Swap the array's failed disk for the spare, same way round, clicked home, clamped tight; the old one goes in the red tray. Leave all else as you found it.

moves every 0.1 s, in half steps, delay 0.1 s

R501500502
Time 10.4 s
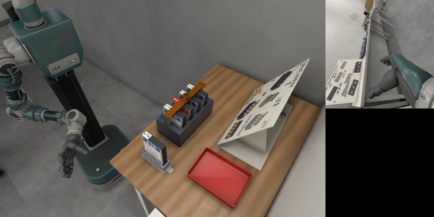C548 R401683349565496424430536438096t515488623i521606624m504606625r487607622l472604602e311683424

hold
Ri501500500r500489501l500498501
Ri502500500m501500500r500458494l502476507
Rm502500500r502436467l506446496
Rm502500500r503448447l507438468
Ri501500500r502475456l504462454
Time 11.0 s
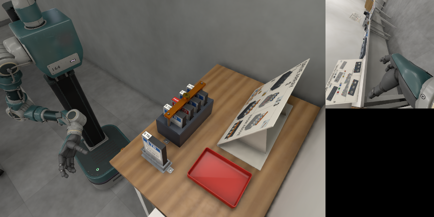C548 R401683349565496424430536438096t515488623i522605624m504606625r487578620l473590608e311683424

Rl502488462
Rl500500484
Rr500501495l501500494
R501496502l500500498
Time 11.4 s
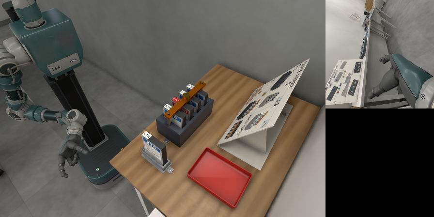C548 R401683349565496424430536438096t515488623i524605624m506606625r490539571l478539563e311683424

R501488502e500488500
R501476502e499474498
R501462502e499462498
R501452502e500458500
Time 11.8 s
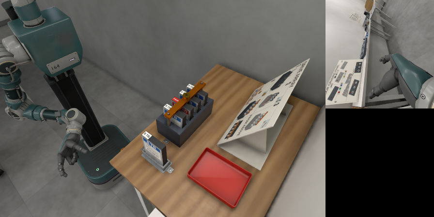C548 R401680349565496424430536438096t515488623i524605624m506606625r490540566l478539560e311680424

R501446502e500458500
R501452502e500458500
R503458501e500458500
R502460499e500458500
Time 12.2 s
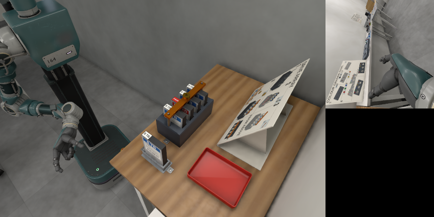C548 R401670349565496424430536438096t515488623i524605624m506606625r490540566l478539560e311671424

R500458500e500458500
R501460502e497458499
R502460504e497458499
R501458502e500458500
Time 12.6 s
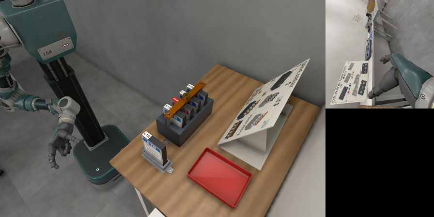C548 R401662349565496424430536438096t515488623i524605624m506606625r490540566l478539560e312663424

R501458502e500458500
R501460502e500458500
R501458502e499458498
R501458502e499458498
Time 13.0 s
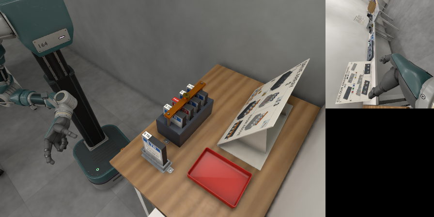C548 R401652349565496424430536438096t515488623i524605624m506606625r490540566l478539560e312654424

R501458502e500458500
R501460502e500458500
R501464502e499458498
R501476502e499462498
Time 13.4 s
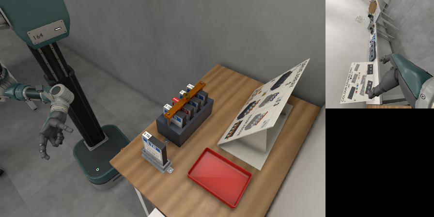C548 R401643349565496424430536438096t515488623i524605624m506606625r490540566l478539560e311645424

hold
hold
hold
hold
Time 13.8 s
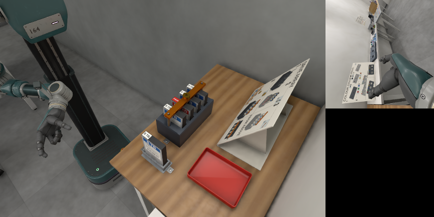C548 R401641349565496424430536438096t515488623i524605624m506606625r490540566l478539560e311640424

hold
Rt500505501i500492501m500495500
Rt500510501i500486501m500489500
Rt500511501i500486501m500488500
Rt500513500i500489500m500488500
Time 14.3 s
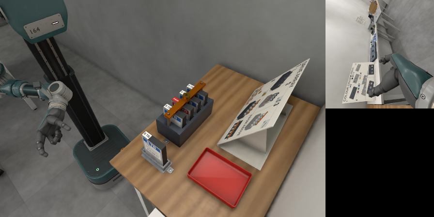C548 R401641349565496424430536438092t515493624i524597626m506601625r490540566l478539560e311640424

Rt500512500i500489500m500488500
Rt500513500i500489500m500488500
Rt500513500i500489500m500488500
Rt500512500i500490500m500488500
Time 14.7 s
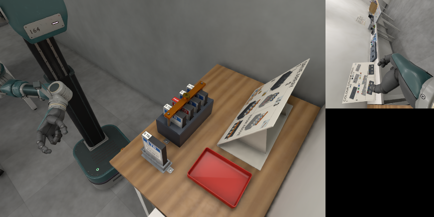C548 R401641349565496424430536438061t515508624i524582626m506586625r490540566l478539560e311640424

Rt500509500i500495500m500493500
Rt500502500i500496500m500495500
Rt500502500m500497500
Rt500503499i500496499m500497499
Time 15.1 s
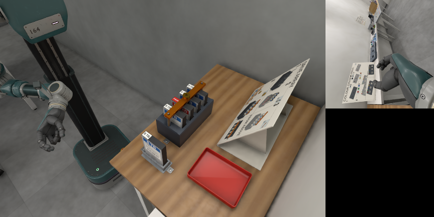C548 R401641349565496424430536438040t515519624i524574626m506575625r490540566l478539560e311640424

Rt501519496i499490498m500490497r500501498l501501498
Rt500501500i500500499m500499500r500501500l501500500
Ri500503501m500502501
Rr500500501l500500501
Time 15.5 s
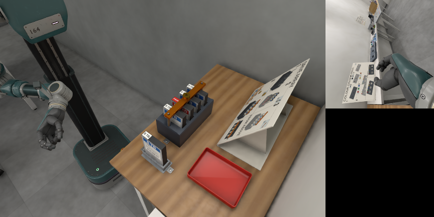C548 R401641349565496424430536438022t516530622i523566624m506568624r490540565l479539559e311640424

hold
hold
hold
R502498504
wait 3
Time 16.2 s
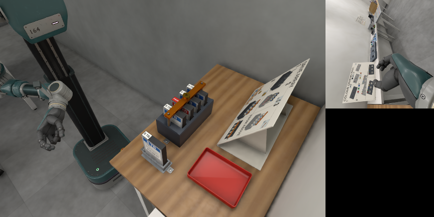C548 R401640349565496424430536438036t515521624i523572626m506572625r490540566l479539560e311640424

R503498503
R509494500497498499500
R519482498491492495500
R531470495485486491500
R541456493480480489500
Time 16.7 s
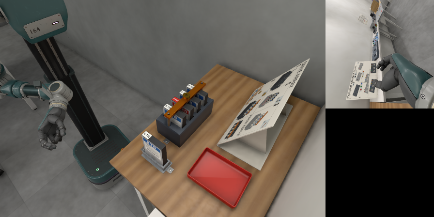C548 R404638349568491427434535434036t515521624i523572626m506572625r490540566l479539560e312640423

R553444496473474488500e505502463
R564432502467468486500e506502455
R574424508465460485500e508500444
R579420519461454487500e505496434
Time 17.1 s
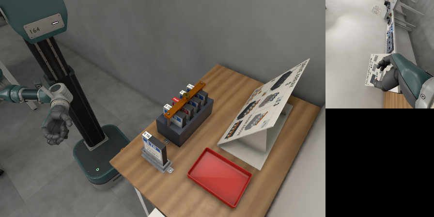C548 R416624349579471446452525416036t515521624i523572626m506572625r490540566l479539560e313641415

R582422531458448490500e507494427
R584426546458442495500e508490420
R582438555457438502500e507484413
R579454563457436511500e507476409
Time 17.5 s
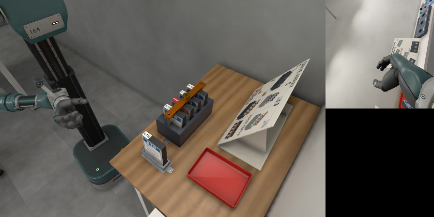C548 R434607358589456491489499401036t515521624i523572626m506572625r490540566l479539560e315640400

R572476566455436522500e506470407
R563502562456438533500e506462407
R550526548458446543500e504454406
R539546528458456554500e504446406
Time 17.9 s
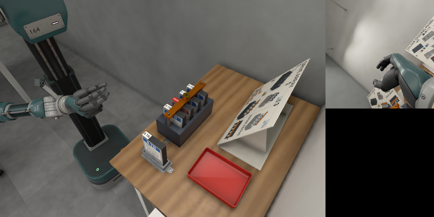C548 R449605372588478542536471411036t515521624i523572626m506572625r490540566l479539560e318635382

R526560508459466560500e504442411
R512562492461474564500e505436414
R501554487463482565500e507432418
R489540494464484560500e510430425
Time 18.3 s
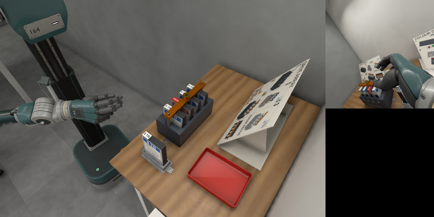C548 R453619374574529561567472432036t515521624i523572626m506572625r490540566l479539560e319624364

R478530501465488558500e512428433
R467524500464492556500e512426440
R455520487463496554500e508426446
R446518474464500551500e504430454
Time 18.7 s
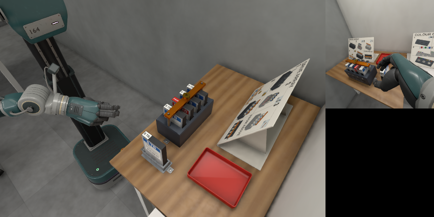C548 R447628372549570552580487442036t515521624i523572626m506572625r490540566l479539560e322609350

R442510463466506546500e501432462
R441504456466512542500e499436468
R440496455467514539500e499442474
R440490455469514534500e494446481
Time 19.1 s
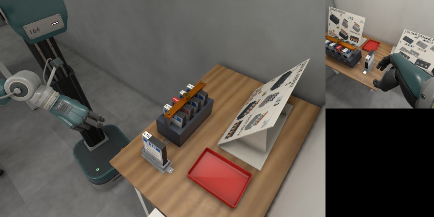C548 R433631362524592529579499439036t515521624i523572626m506572625r490540566l479539560e322595341

R443486456473516528500e489450485
R449486459476516524500e492458488
R456484465479514521500e494468492
R464484473483512516500e493474494
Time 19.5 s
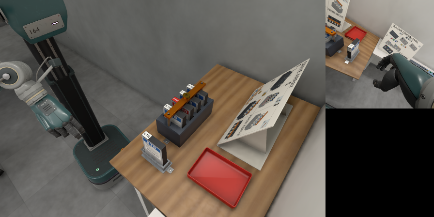C548 R421628352508599509571501430036t515521624i523572626m506572625r490540566l479539560e320585338

R471486480488510512500e492480497
R479490488491508509500e495484498
R489494494
hold
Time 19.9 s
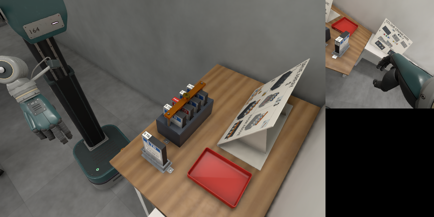C548 R415626347501600501566500425036t515521624i523572626m506572625r490540566l479539560e320581337

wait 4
R500498504
hold
hold
R500500504498500501500
B501503500
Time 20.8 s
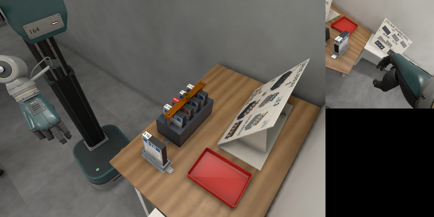C548 R414626347500600500566500425036t515521624i523572626m506572625r490540566l479539560e319580337

B502509502
B504519504
B506529506
B509538507
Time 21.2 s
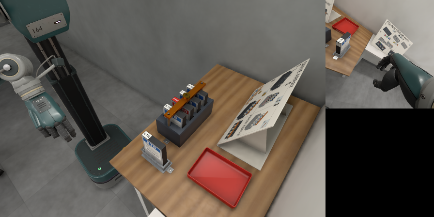C548 R419626349500600500567500425036t515521624i523572626m506572625r490540566l479539560e324580338

B511546508
B512552509
B513558510
B514562511
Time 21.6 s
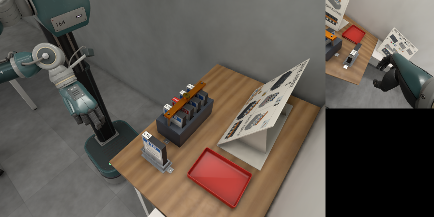C548 R441626361500600500568500427036t515521624i523572626m506572625r490540566l479539560e344580346

B514566512
B514568513
B515569513
B515568512
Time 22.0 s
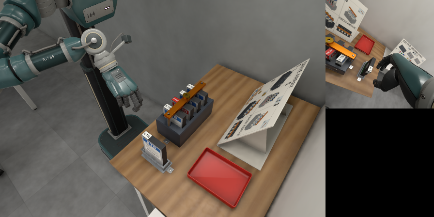C548 R465626376500600500571500429036t515521624i523572626m506572625r490540566l479539560e372580360

B515566512
B514563511
B513558511
B512552510
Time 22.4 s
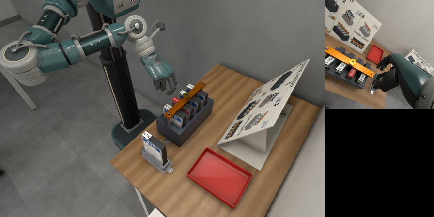C548 R497626395500600500573500432036t515521624i523572626m506572625r490540566l479539560e400580374

B510545509
B509538506
B507530505
B505520504
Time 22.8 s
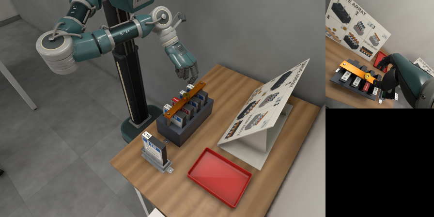C548 R515626408500600500575500434036t515521624i523572626m506572625r490540566l479539560e420580385

B502510502
hold
hold
hold
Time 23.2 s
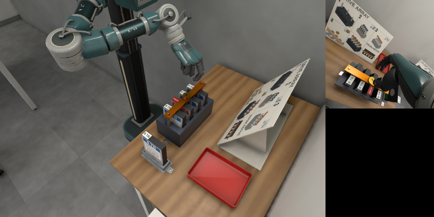C548 R518626410500600500575500434036t515521624i523572626m506572625r490540566l479539560e425580388

hold
hold
hold
hold
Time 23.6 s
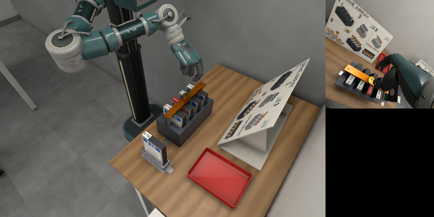C548 R518626410500600500575500434036t515521624i523572626m506572625r490540566l479539560e426580388

hold
R499512503
R500528504
R500538504
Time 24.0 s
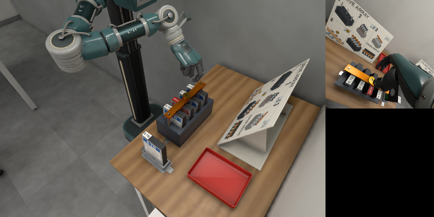C548 R518627410500600500575500434036t515521624i523572626m506572625r490540566l479539560e426581388

R501540502
R499532503
R500520504
R500508504
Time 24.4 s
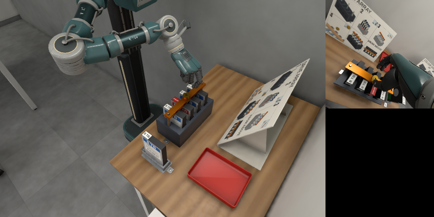C548 R518635410500600500575500434036t515521624i523572626m506572625r490540566l479539560e425584389

hold
hold
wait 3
R498502501500510500500
R497504499500522500500
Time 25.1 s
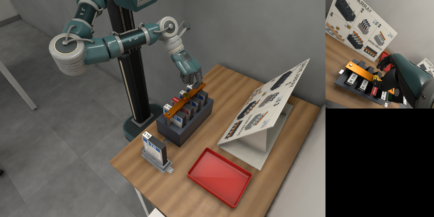C548 R518636410500600500575500434036t515521624i523572626m506572625r490540566l479539560e425585389

R497510497500536500500
R496514495500548500500
R493516494498556501500e538524502
R493516494498558501500
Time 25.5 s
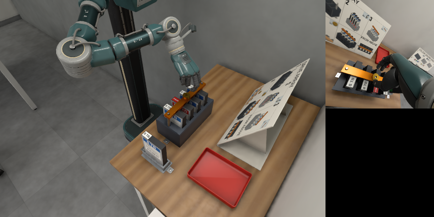C548 R518638409500600501557500418036t515521624i523572626m506572625r490540566l479539560e430589390

R493514494498558501500
R493516494500558500500
R493520494500556500500
R494526496498550501500
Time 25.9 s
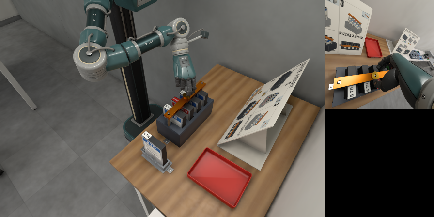C548 R516641407501600500518500402036t515521624i523572626m506572625r490540566l479539560e439595392

R495532498498532501500e518520511
R496534502500516500500t500503500i500496500m500497500
R498522501t500505500i500494500m500495500
R499508503t500505500i500494500
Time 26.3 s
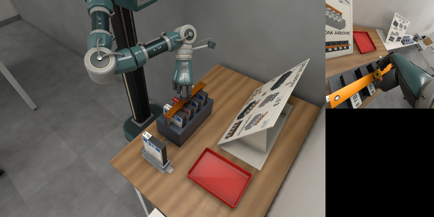C548 R515648406501600500492500400035t515522624i523571626m506572625r490540566l479539560e443600394

Rt500504500i500493499m500495500
Rt500499500i500493499m500495500
Ri500499499m500495500
Rt500501500i500498500m501500500
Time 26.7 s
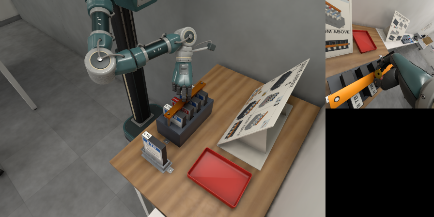C548 R515649406501600500491500400026t515525624i524565626m506565626r490540566l479539560e443601395

Rt500508499i499496499m500498499r500500499l500500499
Rt501513497i499493498m500495497r500500497l500500497
Rl501500497
Ri499492498m500494498r500500497
Rt501510498i499492498r500500497l501501498
Rl501500498
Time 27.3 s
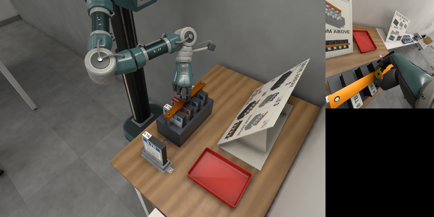C548 R515649406501600500492500400023t515527624i524565625m506565625r490540563l479539557e443601395

Rr500500497l500500498
Rr500500497l500500498
R500500504500492500500t501513497i498491498m500493498l500500498
R501500502500454500500t502521493i498487496m499489496r500501498l500501498
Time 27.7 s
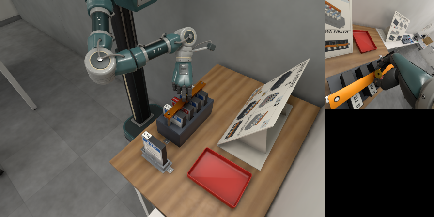C548 R515649406501600500492500400023t515527624i524565626m506565625r490540560l479540554e443601395

R501500502500414500500t503525492i498485495m499488495r500501498
R499498503500394500500t503529489i498484494m500486494l500501499e405440479
R498498501500390500500t502527491i497485495m500488495r500501498l500501499
R501500502500388500500t502530488i496484494m500486494l500501499
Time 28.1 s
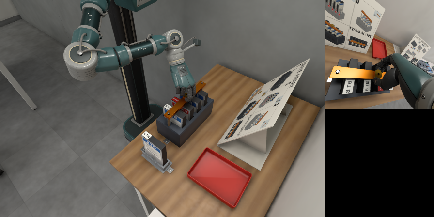C548 R515649406500600500551500414021t516528624i525563625m506564625r490541558l478541552e431593391

R501500502501390497500t503533486i496482493m499485493e422436498
R499500503502400499500t503535485i497481493m499484493r499501499e449432494
R498500501502408499500e478426490
R500500500502418499500e503430488
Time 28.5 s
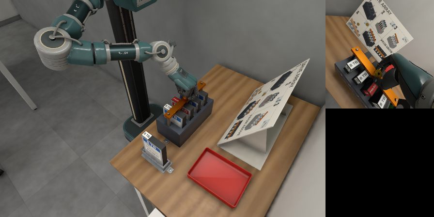C548 R515649406499600500596501473020t516529624i524564625m505563625r490542556l478542551e416580390

R500498500502432499500e512440488
R500500500500442500500e524454489
R500500500500444500500
R500498500500442500500
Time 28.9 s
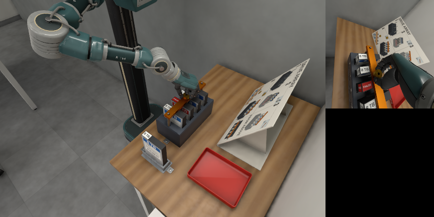C548 R515649406500600500598500517020t517529624i525564625m504563625r490542556l478542551e418567388

R500500500500438500500t501533486i496480492
R500500500500436500500
R503498501501430502500
R503498501501414502500e558520493
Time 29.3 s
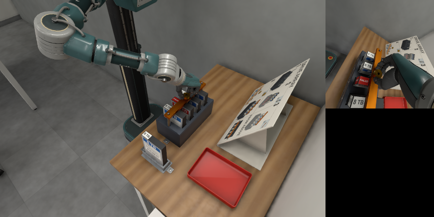C548 R515649406501600499578500563020t517529624i525564626m504563625r490542556l478542551e423568387

R501498502503396501500
R501498502503388501500t499533486i496479492e595514497
R501498502500388500500
R502498504498388501500e602504507
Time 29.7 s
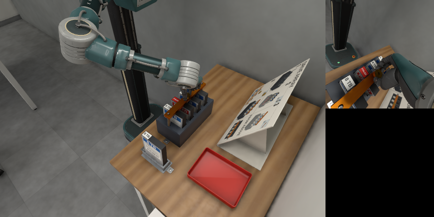C548 R515649406501600500525500597020t517529624i525564626m504563625r490542556l478542551e438572385

R502498504499388503500
R503496503499388503500e591498516
R502496504499388503500
R502496504498388501500e572490518
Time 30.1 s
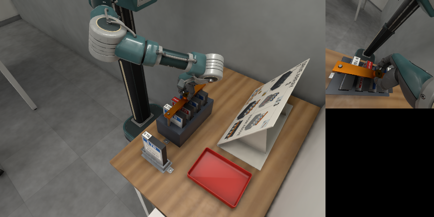C548 R515649406501600500439500579020t515529624i524564626m504564625r490542556l478542551e457572387

R502496504499396503500
R502496504499424503500e538486511
R502496504498458501500t500524492i497485495m501488495
R502496504498494501500t500507498i499496499m501496499
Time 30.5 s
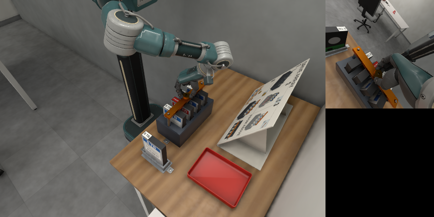C548 R515649406501600501404500527020t515529624i524564626m504564625r490542556l478542551e468570390

R502496504498524501500t500499500i500501500m500501500
R502498504498564501500t500499500i500501500
R502498504500598500500t500499500i500501500m499501500e459512488
R499498503500612500500t500498500i500501500m499501500
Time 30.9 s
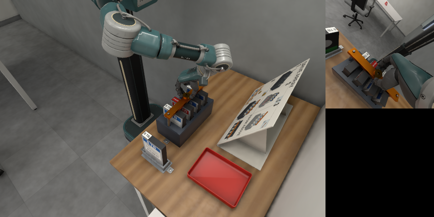C548 R516649406500600500416500554025t515527624i525567626m504566626r490542556l478542551e466571390

R498498501500614500500t500495499i499504499m500505499r500499502l500499501
R499500503500612500500t500496500i499504499m501505499r500500504l501498503e412506485
R499500503500612500500m502503499r500499503l501497504
R499500503500612500500i500501500m502501500r500499506l501499505e400494492
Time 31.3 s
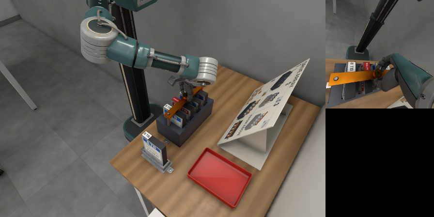C548 R516649405500600500483500599033t515523624i524571625m504571625r490542559l478540553e451572386

R497500503500614500500
R497498503499614498500r500499505l500500503e401486503
R497498503499608498500r500500502e419476506
R499498503499588498500r500500502l500500502
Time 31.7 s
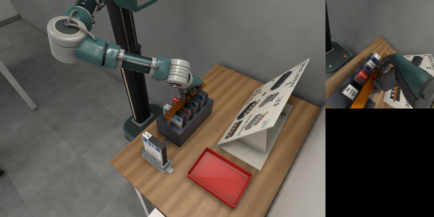C548 R515649405499600500553500585034t514522624i524571625m506571625r490540564l479539557e431571386

R500500504497568499500e467474504
R500500504498560501500
R500498504500558500500
R498500505500556500500
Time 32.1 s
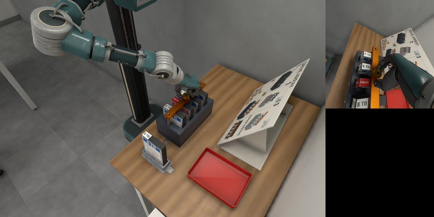C548 R515649405500600500592500538034t515522624i524571625m506571625r490540566l478539559e422565387

R498500505500554500500e473526508
R501500506500556500500e469546509
R500500504500560500500e474554511
R501498502498572501500e487554510
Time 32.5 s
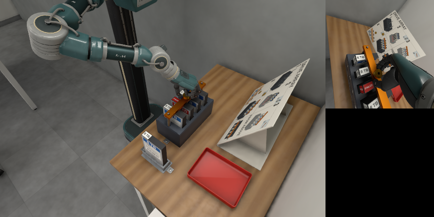C548 R515649406500600501600500499034t515522624i524571625m506571625r490540566l478539559e417569388

R501500502497584499500
R503498503497596499500
R503498503499606498500
R502498504498612501500
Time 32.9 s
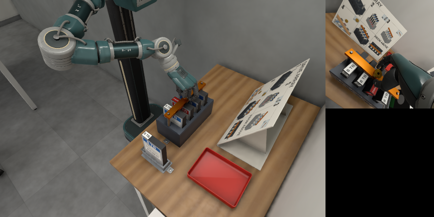C548 R515649406500600500585500448034t515522624i524571625m506571625r490540566l478539559e419579389

R500498504498614501500e601554505
R502500504498614501500t500504500i500495500m500496500
R502500504499614503500e600550518
R499500507499586503500t500504500i500495500m500496500e577530516
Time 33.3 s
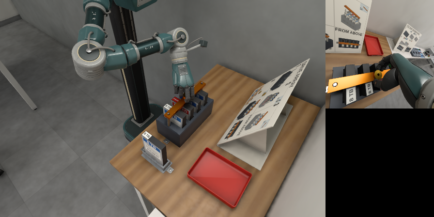C548 R515649405502600501509500400030t515524624i524569625m506569625r490540566l478539559e437591390

R501498506499540503500t501499500i500495500m500496500
R499498503499510503500i500495500m500496500
Rt501507499i499496499m500497499
Rt502521495i498492497m500492497r500500497l501500498
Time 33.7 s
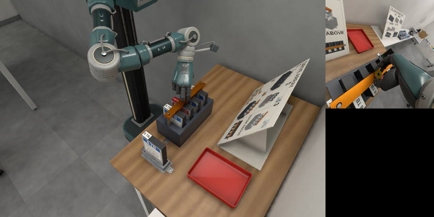C548 R515649405501600500481500402026t515524624i524564626m506565625r490540566l478539559e447595392

R501500506500470500500t502528491i498489496m500489495
R499500503500426500500t501522493i498489496m500491496r500500497l501501497
R498500501500396500500t501519494m499490496r500500497e413444478
R498500501500388500500t501517495i498490497l501500498
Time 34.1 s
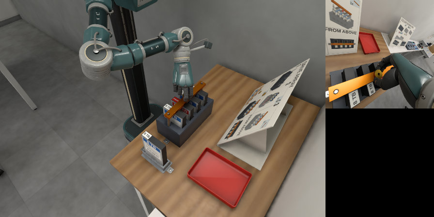C548 R515649406500600500515500401022t516528624i524564625m506565625r490540563l479540557e442592391

R498500501500386500500m500491497r500500497l500500498
R498500501500386500500t500516496i499491498m500493498l500500498
R498500501500394500500t499516496r500501497l500500498e425448503
R498500501502406499500t498515496i499491498r500501497l500501498e452448502
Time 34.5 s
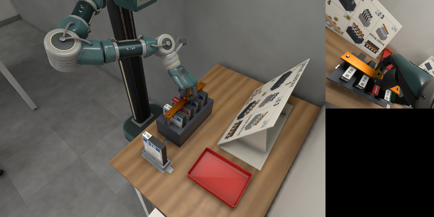C548 R515649406500600500577500436023t517527624i524565625m506565625r490540560l479540554e422581389

R498500501502416499500t498514496l500501498
R499500498502426499500r500501498l500501498
R499500498500434500500i499492497
R499500498500438500500t498513496m500493497r500501499l500501499e510470493
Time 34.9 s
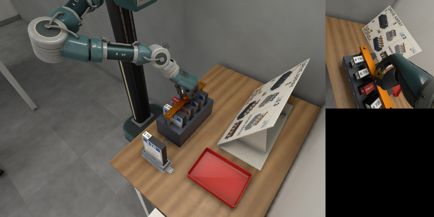C548 R515648406500600500600500500023t516527624i524565626m506565625r490542557l478541552e416572389

R499500498500440500500r500501499
R501500497500440500500
R502500499502438499500e528502494
R500500500502438499500
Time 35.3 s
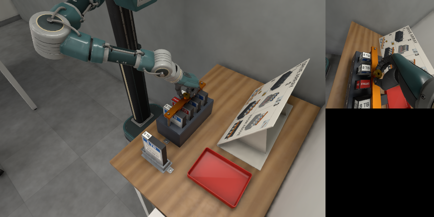C548 R515649406500600499593500537023t516527624i525565625m506565625r490542556l478542551e419568387

R500498500500428500500
R501498502501410502500e560518493
R501498502501396502500
R503498501500390500500e597514496
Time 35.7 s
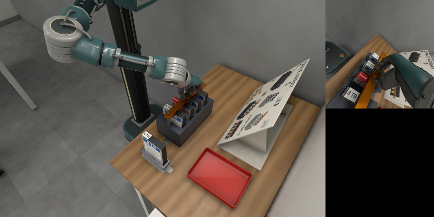C548 R515649406500600500552500585022t515528624i525565625m505565625r490543556l478542551e428571386

R501498502500386500500
R501498502501384502500e606504507
R502498504501386502500
R502496504501386502500e591498516
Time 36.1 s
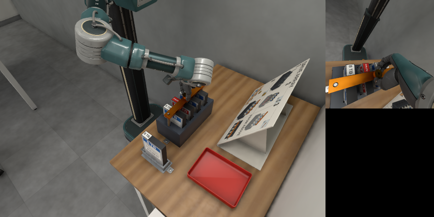C548 R515649406501600500473500596022t515528624i525565625m505565625r490543556l478542551e448573386

R502496504499386503500
R502496504499384503500e574488519
R502496504498398501500
R502496504498430501500
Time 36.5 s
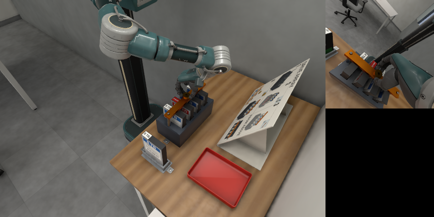C548 R515649406501600500411500546022t515528624i525565625m505565625r490543556l478542551e464572389

R501496502498466501500t499507499i499495499m500496499
R501496502501500502500t500501500i500499500m500499500
R501498502500532500500t500499500i500501500m500501500e492500497
R501498502500572500500t500499500i500502500m500501500
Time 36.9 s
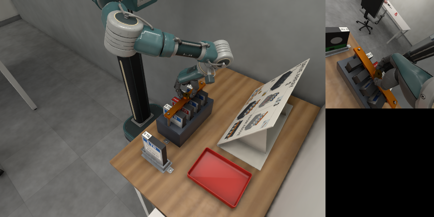C548 R515649406500600501405500530024t515527624i525566625m505566625r490543556l478542551e468571390

R502498504500602500500t501498500i500502500m500502500
R499500503500612500500i500502500e438512484
R498500501500612500500
R499498503500614500500e416500485
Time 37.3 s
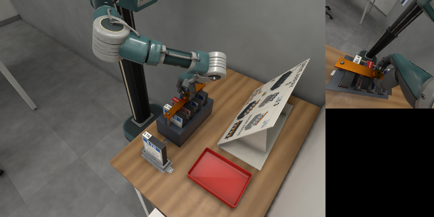C548 R516649405500600500448500585029t515525624i525569625m505568625r490543556l478542551e459573388

R497500503500614500500
R499500503499612498500
R497500503499612498500t500499500i499501500m500502500r500500503l501498502e399492499
R498500505499614498500r500499504l500499503
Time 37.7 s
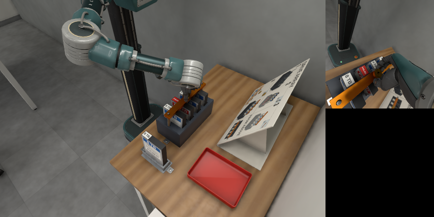C548 R516649405500600500528500596029t515525624i525569625m505568625r490543556l478542551e439573386

R500500504499606498500l500499502e424474506
R500498504500584500500t500499500m501501500r500500503l501498503
R500498504500568500500r500501503l501498503
R500500504500560500500r500501503l501499503
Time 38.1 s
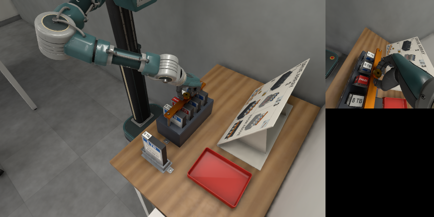C548 R515648405500600500583500555032t515524624i524570625m506570625r490542561l479540555e424568386

R498500505499558498500i500501500r500500502l500500502
R498498505499558498500r499500502l500500502e475508507
R499500507500558500500e475530509
R500500504500558500500r500499501l500500502e478540510
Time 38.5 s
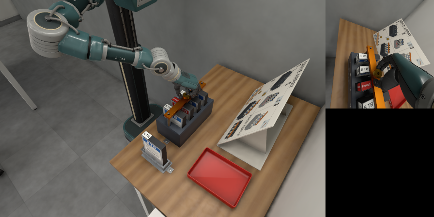C548 R515648406500600500599500516033t515523624i524571625m506571625r490542564l479539558e418566387

R501500502498562501500r500499501
R501500502498572501500
R502498504499580498500r500499501
R502498504499592498500
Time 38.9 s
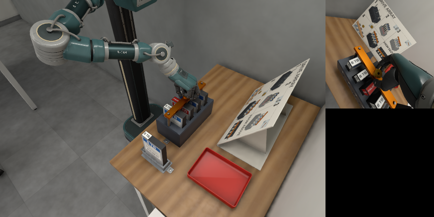C548 R515649406499600500597501475033t515523624i524571625m506571625r490541565l478539559e416574389

R501498502498604501500r500499501
R502498504498612501500
R502498505498614501500i500499500m500499500e598554504
R502500504498614501500t500504500i500495500m500495500
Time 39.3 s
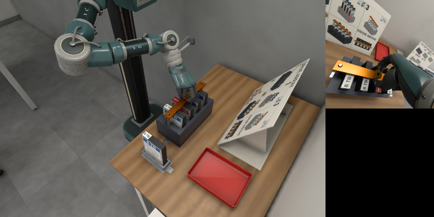C548 R515648406501600501547500412033t515523624i524571625m506571625r490540566l478539559e428585389

R500500504499612503500e598546517
R498500505499580503500t500499500i500495500m500495500
R500498504499536503500i500495500m500495500e533506505
Ri500495500m500499499
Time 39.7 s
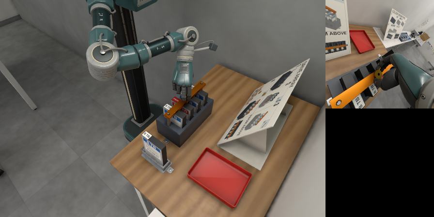C548 R516648406501600500482500402027t515525624i524566625m506567626r490540566l478539559e447594392

Rt500502500i499499500m500498499
Rt501508499i499497499m500496498r500500499l501500499
R500500504501490502500t501513498i499495498m500494498r500500497l501500497
R499500503500450500500t501513497i499493498m499493498
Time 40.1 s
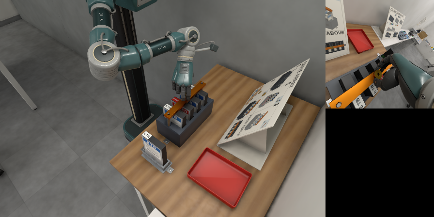C548 R515648406500600500482500402024t515526624i524565626m507565625r490540565l479539559e448594392

R501500502500410500500t501513497i499492498m499492498r500500497
R499500503500390500500t500511497i499493498r500500497l501501498e403444480
R499500503500386500500t500510498i499494498m500494498l501501498
R499500503502386499500t499512497i499493498r500500497l500501498
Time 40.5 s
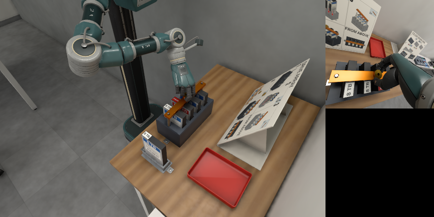C548 R515648406500600500544500410022t516527624i524564625m506564625r490540561l479540556e435587389

R498500501502388499500t499513497m500494498r500501497l500500498
R498500501502400499500l500500498e435448503
R498500501502412499500r500501497l500501498
R498500501502422499500i498492498m500493497l500501498e484456498
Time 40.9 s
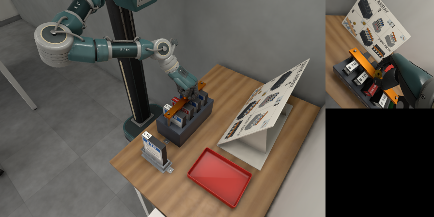C548 R515648406499600500591501459022t516527624i524564625m506564625r490541559l479540553e418576389

R498500501502432499500
R500500500500438500500r500501499l500501499
R500500500500442500500
R499500498500442500500
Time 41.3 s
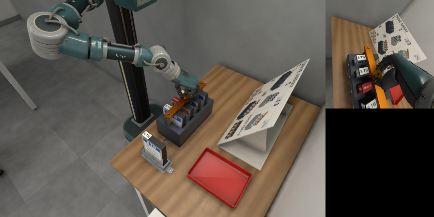C548 R515648406500600500599500510022t516527624i524564626m506564625r490541557l478541551e417568388

R499500498500440500500
R500500500500438500500e526506495
R500500500502436499500t497512496r500501499
R500500500503422501500
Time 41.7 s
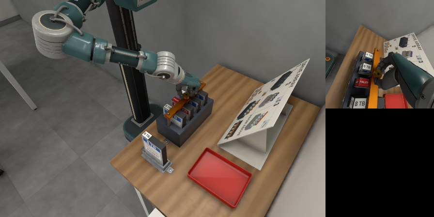C548 R515648406500600499583500556022t516527624i524565626m506564625r490542556l478542551e422567387

R502500499501404502500e571518492
R503500501501392502500
R503498501500388500500e602512498
R503498501500386500500
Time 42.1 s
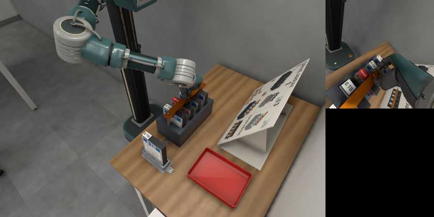C548 R515648406500600500536500593022t515528624i524565626m506564625r490543556l478542551e435571385

R503498501501384502500e605500510
R503498501501384502500
R503498503498386501500
R503498503498386501500e579492519
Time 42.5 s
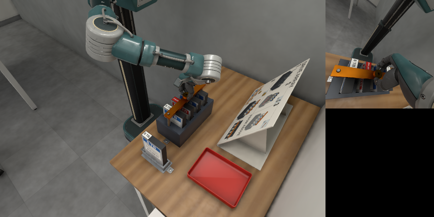C548 R515648406501600501455500590022t515528624i524565626m506564625r490543556l478542551e455572387

R502496504498386501500
R503496503499410503500
R503498503499444503500t498510498i499492498
R502498504498482501500t499505499i500496499m500497499
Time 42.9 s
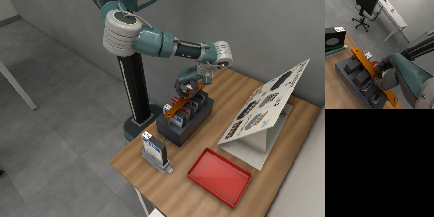C548 R515648406500600501404500530022t515528624i524564626m506565625r490543556l478542551e467570390

R502498504497512499500t501500500i500501500m500499500e497496499
R503498503500550500500t501499500m500501500
R503498503500586500500t501498500i499502500m500502500e465510490
R501500502500608500500t500497500i499502500
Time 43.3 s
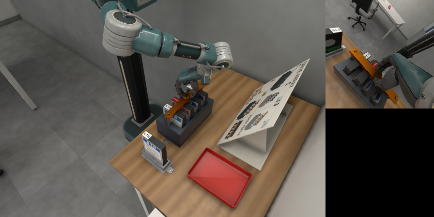C548 R516648406500600500412500547026t515526624i524567626m506567626r490543556l478542551e467570390

R501498502500614500500t500497500i499502500m500502500e431510483
R499500503500614500500t500499500
R499498503500612500500e408502486
R497500503500612500500t500501500
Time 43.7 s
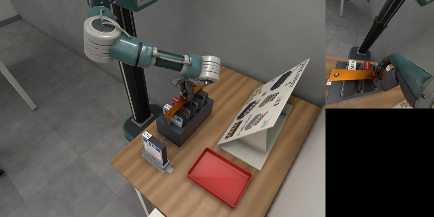C548 R516648405500600500475500597031t515524624i523569626m506569626r490543556l478542551e453572387

R497500503499612498500e399490495
R497500503499614498500i500501499m500501499r500500501l500500501
R499498503499612498500t500499500i500502499m500502499r500498504l501498503
R497500503500596500500r500499503e434472505
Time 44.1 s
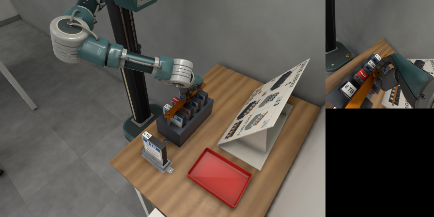C548 R516648405500600500555500583030t515525624i523570626m506569625r490543556l478542551e433570385

R500500504500576500500r500498507l501497504
R502498504497562499500i501500500l500499505
R500500504497558499500m501500500r500500504
R498498505500556500500r500500502e478498505
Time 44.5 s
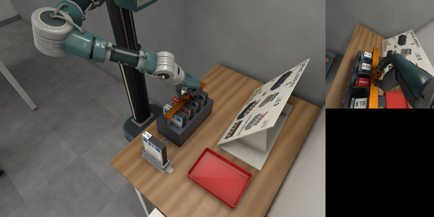C548 R516648405500600499591500543033t515524624i524571625m506571625r490540563l479539557e423565386

R499500507502556499500r500500502l500500502e475518507
R498500505500556500500e475534509
R500500504500556500500e476546511
R501500502498566501500e483558512
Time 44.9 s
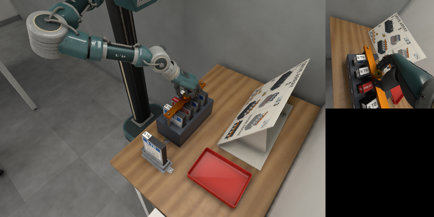C548 R515648406500600500600500503033t515524624i524571625m507571625r490540565l478539559e418567388

R501500502498580501500
R501498502497592499500
R502498504497604499500
R502498505497610499500
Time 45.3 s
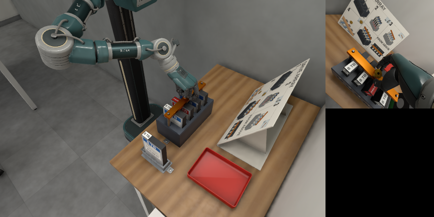C548 R515648406500600500589501454033t515524624i524571625m507571625r490540565l478539559e418578389

R502498505498614501500e597552500
R502500504498614501500t500502500i500497500m500497500
R502500504499614503500t500503500i500496500m500496500
R498500505499600503500i500496500m500496500e587538518
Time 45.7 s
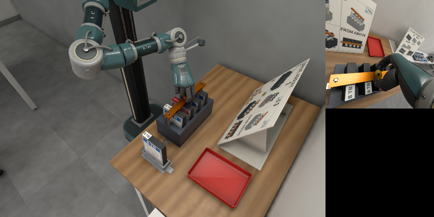C548 R515648405501600500517500402031t515524624i524570625m507569625r490540565l478539559e436590390

R498498505499558503500t500498500i500496500m500496500
R499498503499520503500i500496500m500496500
Ri500495500m500501500
Ri499495500m500501500
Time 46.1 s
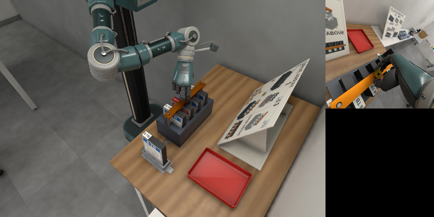C548 R515648405501600500481500402027t515523624i524565625m507566625r490540565l478539559e447595392

Rt501504500i499499500m500498500
R502500505500466500500t501510499i499497499m499494499r500500498l501501498
R502500504500422500500t501514497i499494497m499492497r500500497e438460480
R496500502500394500500l501501497
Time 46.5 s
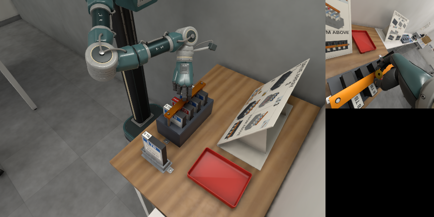C548 R516649406500600500498500400024t515526624i524565626m506566625r490540565l479539558e446594392

R496498502500386500500t500513497i499492498m500492497r500500497
R498498501500386500500m500493498r500500497l500500498e396440492
R498498501500386500500l500500498
R498500501502396499500t498513497r499500497l500500498
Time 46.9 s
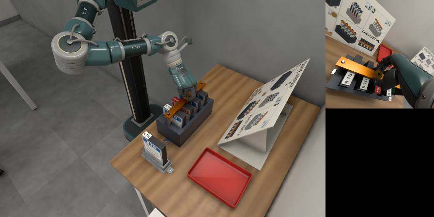C548 R515648406500600500572500430023t517527624i524564625m506564625r491540561l479540556e427583389

R498500501502408499500e452450502
R498500501502418499500r500501497l500501498
R499500498502428499500
R499500498502438499500e504460494
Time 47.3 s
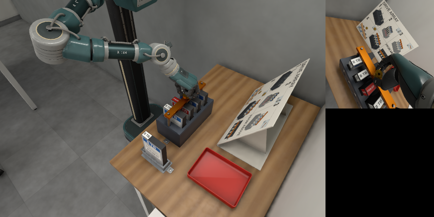C548 R515648406499600500599501489022t516527624i524564625m506565625r490541558l478541553e416573389

R500500500500442500500t497512497r500501498l500501498e517454490
R499500498500444500500
R501500497500444500500e519484494
R501500497500442500500r499501499
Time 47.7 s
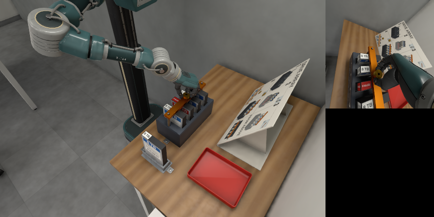C548 R515648406500600500595500531022t516527624i524564626m506564625r490542556l478542551e419566387

R499500498500440500500
R500500500500434500500
R502498499500416500500e554518493
R502498499501396502500
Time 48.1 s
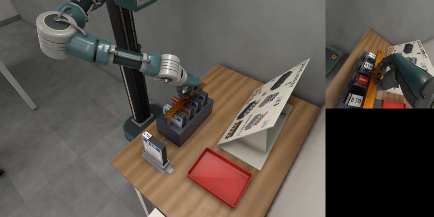C548 R515648406500600499571500570022t515527624i524564626m506564625r490543555l478542551e425568386

R503498501503388501500
R503498501503386501500e599512501
R503498501500386500500
R503498501498384501500e600502512
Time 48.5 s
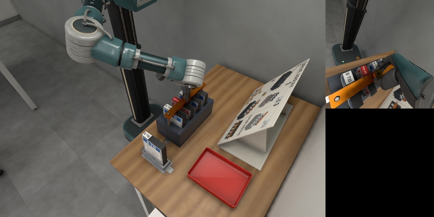C548 R515648406501600500498500600022t515528624i524565626m506565625r490543555l478542551e442571385

R503498503499384503500e595494516
R503496503499386503500
R503496503499386503500e570488519
R502496504500394500500
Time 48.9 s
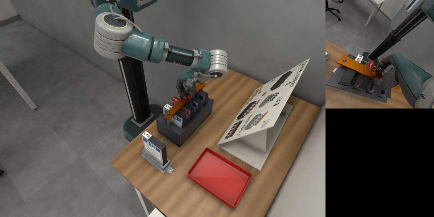C548 R515648406501600500425500566022t515528624i524564626m506565625r490543555l478542551e461571388

R502496504498424501500
R502496504498458501500t499508498i499494498m500495498
R502498504498492501500t500502500i500498500m500498500
R503498503500524500500t500499500i500501500m500501500e497500499
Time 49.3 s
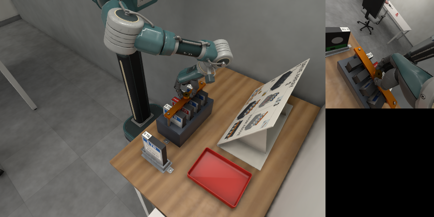C548 R515648406501600500403501525023t515527624i524565626m506565625r490543555l478542551e468569390

R503498503500566500500t500499500i500502500m500501500
R502498504500598500500t500498500i500502500m500502500e459514488
R499500503500612500500t500497500i499502500
R498498501500614500500t500497500i499502500m500503500e426510483
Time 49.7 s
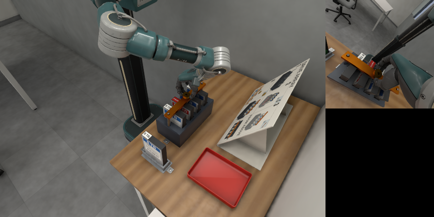C548 R516648406501600500422500562027t514526624i525568626m506568626r490543555l478542551e464570389

R498498501500612500500t500499500i499502500
R499498503500612500500i500502499m500502499r500500501e407496487
R497500503500614500500i500502499r500499502l500499501
R499498503499614498500t500499500r500498506l500500503
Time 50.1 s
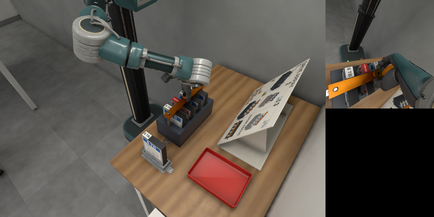C548 R516648405500600500493500600031t514524624i524570626m506570626r490542556l478542551e446571386

R499500503499612498500r500499504l500499503e401488503
R498500505499608498500t501499500i500499500l501498506e419476506
R500498504499588498500r500500502e445468505
R500498504499568498500l500500503
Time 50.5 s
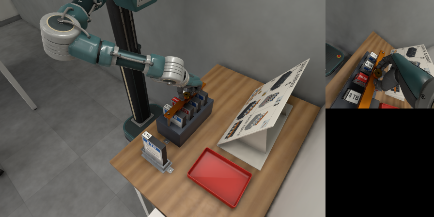C548 R515648405500600500574500567033t515523624i524571625m506570625r490541560l478540556e427568386

R500500504500558500500r500500502l500500502
R498500505500556500500r500500502
R498498505500554500500r500500502e478498505
R499498507500554500500r500500502e473524508
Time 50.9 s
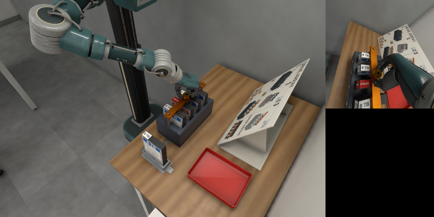C548 R515648405500600500595500530032t515523624i524570625m506570625r490541563l478540559e422563387

R500500504500554500500r500500502l501500501
R499500503498556501500e480544509
R502500504498568501500e487558510
R501500502498582501500
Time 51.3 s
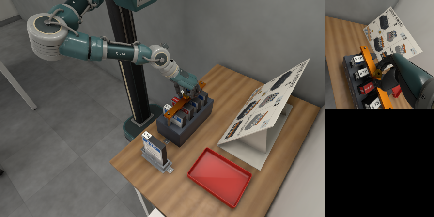C548 R515648406499600500599501490032t515523624i524570625m506570625r490541565l479539560e417569388

R501498502499594498500
R503498503499606498500
R504498505497612499500
R502498505498614501500e599552501
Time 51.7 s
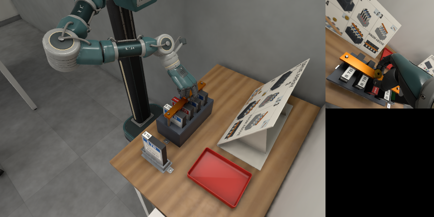C548 R515648406501600501569500427032t515523624i524570625m506570625r490541565l479539560e422581389

R500500504498614501500t500504500i500496500m500496500
R500500504499614503500e602550518
R498500505499592503500t500504500i500496500m500496500e582532516
R500498504499550503500t500499500i500496500m500496500
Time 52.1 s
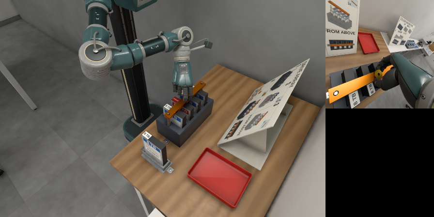C548 R515648406502600501503501400028t515525624i524568625m506568625r490541565l479539560e442592391

Ri500496500m501500500
Ri499495500
Rt500503500i499499500m500498500
R500500504499478503500t501508499i499497499m500496499r500500499l500500498
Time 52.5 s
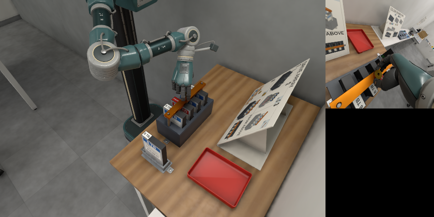C548 R515648405501600500481500402027t515524624i524564626m507567625r490541565l479539560e448594392

R502500504501436502500i499498499r500500497
R499500503500400500500t500506499i499496499l501500497e416450479
R496500502499388498500t500507498m500496498r500500497
R498500501500386500500t499509498i500495499r500500497l501501498
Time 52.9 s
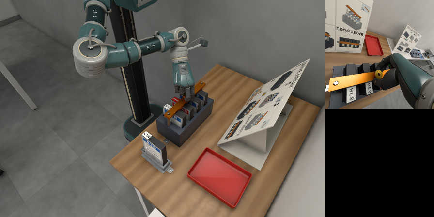C548 R515648406500600500531500405024t517526624i523565626m507566625r490541563l479539557e439588389

R498500501500386500500t498510497i499494498m500495498l500500498e399444499
R498498501502392499500t498512497r500500497l500500498
R498500501502404499500t498513497i499493498m499494498l500500498e444448503
R500500500502414499500r500501497l500501498
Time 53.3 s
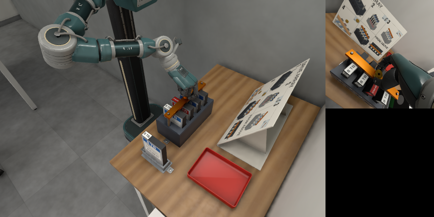C548 R515648406499600500590501456023t517527624i524565625m507565625r490541560l479540555e420577388

R499500498502424499500t497512497l500501498
R499498498501434497500m500494498r500501498l500501498
R499498498499440498500
R501500497500442500500
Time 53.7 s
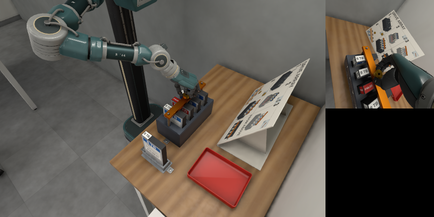C548 R515648406500600500600500508023t516527624i524564625m506565625r490541557l478541552e417570388

R501500497500440500500r500501499l500501499
R501498497500438500500e524494494
R502498499500438500500
R504498498502432499500e539510494
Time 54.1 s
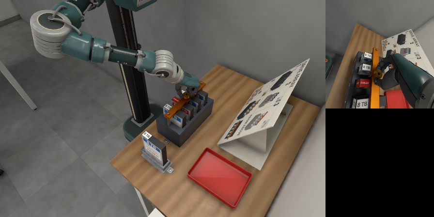C548 R515648406500600500587501550023t516528624i524565625m506565625r490542556l478542551e421567387

R503498501502416499500
R503498501500400500500
R503498501500390500500e588516496
R503498501500386500500
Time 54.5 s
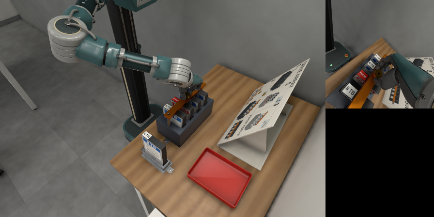C548 R515648406500600499540500592022t516528624i524565626m506565625r490542556l478542551e431570386

R503498503501386502500e604506506
R503498503501386502500t497511497r499501500
R503496503501386502500e597496516
R502496504500386500500
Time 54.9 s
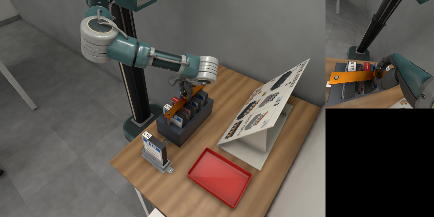C548 R515648406501600500460500592022t515528624i524565626m506565625r490543556l478542551e451572386

R502496504498384501500e572488518
R502496504498390501500
R502496505499420503500
R502496504501456502500t499508498i499494498m500495498
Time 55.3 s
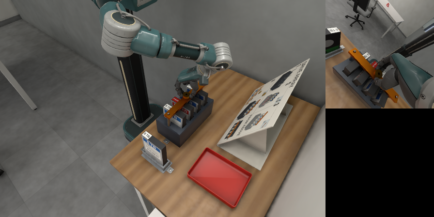C548 R515648406501600500410501543022t514528624i524565626m506566625r489543556l478542551e466570390

R502496504500490500500t500503499i500498499m500498499e512494503
R502496504498520501500t500499500i500501500m500501500
R502498504498560501500t500499500i500501500m500501500
R502498504500594500500t500498500i500502500m500501500e455516487
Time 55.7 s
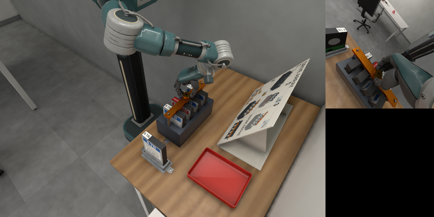C548 R516648406500600500407500536025t514527624i525567626m506567625r489543556l478542551e468569390

R499500503499612498500t500497500i500502500m500502500
R498500501500614500500i499503500m500503500e426506483
R499500503500612500500
R501498502500612500500t501499500i499502500r500498503l501498502
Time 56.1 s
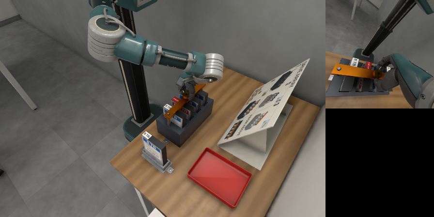C548 R516648405500600500461500592031t514524624i524570626m506570625r489543556l478542551e456572387

R499498503499614498500r500499503l500499503e402498491
R497500503499614498500r500498507l501498505
R497500503499612498500l500499503e402484502
R497500503499608498500t501499501r500500504
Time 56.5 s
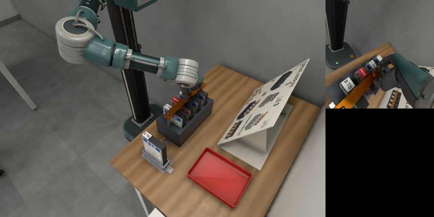C548 R516648405500600500533500595032t514524624i524571626m506570625r490541560l478541554e436571385

R500498504499590498500r500500502l500500502e439472506
R500498504499570498500r500500502
R502500504500560500500
R500500504500558500500l501500502
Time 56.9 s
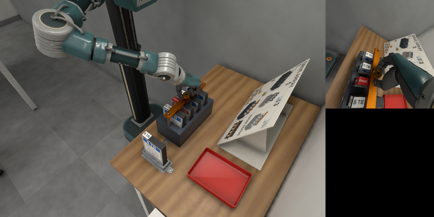C548 R515648405500600500587500549033t515523625i524571626m506570625r490541565l478540557e423566386

R498498505500556500500r500499501e478498505
R499498507500556500500e475520507
R498500505500556500500l500499501e475536509
R500500504500558500500e476548511
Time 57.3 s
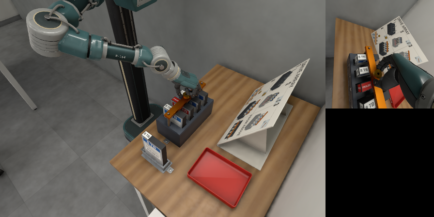C548 R515648406500600501599500511033t515523625i524571626m506570625r490540566l479540559e418566387

R501500502498570501500e485558511
R501500502498584501500
R502498504497596499500
R503498503497606499500e562546496
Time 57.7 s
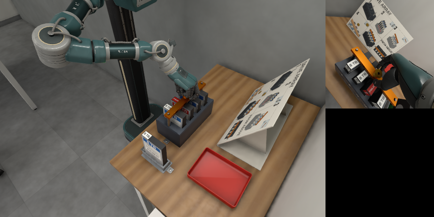C548 R515648406500600501591501458033t515523625i524571626m506570625r490540566l478539560e416577389

R503498503497612499500
R502498504498614501500
R500500504499614503500t500507500i500494500m500495500e603554511
R501500506499614503500
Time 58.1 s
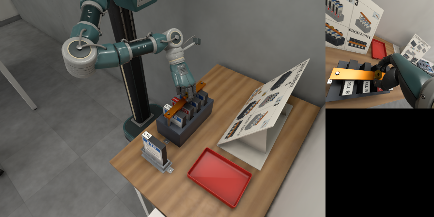C548 R515648406501600501532500405033t515523625i524571626m506570625r490540566l478539560e432588389

R501498506499590503500t500503500i500494500m500495500e579530515
R498500505499544503500t500500499i500494500m500495500
R499500503499512503500t500504499i500498499m500498499
Rt501511497i499496498m500496498r500501498l501501498
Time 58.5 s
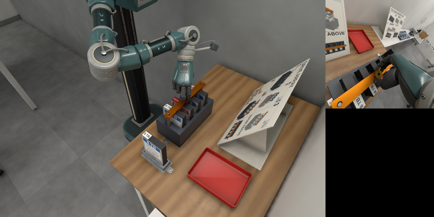C548 R515648406501600500481500402025t515525625i524564626m506566626r490540566l478539560e447595392

Rt501517496i499496498m500496497r500500497
R500498504500474500500t501518495i499493498m500494497l501501497
R499498503500432500500i499492498m500493497r500500497
R497498499500400500500r500500497l501500498e416446479
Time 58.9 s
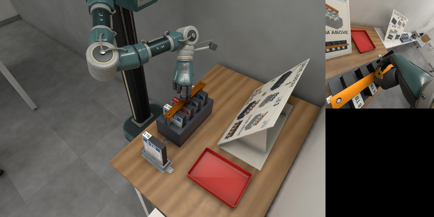C548 R516648406500600500494500400022t515529624i524565625m506566625r490540563l479540557e446594392

R499498498500390500500t502517495i498491498m500492498r500500497l500500498
R500498500500388500500t501520494i498490497m500491497r500500497l500500498
R500498500500388500500t501523493i498489497m500491497l500500498e405444499
R500498500501394497500t500524492m500491496r500501497l500501498
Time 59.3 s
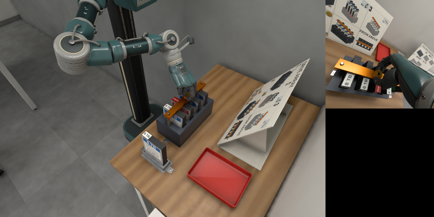C548 R515648406499600500567501426022t516528624i524565625m506565625r490540560l479540555e428584389

R500498500501406497500l500501498e444448503
R500498500502414499500r500501498l500501498
R502498499500424500500
R502498499501434497500
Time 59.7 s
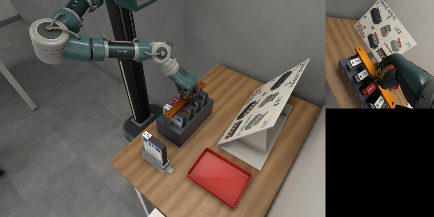C548 R515648406499600500599501485021t516529624i524565626m506565625r490541557l478541552e417573389

R502498499501438497500t500523492i498488496r500501499l500501499
R502498499500440500500
R502498499500440500500
R504498498500438500500r500502499
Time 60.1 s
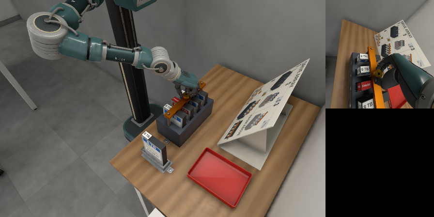C548 R515648406500600500596500529021t516529624i524565625m506565625r490542556l478542551e418568388

R504496500500438500500e523520496
R504496500502428499500e530546499
R504496500502408499500
R503496503502392499500
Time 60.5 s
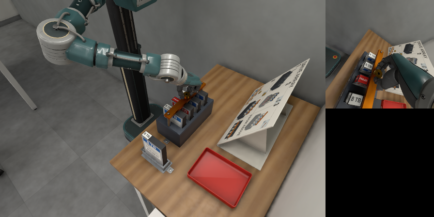C548 R515648406500600499575501566021t516529624i524565625m506565625r490543556l478542551e423573387

R503496503500388500500t498522493
R504494505502406499500
R504494505502438499500
R503494503500462500500
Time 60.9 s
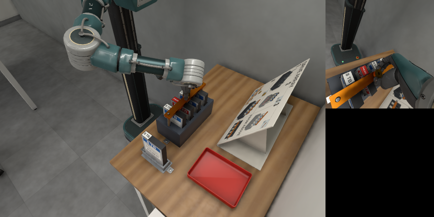C548 R515648405501600500506500600021t516529624i524565625m506566625r490543556l478542551e439578386

R504492505500476500500
R504490505501482502500e520492500
R504488505500486500500
R502490505500492500500
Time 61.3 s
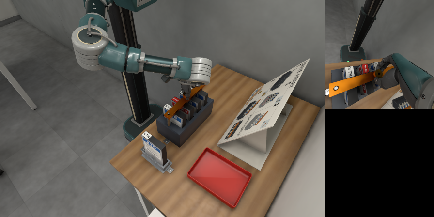C548 R515647405500600500489500599021t514529624i524565625m506566625r490543556l478542551e444578387

R502494504500496500500
hold
R504496505t502522492m500489496
hold
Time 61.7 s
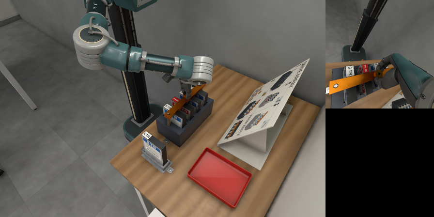C548 R515647405500600500486500599021t513529624i524565625m506566625r490543556l478542551e445577387

R502492504500506500500
R499488503500514500500t503518494i499490497m500490496
R500478504500526500500t503515496i499492498m500492498
R503468507500540500500
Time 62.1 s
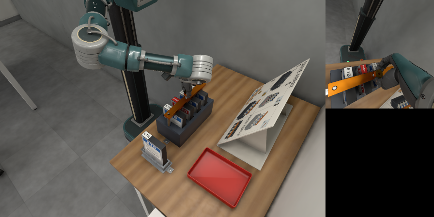C548 R516645406500600500492500600022t513529624i524565625m506567625r490543556l478542551e444577386

R520466520498558501500
R546476539498572501500t502518494i498490497m499490496e479488498
R567488556500580500500t503520494i498489497e493492499
R580496565500584500500t503523492i498488496m499489495e508492499
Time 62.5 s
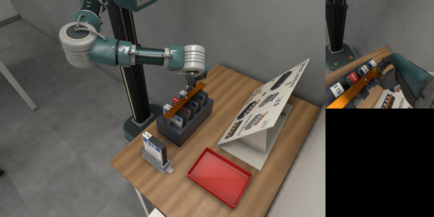C548 R522639411500600500536500593022t514529624i524565625m506566625r490543556l478542551e438575386

R577500564499580498500e526490499
R567502557499570498500
R561504552499562498500
R555510550499560498500e542512505
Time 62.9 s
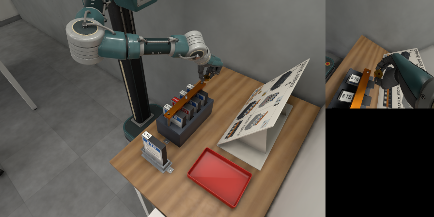C548 R538639423499600500580500560021t514529624i524564625m505566625r490543556l478542551e443572386

R554518548499562498500e541548512
R551528545499564498500e538584522
R550548543497572499500e547606536
R547570540497578499500
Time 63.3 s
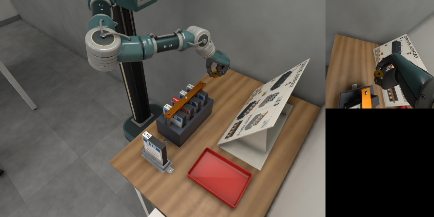C548 R548643431500600500597500525021t514529624i524564625m505566625r490543556l478542551e452581388

R536590532499576498500
R522602521499566498500
R509610511497556499500
R500612504498550501500t504522493e516574556
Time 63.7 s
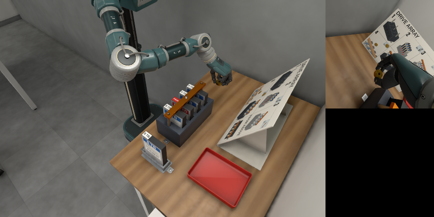C548 R556663437501600501595500469021t514529624i524564625m505566625r490543556l478542551e461602399

R497608503498546501500e516564554
R496600502498540501500e516558554
R497580503498532501500e512546545
R499554503498522501500
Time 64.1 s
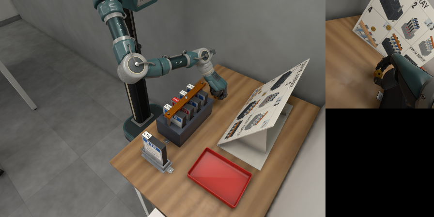C548 R556685437500600501580500440021t516529624i524564625m505565625r490543556l478542551e464616410

R499526503497512499500
Rt502519494i497490497m501492497
Rt501516495i498491497m501494498
hold
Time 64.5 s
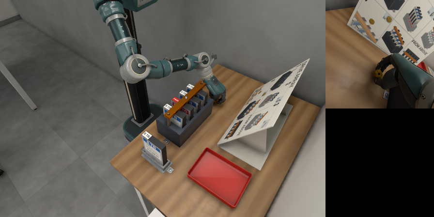C548 R556690437501600500575499434021t516529624i524564625m506566625r490543556l478542551e465621415

hold
Rm500493498
R499502503
R499504503
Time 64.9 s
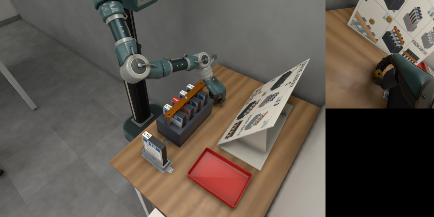C548 R556690437501600500575499434022t515529624i524565625m506566625r490543556l478542551e465621415

R499508503
R502508504
R502508504
R501508502
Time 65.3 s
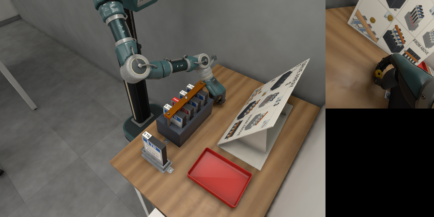C548 R556692437501600500576499434022t515529624i524565625m506566625r490543556l478542551e465621415

R498508501
R499498503t502518495m500492497
Ri498490497
hold
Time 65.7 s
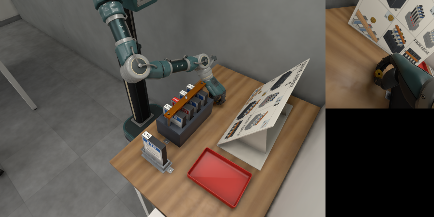C548 R556692437501600500576499434022t515529624i524564625m506566625r490543556l478542551e465622416

hold
hold
R498500501
Rt502512497i499494498m500495498
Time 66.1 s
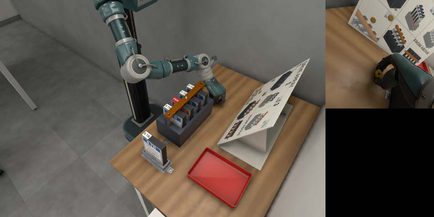C548 R556692437501600500576499434022t515528624i524564625m506566625r490543556l478542551e465622416

Rt500503500i500498500m500499500
Rt500499500i500501500m500501500
Rt500499500i500501500m500501500
Rt500498500i500502500m500502500
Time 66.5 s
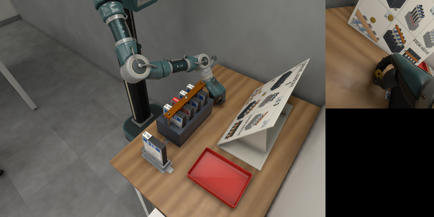C548 R556692437501600500576499434025t515526625i524566625m506567625r490543556l478542551e465622416

Rt500498500i500503500m500503500
Rt500493500i500507500m500507500r500499502l500499501
Rt500494500i499506500m500505500r500496504l501498505
Rt500496500r500499505l500499503
Rr500499503l501498506
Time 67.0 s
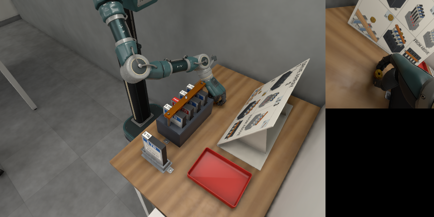C548 R556692437501600500576499434037t515521625i524572625m506573625r490542558l478541552e465622416

R499492503r499501505
R499474503
R501450502l500500502
R501428502r500500502
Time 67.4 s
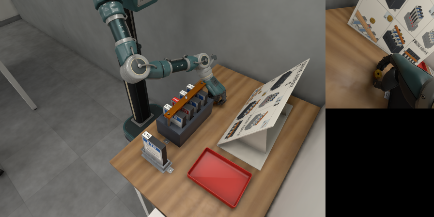C548 R556690437501600500575499434039t515520625i524573625m506573625r490541563l479539558e465621415

R501414502e506470473
R501410502501500502500e509466472
R501410502r500499501e508468474
R498410501e507468477
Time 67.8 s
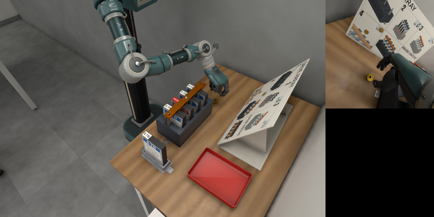C548 R556673437501600500576499434039t515520625i524573625m506573625r490541565l478539559e466616410

R492408497e504466474
R484410490e496466471
R471416480e481466467
R456424465e461464463
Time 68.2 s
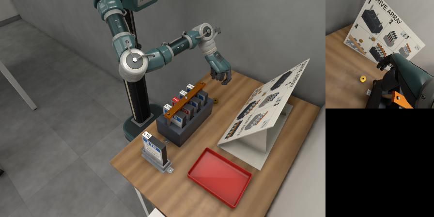C548 R554654436500600500576500435039t515520625i524573625m506573625r490540566l478539559e466609404

R442440454e440464459
R428460447e418466460
R421476441e403468465
R417490438e393468471
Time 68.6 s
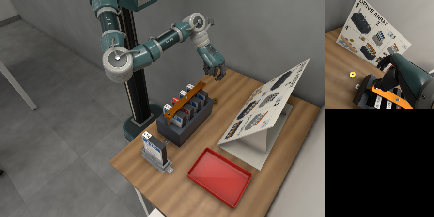C548 R542641426500600500576500435039t515520625i524573625m506574625r490540566l478539559e454601396

R417498437e385464479
R417502437e384458486
R423514440
R441544456
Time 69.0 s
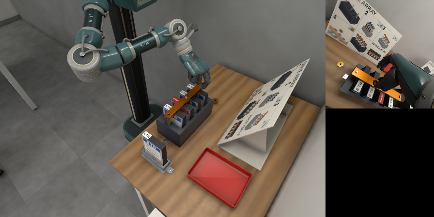C548 R524640412500600500576500435039t515520625i524573625m506574625r490540566l478539559e430594392

R463566475
R485562491
R497544499
R500522504500500500500
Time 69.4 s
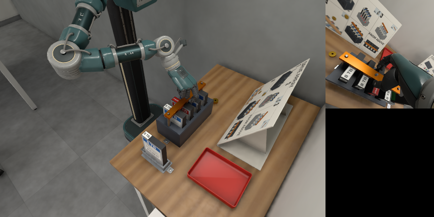C548 R515651405500600500576500435039t515520625i524573625m506574625r490540566l478539559e419593393

hold
hold
Rt500505500i500496500m500497501
Rt500506500i500495500m500496501
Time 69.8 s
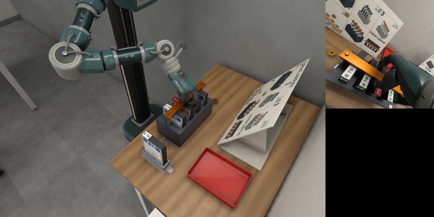C548 R515653405501600500576500435038t515520625i524573625m506573625r490540566l478539559e418594394

Rt500506500i500495500
Rt500501500i500495500m500496500
Ri500495500m500496500
Ri500495500m500496500
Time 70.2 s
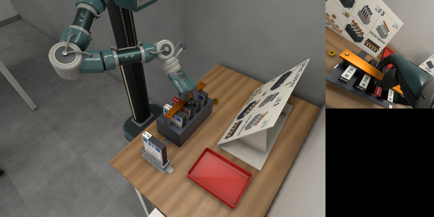C548 R515653405501600500576499435029t515525625i524567625m506569625r490540566l478539559e418594394

Ri500499500m500496501
Rm500497501
Ri500501500m500496501
Rt501508498i500496499m500499499
Rt501515496i499493498m500497498r500500497l501500498
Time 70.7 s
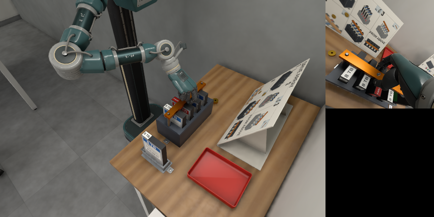C548 R516653405501600500576499435027t515523625i524565626m506564625r490540566l478539559e418594394

Rt502521494i499490497m500495497
Rt501518496m500493498r500500497l501501497
Rt501517496r500500497
Rl501501498
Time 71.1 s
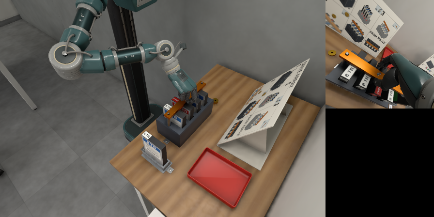C548 R515653405500600500576500435023t515526624i524564625m507564624r490540563l479539557e418594394

Rr500500497l500500498
hold
R500500504r500501497l500500498
R500496504
R500490504r500501497l500501498
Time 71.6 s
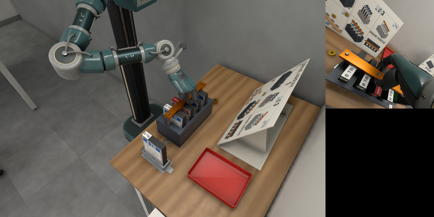C548 R515653405500600500576500435023t515526624i524564625m507564624r490540560l478540554e418594394

R501484502
R501478502
R501478502m499493497r500501499l500501499
R502478504
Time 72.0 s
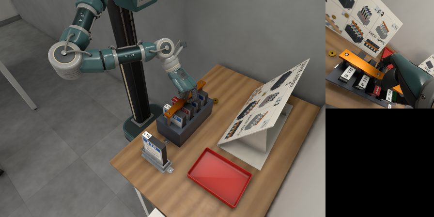C548 R515651405500600500576500435023t515526624i524564625m507564625r490541557l478541552e418593394

R500480504
R499478503
R499470503
R503460507
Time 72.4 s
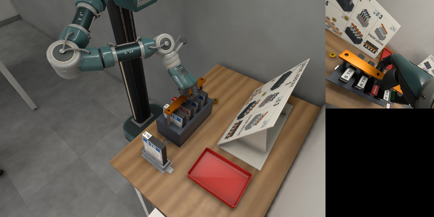C548 R515647405500600500576500435023t515526624i524564625m506564625r490542556l478542551e418592393

R513448518
R526448539e539496489
R545466565e574516493
R557488588e597538502
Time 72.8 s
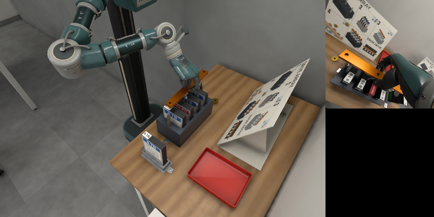C548 R518637409500600500576500435023t515526624i524564625m506564625r490542556l478542551e423590391

R563498597e611546514
R563500597e613542522
R562498595e612538531
R561498596e609534539
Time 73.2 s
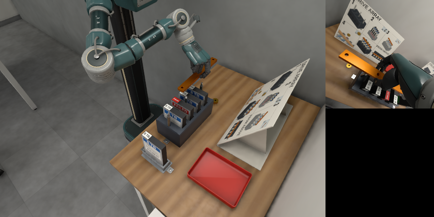C548 R531636427500600500576500435023t515526624i524564625m506564625r490542556l478542551e446599394

R561502596e606528546
R562510593e601526553
R558524590e588528559
R553544584e568530559
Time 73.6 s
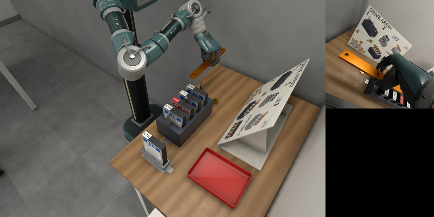C548 R544637447500600500576500435023t515526624i524564625m506564625r490542556l478542551e469605404

R543568571t503517495r500501499e544532555
R532586551
R519600533
R510606517
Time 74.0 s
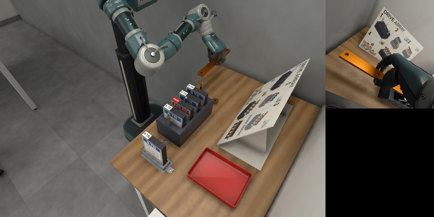C548 R554651461499600500576501435023t515526624i524564625m506564625r490543556l478542551e480612415

R501610508e483532521
R497610503e484528518
R498606501e483528521
R498594501e486526524
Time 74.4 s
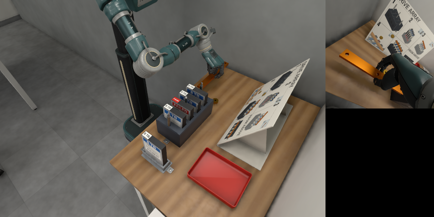C548 R555674463500600500576501434023t515526624i524564625m506564625r490543556l478542551e477620421

R498572501e491520519
R498546501e495512513
R498522501
hold
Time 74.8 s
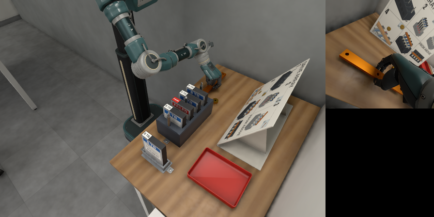C548 R555690463500600501576501435023t515526624i524564625m506564625r490543556l478542551e475624425

hold
R499496503498500501500
hold
R499500503
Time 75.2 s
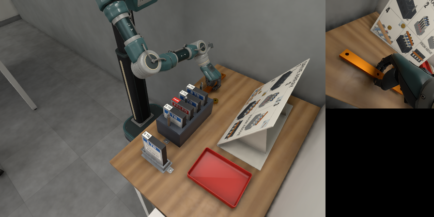C548 R555691463500600500576501435023t515526624i524564625m506564625r490543556l478542551e475624426

R499504503t501517495
R499506503
R501506502
R501508502
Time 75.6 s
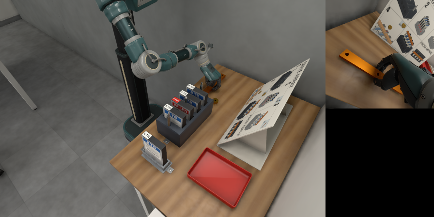C548 R555692463499600500576500435023t515526624i524564625m506564625r490543556l478542551e475625426

R499508503
R499508503
R499498503
hold
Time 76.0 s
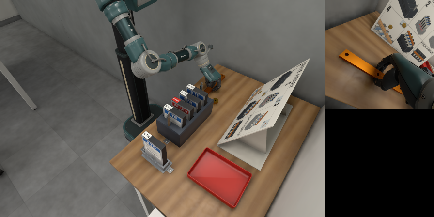C548 R555693463500600500576500435023t515526624i524564625m506564625r490543556l478542551e475625427

hold
hold
hold
hold
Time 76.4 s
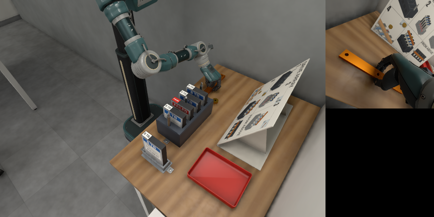C548 R555693463499600500576500435023t515526624i524564625m506564625r490543556l478542551e475625426

R499500503t501509499i499495499m500496499
Rt499500500i500499500m500499500
Rt500499500i500501500m500501500
Rt500499500i500502500m500502500
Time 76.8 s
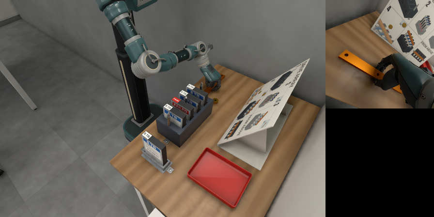C548 R555693463500600500576500435025t514524625i524564625m506565625r490543556l478542551e475625427

Rt500499500i500503500m500503500
Rt500498500i500503500m500503500
Rt501495500i500509500m500506500r500499504l501498502
Rt501494500i500509500l500499502
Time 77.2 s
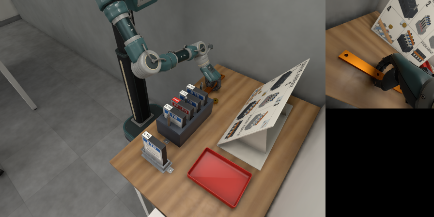C548 R555693463499600500576500435030t514523624i524567625m506568625r490543556l478542551e475625427

Rt501495500i500509500r500498507l501498506
Rt500499500m500502500l500500504
R498488501t500502500i499503500r500500504l500499502
R498470501r500500502l500500502
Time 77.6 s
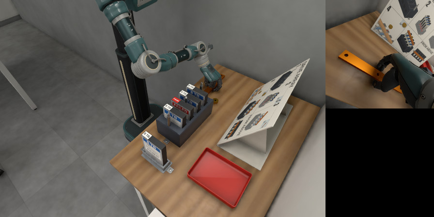C548 R555693463499600500576500435042t515518625i524576625m506573625r490541563l478540556e475625427

R501446502i500498500r500500502
R501426502i500497500e508478479
R501414502i500497500r500500502l501500502e513474475
R499412503500498500500i500498500e514474476
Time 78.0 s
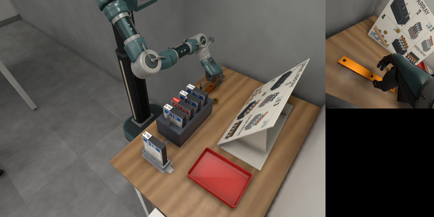C548 R555680463500600500576500435039t515520625i523575625m506573625r490541565l478540558e475623423

R497412499500496500500e512472477
R496412495498494501500e510468474
R490412487496488500500r500499500e504464465
R483414481494482501500e496460456
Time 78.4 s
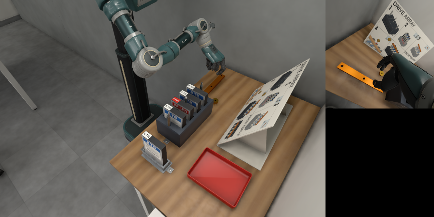C548 R554661462500600499578500437038t515520625i523573625m506573625r490541566l479539559e477617418

R475418469494474501500t500494500i500506500m500506500e482452445
R469424459491464500500t500489500i500511500m500511500
R460436450487456501500
R455448444487450501500
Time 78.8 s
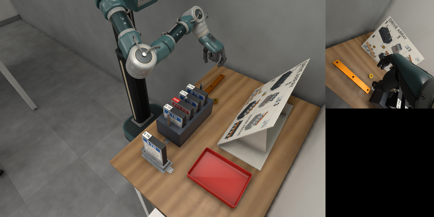C548 R548645454501600493590496456053t515513625i524581625m506581625r490540566l479539560e473607407

R453462440487446499500
R451474439487446499500e394432440
R451484439485446500500e391432453
R451492439485446500500e388436465
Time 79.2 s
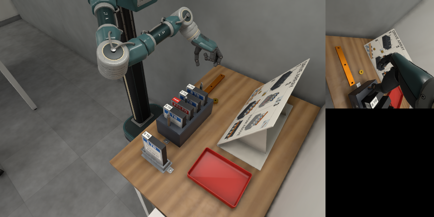C548 R538637441506599484600493494060t515509625i524584625m506584625r490540566l479539560e455593393

R451498439487446501500e391438477
R451500439487446501500e398438487
R452500438487446499500e405436494
R451500439487446499500e413442502
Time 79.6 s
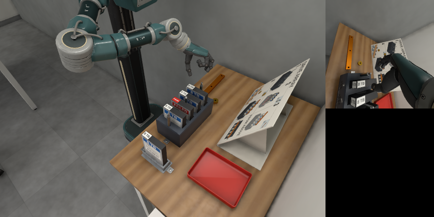C548 R528637427513596477594495534060t515509625i524584625m506584625r490540566l479539560e432580387

R455500444487450499500e428452506
R461500452488458499500
R474500468491470500500
R490500487
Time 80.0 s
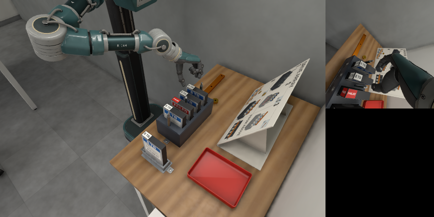C548 R519637415522594475578499563060t515509625i523584625m506584625r490540566l479539560e417570388

hold
R500500504
hold
Rt500499500i500501501
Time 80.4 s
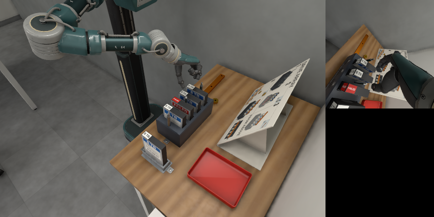C548 R519637414523594474575500566060t515509625i523584625m506584625r490540566l479539560e415569388

Rt500495500i498507501m499489497
Rt500487500i495514500m499468479
R500498504500498500500t500482499i493517498m499462461
Rt500484498i494514497m500474456
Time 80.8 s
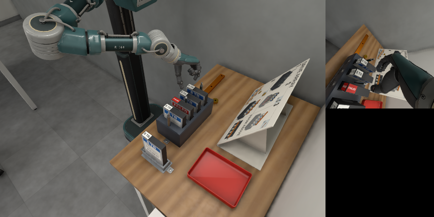C548 R518637414523594474576500566062t515504625i522592626m506570620r490540566l479539560e415569388

Rt500490498i498508498m500490472
Ri498503499m501499489
Rm501499496
hold
Rt500508502i500490502
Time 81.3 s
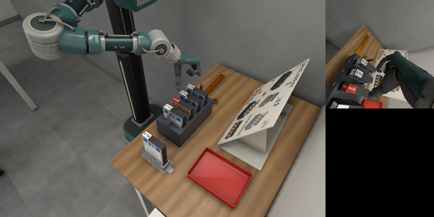C548 R518636414523594475575500566072t515488623i515606623m506544577r490540566l479539560e415569388

Rt500514502i500485502m500500499
Rt500517501i500483501
Rt500512500i500487500
Rt500510500i500488500
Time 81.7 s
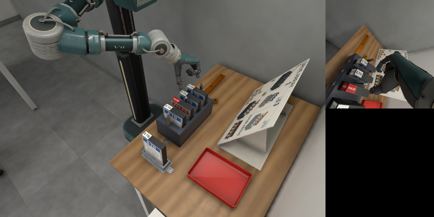C548 R518636414523594475575500566056t515497625i515594625m506543575r490540566l479539560e415569388

Rt500512500i500487500
Rt500513500i500488500
Rt500511500i500490500
Rt500509500i500496500
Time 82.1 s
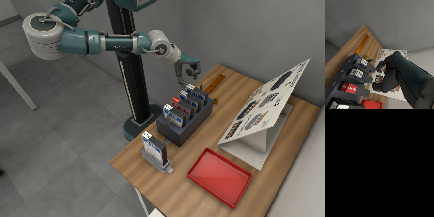C548 R518636414523594475575500566030t515514625i515576625m506543574r490540566l479539560e415569388

Rt500499500i500498500
Rt500505499i500492499m500500498r500501498l500500499
Rt500503500i500498500m500501500r500501500l500499500
Rt500506499i500496499m500500499r500500499
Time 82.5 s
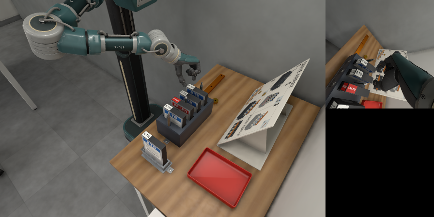C548 R518636414523594475575500566022t515520624i515570625m506543574r490540566l479540559e415569388

Rt500501500i500503500m500500501r500500501l500500501
hold
hold
hold
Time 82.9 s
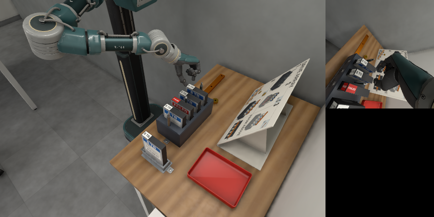C548 R518636414523594475575500566017t515524624i516569625m506543574r490540566l479539560e415569388

Re489522505
Re489540509
R500500504e484540509
Re489536509
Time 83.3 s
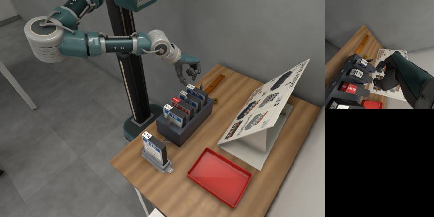C548 R518636414523594475575500566018t515524624i516570625m506543574r490541566l479539560e414573389

Re492536510
Re490538511
Re489540514
Re490542516
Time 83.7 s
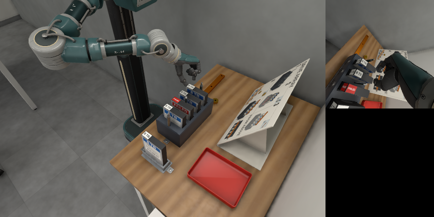C548 R519636414523594475575500566018t515524624i516570625m506543574r490541566l479539560e412581391

R500500504e492542517
Re493546519
Re496548520
Re497552523
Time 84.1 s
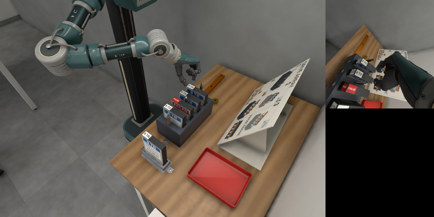C548 R519636414523594474575500566018t515524624i516570625m506543574r490541566l479539560e411590395

Re499554527
Re501558530
Re505562535
Re509564540
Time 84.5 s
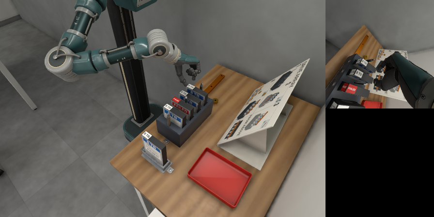C548 R519636414523594474575500566018t515524624i516570625m506543574r490541566l479539560e411602400

Re515566544
Re514552535
hold
hold
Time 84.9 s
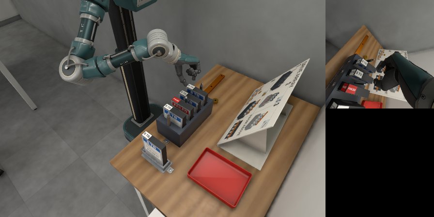C548 R518636414523594474575500566018t515524624i516570625m506543574r490541566l479539560e414615409

hold
hold
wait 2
R490502498493498494500
R481508491487494486500
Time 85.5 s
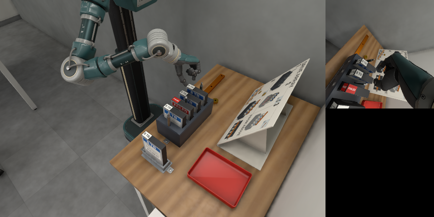C548 R519636414523594474575500566018t515524624i516570625m506543574r490541566l479539560e415616409

R473512484482492480500
R469514481479492477500
R469514479476490476500
R469518481476490476500e429470528
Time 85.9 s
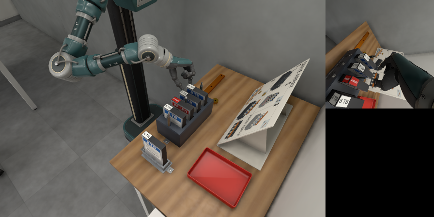C548 R514638410536586465571499570018t515524624i516570625m506543574r490541566l479539560e402612412

R472528482477490478500
R475538483478492481500
R482538490485496487500
R492532497
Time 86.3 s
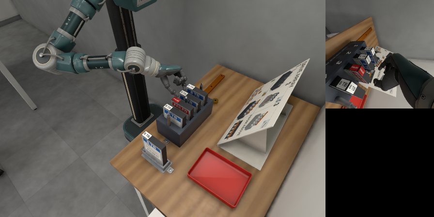C548 R509642405551574456566499575018t515524624i516570625m506543574r490541566l479539560e389607418

R499516503
hold
R502500504
hold
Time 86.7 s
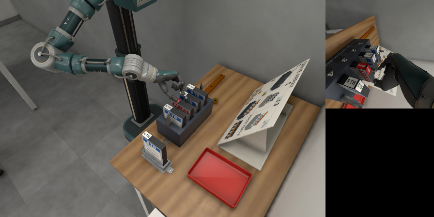C548 R508648404554570453566500575018t515524624i516570625m506543574r490541566l479539560e387607420

hold
hold
R499514503
R499528503498498501500
R501536502
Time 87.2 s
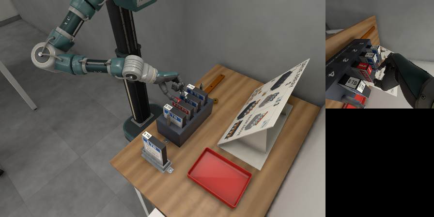C548 R508650404554570453566500575018t515524624i516570625m506543574r490541566l479539560e388607420

R501536502
R500532504
R500526504
R500514504
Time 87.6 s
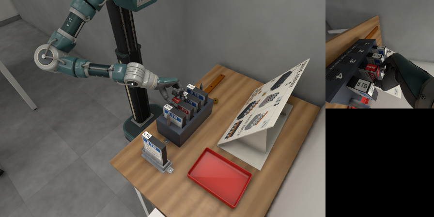C548 R508657404554570453565500576018t515524624i516569625m506543574r490541566l479539560e388609421

Ri499501501
Rt501501501i500500501
Rt501504501i500497501
Rt501504500i500495500
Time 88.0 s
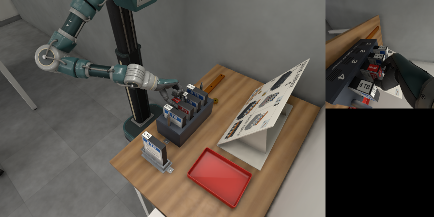C548 R508658404554570453565500576015t514526624i515568626m506543574r490541566l479539560e389610421

Rt500506500i500494500
Rt500502499i500498499
Rt501516495i502484495m500500499r500500499l500500498
Rt503531488i505470487m500500497r500500497
Rt505541480i508461479l501500497
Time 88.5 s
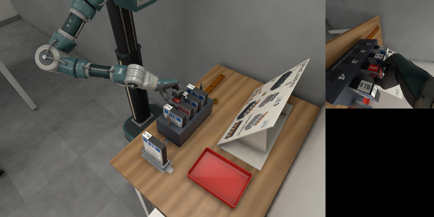C548 R508658404554570453565500576011t515529624i515564625m506544574r490541566l479539559e389610421

Rm500500497r500500497
R500500504m500500497r500500497l501501497
Rm500500497
Rm500500497r500500497l500500498
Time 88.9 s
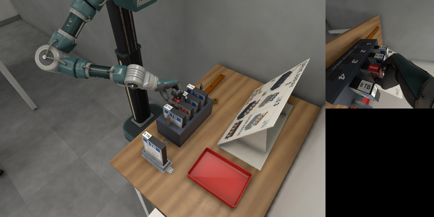C548 R508658404554570453565500576009t515530624i515564625m507544570r491541562l479540556e389610421

Rm500500497r500500497l500500498
hold
R502494505m500500497r499501497l500501498
R503492507
R506488508
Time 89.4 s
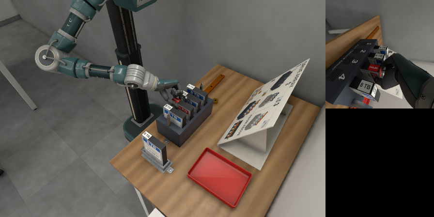C548 R508658404554570453565501576009t515530624i515564625m507544566r490541558l479540553e389610421

R507486510m500501498r500501499l500501498
R508484514
R509484516
Rt503542480i507465481r500501499
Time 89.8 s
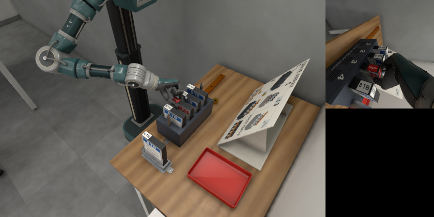C548 R508658404554570453565501576011t516528625i516562625m507545563r490542557l478542551e389611422

hold
hold
R502484505e496494500
R498476501e492488497
R497462499e489478490
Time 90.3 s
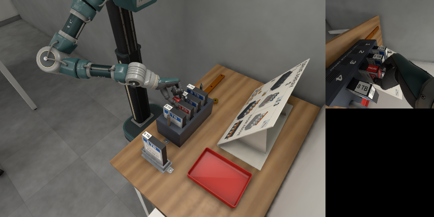C548 R508657405554570453565501576011t516527625i516561625m507545563r490543556l478542551e389611422

R495450498t503543478
R497438497
R498426501
R501418502
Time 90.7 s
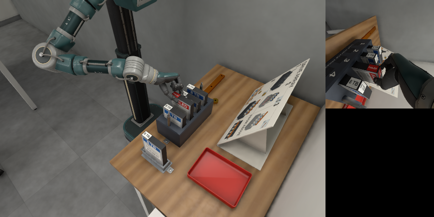C548 R508648404554570453565500576011t517528624i516562625m507545563r490543556l478542551e388607419

R500418504
R499414503e497468479
R501408502t502542480e498466477
R502404504
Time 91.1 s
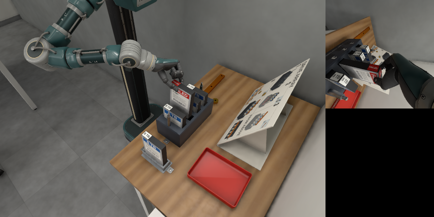C548 R508632404554570453565500576010t517528624i516562625m507545563r490543556l478542551e387600415

R503406501499502498500
R511416486499504498500
R523432468500506500500
R537460442500508500500
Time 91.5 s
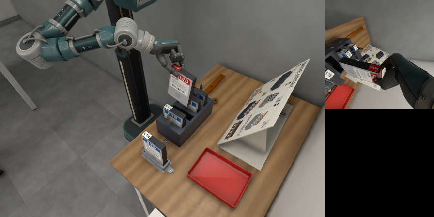C548 R508613403554570453566500575010t516528624i516562625m507545563r490543556l478542551e389592408

R550484421499512498500
R556496409497514499500
R556494409497514499500
R555494412497514499500
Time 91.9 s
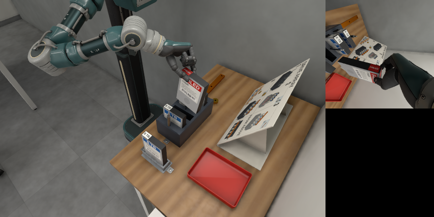C548 R518609386550570449572500570010t516528624i516562625m507545563r490543556l478542551e401596402

R553494413499514498500
R553494413497514499500
R552494411497516499500
R554498410497516499500
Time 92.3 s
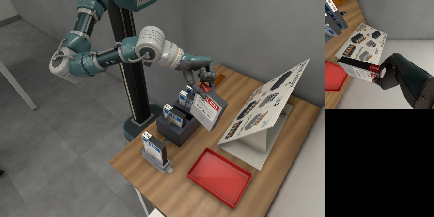C548 R529608366544570444578500562010t516528624i516562625m507545563r490543556l478542551e417601398

R553502413499514498500
R551518418497514499500
R543540426497512499500
R532568444498510501500
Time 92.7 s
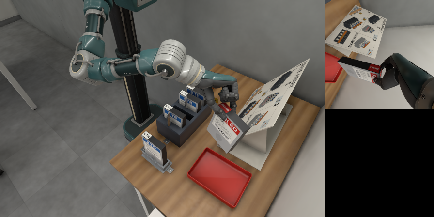C548 R539610349539570440584500555010t516528624i516562625m507545563r490543556l478542551e434602395

R519588465
R507598486497504499500
R500598500
R498586505
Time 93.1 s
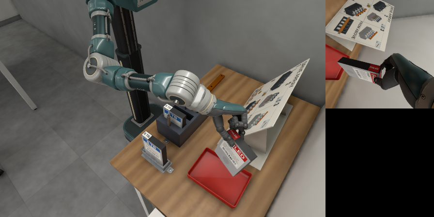C548 R546628337535570438587500549010t516528624i516562625m507545563r490543556l478542551e442606398

R498568505
R498544505
R498524505
R498508505
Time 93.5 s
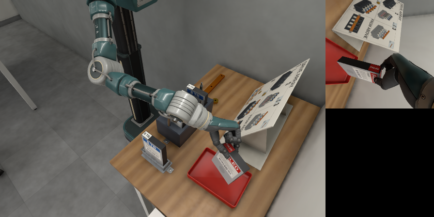C548 R545644337535570437587500549010t516528624i516562625m507545563r490543556l478542551e442612402

hold
hold
hold
hold
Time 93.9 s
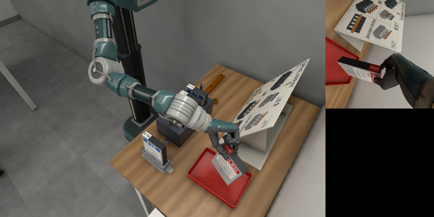C548 R545646337535569437587500549010t516528624i516562625m507545563r490543556l478542551e443613402

hold
hold
hold
R498492505
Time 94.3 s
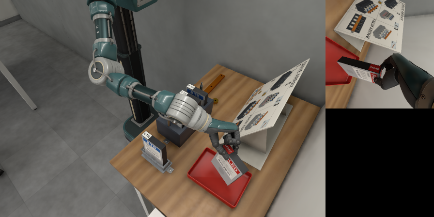C548 R545646337535569437587500549010t516528624i516562625m507545563r490543556l478542551e443612402

hold
hold
hold
R492506506499500498500
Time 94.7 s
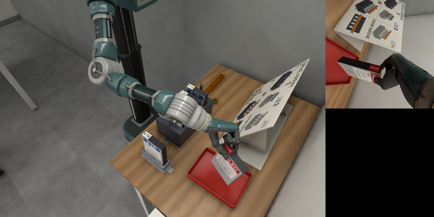C548 R545646337535569437587500549010t516528624i516562625m507545563r490543556l478542551e442612402

R484520507501500497500
R484532507501500497500
R492536506
R498534505
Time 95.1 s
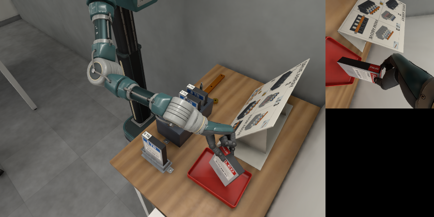C548 R543650337536569438587498549010t516528624i516562625m507545563r490543556l478542551e441614403

R501526506
R498512505
hold
hold
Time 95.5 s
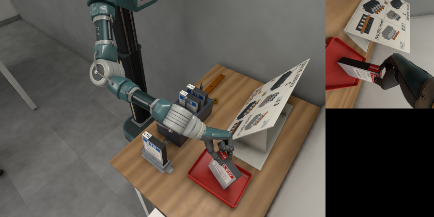C548 R543657337536569438587498549010t516528624i516562625m507545563r490543556l478542551e442616405

R500492504
hold
hold
R500496504
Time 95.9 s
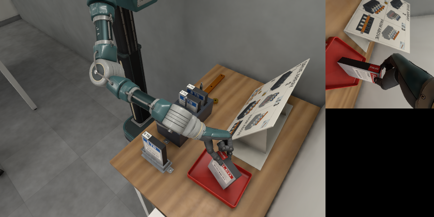C548 R543657337536569438587498549010t516528624i516562625m507545563r490543556l478542551e442616405

R500500504
R500504504
R498504505
R498494505
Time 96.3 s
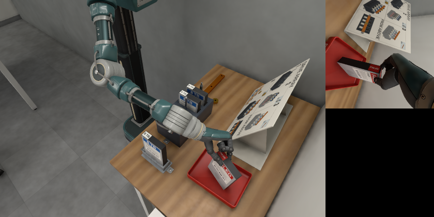C548 R543658337536569438587498549010t515528624i516562625m507545563r490543556l478542551e442617405

hold
hold
hold
Rt502542479
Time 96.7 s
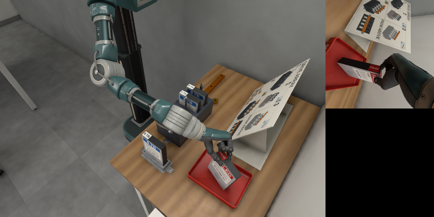C548 R543658337536569438587498549010t515528624i516562625m507545563r490543556l478542551e442617405

hold
hold
R495498509
R491500515
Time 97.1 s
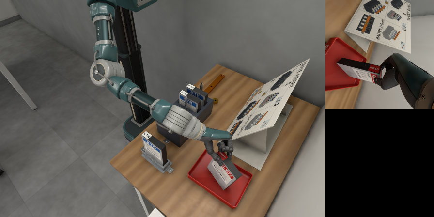C548 R543658337536569438587498549010t514529624i516562625m507545563r490543556l478542551e442617405

R489504520
R489506520
R491506519
R493506514
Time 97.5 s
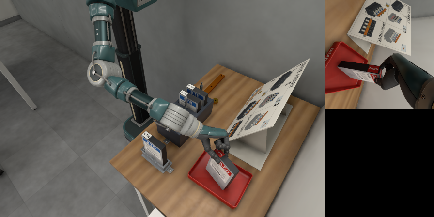C548 R541659341536569438587498549010t513529624i516563625m507545563r490543556l478542551e439618406

R496504511
Rt507541480
hold
hold
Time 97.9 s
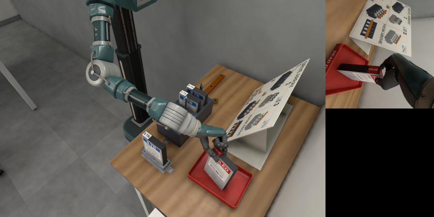C548 R540660342537569437587498549010t511529624i516563625m507545563r490543556l478542551e437619407

R500496504500500500500
hold
hold
hold
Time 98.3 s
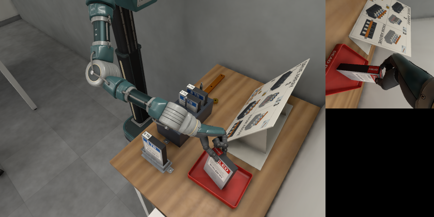C548 R540659342537569437587498549010t512529624i516563625m507545563r490543556l478542551e437619407

R501502502t505527491i504477491
Rt501505499i501496499
Rt500499500i499501500
Rt500499500i499502500
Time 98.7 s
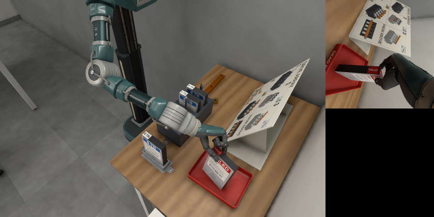C548 R540659342537569437587498549011t511528624i517564625m507545563r490543556l478542551e437619407

R501500502t500498500i499501500
Rt500498500i500502500
Rt501493500i499507500m500499503r500499502l500499502
Rt503490500i500510500m500499507r500499504l500499503
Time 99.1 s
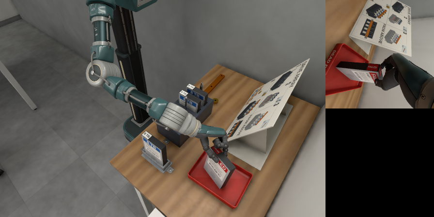C548 R540660342537569438587498549016t511525624i516566625m507545563r490543556l478542551e437619407

Rt503494500i500507500m500498507r500497505l501498506
Ri500503500m500500506r500499506l500499504
Rt502501500m500500505
Rt502502500r500501503l500500502
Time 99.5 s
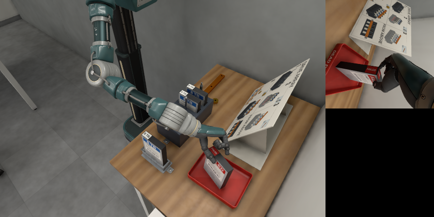C548 R540660342537569438587498549027t514517624i516574625m507543571r490540562l478540556e437619407

R500490504r500500502
R501472502t501502500r500500502
R498446501l500500502
R492422501500498500500t500502500r500500501
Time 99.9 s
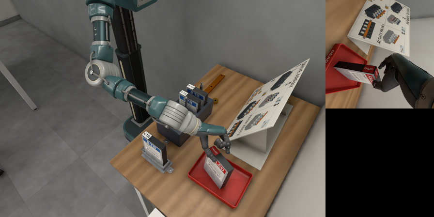C548 R540658342537569438587498549026t516518624i516574625m507543574r490540565l478540558e437618407

R475412509500494500500
R450420516500490500500t499500500l501499501
R425438523501486502500
R404458526501484502500
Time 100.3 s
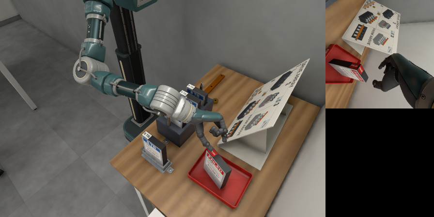C548 R533640344540569439585498553025t515519624i516574625m507543574r490540566l479539560e429613403

R395474530500482500500t500498500i500502500
R389486532500480500500
R390492534500480500500
R390498534500482500500
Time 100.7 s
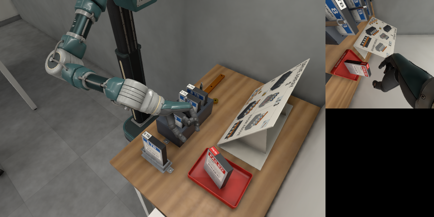C548 R511635350547569445577499564027t515518624i515576625m507543574r490540566l479539560e407606405

R391504536500484500500
R391510536499486503500
R400524532499486503500
R419546525500490500500
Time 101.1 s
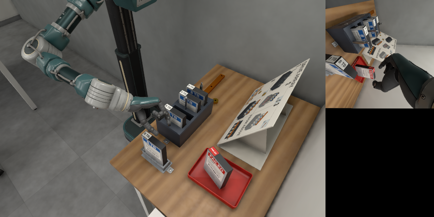C548 R489636358552569450569500573027t515518624i515576625m507543574r490540566l479539560e388598412

R445562518500494500500
R472554510
R491534504
R499516503
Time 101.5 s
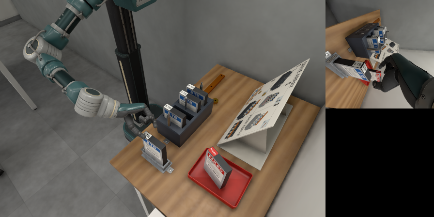C548 R479647361555569453565500576027t515518624i515576625m507543574r490540566l479539560e383602421

hold
hold
hold
hold
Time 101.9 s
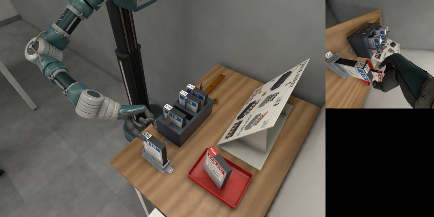C548 R479648361554569453566500576027t515518624i515576625m507543574r490540566l479539560e383603421

hold
hold
R501500502
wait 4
Re514530511
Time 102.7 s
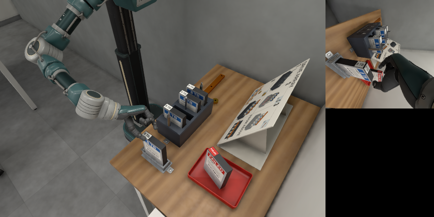C548 R479648361554569453566500575027t515518624i515576625m507543574r490540566l479539560e383603421

R502500504500498500500e526556523
Re535566528
Re538562527
Re543558527
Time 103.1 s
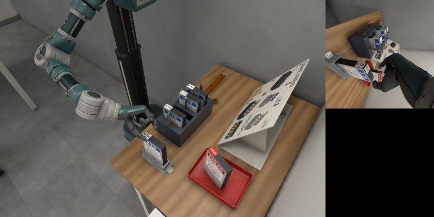C548 R479648361555569453565500576027t515518624i515576625m507543574r490540566l479539560e387612425

Re532540518
hold
hold
hold
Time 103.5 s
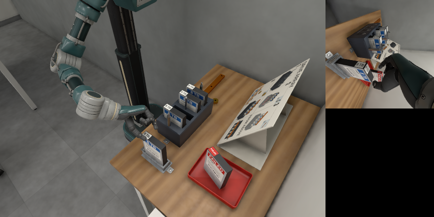C548 R479648361555569453565500576027t515518624i515576625m507543574r490540566l479539560e394621429

hold
hold
R500512504500502500500t500501500i500499500
R498528505t500511499i500490499m500500499r500500499l500500499
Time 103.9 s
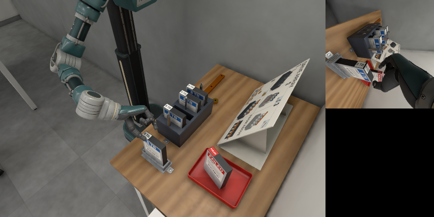C548 R479648361555569453565500576027t515518624i515576625m507543574r490540566l479539560e393621429

R498538505t500503500i500498500m499500501r500500501l500501500
R500538504t500507499i500493499m499500500r499500500
R502534504t500498500i500502500m500500501r500500501
R499528503
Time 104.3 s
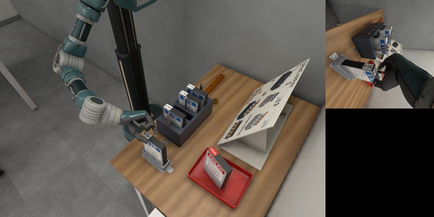C548 R479656361554569453566500575018t515524624i516570625m506543574r490540566l479539560e395623431

R499516503l500499500
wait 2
Rt500502500i500499500
Rt500504500i500497500
hold
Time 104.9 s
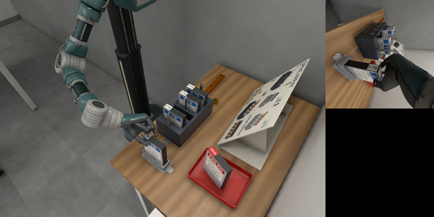C548 R479660361554569453566500575021t515522624i515572625m507543574r490540566l478539560e396624432

Rt500504500i500497500
Rt500503500i500497500
Rt500503500i500497500
Rt500503500i500497500
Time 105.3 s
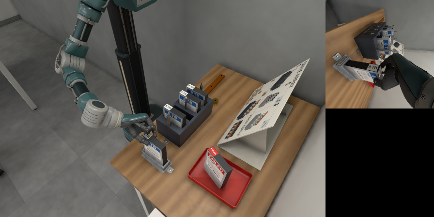C548 R479659361554569453566500575015t515527624i516569625m507543574r490540566l478539560e396624432

Rt500498500i500497500
Ri500496500
Rt499500500i500501500
Rt501515496i501488496m500500498r500500498l500501499
Rt503530490i504475490m500500497r500500497l501500497
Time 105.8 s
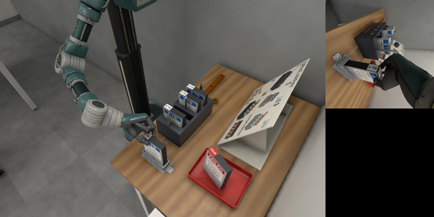C548 R479659361554569453566500575014t515526624i516566625m507543574r490540566l478539560e396624432

Rt505538483i506465483m500500497
Rt505536484m500500497r500500497l501501497
R500498504t504535484m500500497r500500497l501501497
Rm500500497
Rm500500497r500500497l500500498
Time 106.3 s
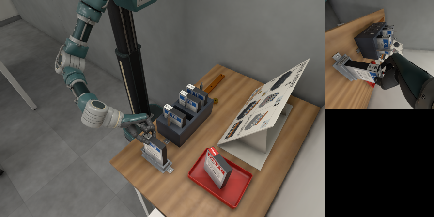C548 R479660361554569453566500575009t515530624i516565625m507543569r490540562l479540555e396624432

R500496504
R500482504t505535484m500500497r500500497l500500498
R499464503
R501448502m500500497r499501498l500501498
R500438504
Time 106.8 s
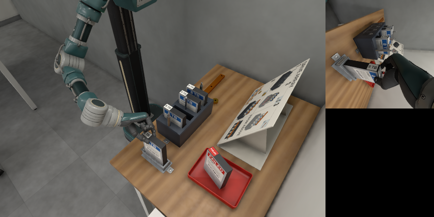C548 R479657361554570453566500575009t516530624i516565625m507543566r491540558l479540553e395623431

R498426505
R499414503m500501499r500501499l500501499
R500408500
R500404500
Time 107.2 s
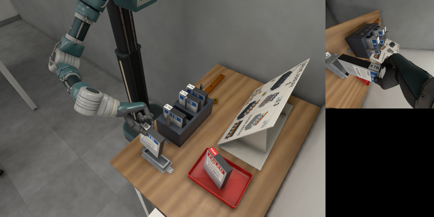C548 R479643361554570453566500575009t517530624i516564625m507544564r490541557l478541552e392619429

R502404504m500501499r500501499
R505404511
R514406522
R527412536
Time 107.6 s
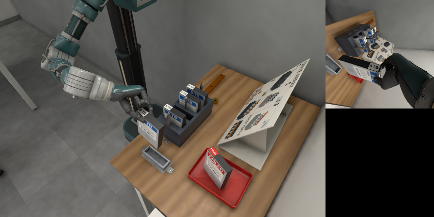C548 R479623361554570453566500575010t517530624i516564625m507545563r490542556l478542551e390613423

R542432555
R556452571
R563474581
R565486587
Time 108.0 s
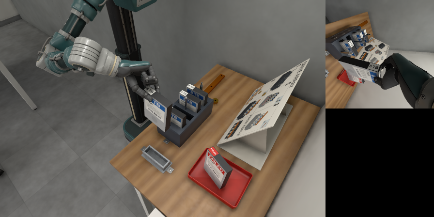C548 R488609372554570453566500575010t517530624i516564625m507545562r490542556l478542551e391609419

R566494589t502535483r500501500
R568496588
R567504586
R560516580
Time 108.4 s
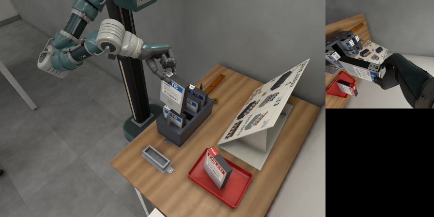C548 R502608389554570453566500575010t517530624i516564625m507545562r490543556l478542551e394609415

R540550554
R517580528
R502586510
R498570505500500500500t501535484i506465483
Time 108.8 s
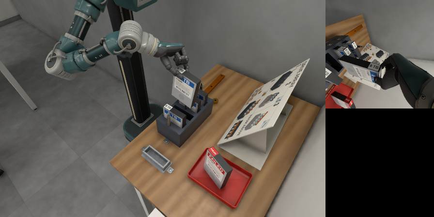C548 R511616400554570453566500575010t517530624i516565625m507545562r490543556l478542551e398614417

R500548504
R500528504
R500510504
hold
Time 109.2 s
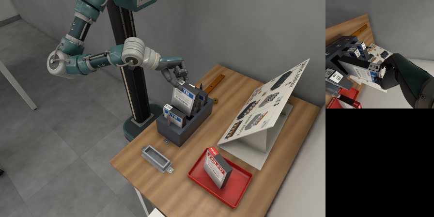C548 R511630401554570453566500575010t516530624i516565625m507545562r490543556l478542551e396617423

hold
hold
hold
R499498503
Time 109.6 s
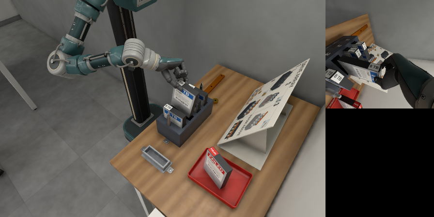C548 R511631401554570453566500575010t516530624i516565625m507545562r490543556l478542551e396617423

R501502502
R503506501
R503506501500498500500
R503506501
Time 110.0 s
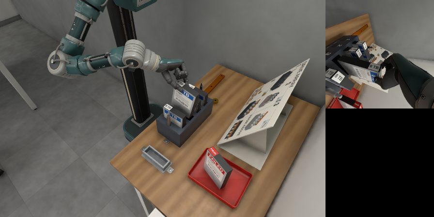C548 R512632400554570453566500575010t516530624i516565625m507545562r490543556l478542551e396618423

R502506499
R503506501499498498500
R501506502
R498508505
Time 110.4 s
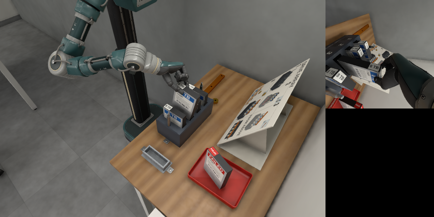C548 R512634400555570454565500576010t516530624i516565625m507545562r490543556l478542551e396618423

R496508506
R496508506
R496508506
R496508506
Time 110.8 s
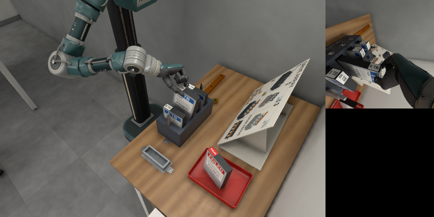C548 R512637400555569454564499577010t516530624i516565625m507545562r490543556l478542551e396619424

R498506505
R498504505
hold
R498498505
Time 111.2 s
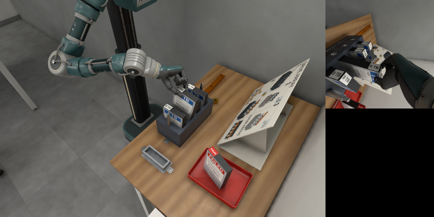C548 R511639400555569454564499576010t516530624i516565625m507545562r490543556l478542551e395619425

hold
Rt501535484
R498496505
R490496511
R483498516
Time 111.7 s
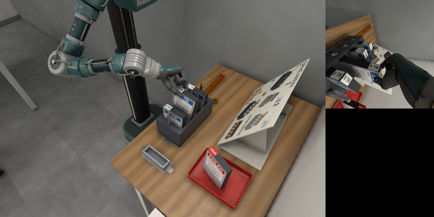C548 R511639400555570454564499576010t515531624i516565625m507545562r490543556l478542551e395619426

R481510517
R485522515e486504522
R491532513e491508524
R493538510e496508520
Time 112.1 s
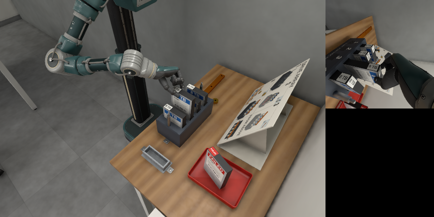C548 R508642403555569454564499576010t515531624i516565625m507545562r490543556l478542551e391619429

R494546507
R496546506
R498538505
R498528505
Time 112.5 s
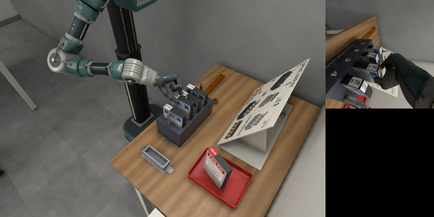C548 R507652403555569454565499576010t515531624i516565625m507545562r490543556l478542551e391621433

R497520503
R498514505
R498506505
hold
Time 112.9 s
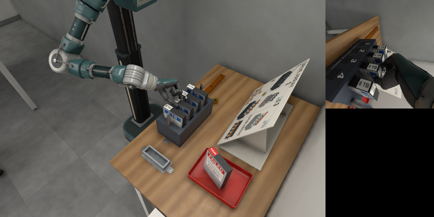C548 R507657403556569454565499576010t515531624i516565625m507545562r490543556l478542551e391622435

hold
R499496503500500500500
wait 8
R499498503t501522492i504477491
Rt500504499i501496499
Rt500499500i500501500
Rt499499500i499501500
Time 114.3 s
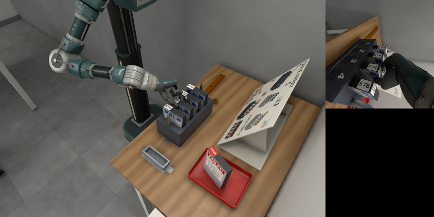C548 R507657403556569454565499576010t515530624i516566625m507545562r490543556l478542551e391622435

R500500504t500498500i500501500
Rt500498500i500501500
Rt500497500i500502500
Rt500498500
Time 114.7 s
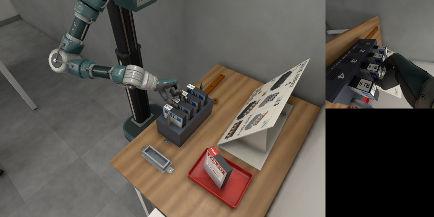C548 R507657403556569454565499576015t514527624i516568625m507545562r490543556l478542551e391622435

R499494503t500497500m500499503r500499502l500499502
R498480505501500502500i500499500m500499504r500498503l500499503
R495468504498500505500m500499506r500498503l500499504
R491466495495500509500m500500506r500497504
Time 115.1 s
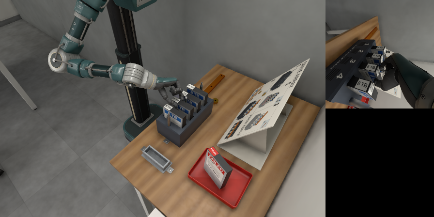C548 R507655404555570454565499576017t514525624i516569625m507544566r490541558l478541553e391621434

R492474486493502514500m500500506l500500503
R492488477491502519500m500500505r500498503
R495502478491502519500i500501500r500500502
R497512488494502511500r500500502l500500502
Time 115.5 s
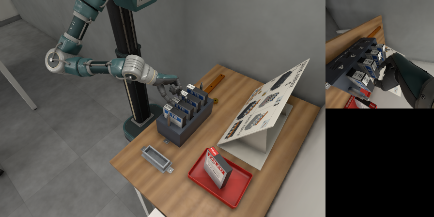C548 R505651400547573449565511575017t514524624i516569625m507544573r490539562l478540556e391618429

R499518498m499500501r500502503l501499503
R499518503
R499524503i500501501
R498530501
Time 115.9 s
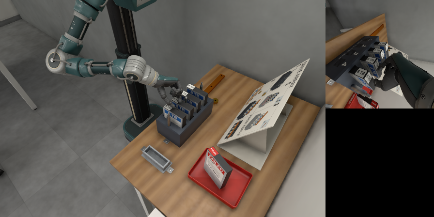C548 R505652399545572448565513575017t514524624i515568624m506544574r490540565l479540559e392618427

R497534499
Ri501504501
hold
Ri501505502
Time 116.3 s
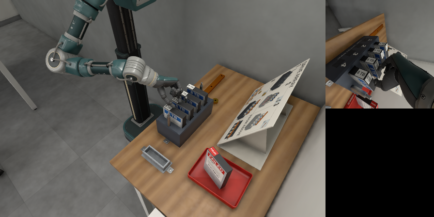C548 R505653399547571448565512575016t514524624i515567624m506544574r490540566l479540559e392619428

R497532499
R497524499i501506502
R497508499e504502498
R500494504502500505500i501507502e500502500
R507490521505500491500
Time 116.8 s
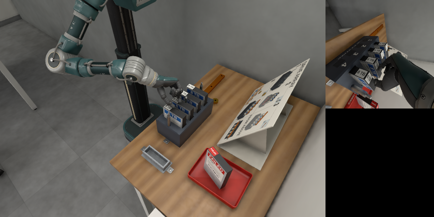C548 R504653399546572448565513575017t514524624i515569625m506544574r490540566l479540559e392619428

R512494532507498481500
R509508531507500481500i500498499
R505522522505500487500i499496499
R503532512
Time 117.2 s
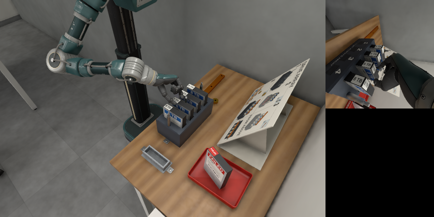C548 R506652403552570452566503575019t514524624i516573627m506544574r490540566l479540559e390620432

R502528504
R501516502
hold
Rt501500501
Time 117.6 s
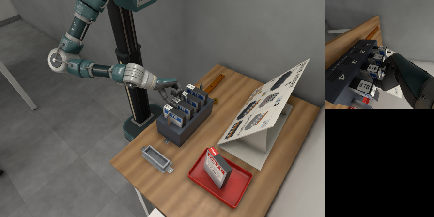C548 R507657404555569453566500576018t514524624i515570626m506544574r490540566l479540559e390622435

Rt501503501i500493500
Rt501504500
Rt500505500i500492500
Rt500505500i500497499
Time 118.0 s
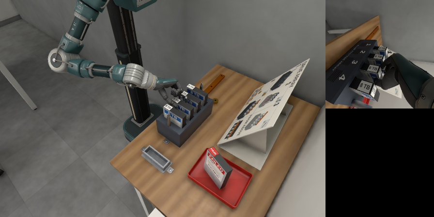C548 R507658404554569453565500576013t515527624i515566626m506544574r490540566l479540559e390622435

Rt501503499i501492498
Rt502515495i503481493m500500498r500500499l500500498
Rt503526490i505470488m500500497r500500497
Rt503531487i506466484l501500497
Rm500500497r500500497
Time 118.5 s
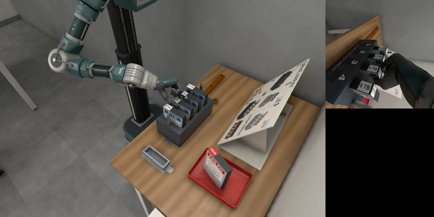C548 R507658404554569453565500576010t515529624i516564626m506544572r490540564l479540558e390622435

Rm500500497r500500497l501501498
Rm500500497l500500498
Rm500500497r500500497l500500498
hold
Rt503530488m500500497r499500497l500501498
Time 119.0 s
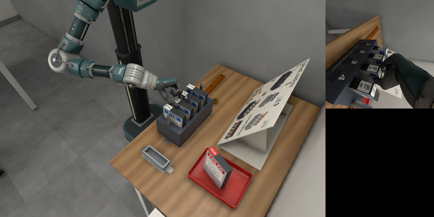C548 R507657404555569453566500576010t516530624i516564626m506544567r491540560l479540554e390622435

R499494503
R499492503m500500497r500501498l500501498
R499490503
R499488503
Rm500501499r499501499l500501499
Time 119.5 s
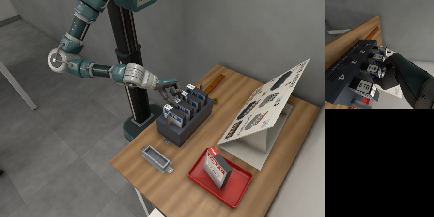C548 R507657404554570453565500576010t516529624i516564626m506544564r490541557l478541552e390621434

hold
hold
R499498503500500500500r500502499
hold
hold
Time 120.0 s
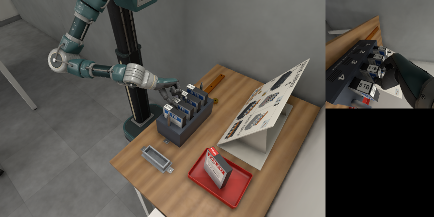C548 R507657404554570453565500576010t516529624i517564626m506545563r490542556l478542551e390621434

hold
R499498503
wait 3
Rt502525491i504472489
Rt501510498i501489497
R501498502t500499500i501500500
R501498502i501501500
Rt500498500i500501500
Rt500498500i500501500
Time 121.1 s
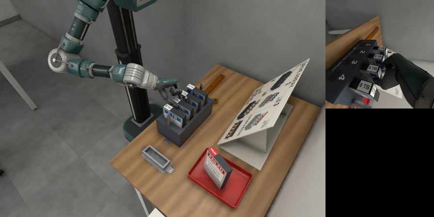C548 R507657404554570453565500576013t516528624i516566626m506545563r490543556l478542551e390621434

Rt500495500i500504500m500500501r500499501l500500501
Rt500497500i500504499m500499505r500498504l501498503
Rm500500506l501497504
Ri500501499m500500506r500498506l500499504
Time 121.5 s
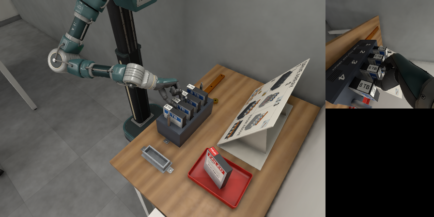C548 R507657404554570453565500576018t515525624i516570626m506544566r490542558l478541553e390621434

R501496502i499500500m500500506r500500504l500499502
R500478504m500500502r500500504l500500502
R500456504t500496500i499503500m500500502r500500503
R502446504502506499500t500491500i500508500m500500502l500500502
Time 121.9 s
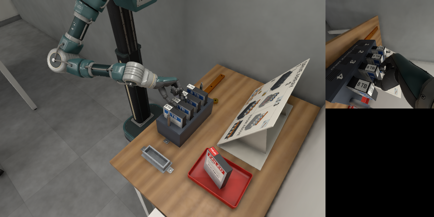C548 R507656404554570453565500576018t515524624i515570625m506544572r490541563l478540556e390621434

R504446500506514499500t500486500i500513500m500499503r500500502
R506454499511520500500t500483500i500516500l501500502
R508464499514526502500r500500501
R510468498516528502500e524528515
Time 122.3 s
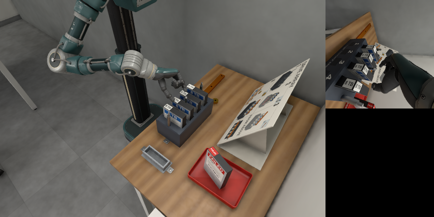C548 R507644404549573452573496568041t515508624i515586625m506543574r490541566l479539559e391621432

R510468498518528501500t500498500
R508470499516528502500
R508472499514526502500
R504482500509518500500
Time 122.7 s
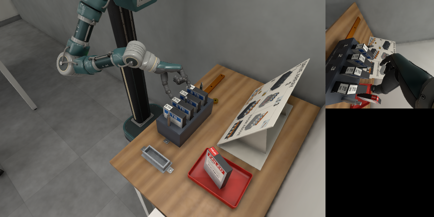C548 R509638403538579452586489550047t515504624i515589625m506543574r490541566l479539559e397626435

R503492501
hold
R499500503500500500500
hold
Rt500498500i501503500m500500503
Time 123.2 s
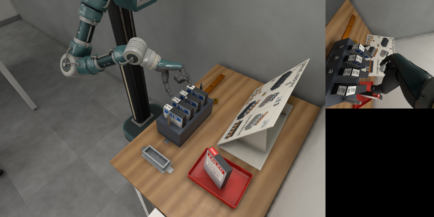C548 R509637403535581453588488545047t515504624i515589625m506543574r490541566l479539559e399628435

Rt500494500i503508500m499504520
Rt500488500i506513500m499520540
Rt500486499i507513499m500550545
Rt500490498m501551530
Rm501543511
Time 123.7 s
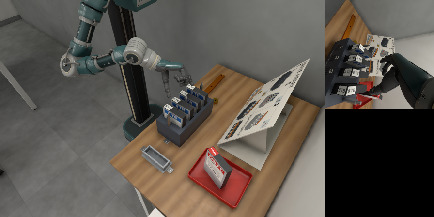C548 R509637403535581453588488545075t515493624i521602625m505562615r490541566l479539559e399628435

Ri501502500m501522501
hold
Rt500499500
hold
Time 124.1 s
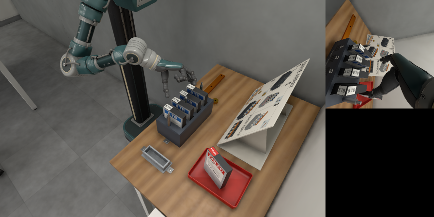C548 R509637403535581453588488545096t515488623i523606624m506606626r490541566l479539559e399628435

R506500508503502501500t500511502i500495501m500496500
R518500525507510501500t500517502i500490501m500490500
R536498545512522501500t500516501i501489500m500488500
R551496565518532501500t500512500m500488500e587560553
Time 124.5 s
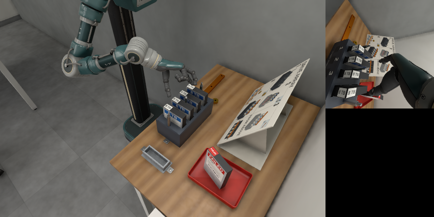C548 R510637403534581453589488544095t515493624i523600626m506604625r490541566l479539559e402630436

R562494580522540501500t500511500i500493499m500488500e611566571
R567496586525544502500t500513500i500490500m500488500e622556581
R567496586526544504500t500507500i500488500m500488500e618538572
R566494584526544504500t500504500i500489500m500489500e605520543
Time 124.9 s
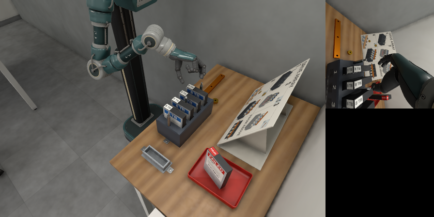C548 R522637420521589460598483514060t515512625i524587626m506586625r490541566l479539559e424643450

R566496582525546502500t500502500i500495500m500495500e592506515
R566502582525546502500i500496500m500496500e588500504
R564508583525544502500t500501500e584494502
R563520581525544502500t500510498i499493499m500493498r500500498l500500499e575490501
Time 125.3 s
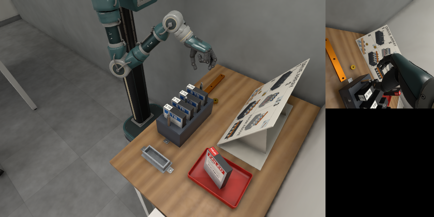C548 R536637437508596473597486478045t515517625i524577626m506577625r490541566l479539559e445645456

R559534577524542500500t500502500i500498500m500499500r500499500l500500501e563492513
R554552570522538501500t500499500i500501500m500501500e545496528
R546568563520532500500r500500501e531496515
R536582552515526500500t500498500e515496495
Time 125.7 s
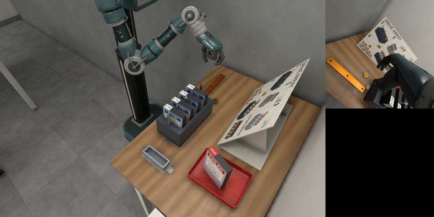C548 R548644454501599489586494449039t515520624i523574625m506574625r490540566l479539559e459643459

R525592537513520499500e503496481
R517600523509514500500e492500486
R508600514506508499500e482504499
R502594510e478506505
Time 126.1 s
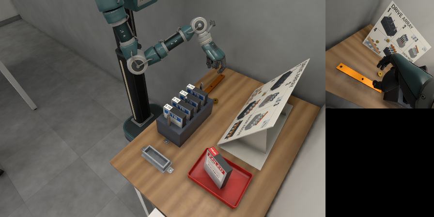C548 R554661462500600498577499436042t515518624i524576625m506575625r490540566l479540560e460643457

R499576507
R499552503
R500530500
R500512500
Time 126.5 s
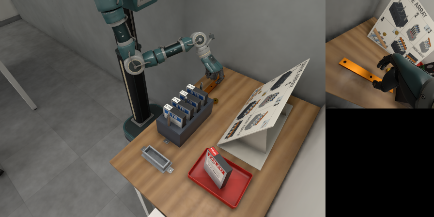C548 R555679463500600500576500435042t515519624i524576625m506575625r490540566l479540560e456644458

hold
hold
hold
hold
R499514503
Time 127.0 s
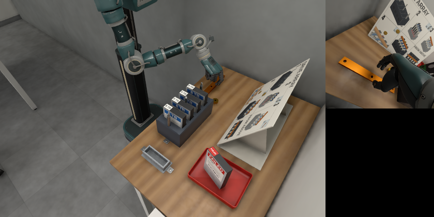C548 R555682463500600500576500435042t515519624i524576625m506575625r490540566l479540560e456644458

R498530505501498502500
R498540505
R499538503498498501500
R499534503
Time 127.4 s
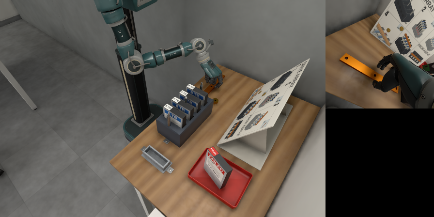C548 R555688463499600500576501435042t515519624i524576625m506575625r490540566l479540560e455644459

R499528503
R499516503
hold
hold
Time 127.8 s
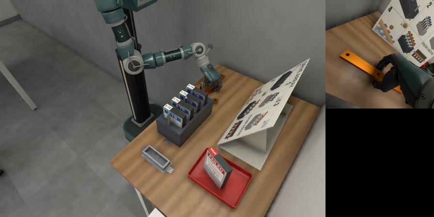C548 R555693464499600500577500436042t515519624i524576625m506575625r490540566l479540560e455644459

Rt500503500i500497500m500497500
Rt500505500i500495500m500495500
hold
Rt500504500i500495500m500495500
Rt500504500i500495500m500495500
Ri500495500m500495500
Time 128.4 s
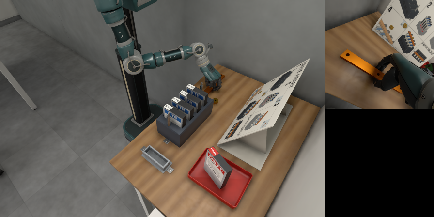C548 R555693464499600500577500436032t515523624i524571625m506570625r490540566l479540560e455644459

Rt500504500i500495500m500495500
Rt500504500i500495500m500499500
Rt500502500i500499500m500499500
Rt500508498i499496499m500496498r500500498l500500498
Rt501513496i499494498m500493497r500500497
Rt501515496i499492498m499492497l501500497
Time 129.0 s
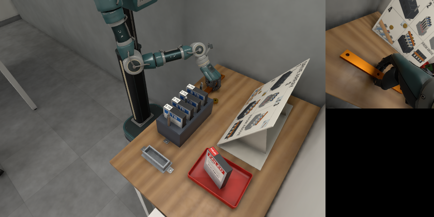C548 R555693463499600500577500436025t515526625i524566626m506566626r490540566l479540560e455644459

Rt501516496i499491497m499491497r500500497
Rt501515496r500500497l501501498
Rr500500497l500500498
Ri499492498r500500497l500500498
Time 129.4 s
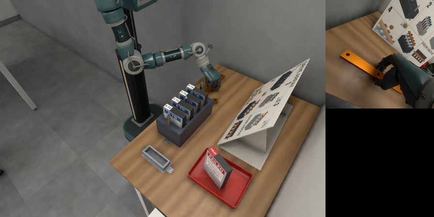C548 R555693464499600500577500436023t515527624i523565625m506565625r490540562l479540556e455644459

hold
R501496502t501516496r500501497l500501498
R501476502
R501452502
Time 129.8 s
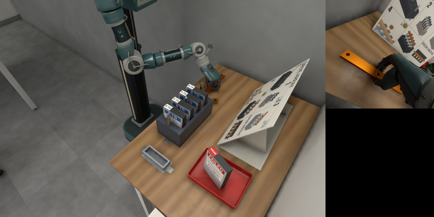C548 R555692464499600500577501436023t515527624i523565625m506565625r491541558l479540554e455644459

R501424502r499501498l500501498e510496489
R501404502e516494486
R501394502e523494492
R501394502r500502499e529494496
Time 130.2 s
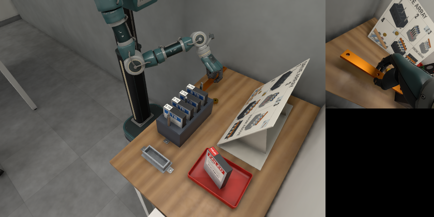C548 R555676464499600500577500436023t515527624i523565625m506565625r490542556l478542552e457644458

R499394498e533492496
R498394495e539484476
R488398483e537478455
R476406467e527480453
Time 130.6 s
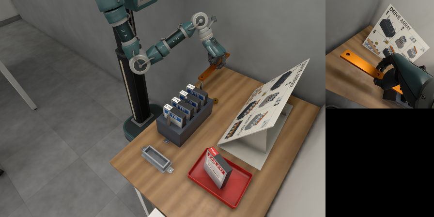C548 R555653463500600500577500436023t515527624i523565625m506565625r490543556l478542551e463642455

R464418448e507488457
R453434435e489492457
R445456422500502500500e467496451
R440474415e449490431
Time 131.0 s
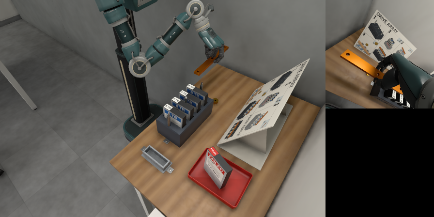C548 R546638451500600500577500436023t515527624i523565625m506565625r490543556l478542551e465639446

R436488411e433484418
R437494408e422484430
R437498410502502499500e418488449
R436500412
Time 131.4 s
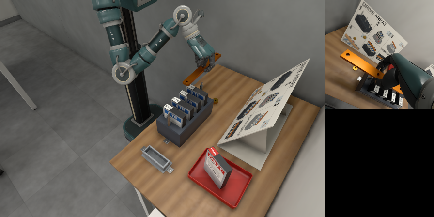C548 R533635431500600500576500435023t515527624i523565625m506565625r490543556l478542551e451636431

R436500412
R436502412
R446518423
R457538443
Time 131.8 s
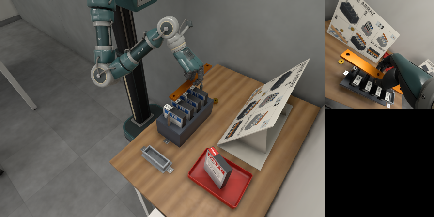C548 R519636412500600500576500435023t515527624i523565625m506565625r490543556l478542551e433633424

R475542469
R491534491498502501500
R501518502
hold
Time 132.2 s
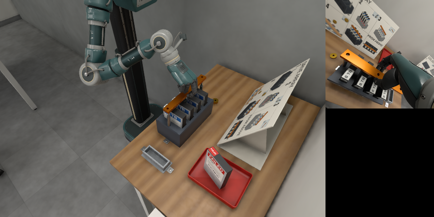C548 R515644406500600500575500434023t515527624i523565625m506565625r490543556l478542551e422631424

hold
hold
hold
R499500503
R501506502500498500500
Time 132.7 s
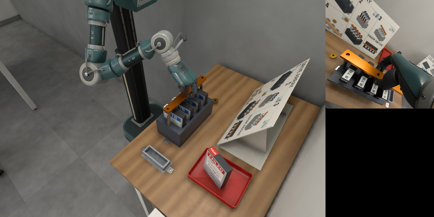C548 R515645406500600500575500434023t515527624i523565625m506565625r490543556l478542551e422632425

R501510502
R501510502
R499508503499500498500
R501508502
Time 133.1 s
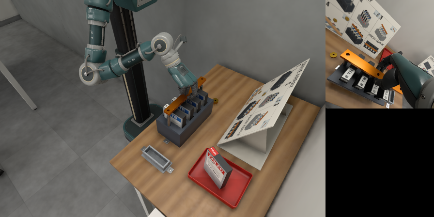C548 R515647405500600500576500435023t515527624i523565625m506565625r490543556l478542551e421632425

R501510502499500498500
R501510502499498498500
R499510503
R499508503
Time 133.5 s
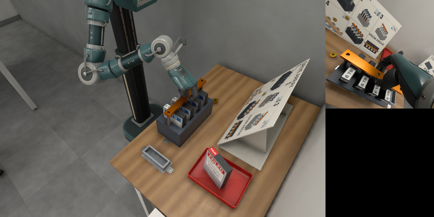C548 R515649405501600500576499435023t515527624i523565625m506565625r490543556l478542551e419632426

R502510504t500516496m500493498
R502510504
R499510503
R499508503
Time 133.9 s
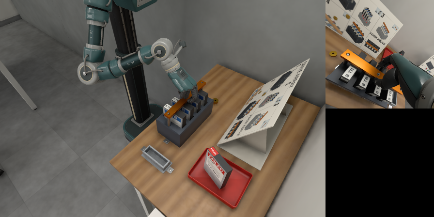C548 R516652405501600500576499436023t515527624i523565625m506565625r490543556l478542551e418632427

R499508503
hold
R501498502
hold
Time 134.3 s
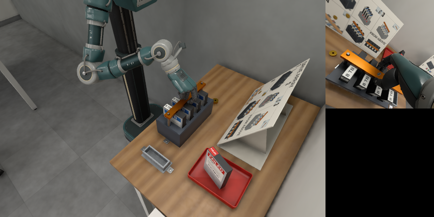C548 R515653405502600500576498435023t515527624i523565625m506565625r490543556l478542551e418632428

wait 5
R500500504t500507498i500496499m500497499
Rt500499500i500501500m500501500
hold
Rt500499500i500502500m500502500
Rt500498500i500502500m500502500
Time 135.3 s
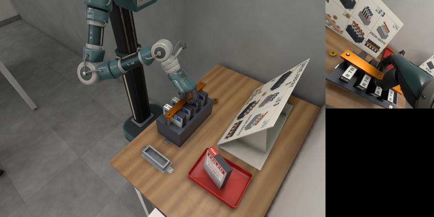C548 R516653405501600500576499435027t515525625i524567626m506567626r490543556l478542551e418632428

Rt500497500i500503500m500503500
Rt500493500i500507500m500507500r500499502l500499503
Rt500495500r500498506
Rr500498504
Rr500497504l501498503
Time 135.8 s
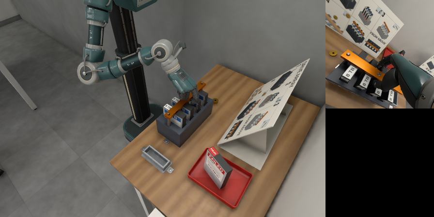C548 R516653405501600500576499436040t515519625i524574626m506574626r490541559l478541554e418632428

Rr500498504l501498503
Rl500500502
R501486502l500500502
R501466502r500500502
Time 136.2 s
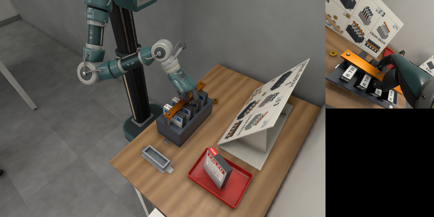C548 R516653405501600500576499436041t515519624i524574626m506574626r490539564l478539557e418632428

R510446508r500501501l500500502
R525432522r500501501
R547442540r500501501l501500501
R567468557501500502500
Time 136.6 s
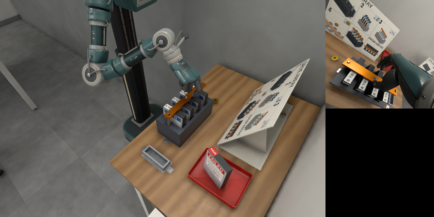C548 R519641408502600500576499435041t515519624i524574626m506574626r490540565l478539559e424632425

R579488568
R584496570
R581504569
R580512570
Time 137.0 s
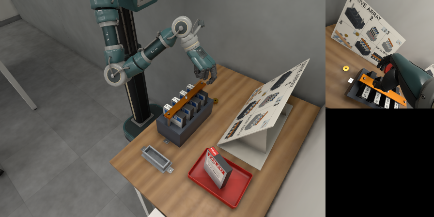C548 R536639421500600500576500435041t515519624i524574626m506574626r490540566l479539559e445635427

R575528565500502500500e565502528
R570548558e548494509
R556570547e524498509
R538586536500500500500
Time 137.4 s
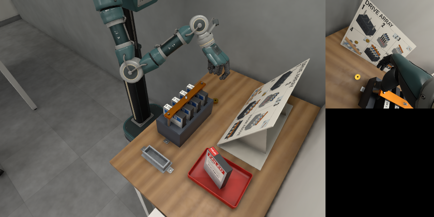C548 R552647434500600500576500435041t515519624i524574626m506574626r490540566l479539559e459635433

R521596523
R508602514
R502600505
R499592503
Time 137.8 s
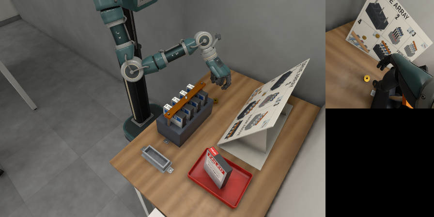C548 R556667437499600500576501435041t515519624i524574626m506574626r490540566l479539559e458638438

R499570503e485506507
R499544503
R498522501
hold
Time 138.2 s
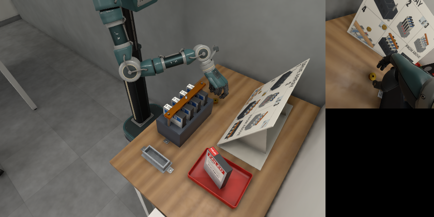C548 R556680437500600500576501434041t515519624i524574626m506574626r490540566l479539559e455639440

hold
hold
hold
R500514500
R500528496
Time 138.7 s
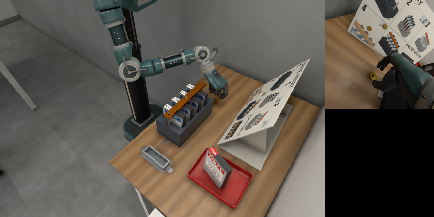C548 R556681437500600500576500434041t515519624i524574626m506574626r490540566l479539559e455640440

R498538496
R499540498
R498536501
R499528503
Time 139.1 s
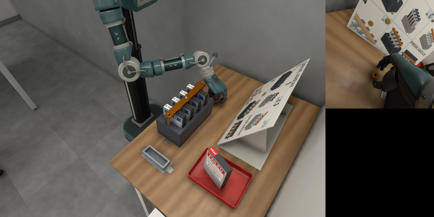C548 R556687436500600500576500435041t515519624i524574626m506574626r490540566l479539559e454640441

R499516503
hold
hold
Rt500503500i500497500m500497500
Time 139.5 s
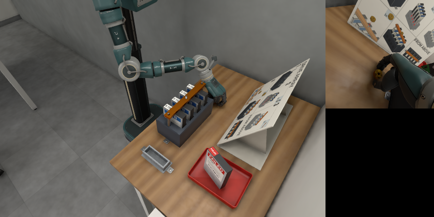C548 R556692436500600501576500434041t515519624i524574626m506574626r490540566l479539559e454640442

Rt500506500i500495500m500494500
Ri500495500
Rt500505500i500495500m500494500
Rt500504500i500494500m500494500
Rt500504500i500494500m500494500
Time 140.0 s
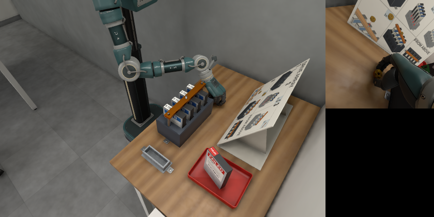C548 R556692436500600501576500434029t515525625i524569626m506568626r490540566l479539559e454640442

Rt500502500i500494500m500494500
Rt500504499i500498499m500498499
Rt501511497i499497498m500497497r500500498l500500499
Rt501518495i499495498m500495497r500500497l500500497
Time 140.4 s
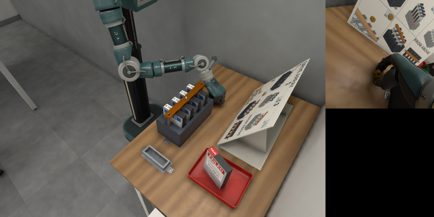C548 R556692436500600500576500434024t515525625i524564626m506563626r490540566l479539559e454640442

Ri499493498m500493497
Ri499492498r500500497
Ri499491498r500500497l501501498
Rl501501498
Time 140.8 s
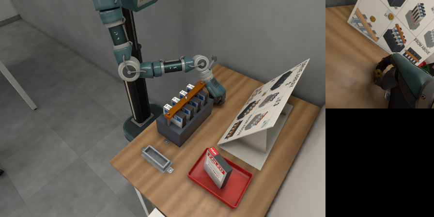C548 R556692436500600500576500434022t515528624i524566625m506564625r490540563l479539556e454640442

Rr500500497l501501498
R501496502500498500500t502515496l500500498
R501482502500488500500r500501497l500500498
R501464502500474500500
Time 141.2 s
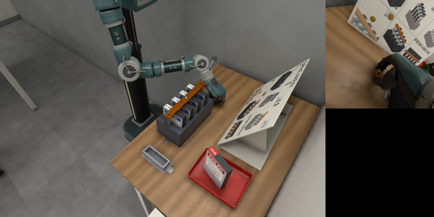C548 R556692436500600501576500435022t515528624i524565625m506564625r490540560l479540554e454640442

R501442502500456500500l500501498e488476440
R501424502500442500500r499501498e489462417
R501408502500430500500
R501400502500424500500
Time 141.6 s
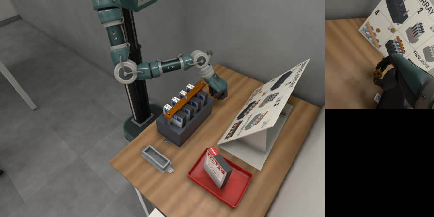C548 R556681436500600500591500460022t515528624i524565626m506564625r490541557l479541552e452636430

R498396501502420499500r500502499
R497398499502418499500
R491406495503416501500
R484414490503414501500
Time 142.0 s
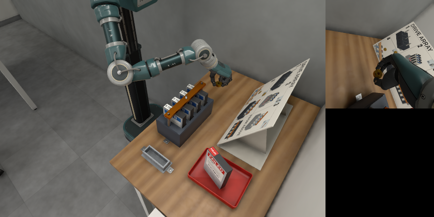C548 R555660436500600499599500516022t516528624i524565626m507564625r490543556l479541551e453622412

R475426483503414501500
R469438479502414499500
R462450473502414499500
R457458469503414501500
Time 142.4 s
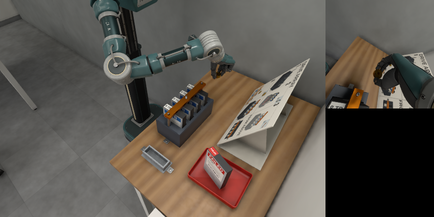C548 R550645432500600499571501570022t516528624i524565626m507564625r490543556l479541551e456609401

R450470463503414501500
R444480459501414502500
R436488456501414502500
R433492453501414502500e513464485
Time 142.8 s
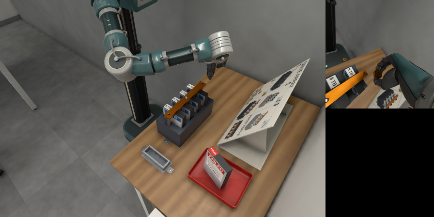C548 R540638424501600500517500599022t516528624i524565626m507564625r490543556l479541551e460602398

R432498452501412502500e506440473
R433498449500414500500e500422467
R433498449501414502500e499416470
R435500453499414503500e502416475
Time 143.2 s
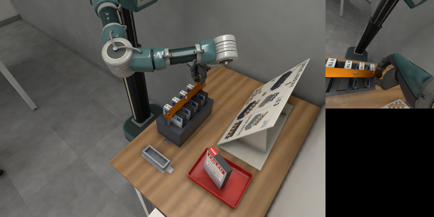C548 R528638415501600500462500593022t516528624i524565626m507564625r490543556l479541551e460591393

R452510467498416501500e515424485
R472520482498422501500e528430494
R490522493498434501500e536442501
R497518499498450501500e533464505
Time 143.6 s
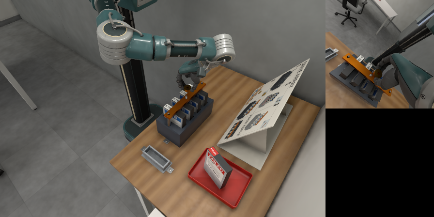C548 R516640406501600500412501548022t516528624i524565626m507564625r490543556l479541551e462574389

R498514501498468501500
R498508501500482500500
R499502503500492500500
hold
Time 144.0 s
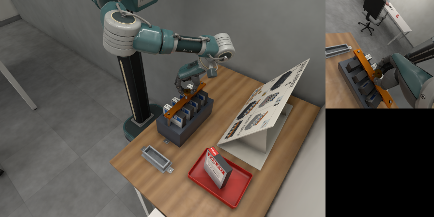C548 R516643405501600500403501523022t516528624i524565626m507564625r490543556l479541551e467570390

hold
hold
hold
R499500503
R499504503
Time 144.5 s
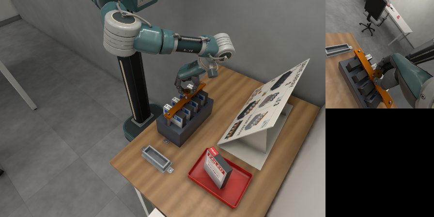C548 R516644406501600500402501522022t516528624i524565626m507564625r490543556l479541551e467570390

R499508503
R500510504
R500510504
R500510504
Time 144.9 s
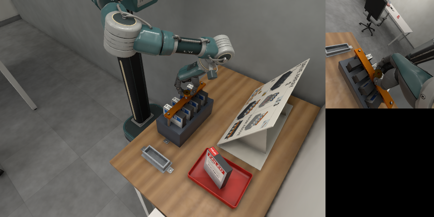C548 R516645406501600500402501522022t516528624i524565626m507564625r490543556l479541551e467571390

R499510503
R499510503
R499498503
hold
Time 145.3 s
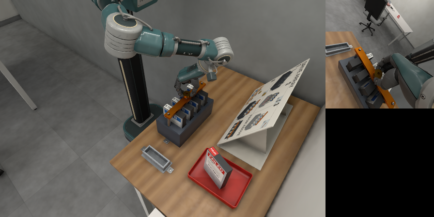C548 R515647406501600500402501522022t516528624i524565626m506564625r490543556l479541551e467572390

hold
hold
hold
hold
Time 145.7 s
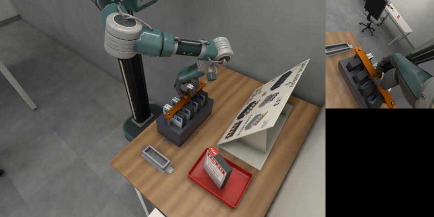C548 R515647406501600500402501522022t516528624i524565626m506564625r490543556l479541551e467572390

hold
R502492504
R502484504
R500482504
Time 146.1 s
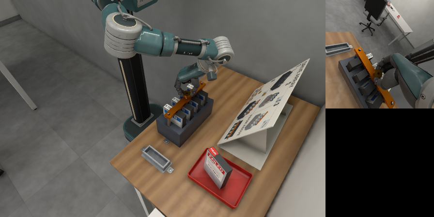C548 R516646406501600500402501522022t516528624i524565626m506564625r490543556l479541551e467572390

R499486503499500503500
Rt502515496i498491497l500501500
R502496504500500500500
hold
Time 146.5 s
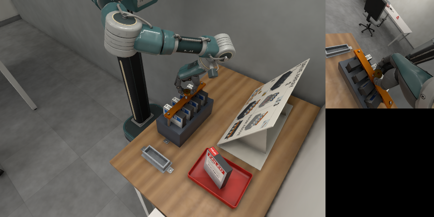C548 R516644406500600500402500522022t516527624i524565625m506564625r490543556l478542551e467571390

hold
R499498503
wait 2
R499502503
R499506503
R499510503
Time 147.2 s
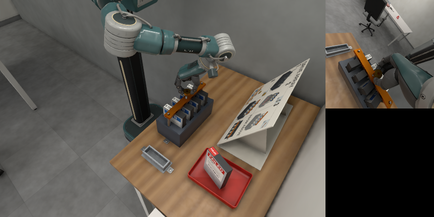C548 R516644406500600500402500522022t516527624i524565625m506564625r490543556l478542551e467571390

R499510503
R497510503m500494499
R497510503
R499510503
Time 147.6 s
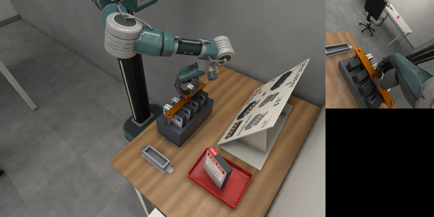C548 R516646406500600500402500522022t516527624i524565625m506564625r490543556l478542551e467572390

R499512503
R499498503
hold
hold
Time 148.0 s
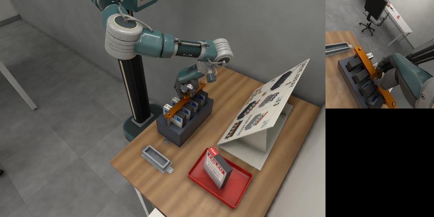C548 R515648406500600500402500522022t516527624i524565625m507564626r490543556l478542551e467573390

Rt501515496m499492496
hold
hold
R501498502500546500500
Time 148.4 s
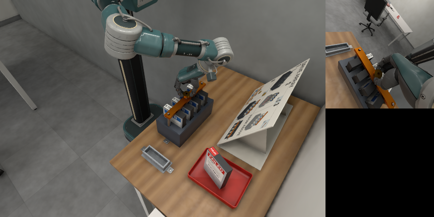C548 R515647406500600500402500522022t516527624i524565625m506564626r490543556l478542551e467573390

R501500502500592500500m500494498
R500500500500612500500e446516487
R498500501497614499500
R499498503497614499500e423502484
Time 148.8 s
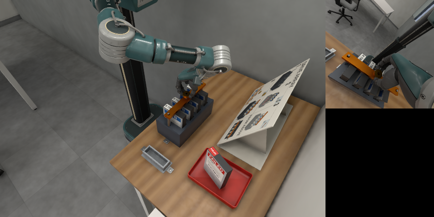C548 R515647406500600500427500568022t515528624i524565625m506564626r490543556l478542551e460575389

R501498502499614498500t501513497i499492498
R500500500499614498500
R498500501499614498500e395496497
R498500501499614498500
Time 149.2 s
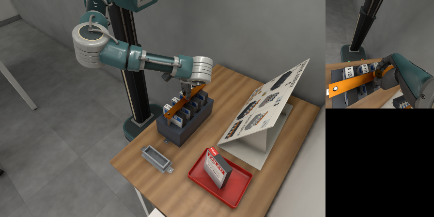C548 R515647405499600499501501600022t515528624i524565625m506564626r490543556l478542551e442576386

R498498501499612498500e404480506
R498500501499600498500
R498500501497586499500
R498500501497576499500
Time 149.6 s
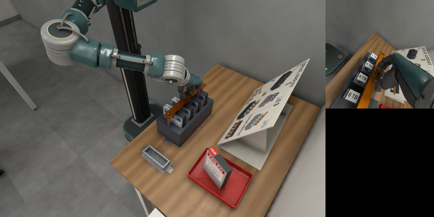C548 R515647405499600500572501570022t515528624i524566625m506565626r490543556l478542551e424573387

R499498503497570499500
R497498503499566498500
R497498503499564498500
R498500505497564499500
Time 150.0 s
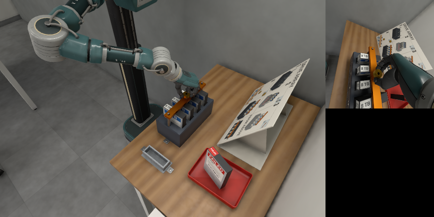C548 R515647405499600500597501524022t516528624i524566625m506565626r490543556l478542551e416571388

R499500503497568499500
R499500503497572499500
R500498504498580501500
R500498504500596500500
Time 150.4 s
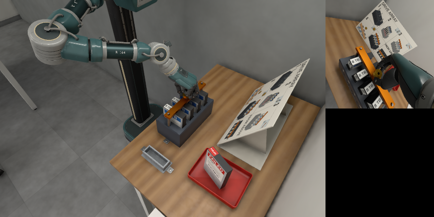C548 R515647405500600500597500476022t516528624i524566625m506565626r490543556l478542551e415575389

R502498504499610498500e570546495
R502498504497614499500
R502498504498614501500
R500500504498614501500e604554512
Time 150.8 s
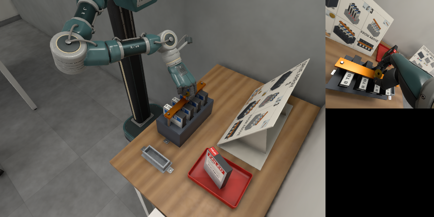C548 R515647406500600500554500416022t516528624i524565625m506564626r490543556l478542551e429585389

R500500504498602501500
R500498504499568503500e563524513
R500498504499532503500t501508498i499495499m500496498
R499498503499500503500t500501500i500499500m500499500
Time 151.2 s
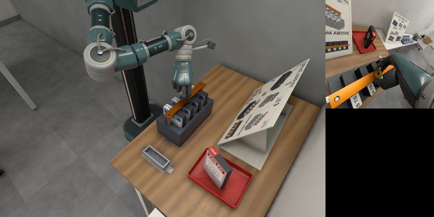C548 R515647406501600500488500401022t515528624i524565625m506564626r490543556l478542551e446594391

R499500503501468502500t500499500i500501500m500501500e480476489
R501500502500428500500t500499500i500502500m500502500
R501500502500398500500t500499500i500502500m500502500
R498500501501386502500t500498500i500503500m500503500
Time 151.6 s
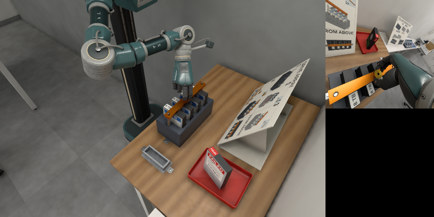C548 R515647406500600499509499400026t515525625i524566626m506566626r490543556l478542551e442590390

R496500502503386501500t500496500i500504500m500506500r500498502l500499502e395440495
R499498503502386499500t500497500m500504500r500499504l500499503
R502498504502390499500t500499500m500502500r500498507l501498505e425448505
R502500504502406499500i499500500m500500499l500499503
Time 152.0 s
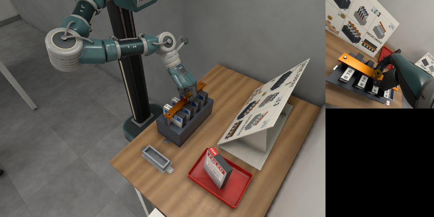C548 R515648406499600500579501439034t516522625i524570626m506571626r490542558l478541553e422579388

R501498502502420499500r500500504l501498504e476458500
R501498502502428499500r500500502
R503498501501434497500r500500502l501499503
R501498502502438499500
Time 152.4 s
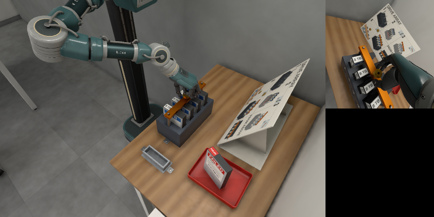C548 R515648406499600499600501497034t516522625i523571626m506571625r490541564l479539557e416570388

R501498502500440500500r500500502
R501498502500438500500r500499501l500500501
R500500504500432500500e521522497
R501500506502426499500
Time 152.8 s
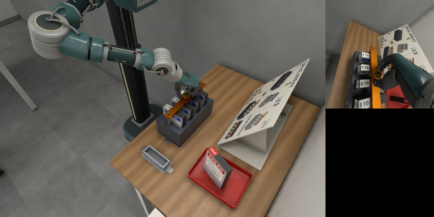C548 R515648405499600499592501540033t516522625i523570626m506571625r490541566l479539559e420568387

R501500506502420499500
R502498504502404499500
R502498504501392502500
R502498505501386502500
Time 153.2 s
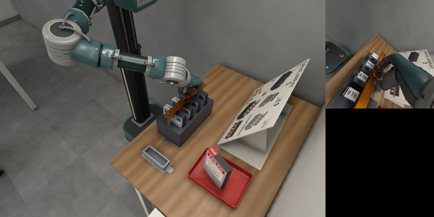C548 R515648405500600499553501585034t516522625i523571626m506571625r490540566l479539560e429573386

R501500506500386500500e605510503
R500500504500386500500
R499498503498386501500e600492512
R499500503498386501500e590484514
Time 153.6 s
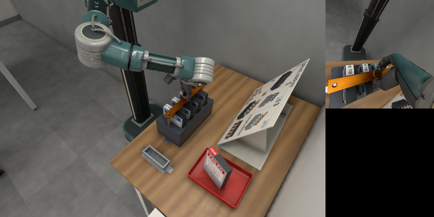C548 R516648406501600500473500596034t516522625i523571626m506571625r490540566l479539560e449576387

R500500500498386501500t499506500i500495500m500496500
R498500501496386502500t499507500i500494500m500495500e565488517
R498500501496402502500i500494500
R501498502498444501500i500500499m501495500
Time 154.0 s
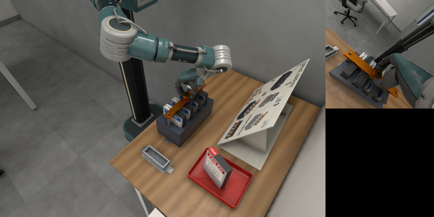C548 R516648406501600501416500554029t515525625i523569626m506569625r490540566l479539560e465573390

Rt500503499i500497499m500499500
Rt501509498i499494499m500497499r500500499l500500499
Rt501512497i499492499m500496498r500500497l501500497
R498500501498518501500t501513497m500495498
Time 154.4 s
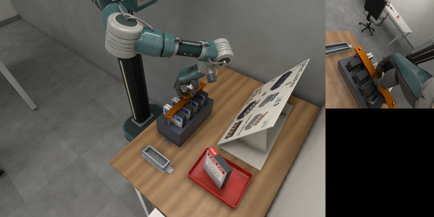C548 R516648406500600500403500522025t515527625i524567626m506567626r490540566l479539560e468572390

R498500501497560499500t501513496i499492498m500494498r500500497l501501497e477504493
R498500501499596498500t502515496r500500497l501501497
R498500501499610498500i499492498e445514485
R499500503500614500500r500500497l500500498
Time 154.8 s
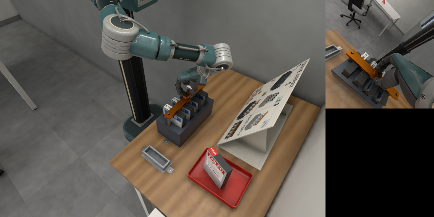C548 R515648406500600499418500557023t514529624i524566626m506566625r490540562l479540556e463573389

R499500503499614498500r500500497l500500498e416508485
R499500503499614498500t504515496m500493498l500500498
R499500503499614498500e402496491
R501502502499614498500m500493497r499501498l500501499
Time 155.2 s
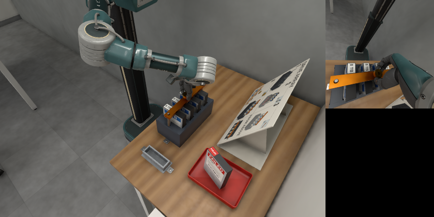C548 R515648405500600499487501599022t514529624i524566626m506566625r491540558l479540553e446575386

R501502502499614498500e402488502
R499500503499608498500
R499500503497594499500i498491497m500494498r500502499l500501499e433476506
R500502500497580499500
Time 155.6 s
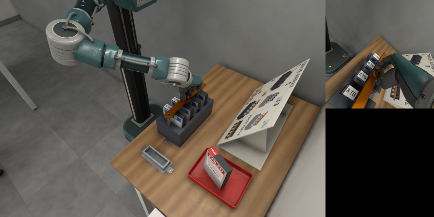C548 R515648405499600500563501578022t515529625i524566626m506566625r490541557l479541552e427572386

R500502500497572499500e467472504
R499500503499566498500
R499500503499560498500
R499502503499556498500
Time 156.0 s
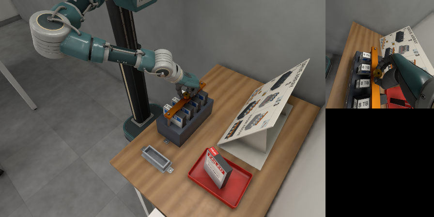C548 R515648405499600500594501534022t516529625i524566625m506565625r490542556l478542551e420567387

R499502503497558499500
R501500502498564501500
R501502502498570501500e503524501
R501502502498576501500
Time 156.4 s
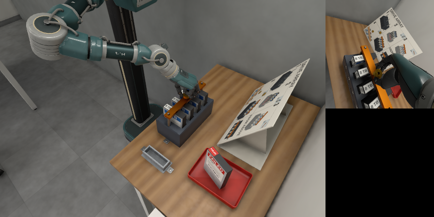C548 R515648406499600500600501491022t516529625i524566625m506565625r490542556l478542551e417570388

R501500502497590499500
R503500501497604499500e563540494
R503500501497614499500
R503500501498616501500
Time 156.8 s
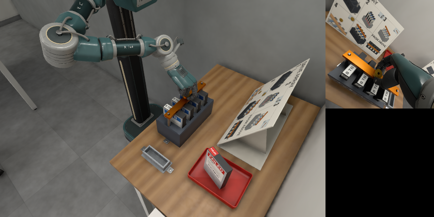C548 R515648406500600500575500434022t516528625i524565625m506565625r490542556l478542551e424577387

R501500502498616501500i499493498m500496498r500501499e603550509
R501500502498608501500
R501498502496580502500
R499498503499546503500t504512497i499496499m500497499
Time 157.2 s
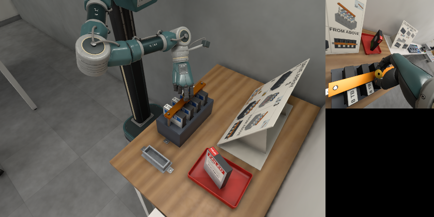C548 R515648406501600500503500400022t514527625i524564625m506565624r490543556l478542551e444587389

R499500503499510503500t502504500i499499500m500498500
R499500503501478502500t501499500i500501500m500501500
R500500500501438502500t501498500i500501500e454468486
R500500500501406502500t500498500i500502500m500502500
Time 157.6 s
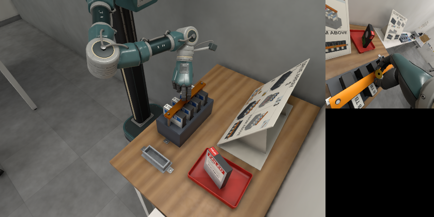C548 R515648406500600499487499401024t513527625i524565625m506565625r490543556l478542551e447590390

R496500502500390500500t499499500i500503500m500502500e399446486
R497498503500386500500t499498499i500504500m500504500
R499498503501384502500t499498499m500502500
R500500504501386502500t500498499r500499502l500499501e421448505
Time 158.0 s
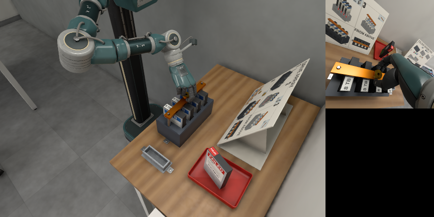C548 R515649405500600500560500420030t514523625i524568625m506568625r490543556l478542551e429580387

R499500503502402499500t501500500i500501500m500501500r500499504l500499504
R501498502502418499500r500497505l500499503e472458502
R502498504502426499500r500498506l501499505
R501496502502434499500r500500504l500500503
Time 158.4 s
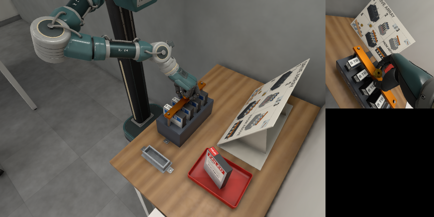C548 R515649405499600499598501479033t514522624i524570625m506570625r490541559l478540554e418570388

R501498502502442499500r500500504l500500503
R501498502500446500500l500500502
R501498502500446500500r500500502
R500500504500442500500r500500502e514514498
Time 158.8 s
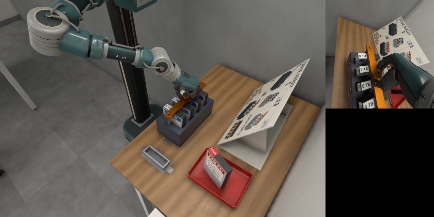C548 R515648405499600499597501523033t515522624i524570625m506570625r490540564l478540558e420564387

R501500506500434500500l501500501e515542500
R499500507502426499500
R501498506502416499500l500499501
R502496504500402500500l500499501
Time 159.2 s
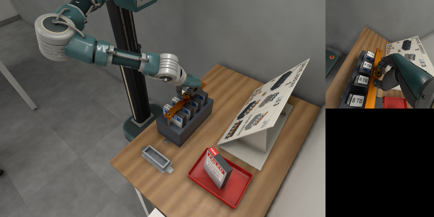C548 R515649405499600499576501565033t515522624i524570625m506570625r490540566l479540559e424570386

R502498505500390500500
R502500505501386502500e603514500
R500498504501386502500
R499498503500386500500e601500510
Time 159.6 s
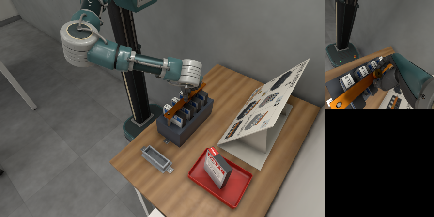C548 R516649405500600500510500599033t515522624i524570625m506570625r490540566l479539560e441574386

R499498503498386501500e592490514
R499498503496386502500e586482516
R499498503498386501500t500505500i500495500m500496500
R498500501499386503500e563484518
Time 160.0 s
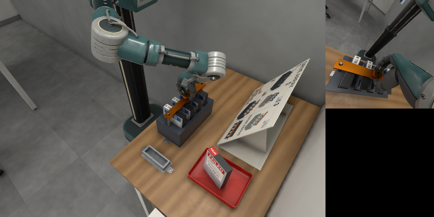C548 R516648406501600500442500581033t515522624i524570625m506570625r490540566l479539560e460572388

R498500501498410501500t500505500m500496500
R500498500496454502500t500505500i499500500m500496500
Rt500505500m500501500
R500500500t500503499i499497499m500499500
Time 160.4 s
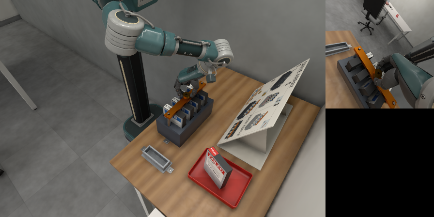C548 R516648406500600500403500523025t515527625i524567626m506566625r490540566l479539560e468570390

Rt501507498i500494499m500497499r500500498l500501498
R499500503499524498500t502509497m500494498r500500497l501500497
R499500503499568498500l501500497
R498500501499602498500t502510498i499494499m500494498r500500497l501501497e457516487
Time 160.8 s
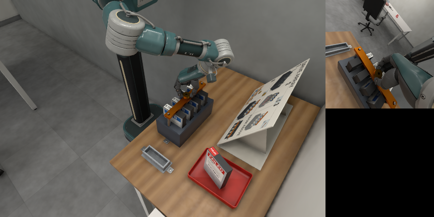C548 R516648406500600499404500528023t514529624i524567625m506567625r490540565l479539558e468570390

R498500501500612500500t502511497r500500497l501500497
R499500503499614498500t502512497i499493498m500493498l500500498e431506483
R499500503499614498500t502514497r500500497l500500498
R499500503499614498500i498493498l500500498
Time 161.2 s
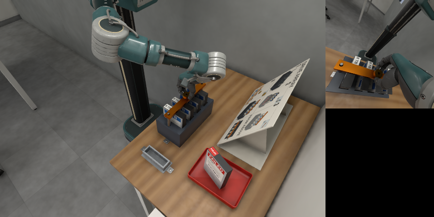C548 R515648406500600499452500587022t514529624i524566626m506566625r491540561l479539555e456573387

R501502502499614498500t503514496i498493498r500500497l500501498e400498492
R501502502499614498500l500501498
R501502502499614498500r499501498e402484502
R499502503499606498500
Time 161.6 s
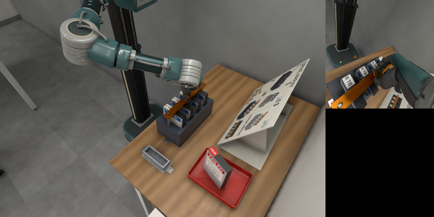C548 R515648405499600499532501595022t515529624i524566625m506566625r491540558l479540552e436572385

R499502503497588499500e437478506
R500502500497576499500t501513496r500501499l500501499e460472505
R500502500497568499500
R501502502497560499500
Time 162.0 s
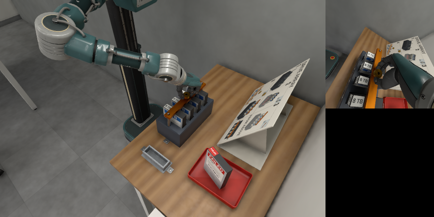C548 R515648405499600500584501554022t516529624i524566625m506566625r490541557l478541551e423567386

R499502503497556499500r500502499e484488503
R499502503499554498500
R499502503497552499500
R499502503497558499500
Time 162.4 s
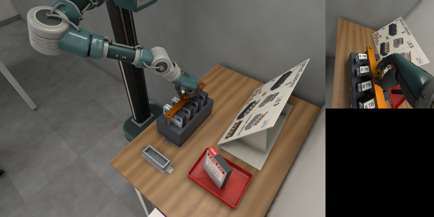C548 R515648406500600500599500514022t516528624i524566625m506565625r490543556l478542551e419565387

R501502502498566501500
R501502502498572501500e511528500
R501502502496586500500
R501500502496602500500t500514496
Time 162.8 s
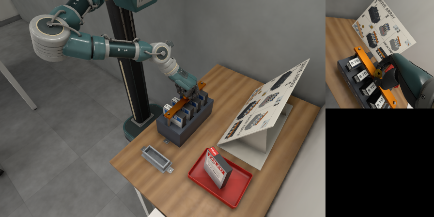C548 R515648406499600501595501468022t516528624i524566625m506565625r490543556l478542551e419571388

R501500502497612499500e583544495
R501500502497614499500
R501500502496616502500e608546506
R501500502496614502500i499495499
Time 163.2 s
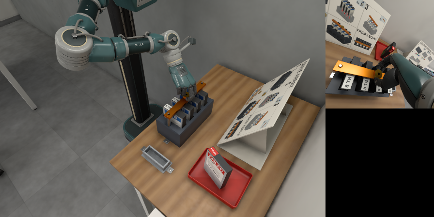C548 R515649406501600501545500411022t514527624i524565625m506565625r490543556l478542551e434580387

R501500502496586502500
R499498503499552503500t502513497i500496499m500496498
R499498503499516503500t502505499i500498499m500498499
R499500503498486501500t501500500i500501500m500499500e494490496
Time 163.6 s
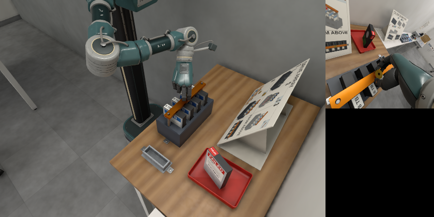C548 R515649406501600500485500401022t513527624i524564625m506565625r490543556l478542551e449588390

R499500503500446500500t501499500m500501500
R500500500501410502500t500498500i500502500m500502500
R498498501500390500500t499498500i500503500m500503500e407450487
R499498503500386500500t499498500i500503500m500503500
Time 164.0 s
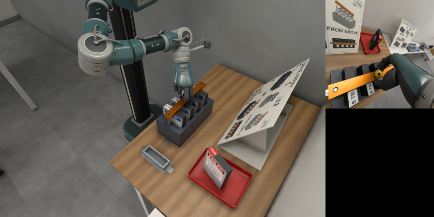C548 R515649405500600500519500402027t514524624i524566625m506566625r490543556l478542551e442584388

R500498504500384500500
R500500504500386500500e413454506
R501498502502398499500t501500500i500502500m500501500r500498504l500499504
R501498502502414499500m500501500r500499503l500499503e466454502
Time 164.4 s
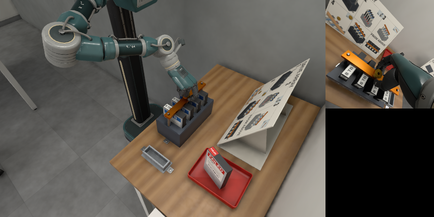C548 R515649405499600499579500439031t513523624i524568625m506569625r490543556l478542551e422574387

R501498502502424499500m500501500r500497504l501497504
R501498502502434499500t501500500r500499505l501499504
R501498502502442499500l500500503
R501498502500448500500m500501500r500500504l500500503
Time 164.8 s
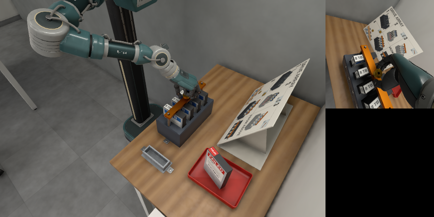C548 R515649405499600500600501502033t514523624i524570625m506570625r490540561l479539555e419565387

R501498502499450498500
R502498504500448500500r500500502l500500502e508512499
R501498506500438500500e509542500
R501500506501430502500r500500501l501500501e515554500
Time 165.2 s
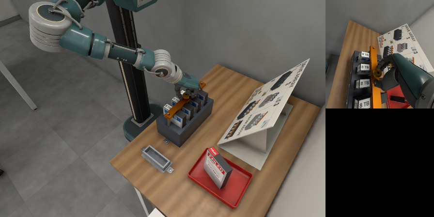C548 R515649405500600499592501538033t515523624i524570625m506571625r490540565l478539558e422562386

R501498506502426499500
R501500506502412499500
R501498506500396500500
R502498505500386500500
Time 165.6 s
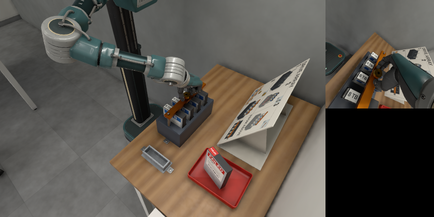C548 R515649405500600500565500576033t515523624i524570625m506571625r490540566l479539559e429571386

R502498504501386502500e600512503
R499500503501386502500
R499498503498386501500e600496512
R499498503498386501500e592484515
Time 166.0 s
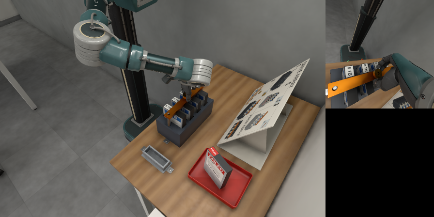C548 R516649406500600500490500599033t515523624i524570625m506571625r490540566l479539559e449574386

R499498503498386501500t500503500i500498500m500498500e580478517
R498500501498386501500t500505500i500496500m500496500
R498500501496392502500e553484516
R498498501496430502500t500504500i500496500m500496500
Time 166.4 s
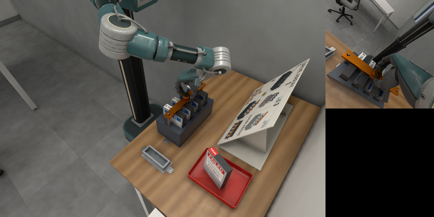C548 R516649406501600501414500551029t515525624i524569625m506569625r490540566l479539559e465571389

Rt500499500i499500500m500496500
R500500500m500496500
Rt501505499i499498500m500499500
R501500502500508500500t501511498i500495499m500497499r500500497l500500498
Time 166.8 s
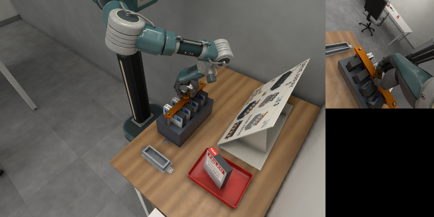C548 R515648406500600500403500522026t515526625i524567625m506566625r490540566l479539559e469570391

R501500502499546498500t501513497i500494499m500496498
R501500502499588498500t501509498r500500497l501500497e466510489
R498500501500610500500r500500497
R499500503500614500500t502509498m499494498r500500497l501500498
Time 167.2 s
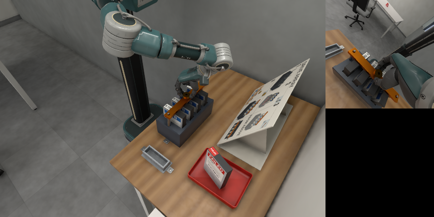C548 R516649406500600500415500552024t514528624i524567625m507567625r490540563l479539557e465571389

R499500503499614498500t502511497i499493498r500500497l500500498e420512483
R499500503497614499500t502513497m499493498r500500497l500500498
R499500503499614498500l500500498e407500489
R501502502499614498500r500501497l500501498
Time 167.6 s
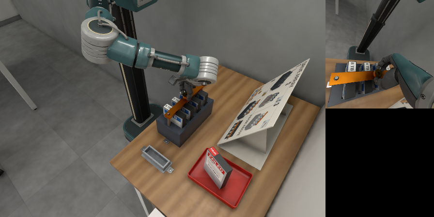C548 R515649405499600499481501598023t515528624i524567625m506566625r491540560l479539554e449573386

R501502502499614498500l500501498e403488500
R499500503499610498500
R499500503499596498500
R500502500497580499500i498492498r499501499l500501499e450474505
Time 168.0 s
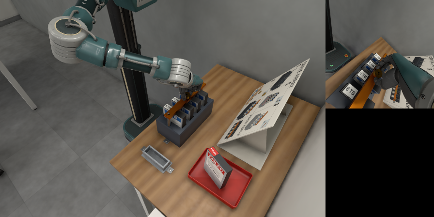C548 R515649405499600500559501581023t515529624i524567625m506566625r491541557l479540552e429570386

R500502500497572499500t501511497i498493498
R501502502497566499500t501512497i498492498e479474503
R499500503499558498500m501496498r500502499e486476502
R499500503500554500500
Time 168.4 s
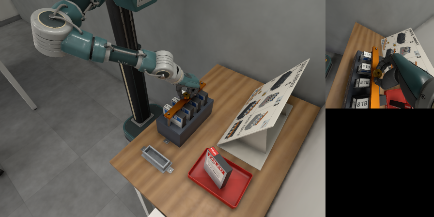C548 R515649405499600499593501538022t515528624i524567625m505565625r490542556l478541551e421565387

R500500504500552500500t501511497i499493498m501497499
R500500504500556500500t501508498i499494499m500498499l500501500
R500502504499564498500t501510497m500497499
R502500504497572499500t502511497i499493498
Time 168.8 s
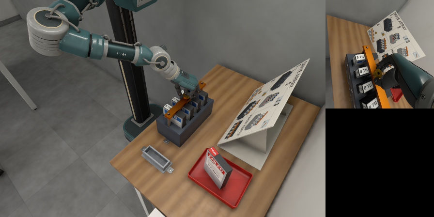C548 R515649405499600500600501500023t514528624i524566625m506565625r490543556l478542551e419566387

R501500502497580499500t503513496m500495498
R501500502497594499500e546534495
R503500503499608498500i498493498
R503500503497614499500m500496499
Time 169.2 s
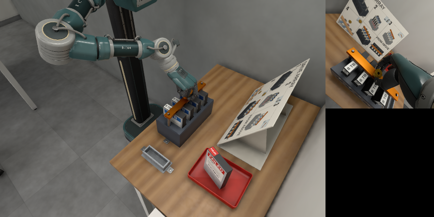C548 R515649406500600500583500445023t514528624i524566625m506565624r490543556l478542551e422574387

R503498503498614501500e605546503
R503498503498614501500
R503498503498602501500e588540515
R501498502498570501500
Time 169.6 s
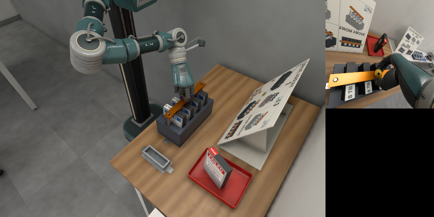C548 R515649406501600500516500401023t513527624i523565625m506565625r490543556l478542551e442584388

R501498502499534503500t503509498i500497499m500498499
R501498502499502503500t501501500i500499500m500499500
R501498502501468502500t500499500i500501500m500501500
R500500500501426502500t500498500i500502500m500501500e442464484
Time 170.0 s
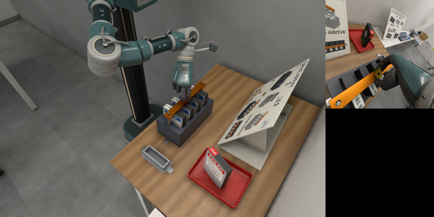C548 R515649406500600499485499401024t513527624i524566625m506566625r490543556l478542551e450588389

R500500500501398502500t501498500i500502500m500502500
R498500501500388500500i500502500m500502500
R497500503500386500500t500499500e395450497
R499498503501384502500
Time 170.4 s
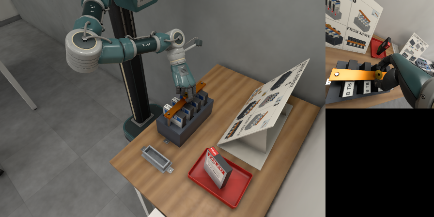C548 R516649405500600500538500408029t513523624i523567625m506567625r490543556l478542551e434580387

R499498503503390501500i500501500m500502500r500499502l500499501
R501500502502406499500t501500500i500502500r500496504l501498505e451454504
R501500502502420499500m500502500r500499505l500498503
R501498502502428499500r500499503l501498505
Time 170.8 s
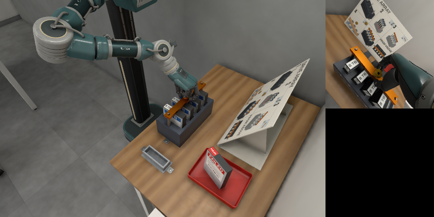C548 R515649405499600499593501463031t513523624i523569625m506569625r490543557l478542552e419570387

R501498502502438499500t501500500r500500502l501499504e511458495
R501498502502446499500r500500504l501499504
R501498502500450500500l500500502
R501498502500452500500l500500502e510500498
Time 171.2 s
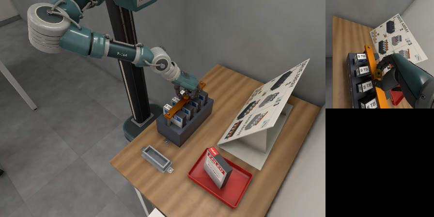C548 R515649405499600500599501517032t514523624i523570625m506570625r490541562l479539558e422561387

R502498504500446500500r500500502l500500501e503532501
R498500505500436500500e503552501
R498498505500430500500e513554501
R501498506502420499500r500499501
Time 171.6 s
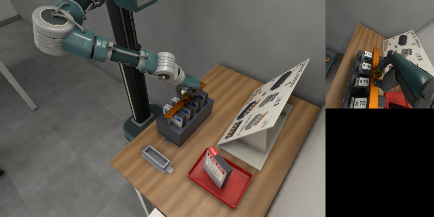C548 R515649405499600499584501554032t515523624i523570625m506570625r490541565l479539560e424565386

R502500505502404499500
R502498505500392500500
R502498504500386500500e598514500
R500498504501386502500
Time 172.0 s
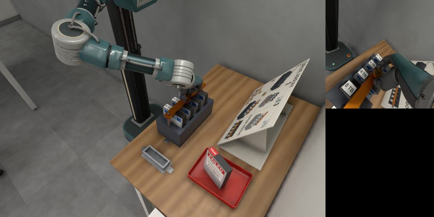C548 R515649405500600500542500591032t515523624i523570625m506570625r490540566l479539560e435573386

R499498503499386503500e605498510
R499500503498386501500
R499498503498384501500e589484517
R499500503498384501500t500504500i500496500m500495500
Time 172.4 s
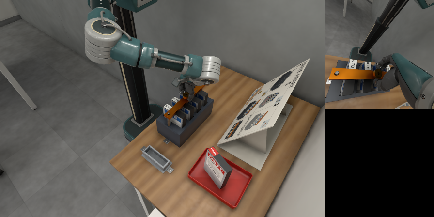C548 R516649406501600501452500588032t515523624i523570625m506570625r490540566l479539560e456573387

R500498500496386502500e567478518
R498500501496408502500t500504500m500495500
R500498500498450501500t500503500i500501500m500495500
Rt500503500m500500499
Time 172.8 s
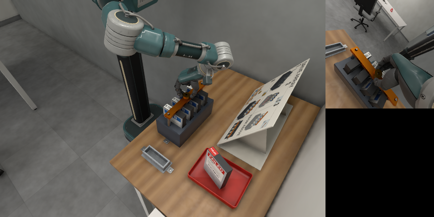C548 R516649406500600500404500529026t515527624i524568625m506566625r490540566l479539560e468570390

Ri500498499m500498499
Rt501507498i500495499m500496498r500500498l500500498
R498500501497520499500t502512497i499493499m500492498r500500497l501500497
R498500501497564499500m500492497
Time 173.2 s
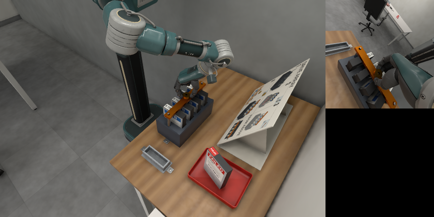C548 R516649406500600500403500523024t514528624i524568625m506566625r490540566l479539559e469569391

R498500501497600499500t502512497i499494499m500492497r500500497l501501497e457512487
R500500500500612500500r500500497
R500500500499614498500l500500498e431510483
R498500501499616498500r500500497l500500498
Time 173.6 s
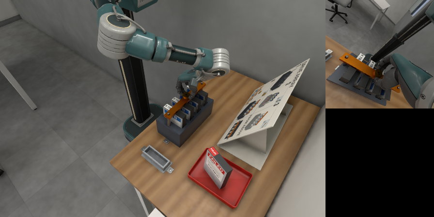C548 R516649406500600500432500574023t514529624i524566625m507565625r490540562l479540556e461572388

R498500501499616498500e404502486
R499500503499616498500r500501497l500501498
R499502503499616498500e402492496
R498502501499616498500
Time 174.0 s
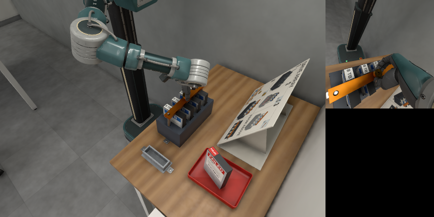C548 R516649405500600499499501600023t514529624i524567625m507566625r491540559l479540554e442572385

R498500501499606498500r499501498l500501498
R499500503499590498500e439474506
R501502502499576498500
R500502500497570499500m499493498r500502499
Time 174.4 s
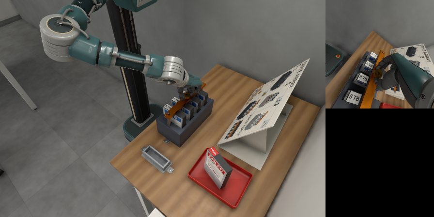C548 R515649405500600499575501566023t515529624i524567625m507565625r490541556l478541551e425568386

R499500503497562499500e481472502
R499500503500556500500
R499502503500552500500
R500502504500552500500
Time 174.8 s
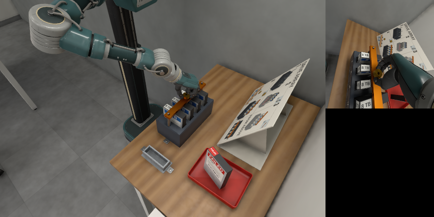C548 R515649405499600499597501526022t516528624i524567625m506564625r490543556l478541551e421563387

R500502504499558498500
R500502504499566498500
R501500502498572501500e507532501
R501500502498586501500
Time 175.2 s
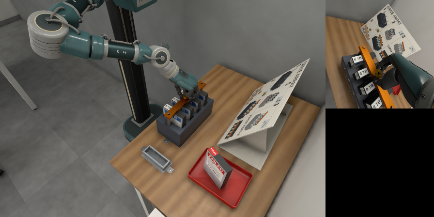C548 R515649406500600500599500485022t515528624i524566625m506564625r490543556l478541551e418568388

R502500504497602499500e550538493
R502500504497612499500t500514496m500495498
R503500503498614501500e598546498
R503500501498614501500
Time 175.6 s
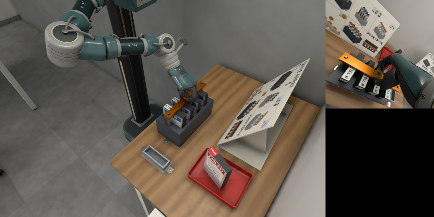C548 R515649406500600500566500425022t515528624i524566625m506564625r490543556l478541551e429576387

R501500502498614501500e601546514
R499500503498594501500t504514497m500495499
R500500504498560501500
R499498503499524503500t503506499i500498500m500497500
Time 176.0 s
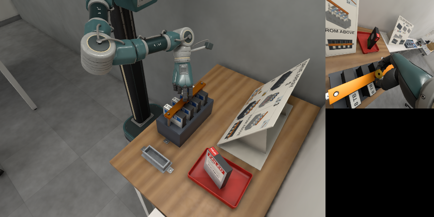C548 R515649406501600500501500400022t512527624i524565625m506564625r490543556l478541551e448586389

R499500503501494502500t500499500i500499500m500500499
R501500502501456502500t500499500i500501500m500501499
R501500502501416502500t500498500i500502500e436462485
R498500501501394502500t500499500i500503500m500502500
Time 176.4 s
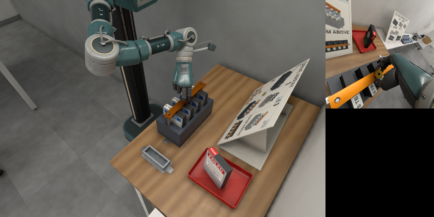C548 R515649406501600500490500400024t512526624i524565625m506565625r490543556l478541551e447586389

R496500502501386502500t499498500i500503500m500503500e395448490
R497500503500386500500t499499499
R497500503500386500500
R497500503503396501500t501500500i500501500m500502500r500498502l500499501e433456506
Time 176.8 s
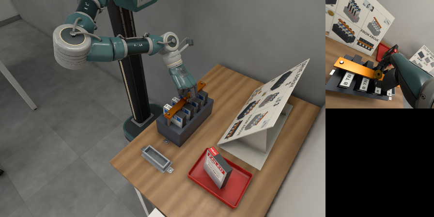C548 R515649405499600499569500428031t512523624i524568625m506568625r490543556l478541551e428576387

R501498502502412499500t502500500i500501500r500499504l500499503
R502498504502422499500i500501500r500497505l501498507e488452499
R502498504502432499500t502500500i500501500r500499506
R503496501502442499500m501501500l500500503
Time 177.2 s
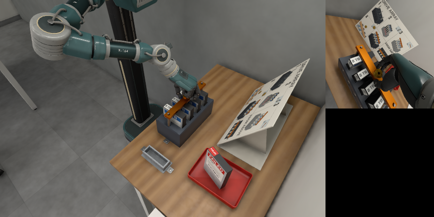C548 R515650406499600499599501488032t514523624i524569625m506570625r490541559l478540554e419567387

R501498502500450500500i500501500r500500504l500500502
R500498500500452500500r500500502l500500502
R499500503500452500500r500500502e510504498
R500500504500446500500
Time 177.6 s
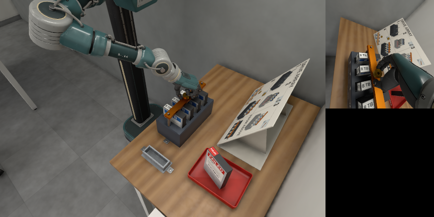C548 R515649405499600500596501526033t515522624i524571625m507571625r490540564l478539558e424559386

R499500507500436500500r500500501e501554502
R501498506502430499500e513560501
R500500504503420501500
R502498505500404500500
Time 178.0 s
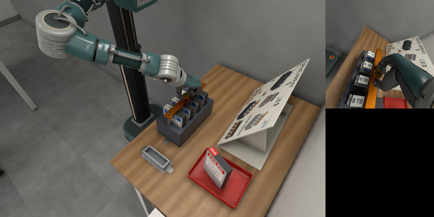C548 R515650405500600499576501565034t515522624i524571625m507571625r490540566l478539559e425568386

R502498505500392500500
R500498504500388500500e598512500
R500498504500386500500
R499498503498386501500
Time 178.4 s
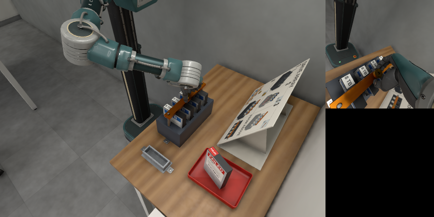C548 R516649405500600500512500599034t515522624i524571625m507571625r490540566l478539559e441573385

R499500503499386503500e597498516
R499500503499386503500e591484518
R499498503498386501500t500504500i500496500m500496500
R498498501498386501500e563480518
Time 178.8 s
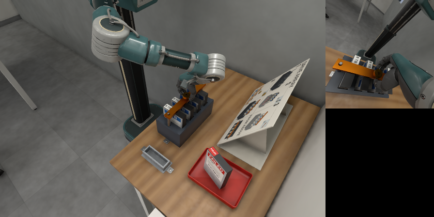C548 R516650406500600501435500576034t515522624i524571625m507571625r490540566l478539559e461572388

R498500501496412502500i500496500m500496500
R500498500496456502500t500503500i500496500m500496500
R500500500498488501500t500503500i500501500m500496500
Ri500501500m500501500
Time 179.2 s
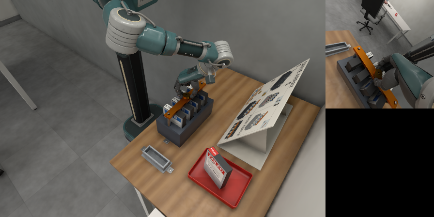C548 R516649406500600500403500525026t515526624i524568625m507567625r490540566l478539559e469569391

Ri499497499m500499499
R501500502499524498500t501507498i499494499m500496498r500500498l501500498
R499500503499568498500t502508498m499494498r500500497
R499498503499600498500t502508498i499494499m499493498l501500497e454512486
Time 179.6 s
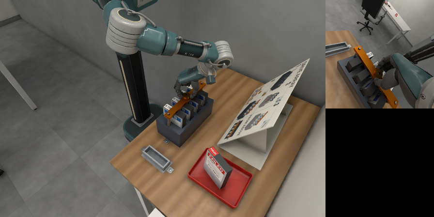C548 R516650406500600500405500530025t514528624i524567625m507567625r490540565l479539559e469569391

R500500500500610500500t502508498r500500497
R501500502500612500500t502510497i499494498r500500497l501500498e431506483
R501500502499612498500t502511497i499493498m500493498l500500498
R501500502499612498500t501511497r500500497l500500498
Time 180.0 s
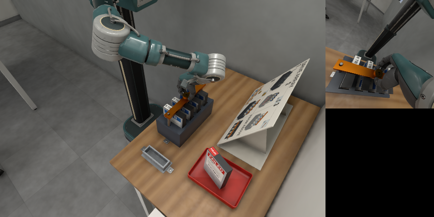C548 R516650406499600500452500588023t515528624i524567625m506566625r490540562l479539556e457572387

R500498500499612498500l500500498e404494491
R500500500499612498500m500494498r500501497l500501498
R501500502497612499500
R501498502497602499500e417482505
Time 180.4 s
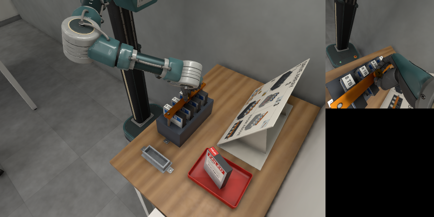C548 R515650405499600500532500595023t515528624i524567625m506566625r491540559l479540553e437571385

R501500502498586496500r499501499l500501498e441472505
R500500500499576498500
R501498502497564499500
R501500502497548499500t500511497r500501499l500501499
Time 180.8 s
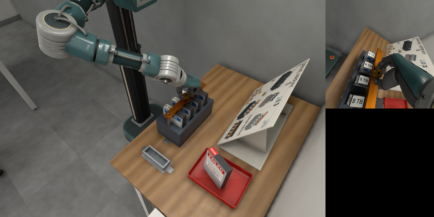C548 R515649405500600500584501555023t515528624i524567625m506565625r490542557l478541551e424566386

R503498501499530498500e494486501
R501498502500514500500
R502498504
hold
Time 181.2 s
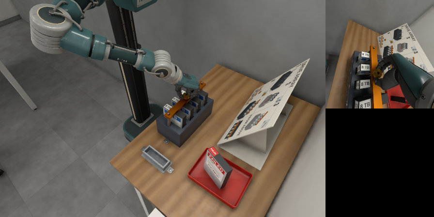C548 R515649405500600499594500533022t515528624i524566625m506564624r490542556l478542551e422563386

R502498504500500500500
Rt500518495i499490498m500495498l500500501
Rt501526491i498486496m500490496
R502500504500506500500t502527490r500501500
R502500504500524500500t502528490i497484495m499489496
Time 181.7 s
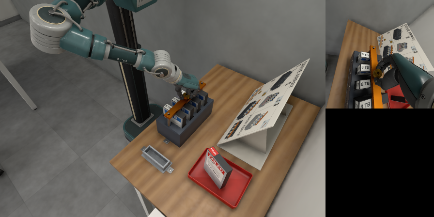C548 R515649405500600500595500532021t514529624i524566625m506563624r490542556l478542551e422563386

R500500504499540503500l501500500
R500500504498546501500
R502500504500548500500t505527490i498486495
R501500502500550500500
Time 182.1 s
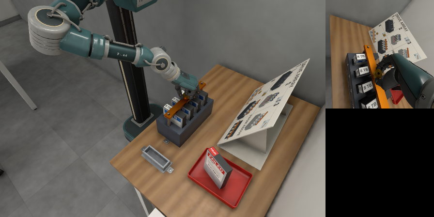C548 R515650405500600500600500505020t512529624i524565625m505562624r490543556l478542551e420564387

R501498502500542500500t506529489i498485495
R503498503497524499500
hold
hold
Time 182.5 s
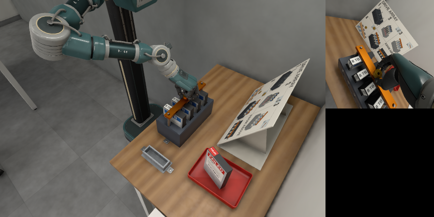C548 R515649405500600499598500481020t512528624i524564625m505562624r490543556l478542551e419569388

R502500504500518500500
R502498504500538500500
R503498503500548500500t508529489
R503498503500548500500e523512496
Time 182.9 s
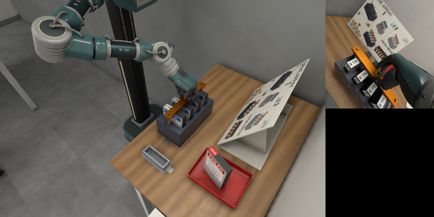C548 R515649405500600500593500464020t512528624i524564625m505562624r490543556l478542551e419571388

R503498503498548501500
R503498503498544501500
R503498503500528500500
R504498505500512500500
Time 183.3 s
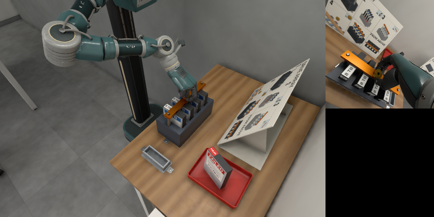C548 R515649405500600500579500438020t513528624i524564625m505561624r490543556l478542551e425574387

hold
hold
R503498503498518501500
R504498505498538501500
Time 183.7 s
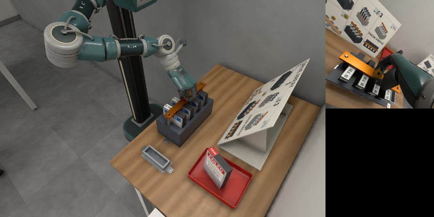C548 R515649405500600500574500433020t513528624i524564625m505561624r490543556l478542551e426575387

R506498504500546500500
R506498504500548500500
R504498505498548501500t509530488m501491496e546514499
R506498504498544501500
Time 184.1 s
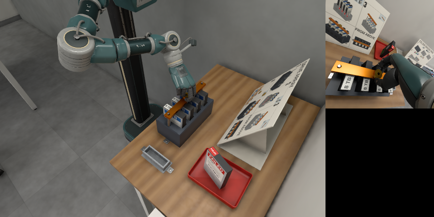C548 R515650405500600500548500412020t512528624i524564625m505562624r490543556l478542551e433579387

R506498504498528501500
hold
R505498502500502500500t510530489
hold
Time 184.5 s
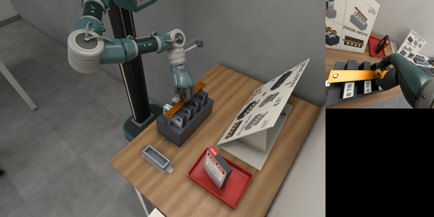C548 R515650406500600499533500405020t512528624i524564625m506562624r490543556l478542551e439581387

R502500504
R502500504
Rt510530488i497485495
hold
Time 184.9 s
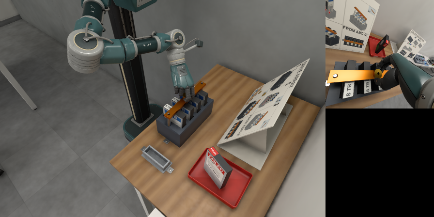C548 R515650406500600500532500405020t513528624i524564625m506562624r490543556l478542551e439581387

Rt508526491i497487496m499492497
Rt503511497i499494498m500497499
Rt499500500i501500500m500501500
Rt499499500i501501500
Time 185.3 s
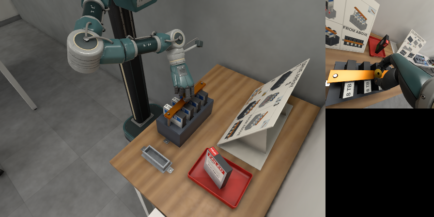C548 R515650406500600500532500405022t514527624i524565625m506562624r490543556l478542551e439581387

Rt499499500i500502500m501502500
Rt500499500i500502500m500502500
Rt501497500i500504500m500504500
Ri500502500m500504500
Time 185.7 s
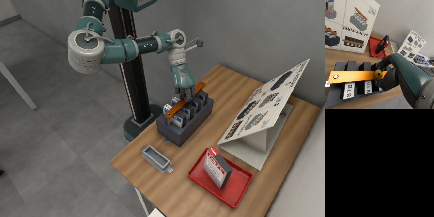C548 R515650405500600500533500405027t512524624i524567625m506565625r490543556l478542551e439581387

hold
Rr500499502l500499501
Rt501500500i500501500m500502500r500498506l501498505
R501498502500490500500r500499504l500499503
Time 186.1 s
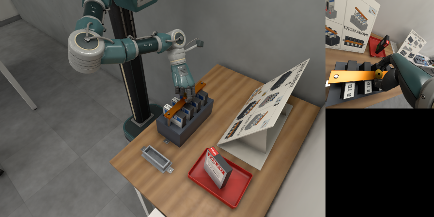C548 R515650406500600500533500406032t513522624i524569625m506569625r490542557l478541552e439581387

R503498503500478500500r500497504l500498505
R503498501500450500500i499501500r500498504l500499504
R501498502500422500500
R498498501500404500500t501501500e415456501
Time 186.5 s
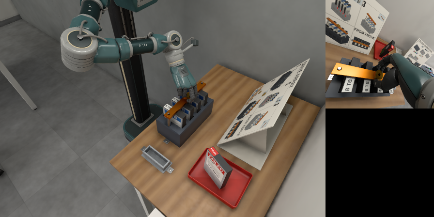C548 R516650405499600500556500417033t514522624i524570625m506570625r490539563l478539558e434580387

R499498503500400500500r500501502l501500501
R499498503502408499500
R499498503503416501500
R501498502502424499500e490454498
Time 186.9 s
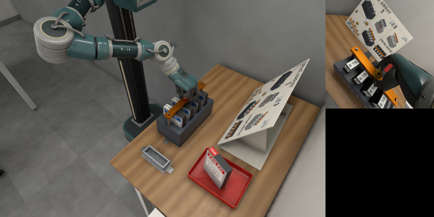C548 R515650406499600500596501471033t515523624i523571625m506570625r490540566l479539559e420571387

R503496501501438497500
R501496502499448498500e519456494
R499498503500450500500
R500498500500452500500e516488497
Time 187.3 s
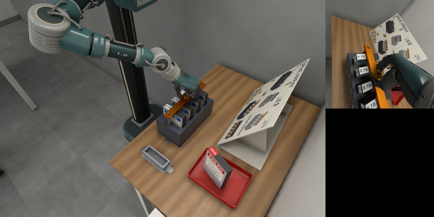C548 R515649405500600499599500516033t515523624i523571625m506570625r490540566l479539559e421563387

R501500502500450500500e504522500
R499500507501446502500e498542501
R499498507500444500500e501550502
R501496506502456499500
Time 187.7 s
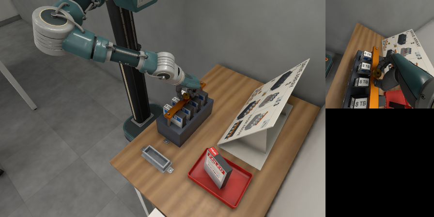C548 R516649405500600499586501551033t515523624i523571625m506570625r490540566l479539559e423564386

R500498504502476499500
hold
hold
R500498504
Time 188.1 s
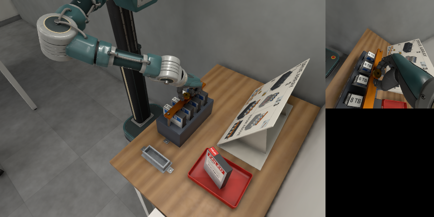C548 R516649405500600500577500564033t515523624i523571625m506570625r490540566l479539559e424569386

hold
hold
R498500505500502500500
R496498506
R496498506
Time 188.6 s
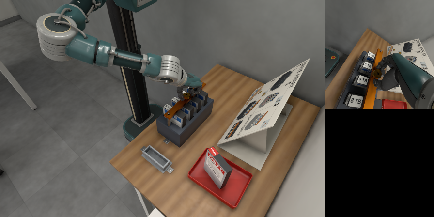C548 R516649405500600500578500563033t515523624i523571625m506570625r490540566l479539559e424569386

hold
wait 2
Rt500505500i500495500m500496500
hold
Ri500495500m500496500
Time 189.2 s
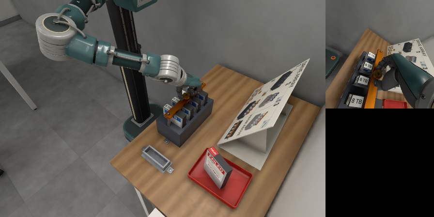C548 R515649406500600500578500563031t515524624i523570625m506570625r490540566l479539559e424569386

Rt500499500i500495500m500496500
Ri500499500m500496501
Rt500506499i500497499m500499500
Rt502519495i499493497m500495497r500500498l500500498
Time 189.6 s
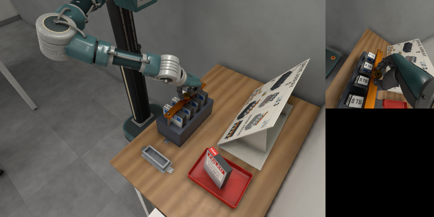C548 R515649406500600500578500563026t515525624i524566626m506565626r490540566l479539559e424569386

Rt503528491i498488496m499490495r500500497
R499500503498510501500t502521493i499490497m499492496l500500497
R500498504498526501500t502520494i498489497m500491497r500500497
R500498504500538500500t502520494i498488497r500500497l501501498
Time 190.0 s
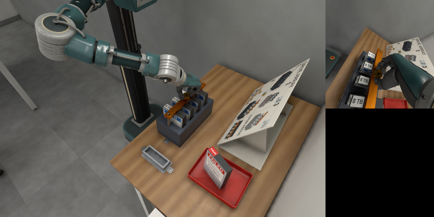C548 R515649406500600500581500559022t515529624i524565625m506565625r490540563l479539557e423568386

R500498504500542500500t503521493m500490496l501501498
R500498504500534500500t503522493r500500497l500501498
Rl500500498
Rr500501497l500500498
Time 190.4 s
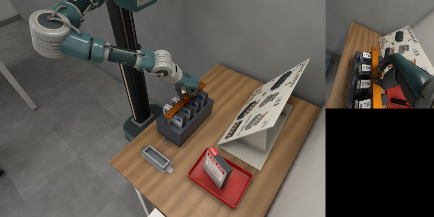C548 R515649406500600500593500536022t514529624i524565625m506565625r490540560l479540554e420567387

Rl500501498
hold
R501498502498508501500t504523492i498487496r499501498l500501498
R499500503498522501500
R499500503498532501500t504524492m500489496r499501499
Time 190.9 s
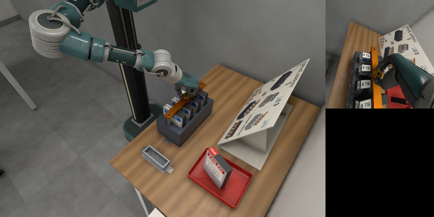C548 R515649406500600500594500534022t514529624i524565625m506565625r490541557l479541552e420566387

R499498503500534500500t504525491r500502499
R499500503500534500500i498486495
R499500503500536500500t504526491m499488495
R500498504499528498500
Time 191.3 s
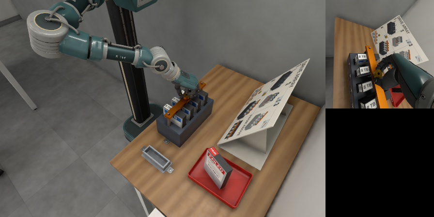C548 R515649406500600500599500511021t515529624i524565625m507565625r490543556l478542551e418567388

R500498504497514499500t504527490
Ri497485496m500488495
Rt504528489i497485495m500487494
hold
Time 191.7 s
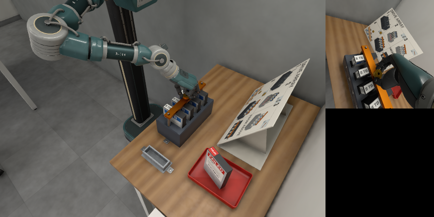C548 R515649406500600499600500498021t515529624i524565625m506565625r490543556l478542551e417569388

R499500503500508500500
R499500503500520500500
R499498503500530500500
R500498504500534500500
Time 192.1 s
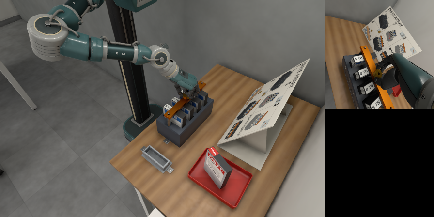C548 R515649406500600500600500492021t515529624i524565625m506565625r490543556l478542551e417570388

R500500504500534500500
R499498503500534500500
R501498502500526500500
hold
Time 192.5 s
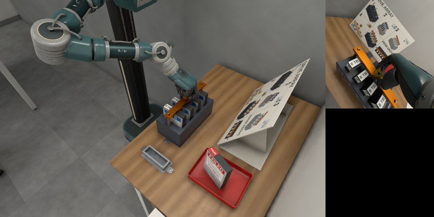C548 R515649406500600500595500468021t515529624i524565625m506565625r490543556l478542551e417574388

R501498502498504501500
hold
hold
hold
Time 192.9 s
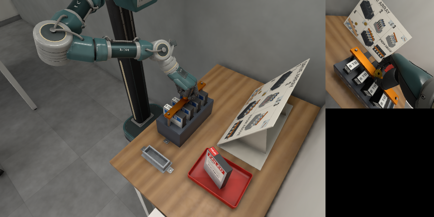C548 R515649406500600500592500462021t515529624i524565625m506565625r490543556l478542551e418574388

R499498503500512500500e504498498
R500498504500526500500
R500498504500532500500
R500498504498532501500
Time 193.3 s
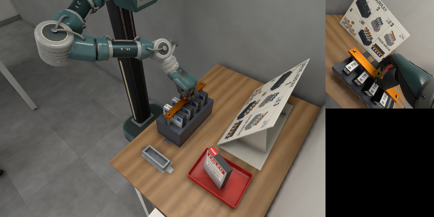C548 R515649406500600500589500454021t515529624i524565625m506565625r490543556l478542551e420575388

R500498504498532501500
R500498504500530500500
R499498503500520500500
hold
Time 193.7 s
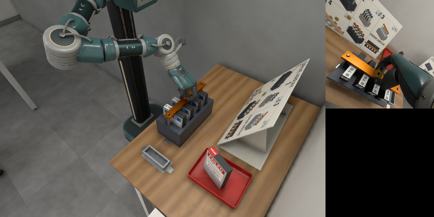C548 R515649406500600500576500435021t515529624i524565625m506565625r490543556l478542551e424578388

hold
R500498504500514500500
R500498504500528500500
R500498504498532501500e530508498
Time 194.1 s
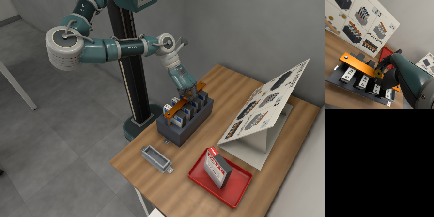C548 R515649406500600500573500432021t515529624i524565625m506565625r490543556l478542551e425579388

R500498504498534501500
R500498504498534501500
R500498504500532500500
R500498504500520500500
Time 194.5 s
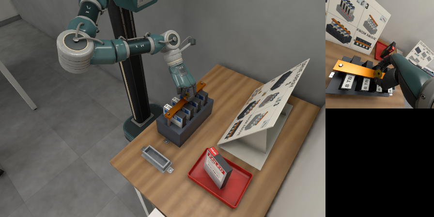C548 R515649406500600500552500414021t515529624i524565625m506565625r490543556l478542551e432582387

Rt505527490i498484495
hold
hold
R500498504500512500500
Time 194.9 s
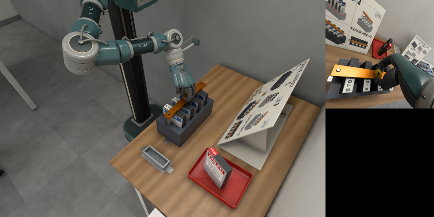C548 R515649406500600500544500410021t515529624i524565625m506565625r490543556l478542551e434583388

R500498504500526500500
R500498504498532501500
R500498504498532501500e529508502
R500498504500532500500
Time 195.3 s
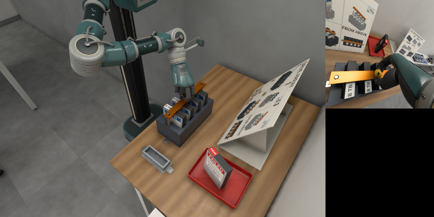C548 R515649406500600500527500404021t515529624i525565625m506565625r490543556l478542551e438585388

R500498504500530500500
R500498504500520500500
hold
hold
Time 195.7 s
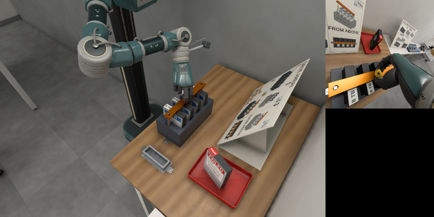C548 R515649406500600500510500401021t515529624i525565626m506565625r490543556l478542551e443587389

Rt503521493i497487496m500490496
Rt501507498i499496499m500497499
Rt500499500i500501500m500501500
Rt500499500m500501500
Rt500498500i500501500m500501500
Rt500498500i500502500m500501500
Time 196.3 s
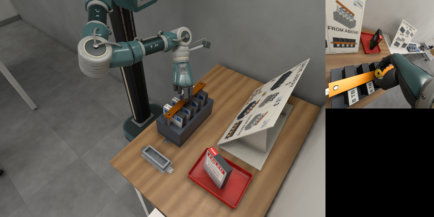C548 R515649406500600500510500400026t515527624i525568626m506568625r490543556l478542551e443587389

Rt500497500i500503500m500503500
Rm500503499
R501498502500498500500t500497500i500502499
R501498502500488500500m500501500r500499502l500499501
R501498502500472500500i499500500r500498506l500498505
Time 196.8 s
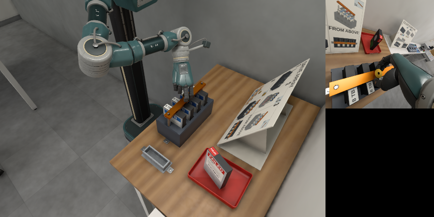C548 R515649406500600500510500401031t515524624i525571626m506571624r490543556l478542551e443587389

R499500503500438500500r500498504l500499504
R498500501500408500500r500498507l501499506e413454491
R496500502500392500500
R499498503500390500500r500499505l501499504
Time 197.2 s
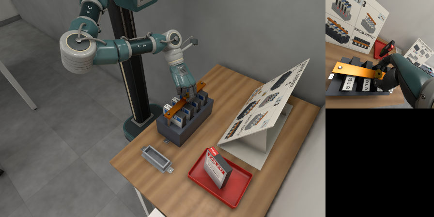C548 R515649406499600500558500419033t515523624i524571626m507571625r490540562l479540556e433582387

R499498503502398499500r500500502l500500502e428456506
R501498502502406499500e457448502
R501498502502418499500
R503498501502432499500
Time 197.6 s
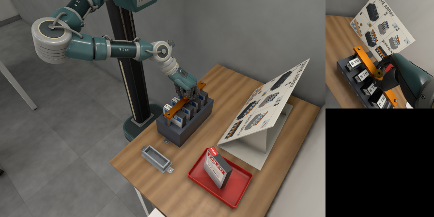C548 R515649406499600499597501478033t515523624i524571626m507571625r490540566l479539559e419572388

R501498502502442499500
R501498502501446497500
R499498503499446498500
R499500503500444500500
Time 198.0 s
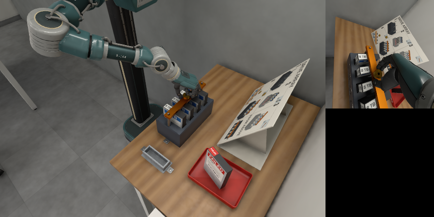C548 R515649406500600500598500520033t515523624i524571626m507571625r490540566l479539559e419566387

R502500504501444502500e514518498
R502498505500444500500e509538500
R499498507502452499500
R498498505502472499500
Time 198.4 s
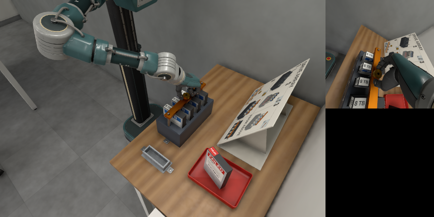C548 R515649406500600499583501556033t515523624i524571626m507571625r490540566l479539559e422568387

hold
hold
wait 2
R501500502
hold
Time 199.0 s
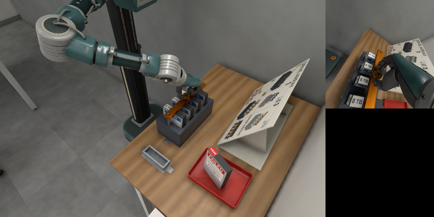C548 R515649406500600500578500563033t515523624i524571626m507571625r490540566l479539559e423570387

R499500503
hold
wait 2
Rt500504500i500494499m500496500
Ri500494499
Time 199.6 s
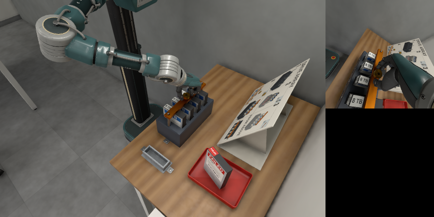C548 R515649406500600500578500563033t515523624i524571626m507571625r490540566l479539559e423570387

Ri500495500m500495500
Rt500503500i500501500m500495500
Rt500499500
Rt501509498i499495499m500496499l500500499
Rt501518495i499490498m499493497r500500497l500500497
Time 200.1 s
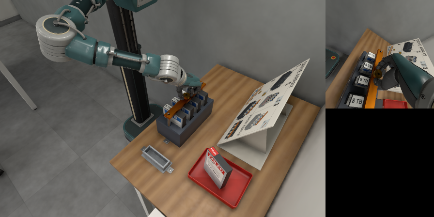C548 R515649406500600500578500563026t515526624i524567625m507566626r490540566l479539559e423570387

Rt501513497i499493499m499495498l501500497
R499500503500508500500t501515496i499493498m500494497r500500497
R502500504500524500500t501517495i499492498m500492497r500500497l501501498
R500500504497538499500t502519494i499491497m500492496l501501498
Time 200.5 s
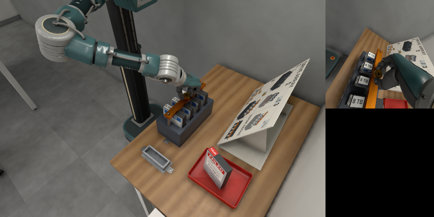C548 R515649406500600500579500561023t515528624i524565625m506565625r490540563l479539556e423570387

R499498503497542499500t502521493i498489497m500490496r500500497l500500498
R501498502500534500500t503521493r500500497l500500498
Rt503521493m499489496l500500498
Rt504522493i498488497m499489496r500501498l500501498
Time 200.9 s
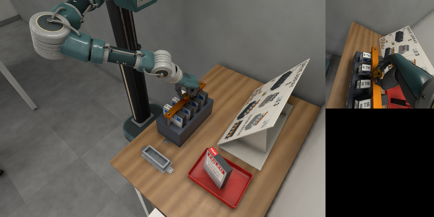C548 R515649406500600500593500536022t514529624i524565625m507565625r491540559l479540554e420568387

Rl500501498
Rt503525491i498486495m500488495r499501499
R499500503500508500500t503528490i498485495m500487495r499501499l500501499
R499500503498522501500
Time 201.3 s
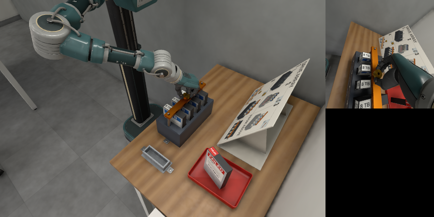C548 R515649406500600500593500536021t515528624i524565625m506565625r490541557l478541551e419568387

R499500503498530501500r500501499
R499500503500532500500r500501499
R499500503500534500500
R499500503500534500500
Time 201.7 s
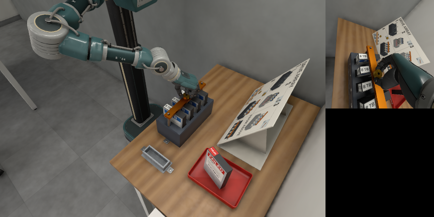C548 R515649406500600500598500518021t515529624i525564625m506565625r490542556l478542551e418568388

R499500503499526498500
R499500503497514499500
R499500503498504501500
hold
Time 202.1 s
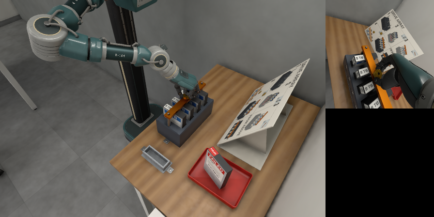C548 R515649406501600500600499500021t515529624i525564625m506565625r490542556l478542551e416570388

hold
R499500503500514500500
R500500504500528500500t505528489r500501499
R500500504500532500500
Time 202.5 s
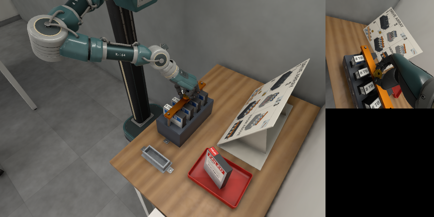C548 R515649406500600500600500494021t515529624i525564625m507565625r490542556l478542551e416571388

R500500504500532500500
R500500504500534500500
R502498504498532501500
R501498502498520501500
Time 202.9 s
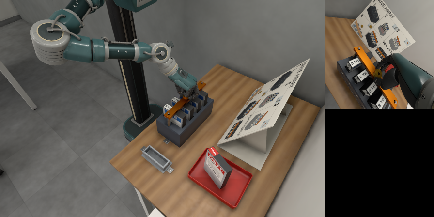C548 R515649406500600500595500470021t515529624i525565625m506565625r490543556l478542551e416574389

hold
hold
R499500503500520500500
R500500504500538500500e516510497
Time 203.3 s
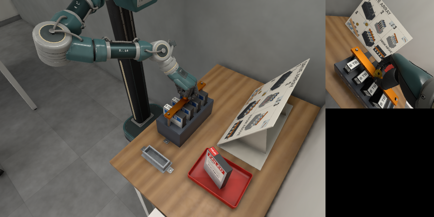C548 R515649406500600500593500463021t516529624i525565625m506565625r490543556l478542551e417575389

R500500504500546500500
R500498504500544500500
R500498504498528501500i497484494
hold
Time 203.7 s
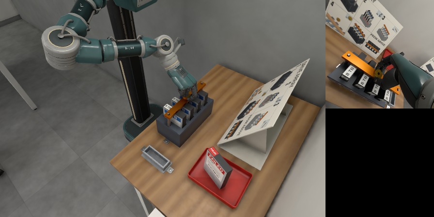C548 R515649406500600500577500436021t515529624i525565625m506565625r490543556l478542551e422578388

hold
R499498503500500500500
R499498503500502500500
R499498503500514500500
R500500504500528500500
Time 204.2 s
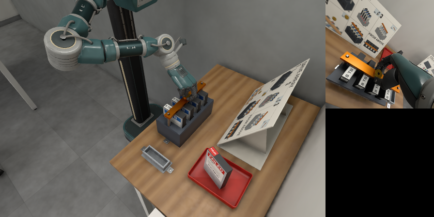C548 R515649406500600500575500434021t515529624i525564625m507565625r490543556l478542551e423579388

R500498504500534500500
R500498504500534500500
R500498504500534500500e532508499
R500498504498534501500
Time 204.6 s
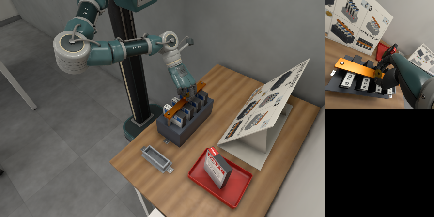C548 R515649406500600500557500418021t515529624i525564625m507565625r490543556l478542551e428582388

R500498504498522501500t507527490m499486494
R499498503
hold
hold
R499498503500512500500t510527490
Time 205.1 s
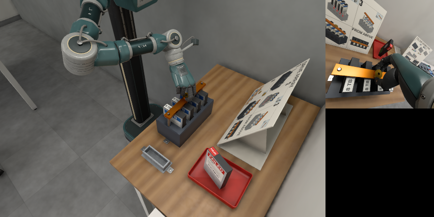C548 R515649406500600500546500411021t513529624i525564625m506566625r490543556l478542551e433584388

R499498503500524500500
R499498503500530500500
R499498503500528500500
R499498503500520500500
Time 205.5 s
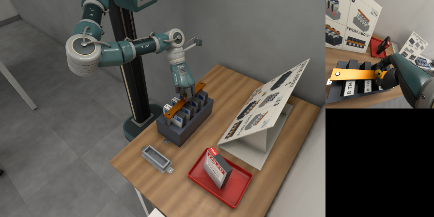C548 R515649406500600500534500406021t513529624i526564625m506566625r490543556l478542551e436586388

Rt511528489i495484494
hold
hold
Rt507515496i498492498m500492497
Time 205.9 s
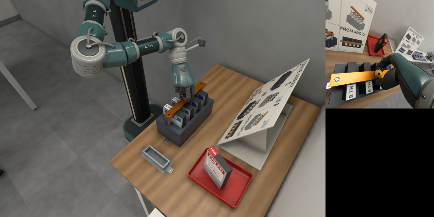C548 R515649406501600500526500404021t512529624i524564625m506566625r490543556l478542551e438587389

Rt500501500i501500500m501500500
Rt500499500i501501500m500501500
Rt500499500i501501500m500501500
Rt501498500i500501500m499502500
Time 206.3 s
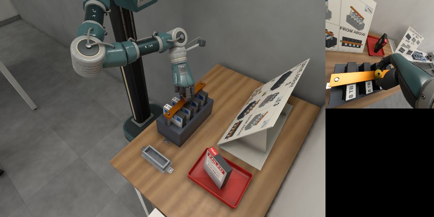C548 R515649406501600500526500403024t511528624i525566625m507567626r490543556l478542551e438587389

Rt500498500i500502500m500503500
R500500504t501492500i499507500m500506500r500499504l500499503
Rt502494500i499508499
Ri498505500m500503500r500498507l501498506
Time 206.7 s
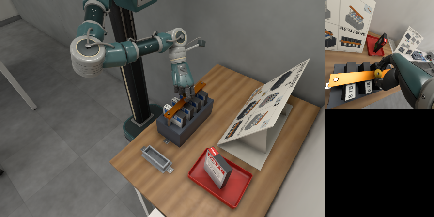C548 R515649406500600500526500403028t512526624i526568625m506570626r490543556l478542551e438587389

Rt502499500i499501500l500499503
R501488502r500500504l500500503
R501470502r500500502l500500502
R502452505498498501500r500500502
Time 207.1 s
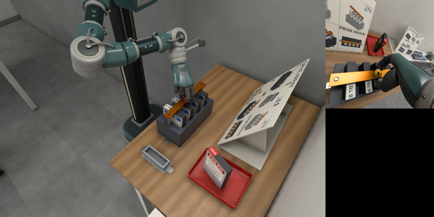C548 R515648406500600500526500403039t514520624i524574625m506574626r490541563l478540557e438587389

R504436509497496499500e503472492
R511428519494490496500t501494500i500506500m500506499r500500502l501500501e509468491
R521432532490482493500t501489500i500511500m500511499
R528442542488476492500
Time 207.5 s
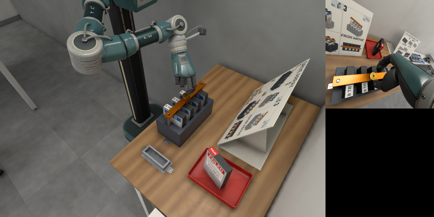C548 R516636407502600498529497404041t515519624i524574625m506575626r490541565l478540558e439582387

R532456547485472491500t500494500l500499501
R532466547484472490500r500499500
R532474547484472490500
R532476547484470490500e529492502
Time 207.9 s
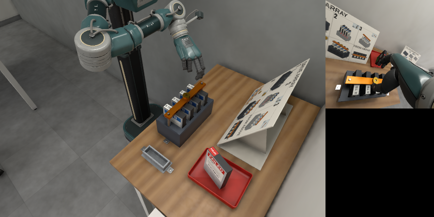C548 R523626416509599489546486413060t515509624i524584625m506585625r490541566l479539560e446580387

R533476549487470491500e532488503
R529478546487474491500
R524482538488478492500
R516488526493484494500
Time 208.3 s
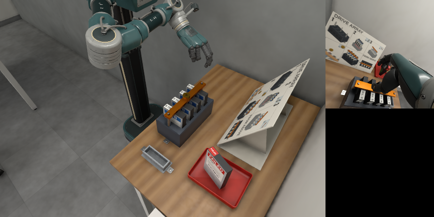C548 R530621425519596481562473426060t515509624i524584625m506585625r490540566l479539560e454579388

hold
hold
hold
R500500504
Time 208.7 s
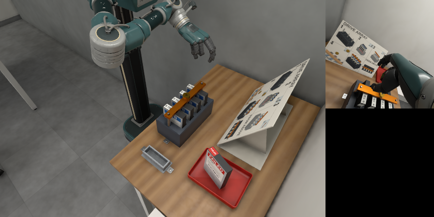C548 R532619428523595480566469431060t515509624i524584625m506585625r490540566l479539560e455579388

hold
hold
hold
hold
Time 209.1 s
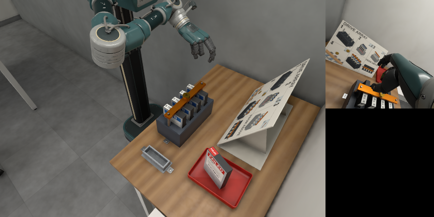C548 R532619428523595480566469431060t515509624i524584625m506585625r490540566l479539560e455579388

hold
hold
hold
hold
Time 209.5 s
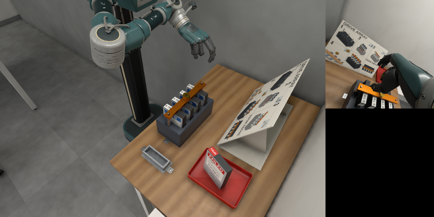C548 R532620428523595480566469431060t515509624i524584625m506585625r490540566l479539560e455579388

hold
hold
hold
hold
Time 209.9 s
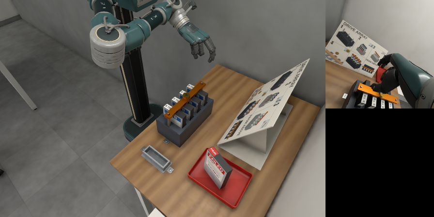C548 R532620428523595480566469431060t515509624i524584625m506585625r490540566l479539560e455579388

done
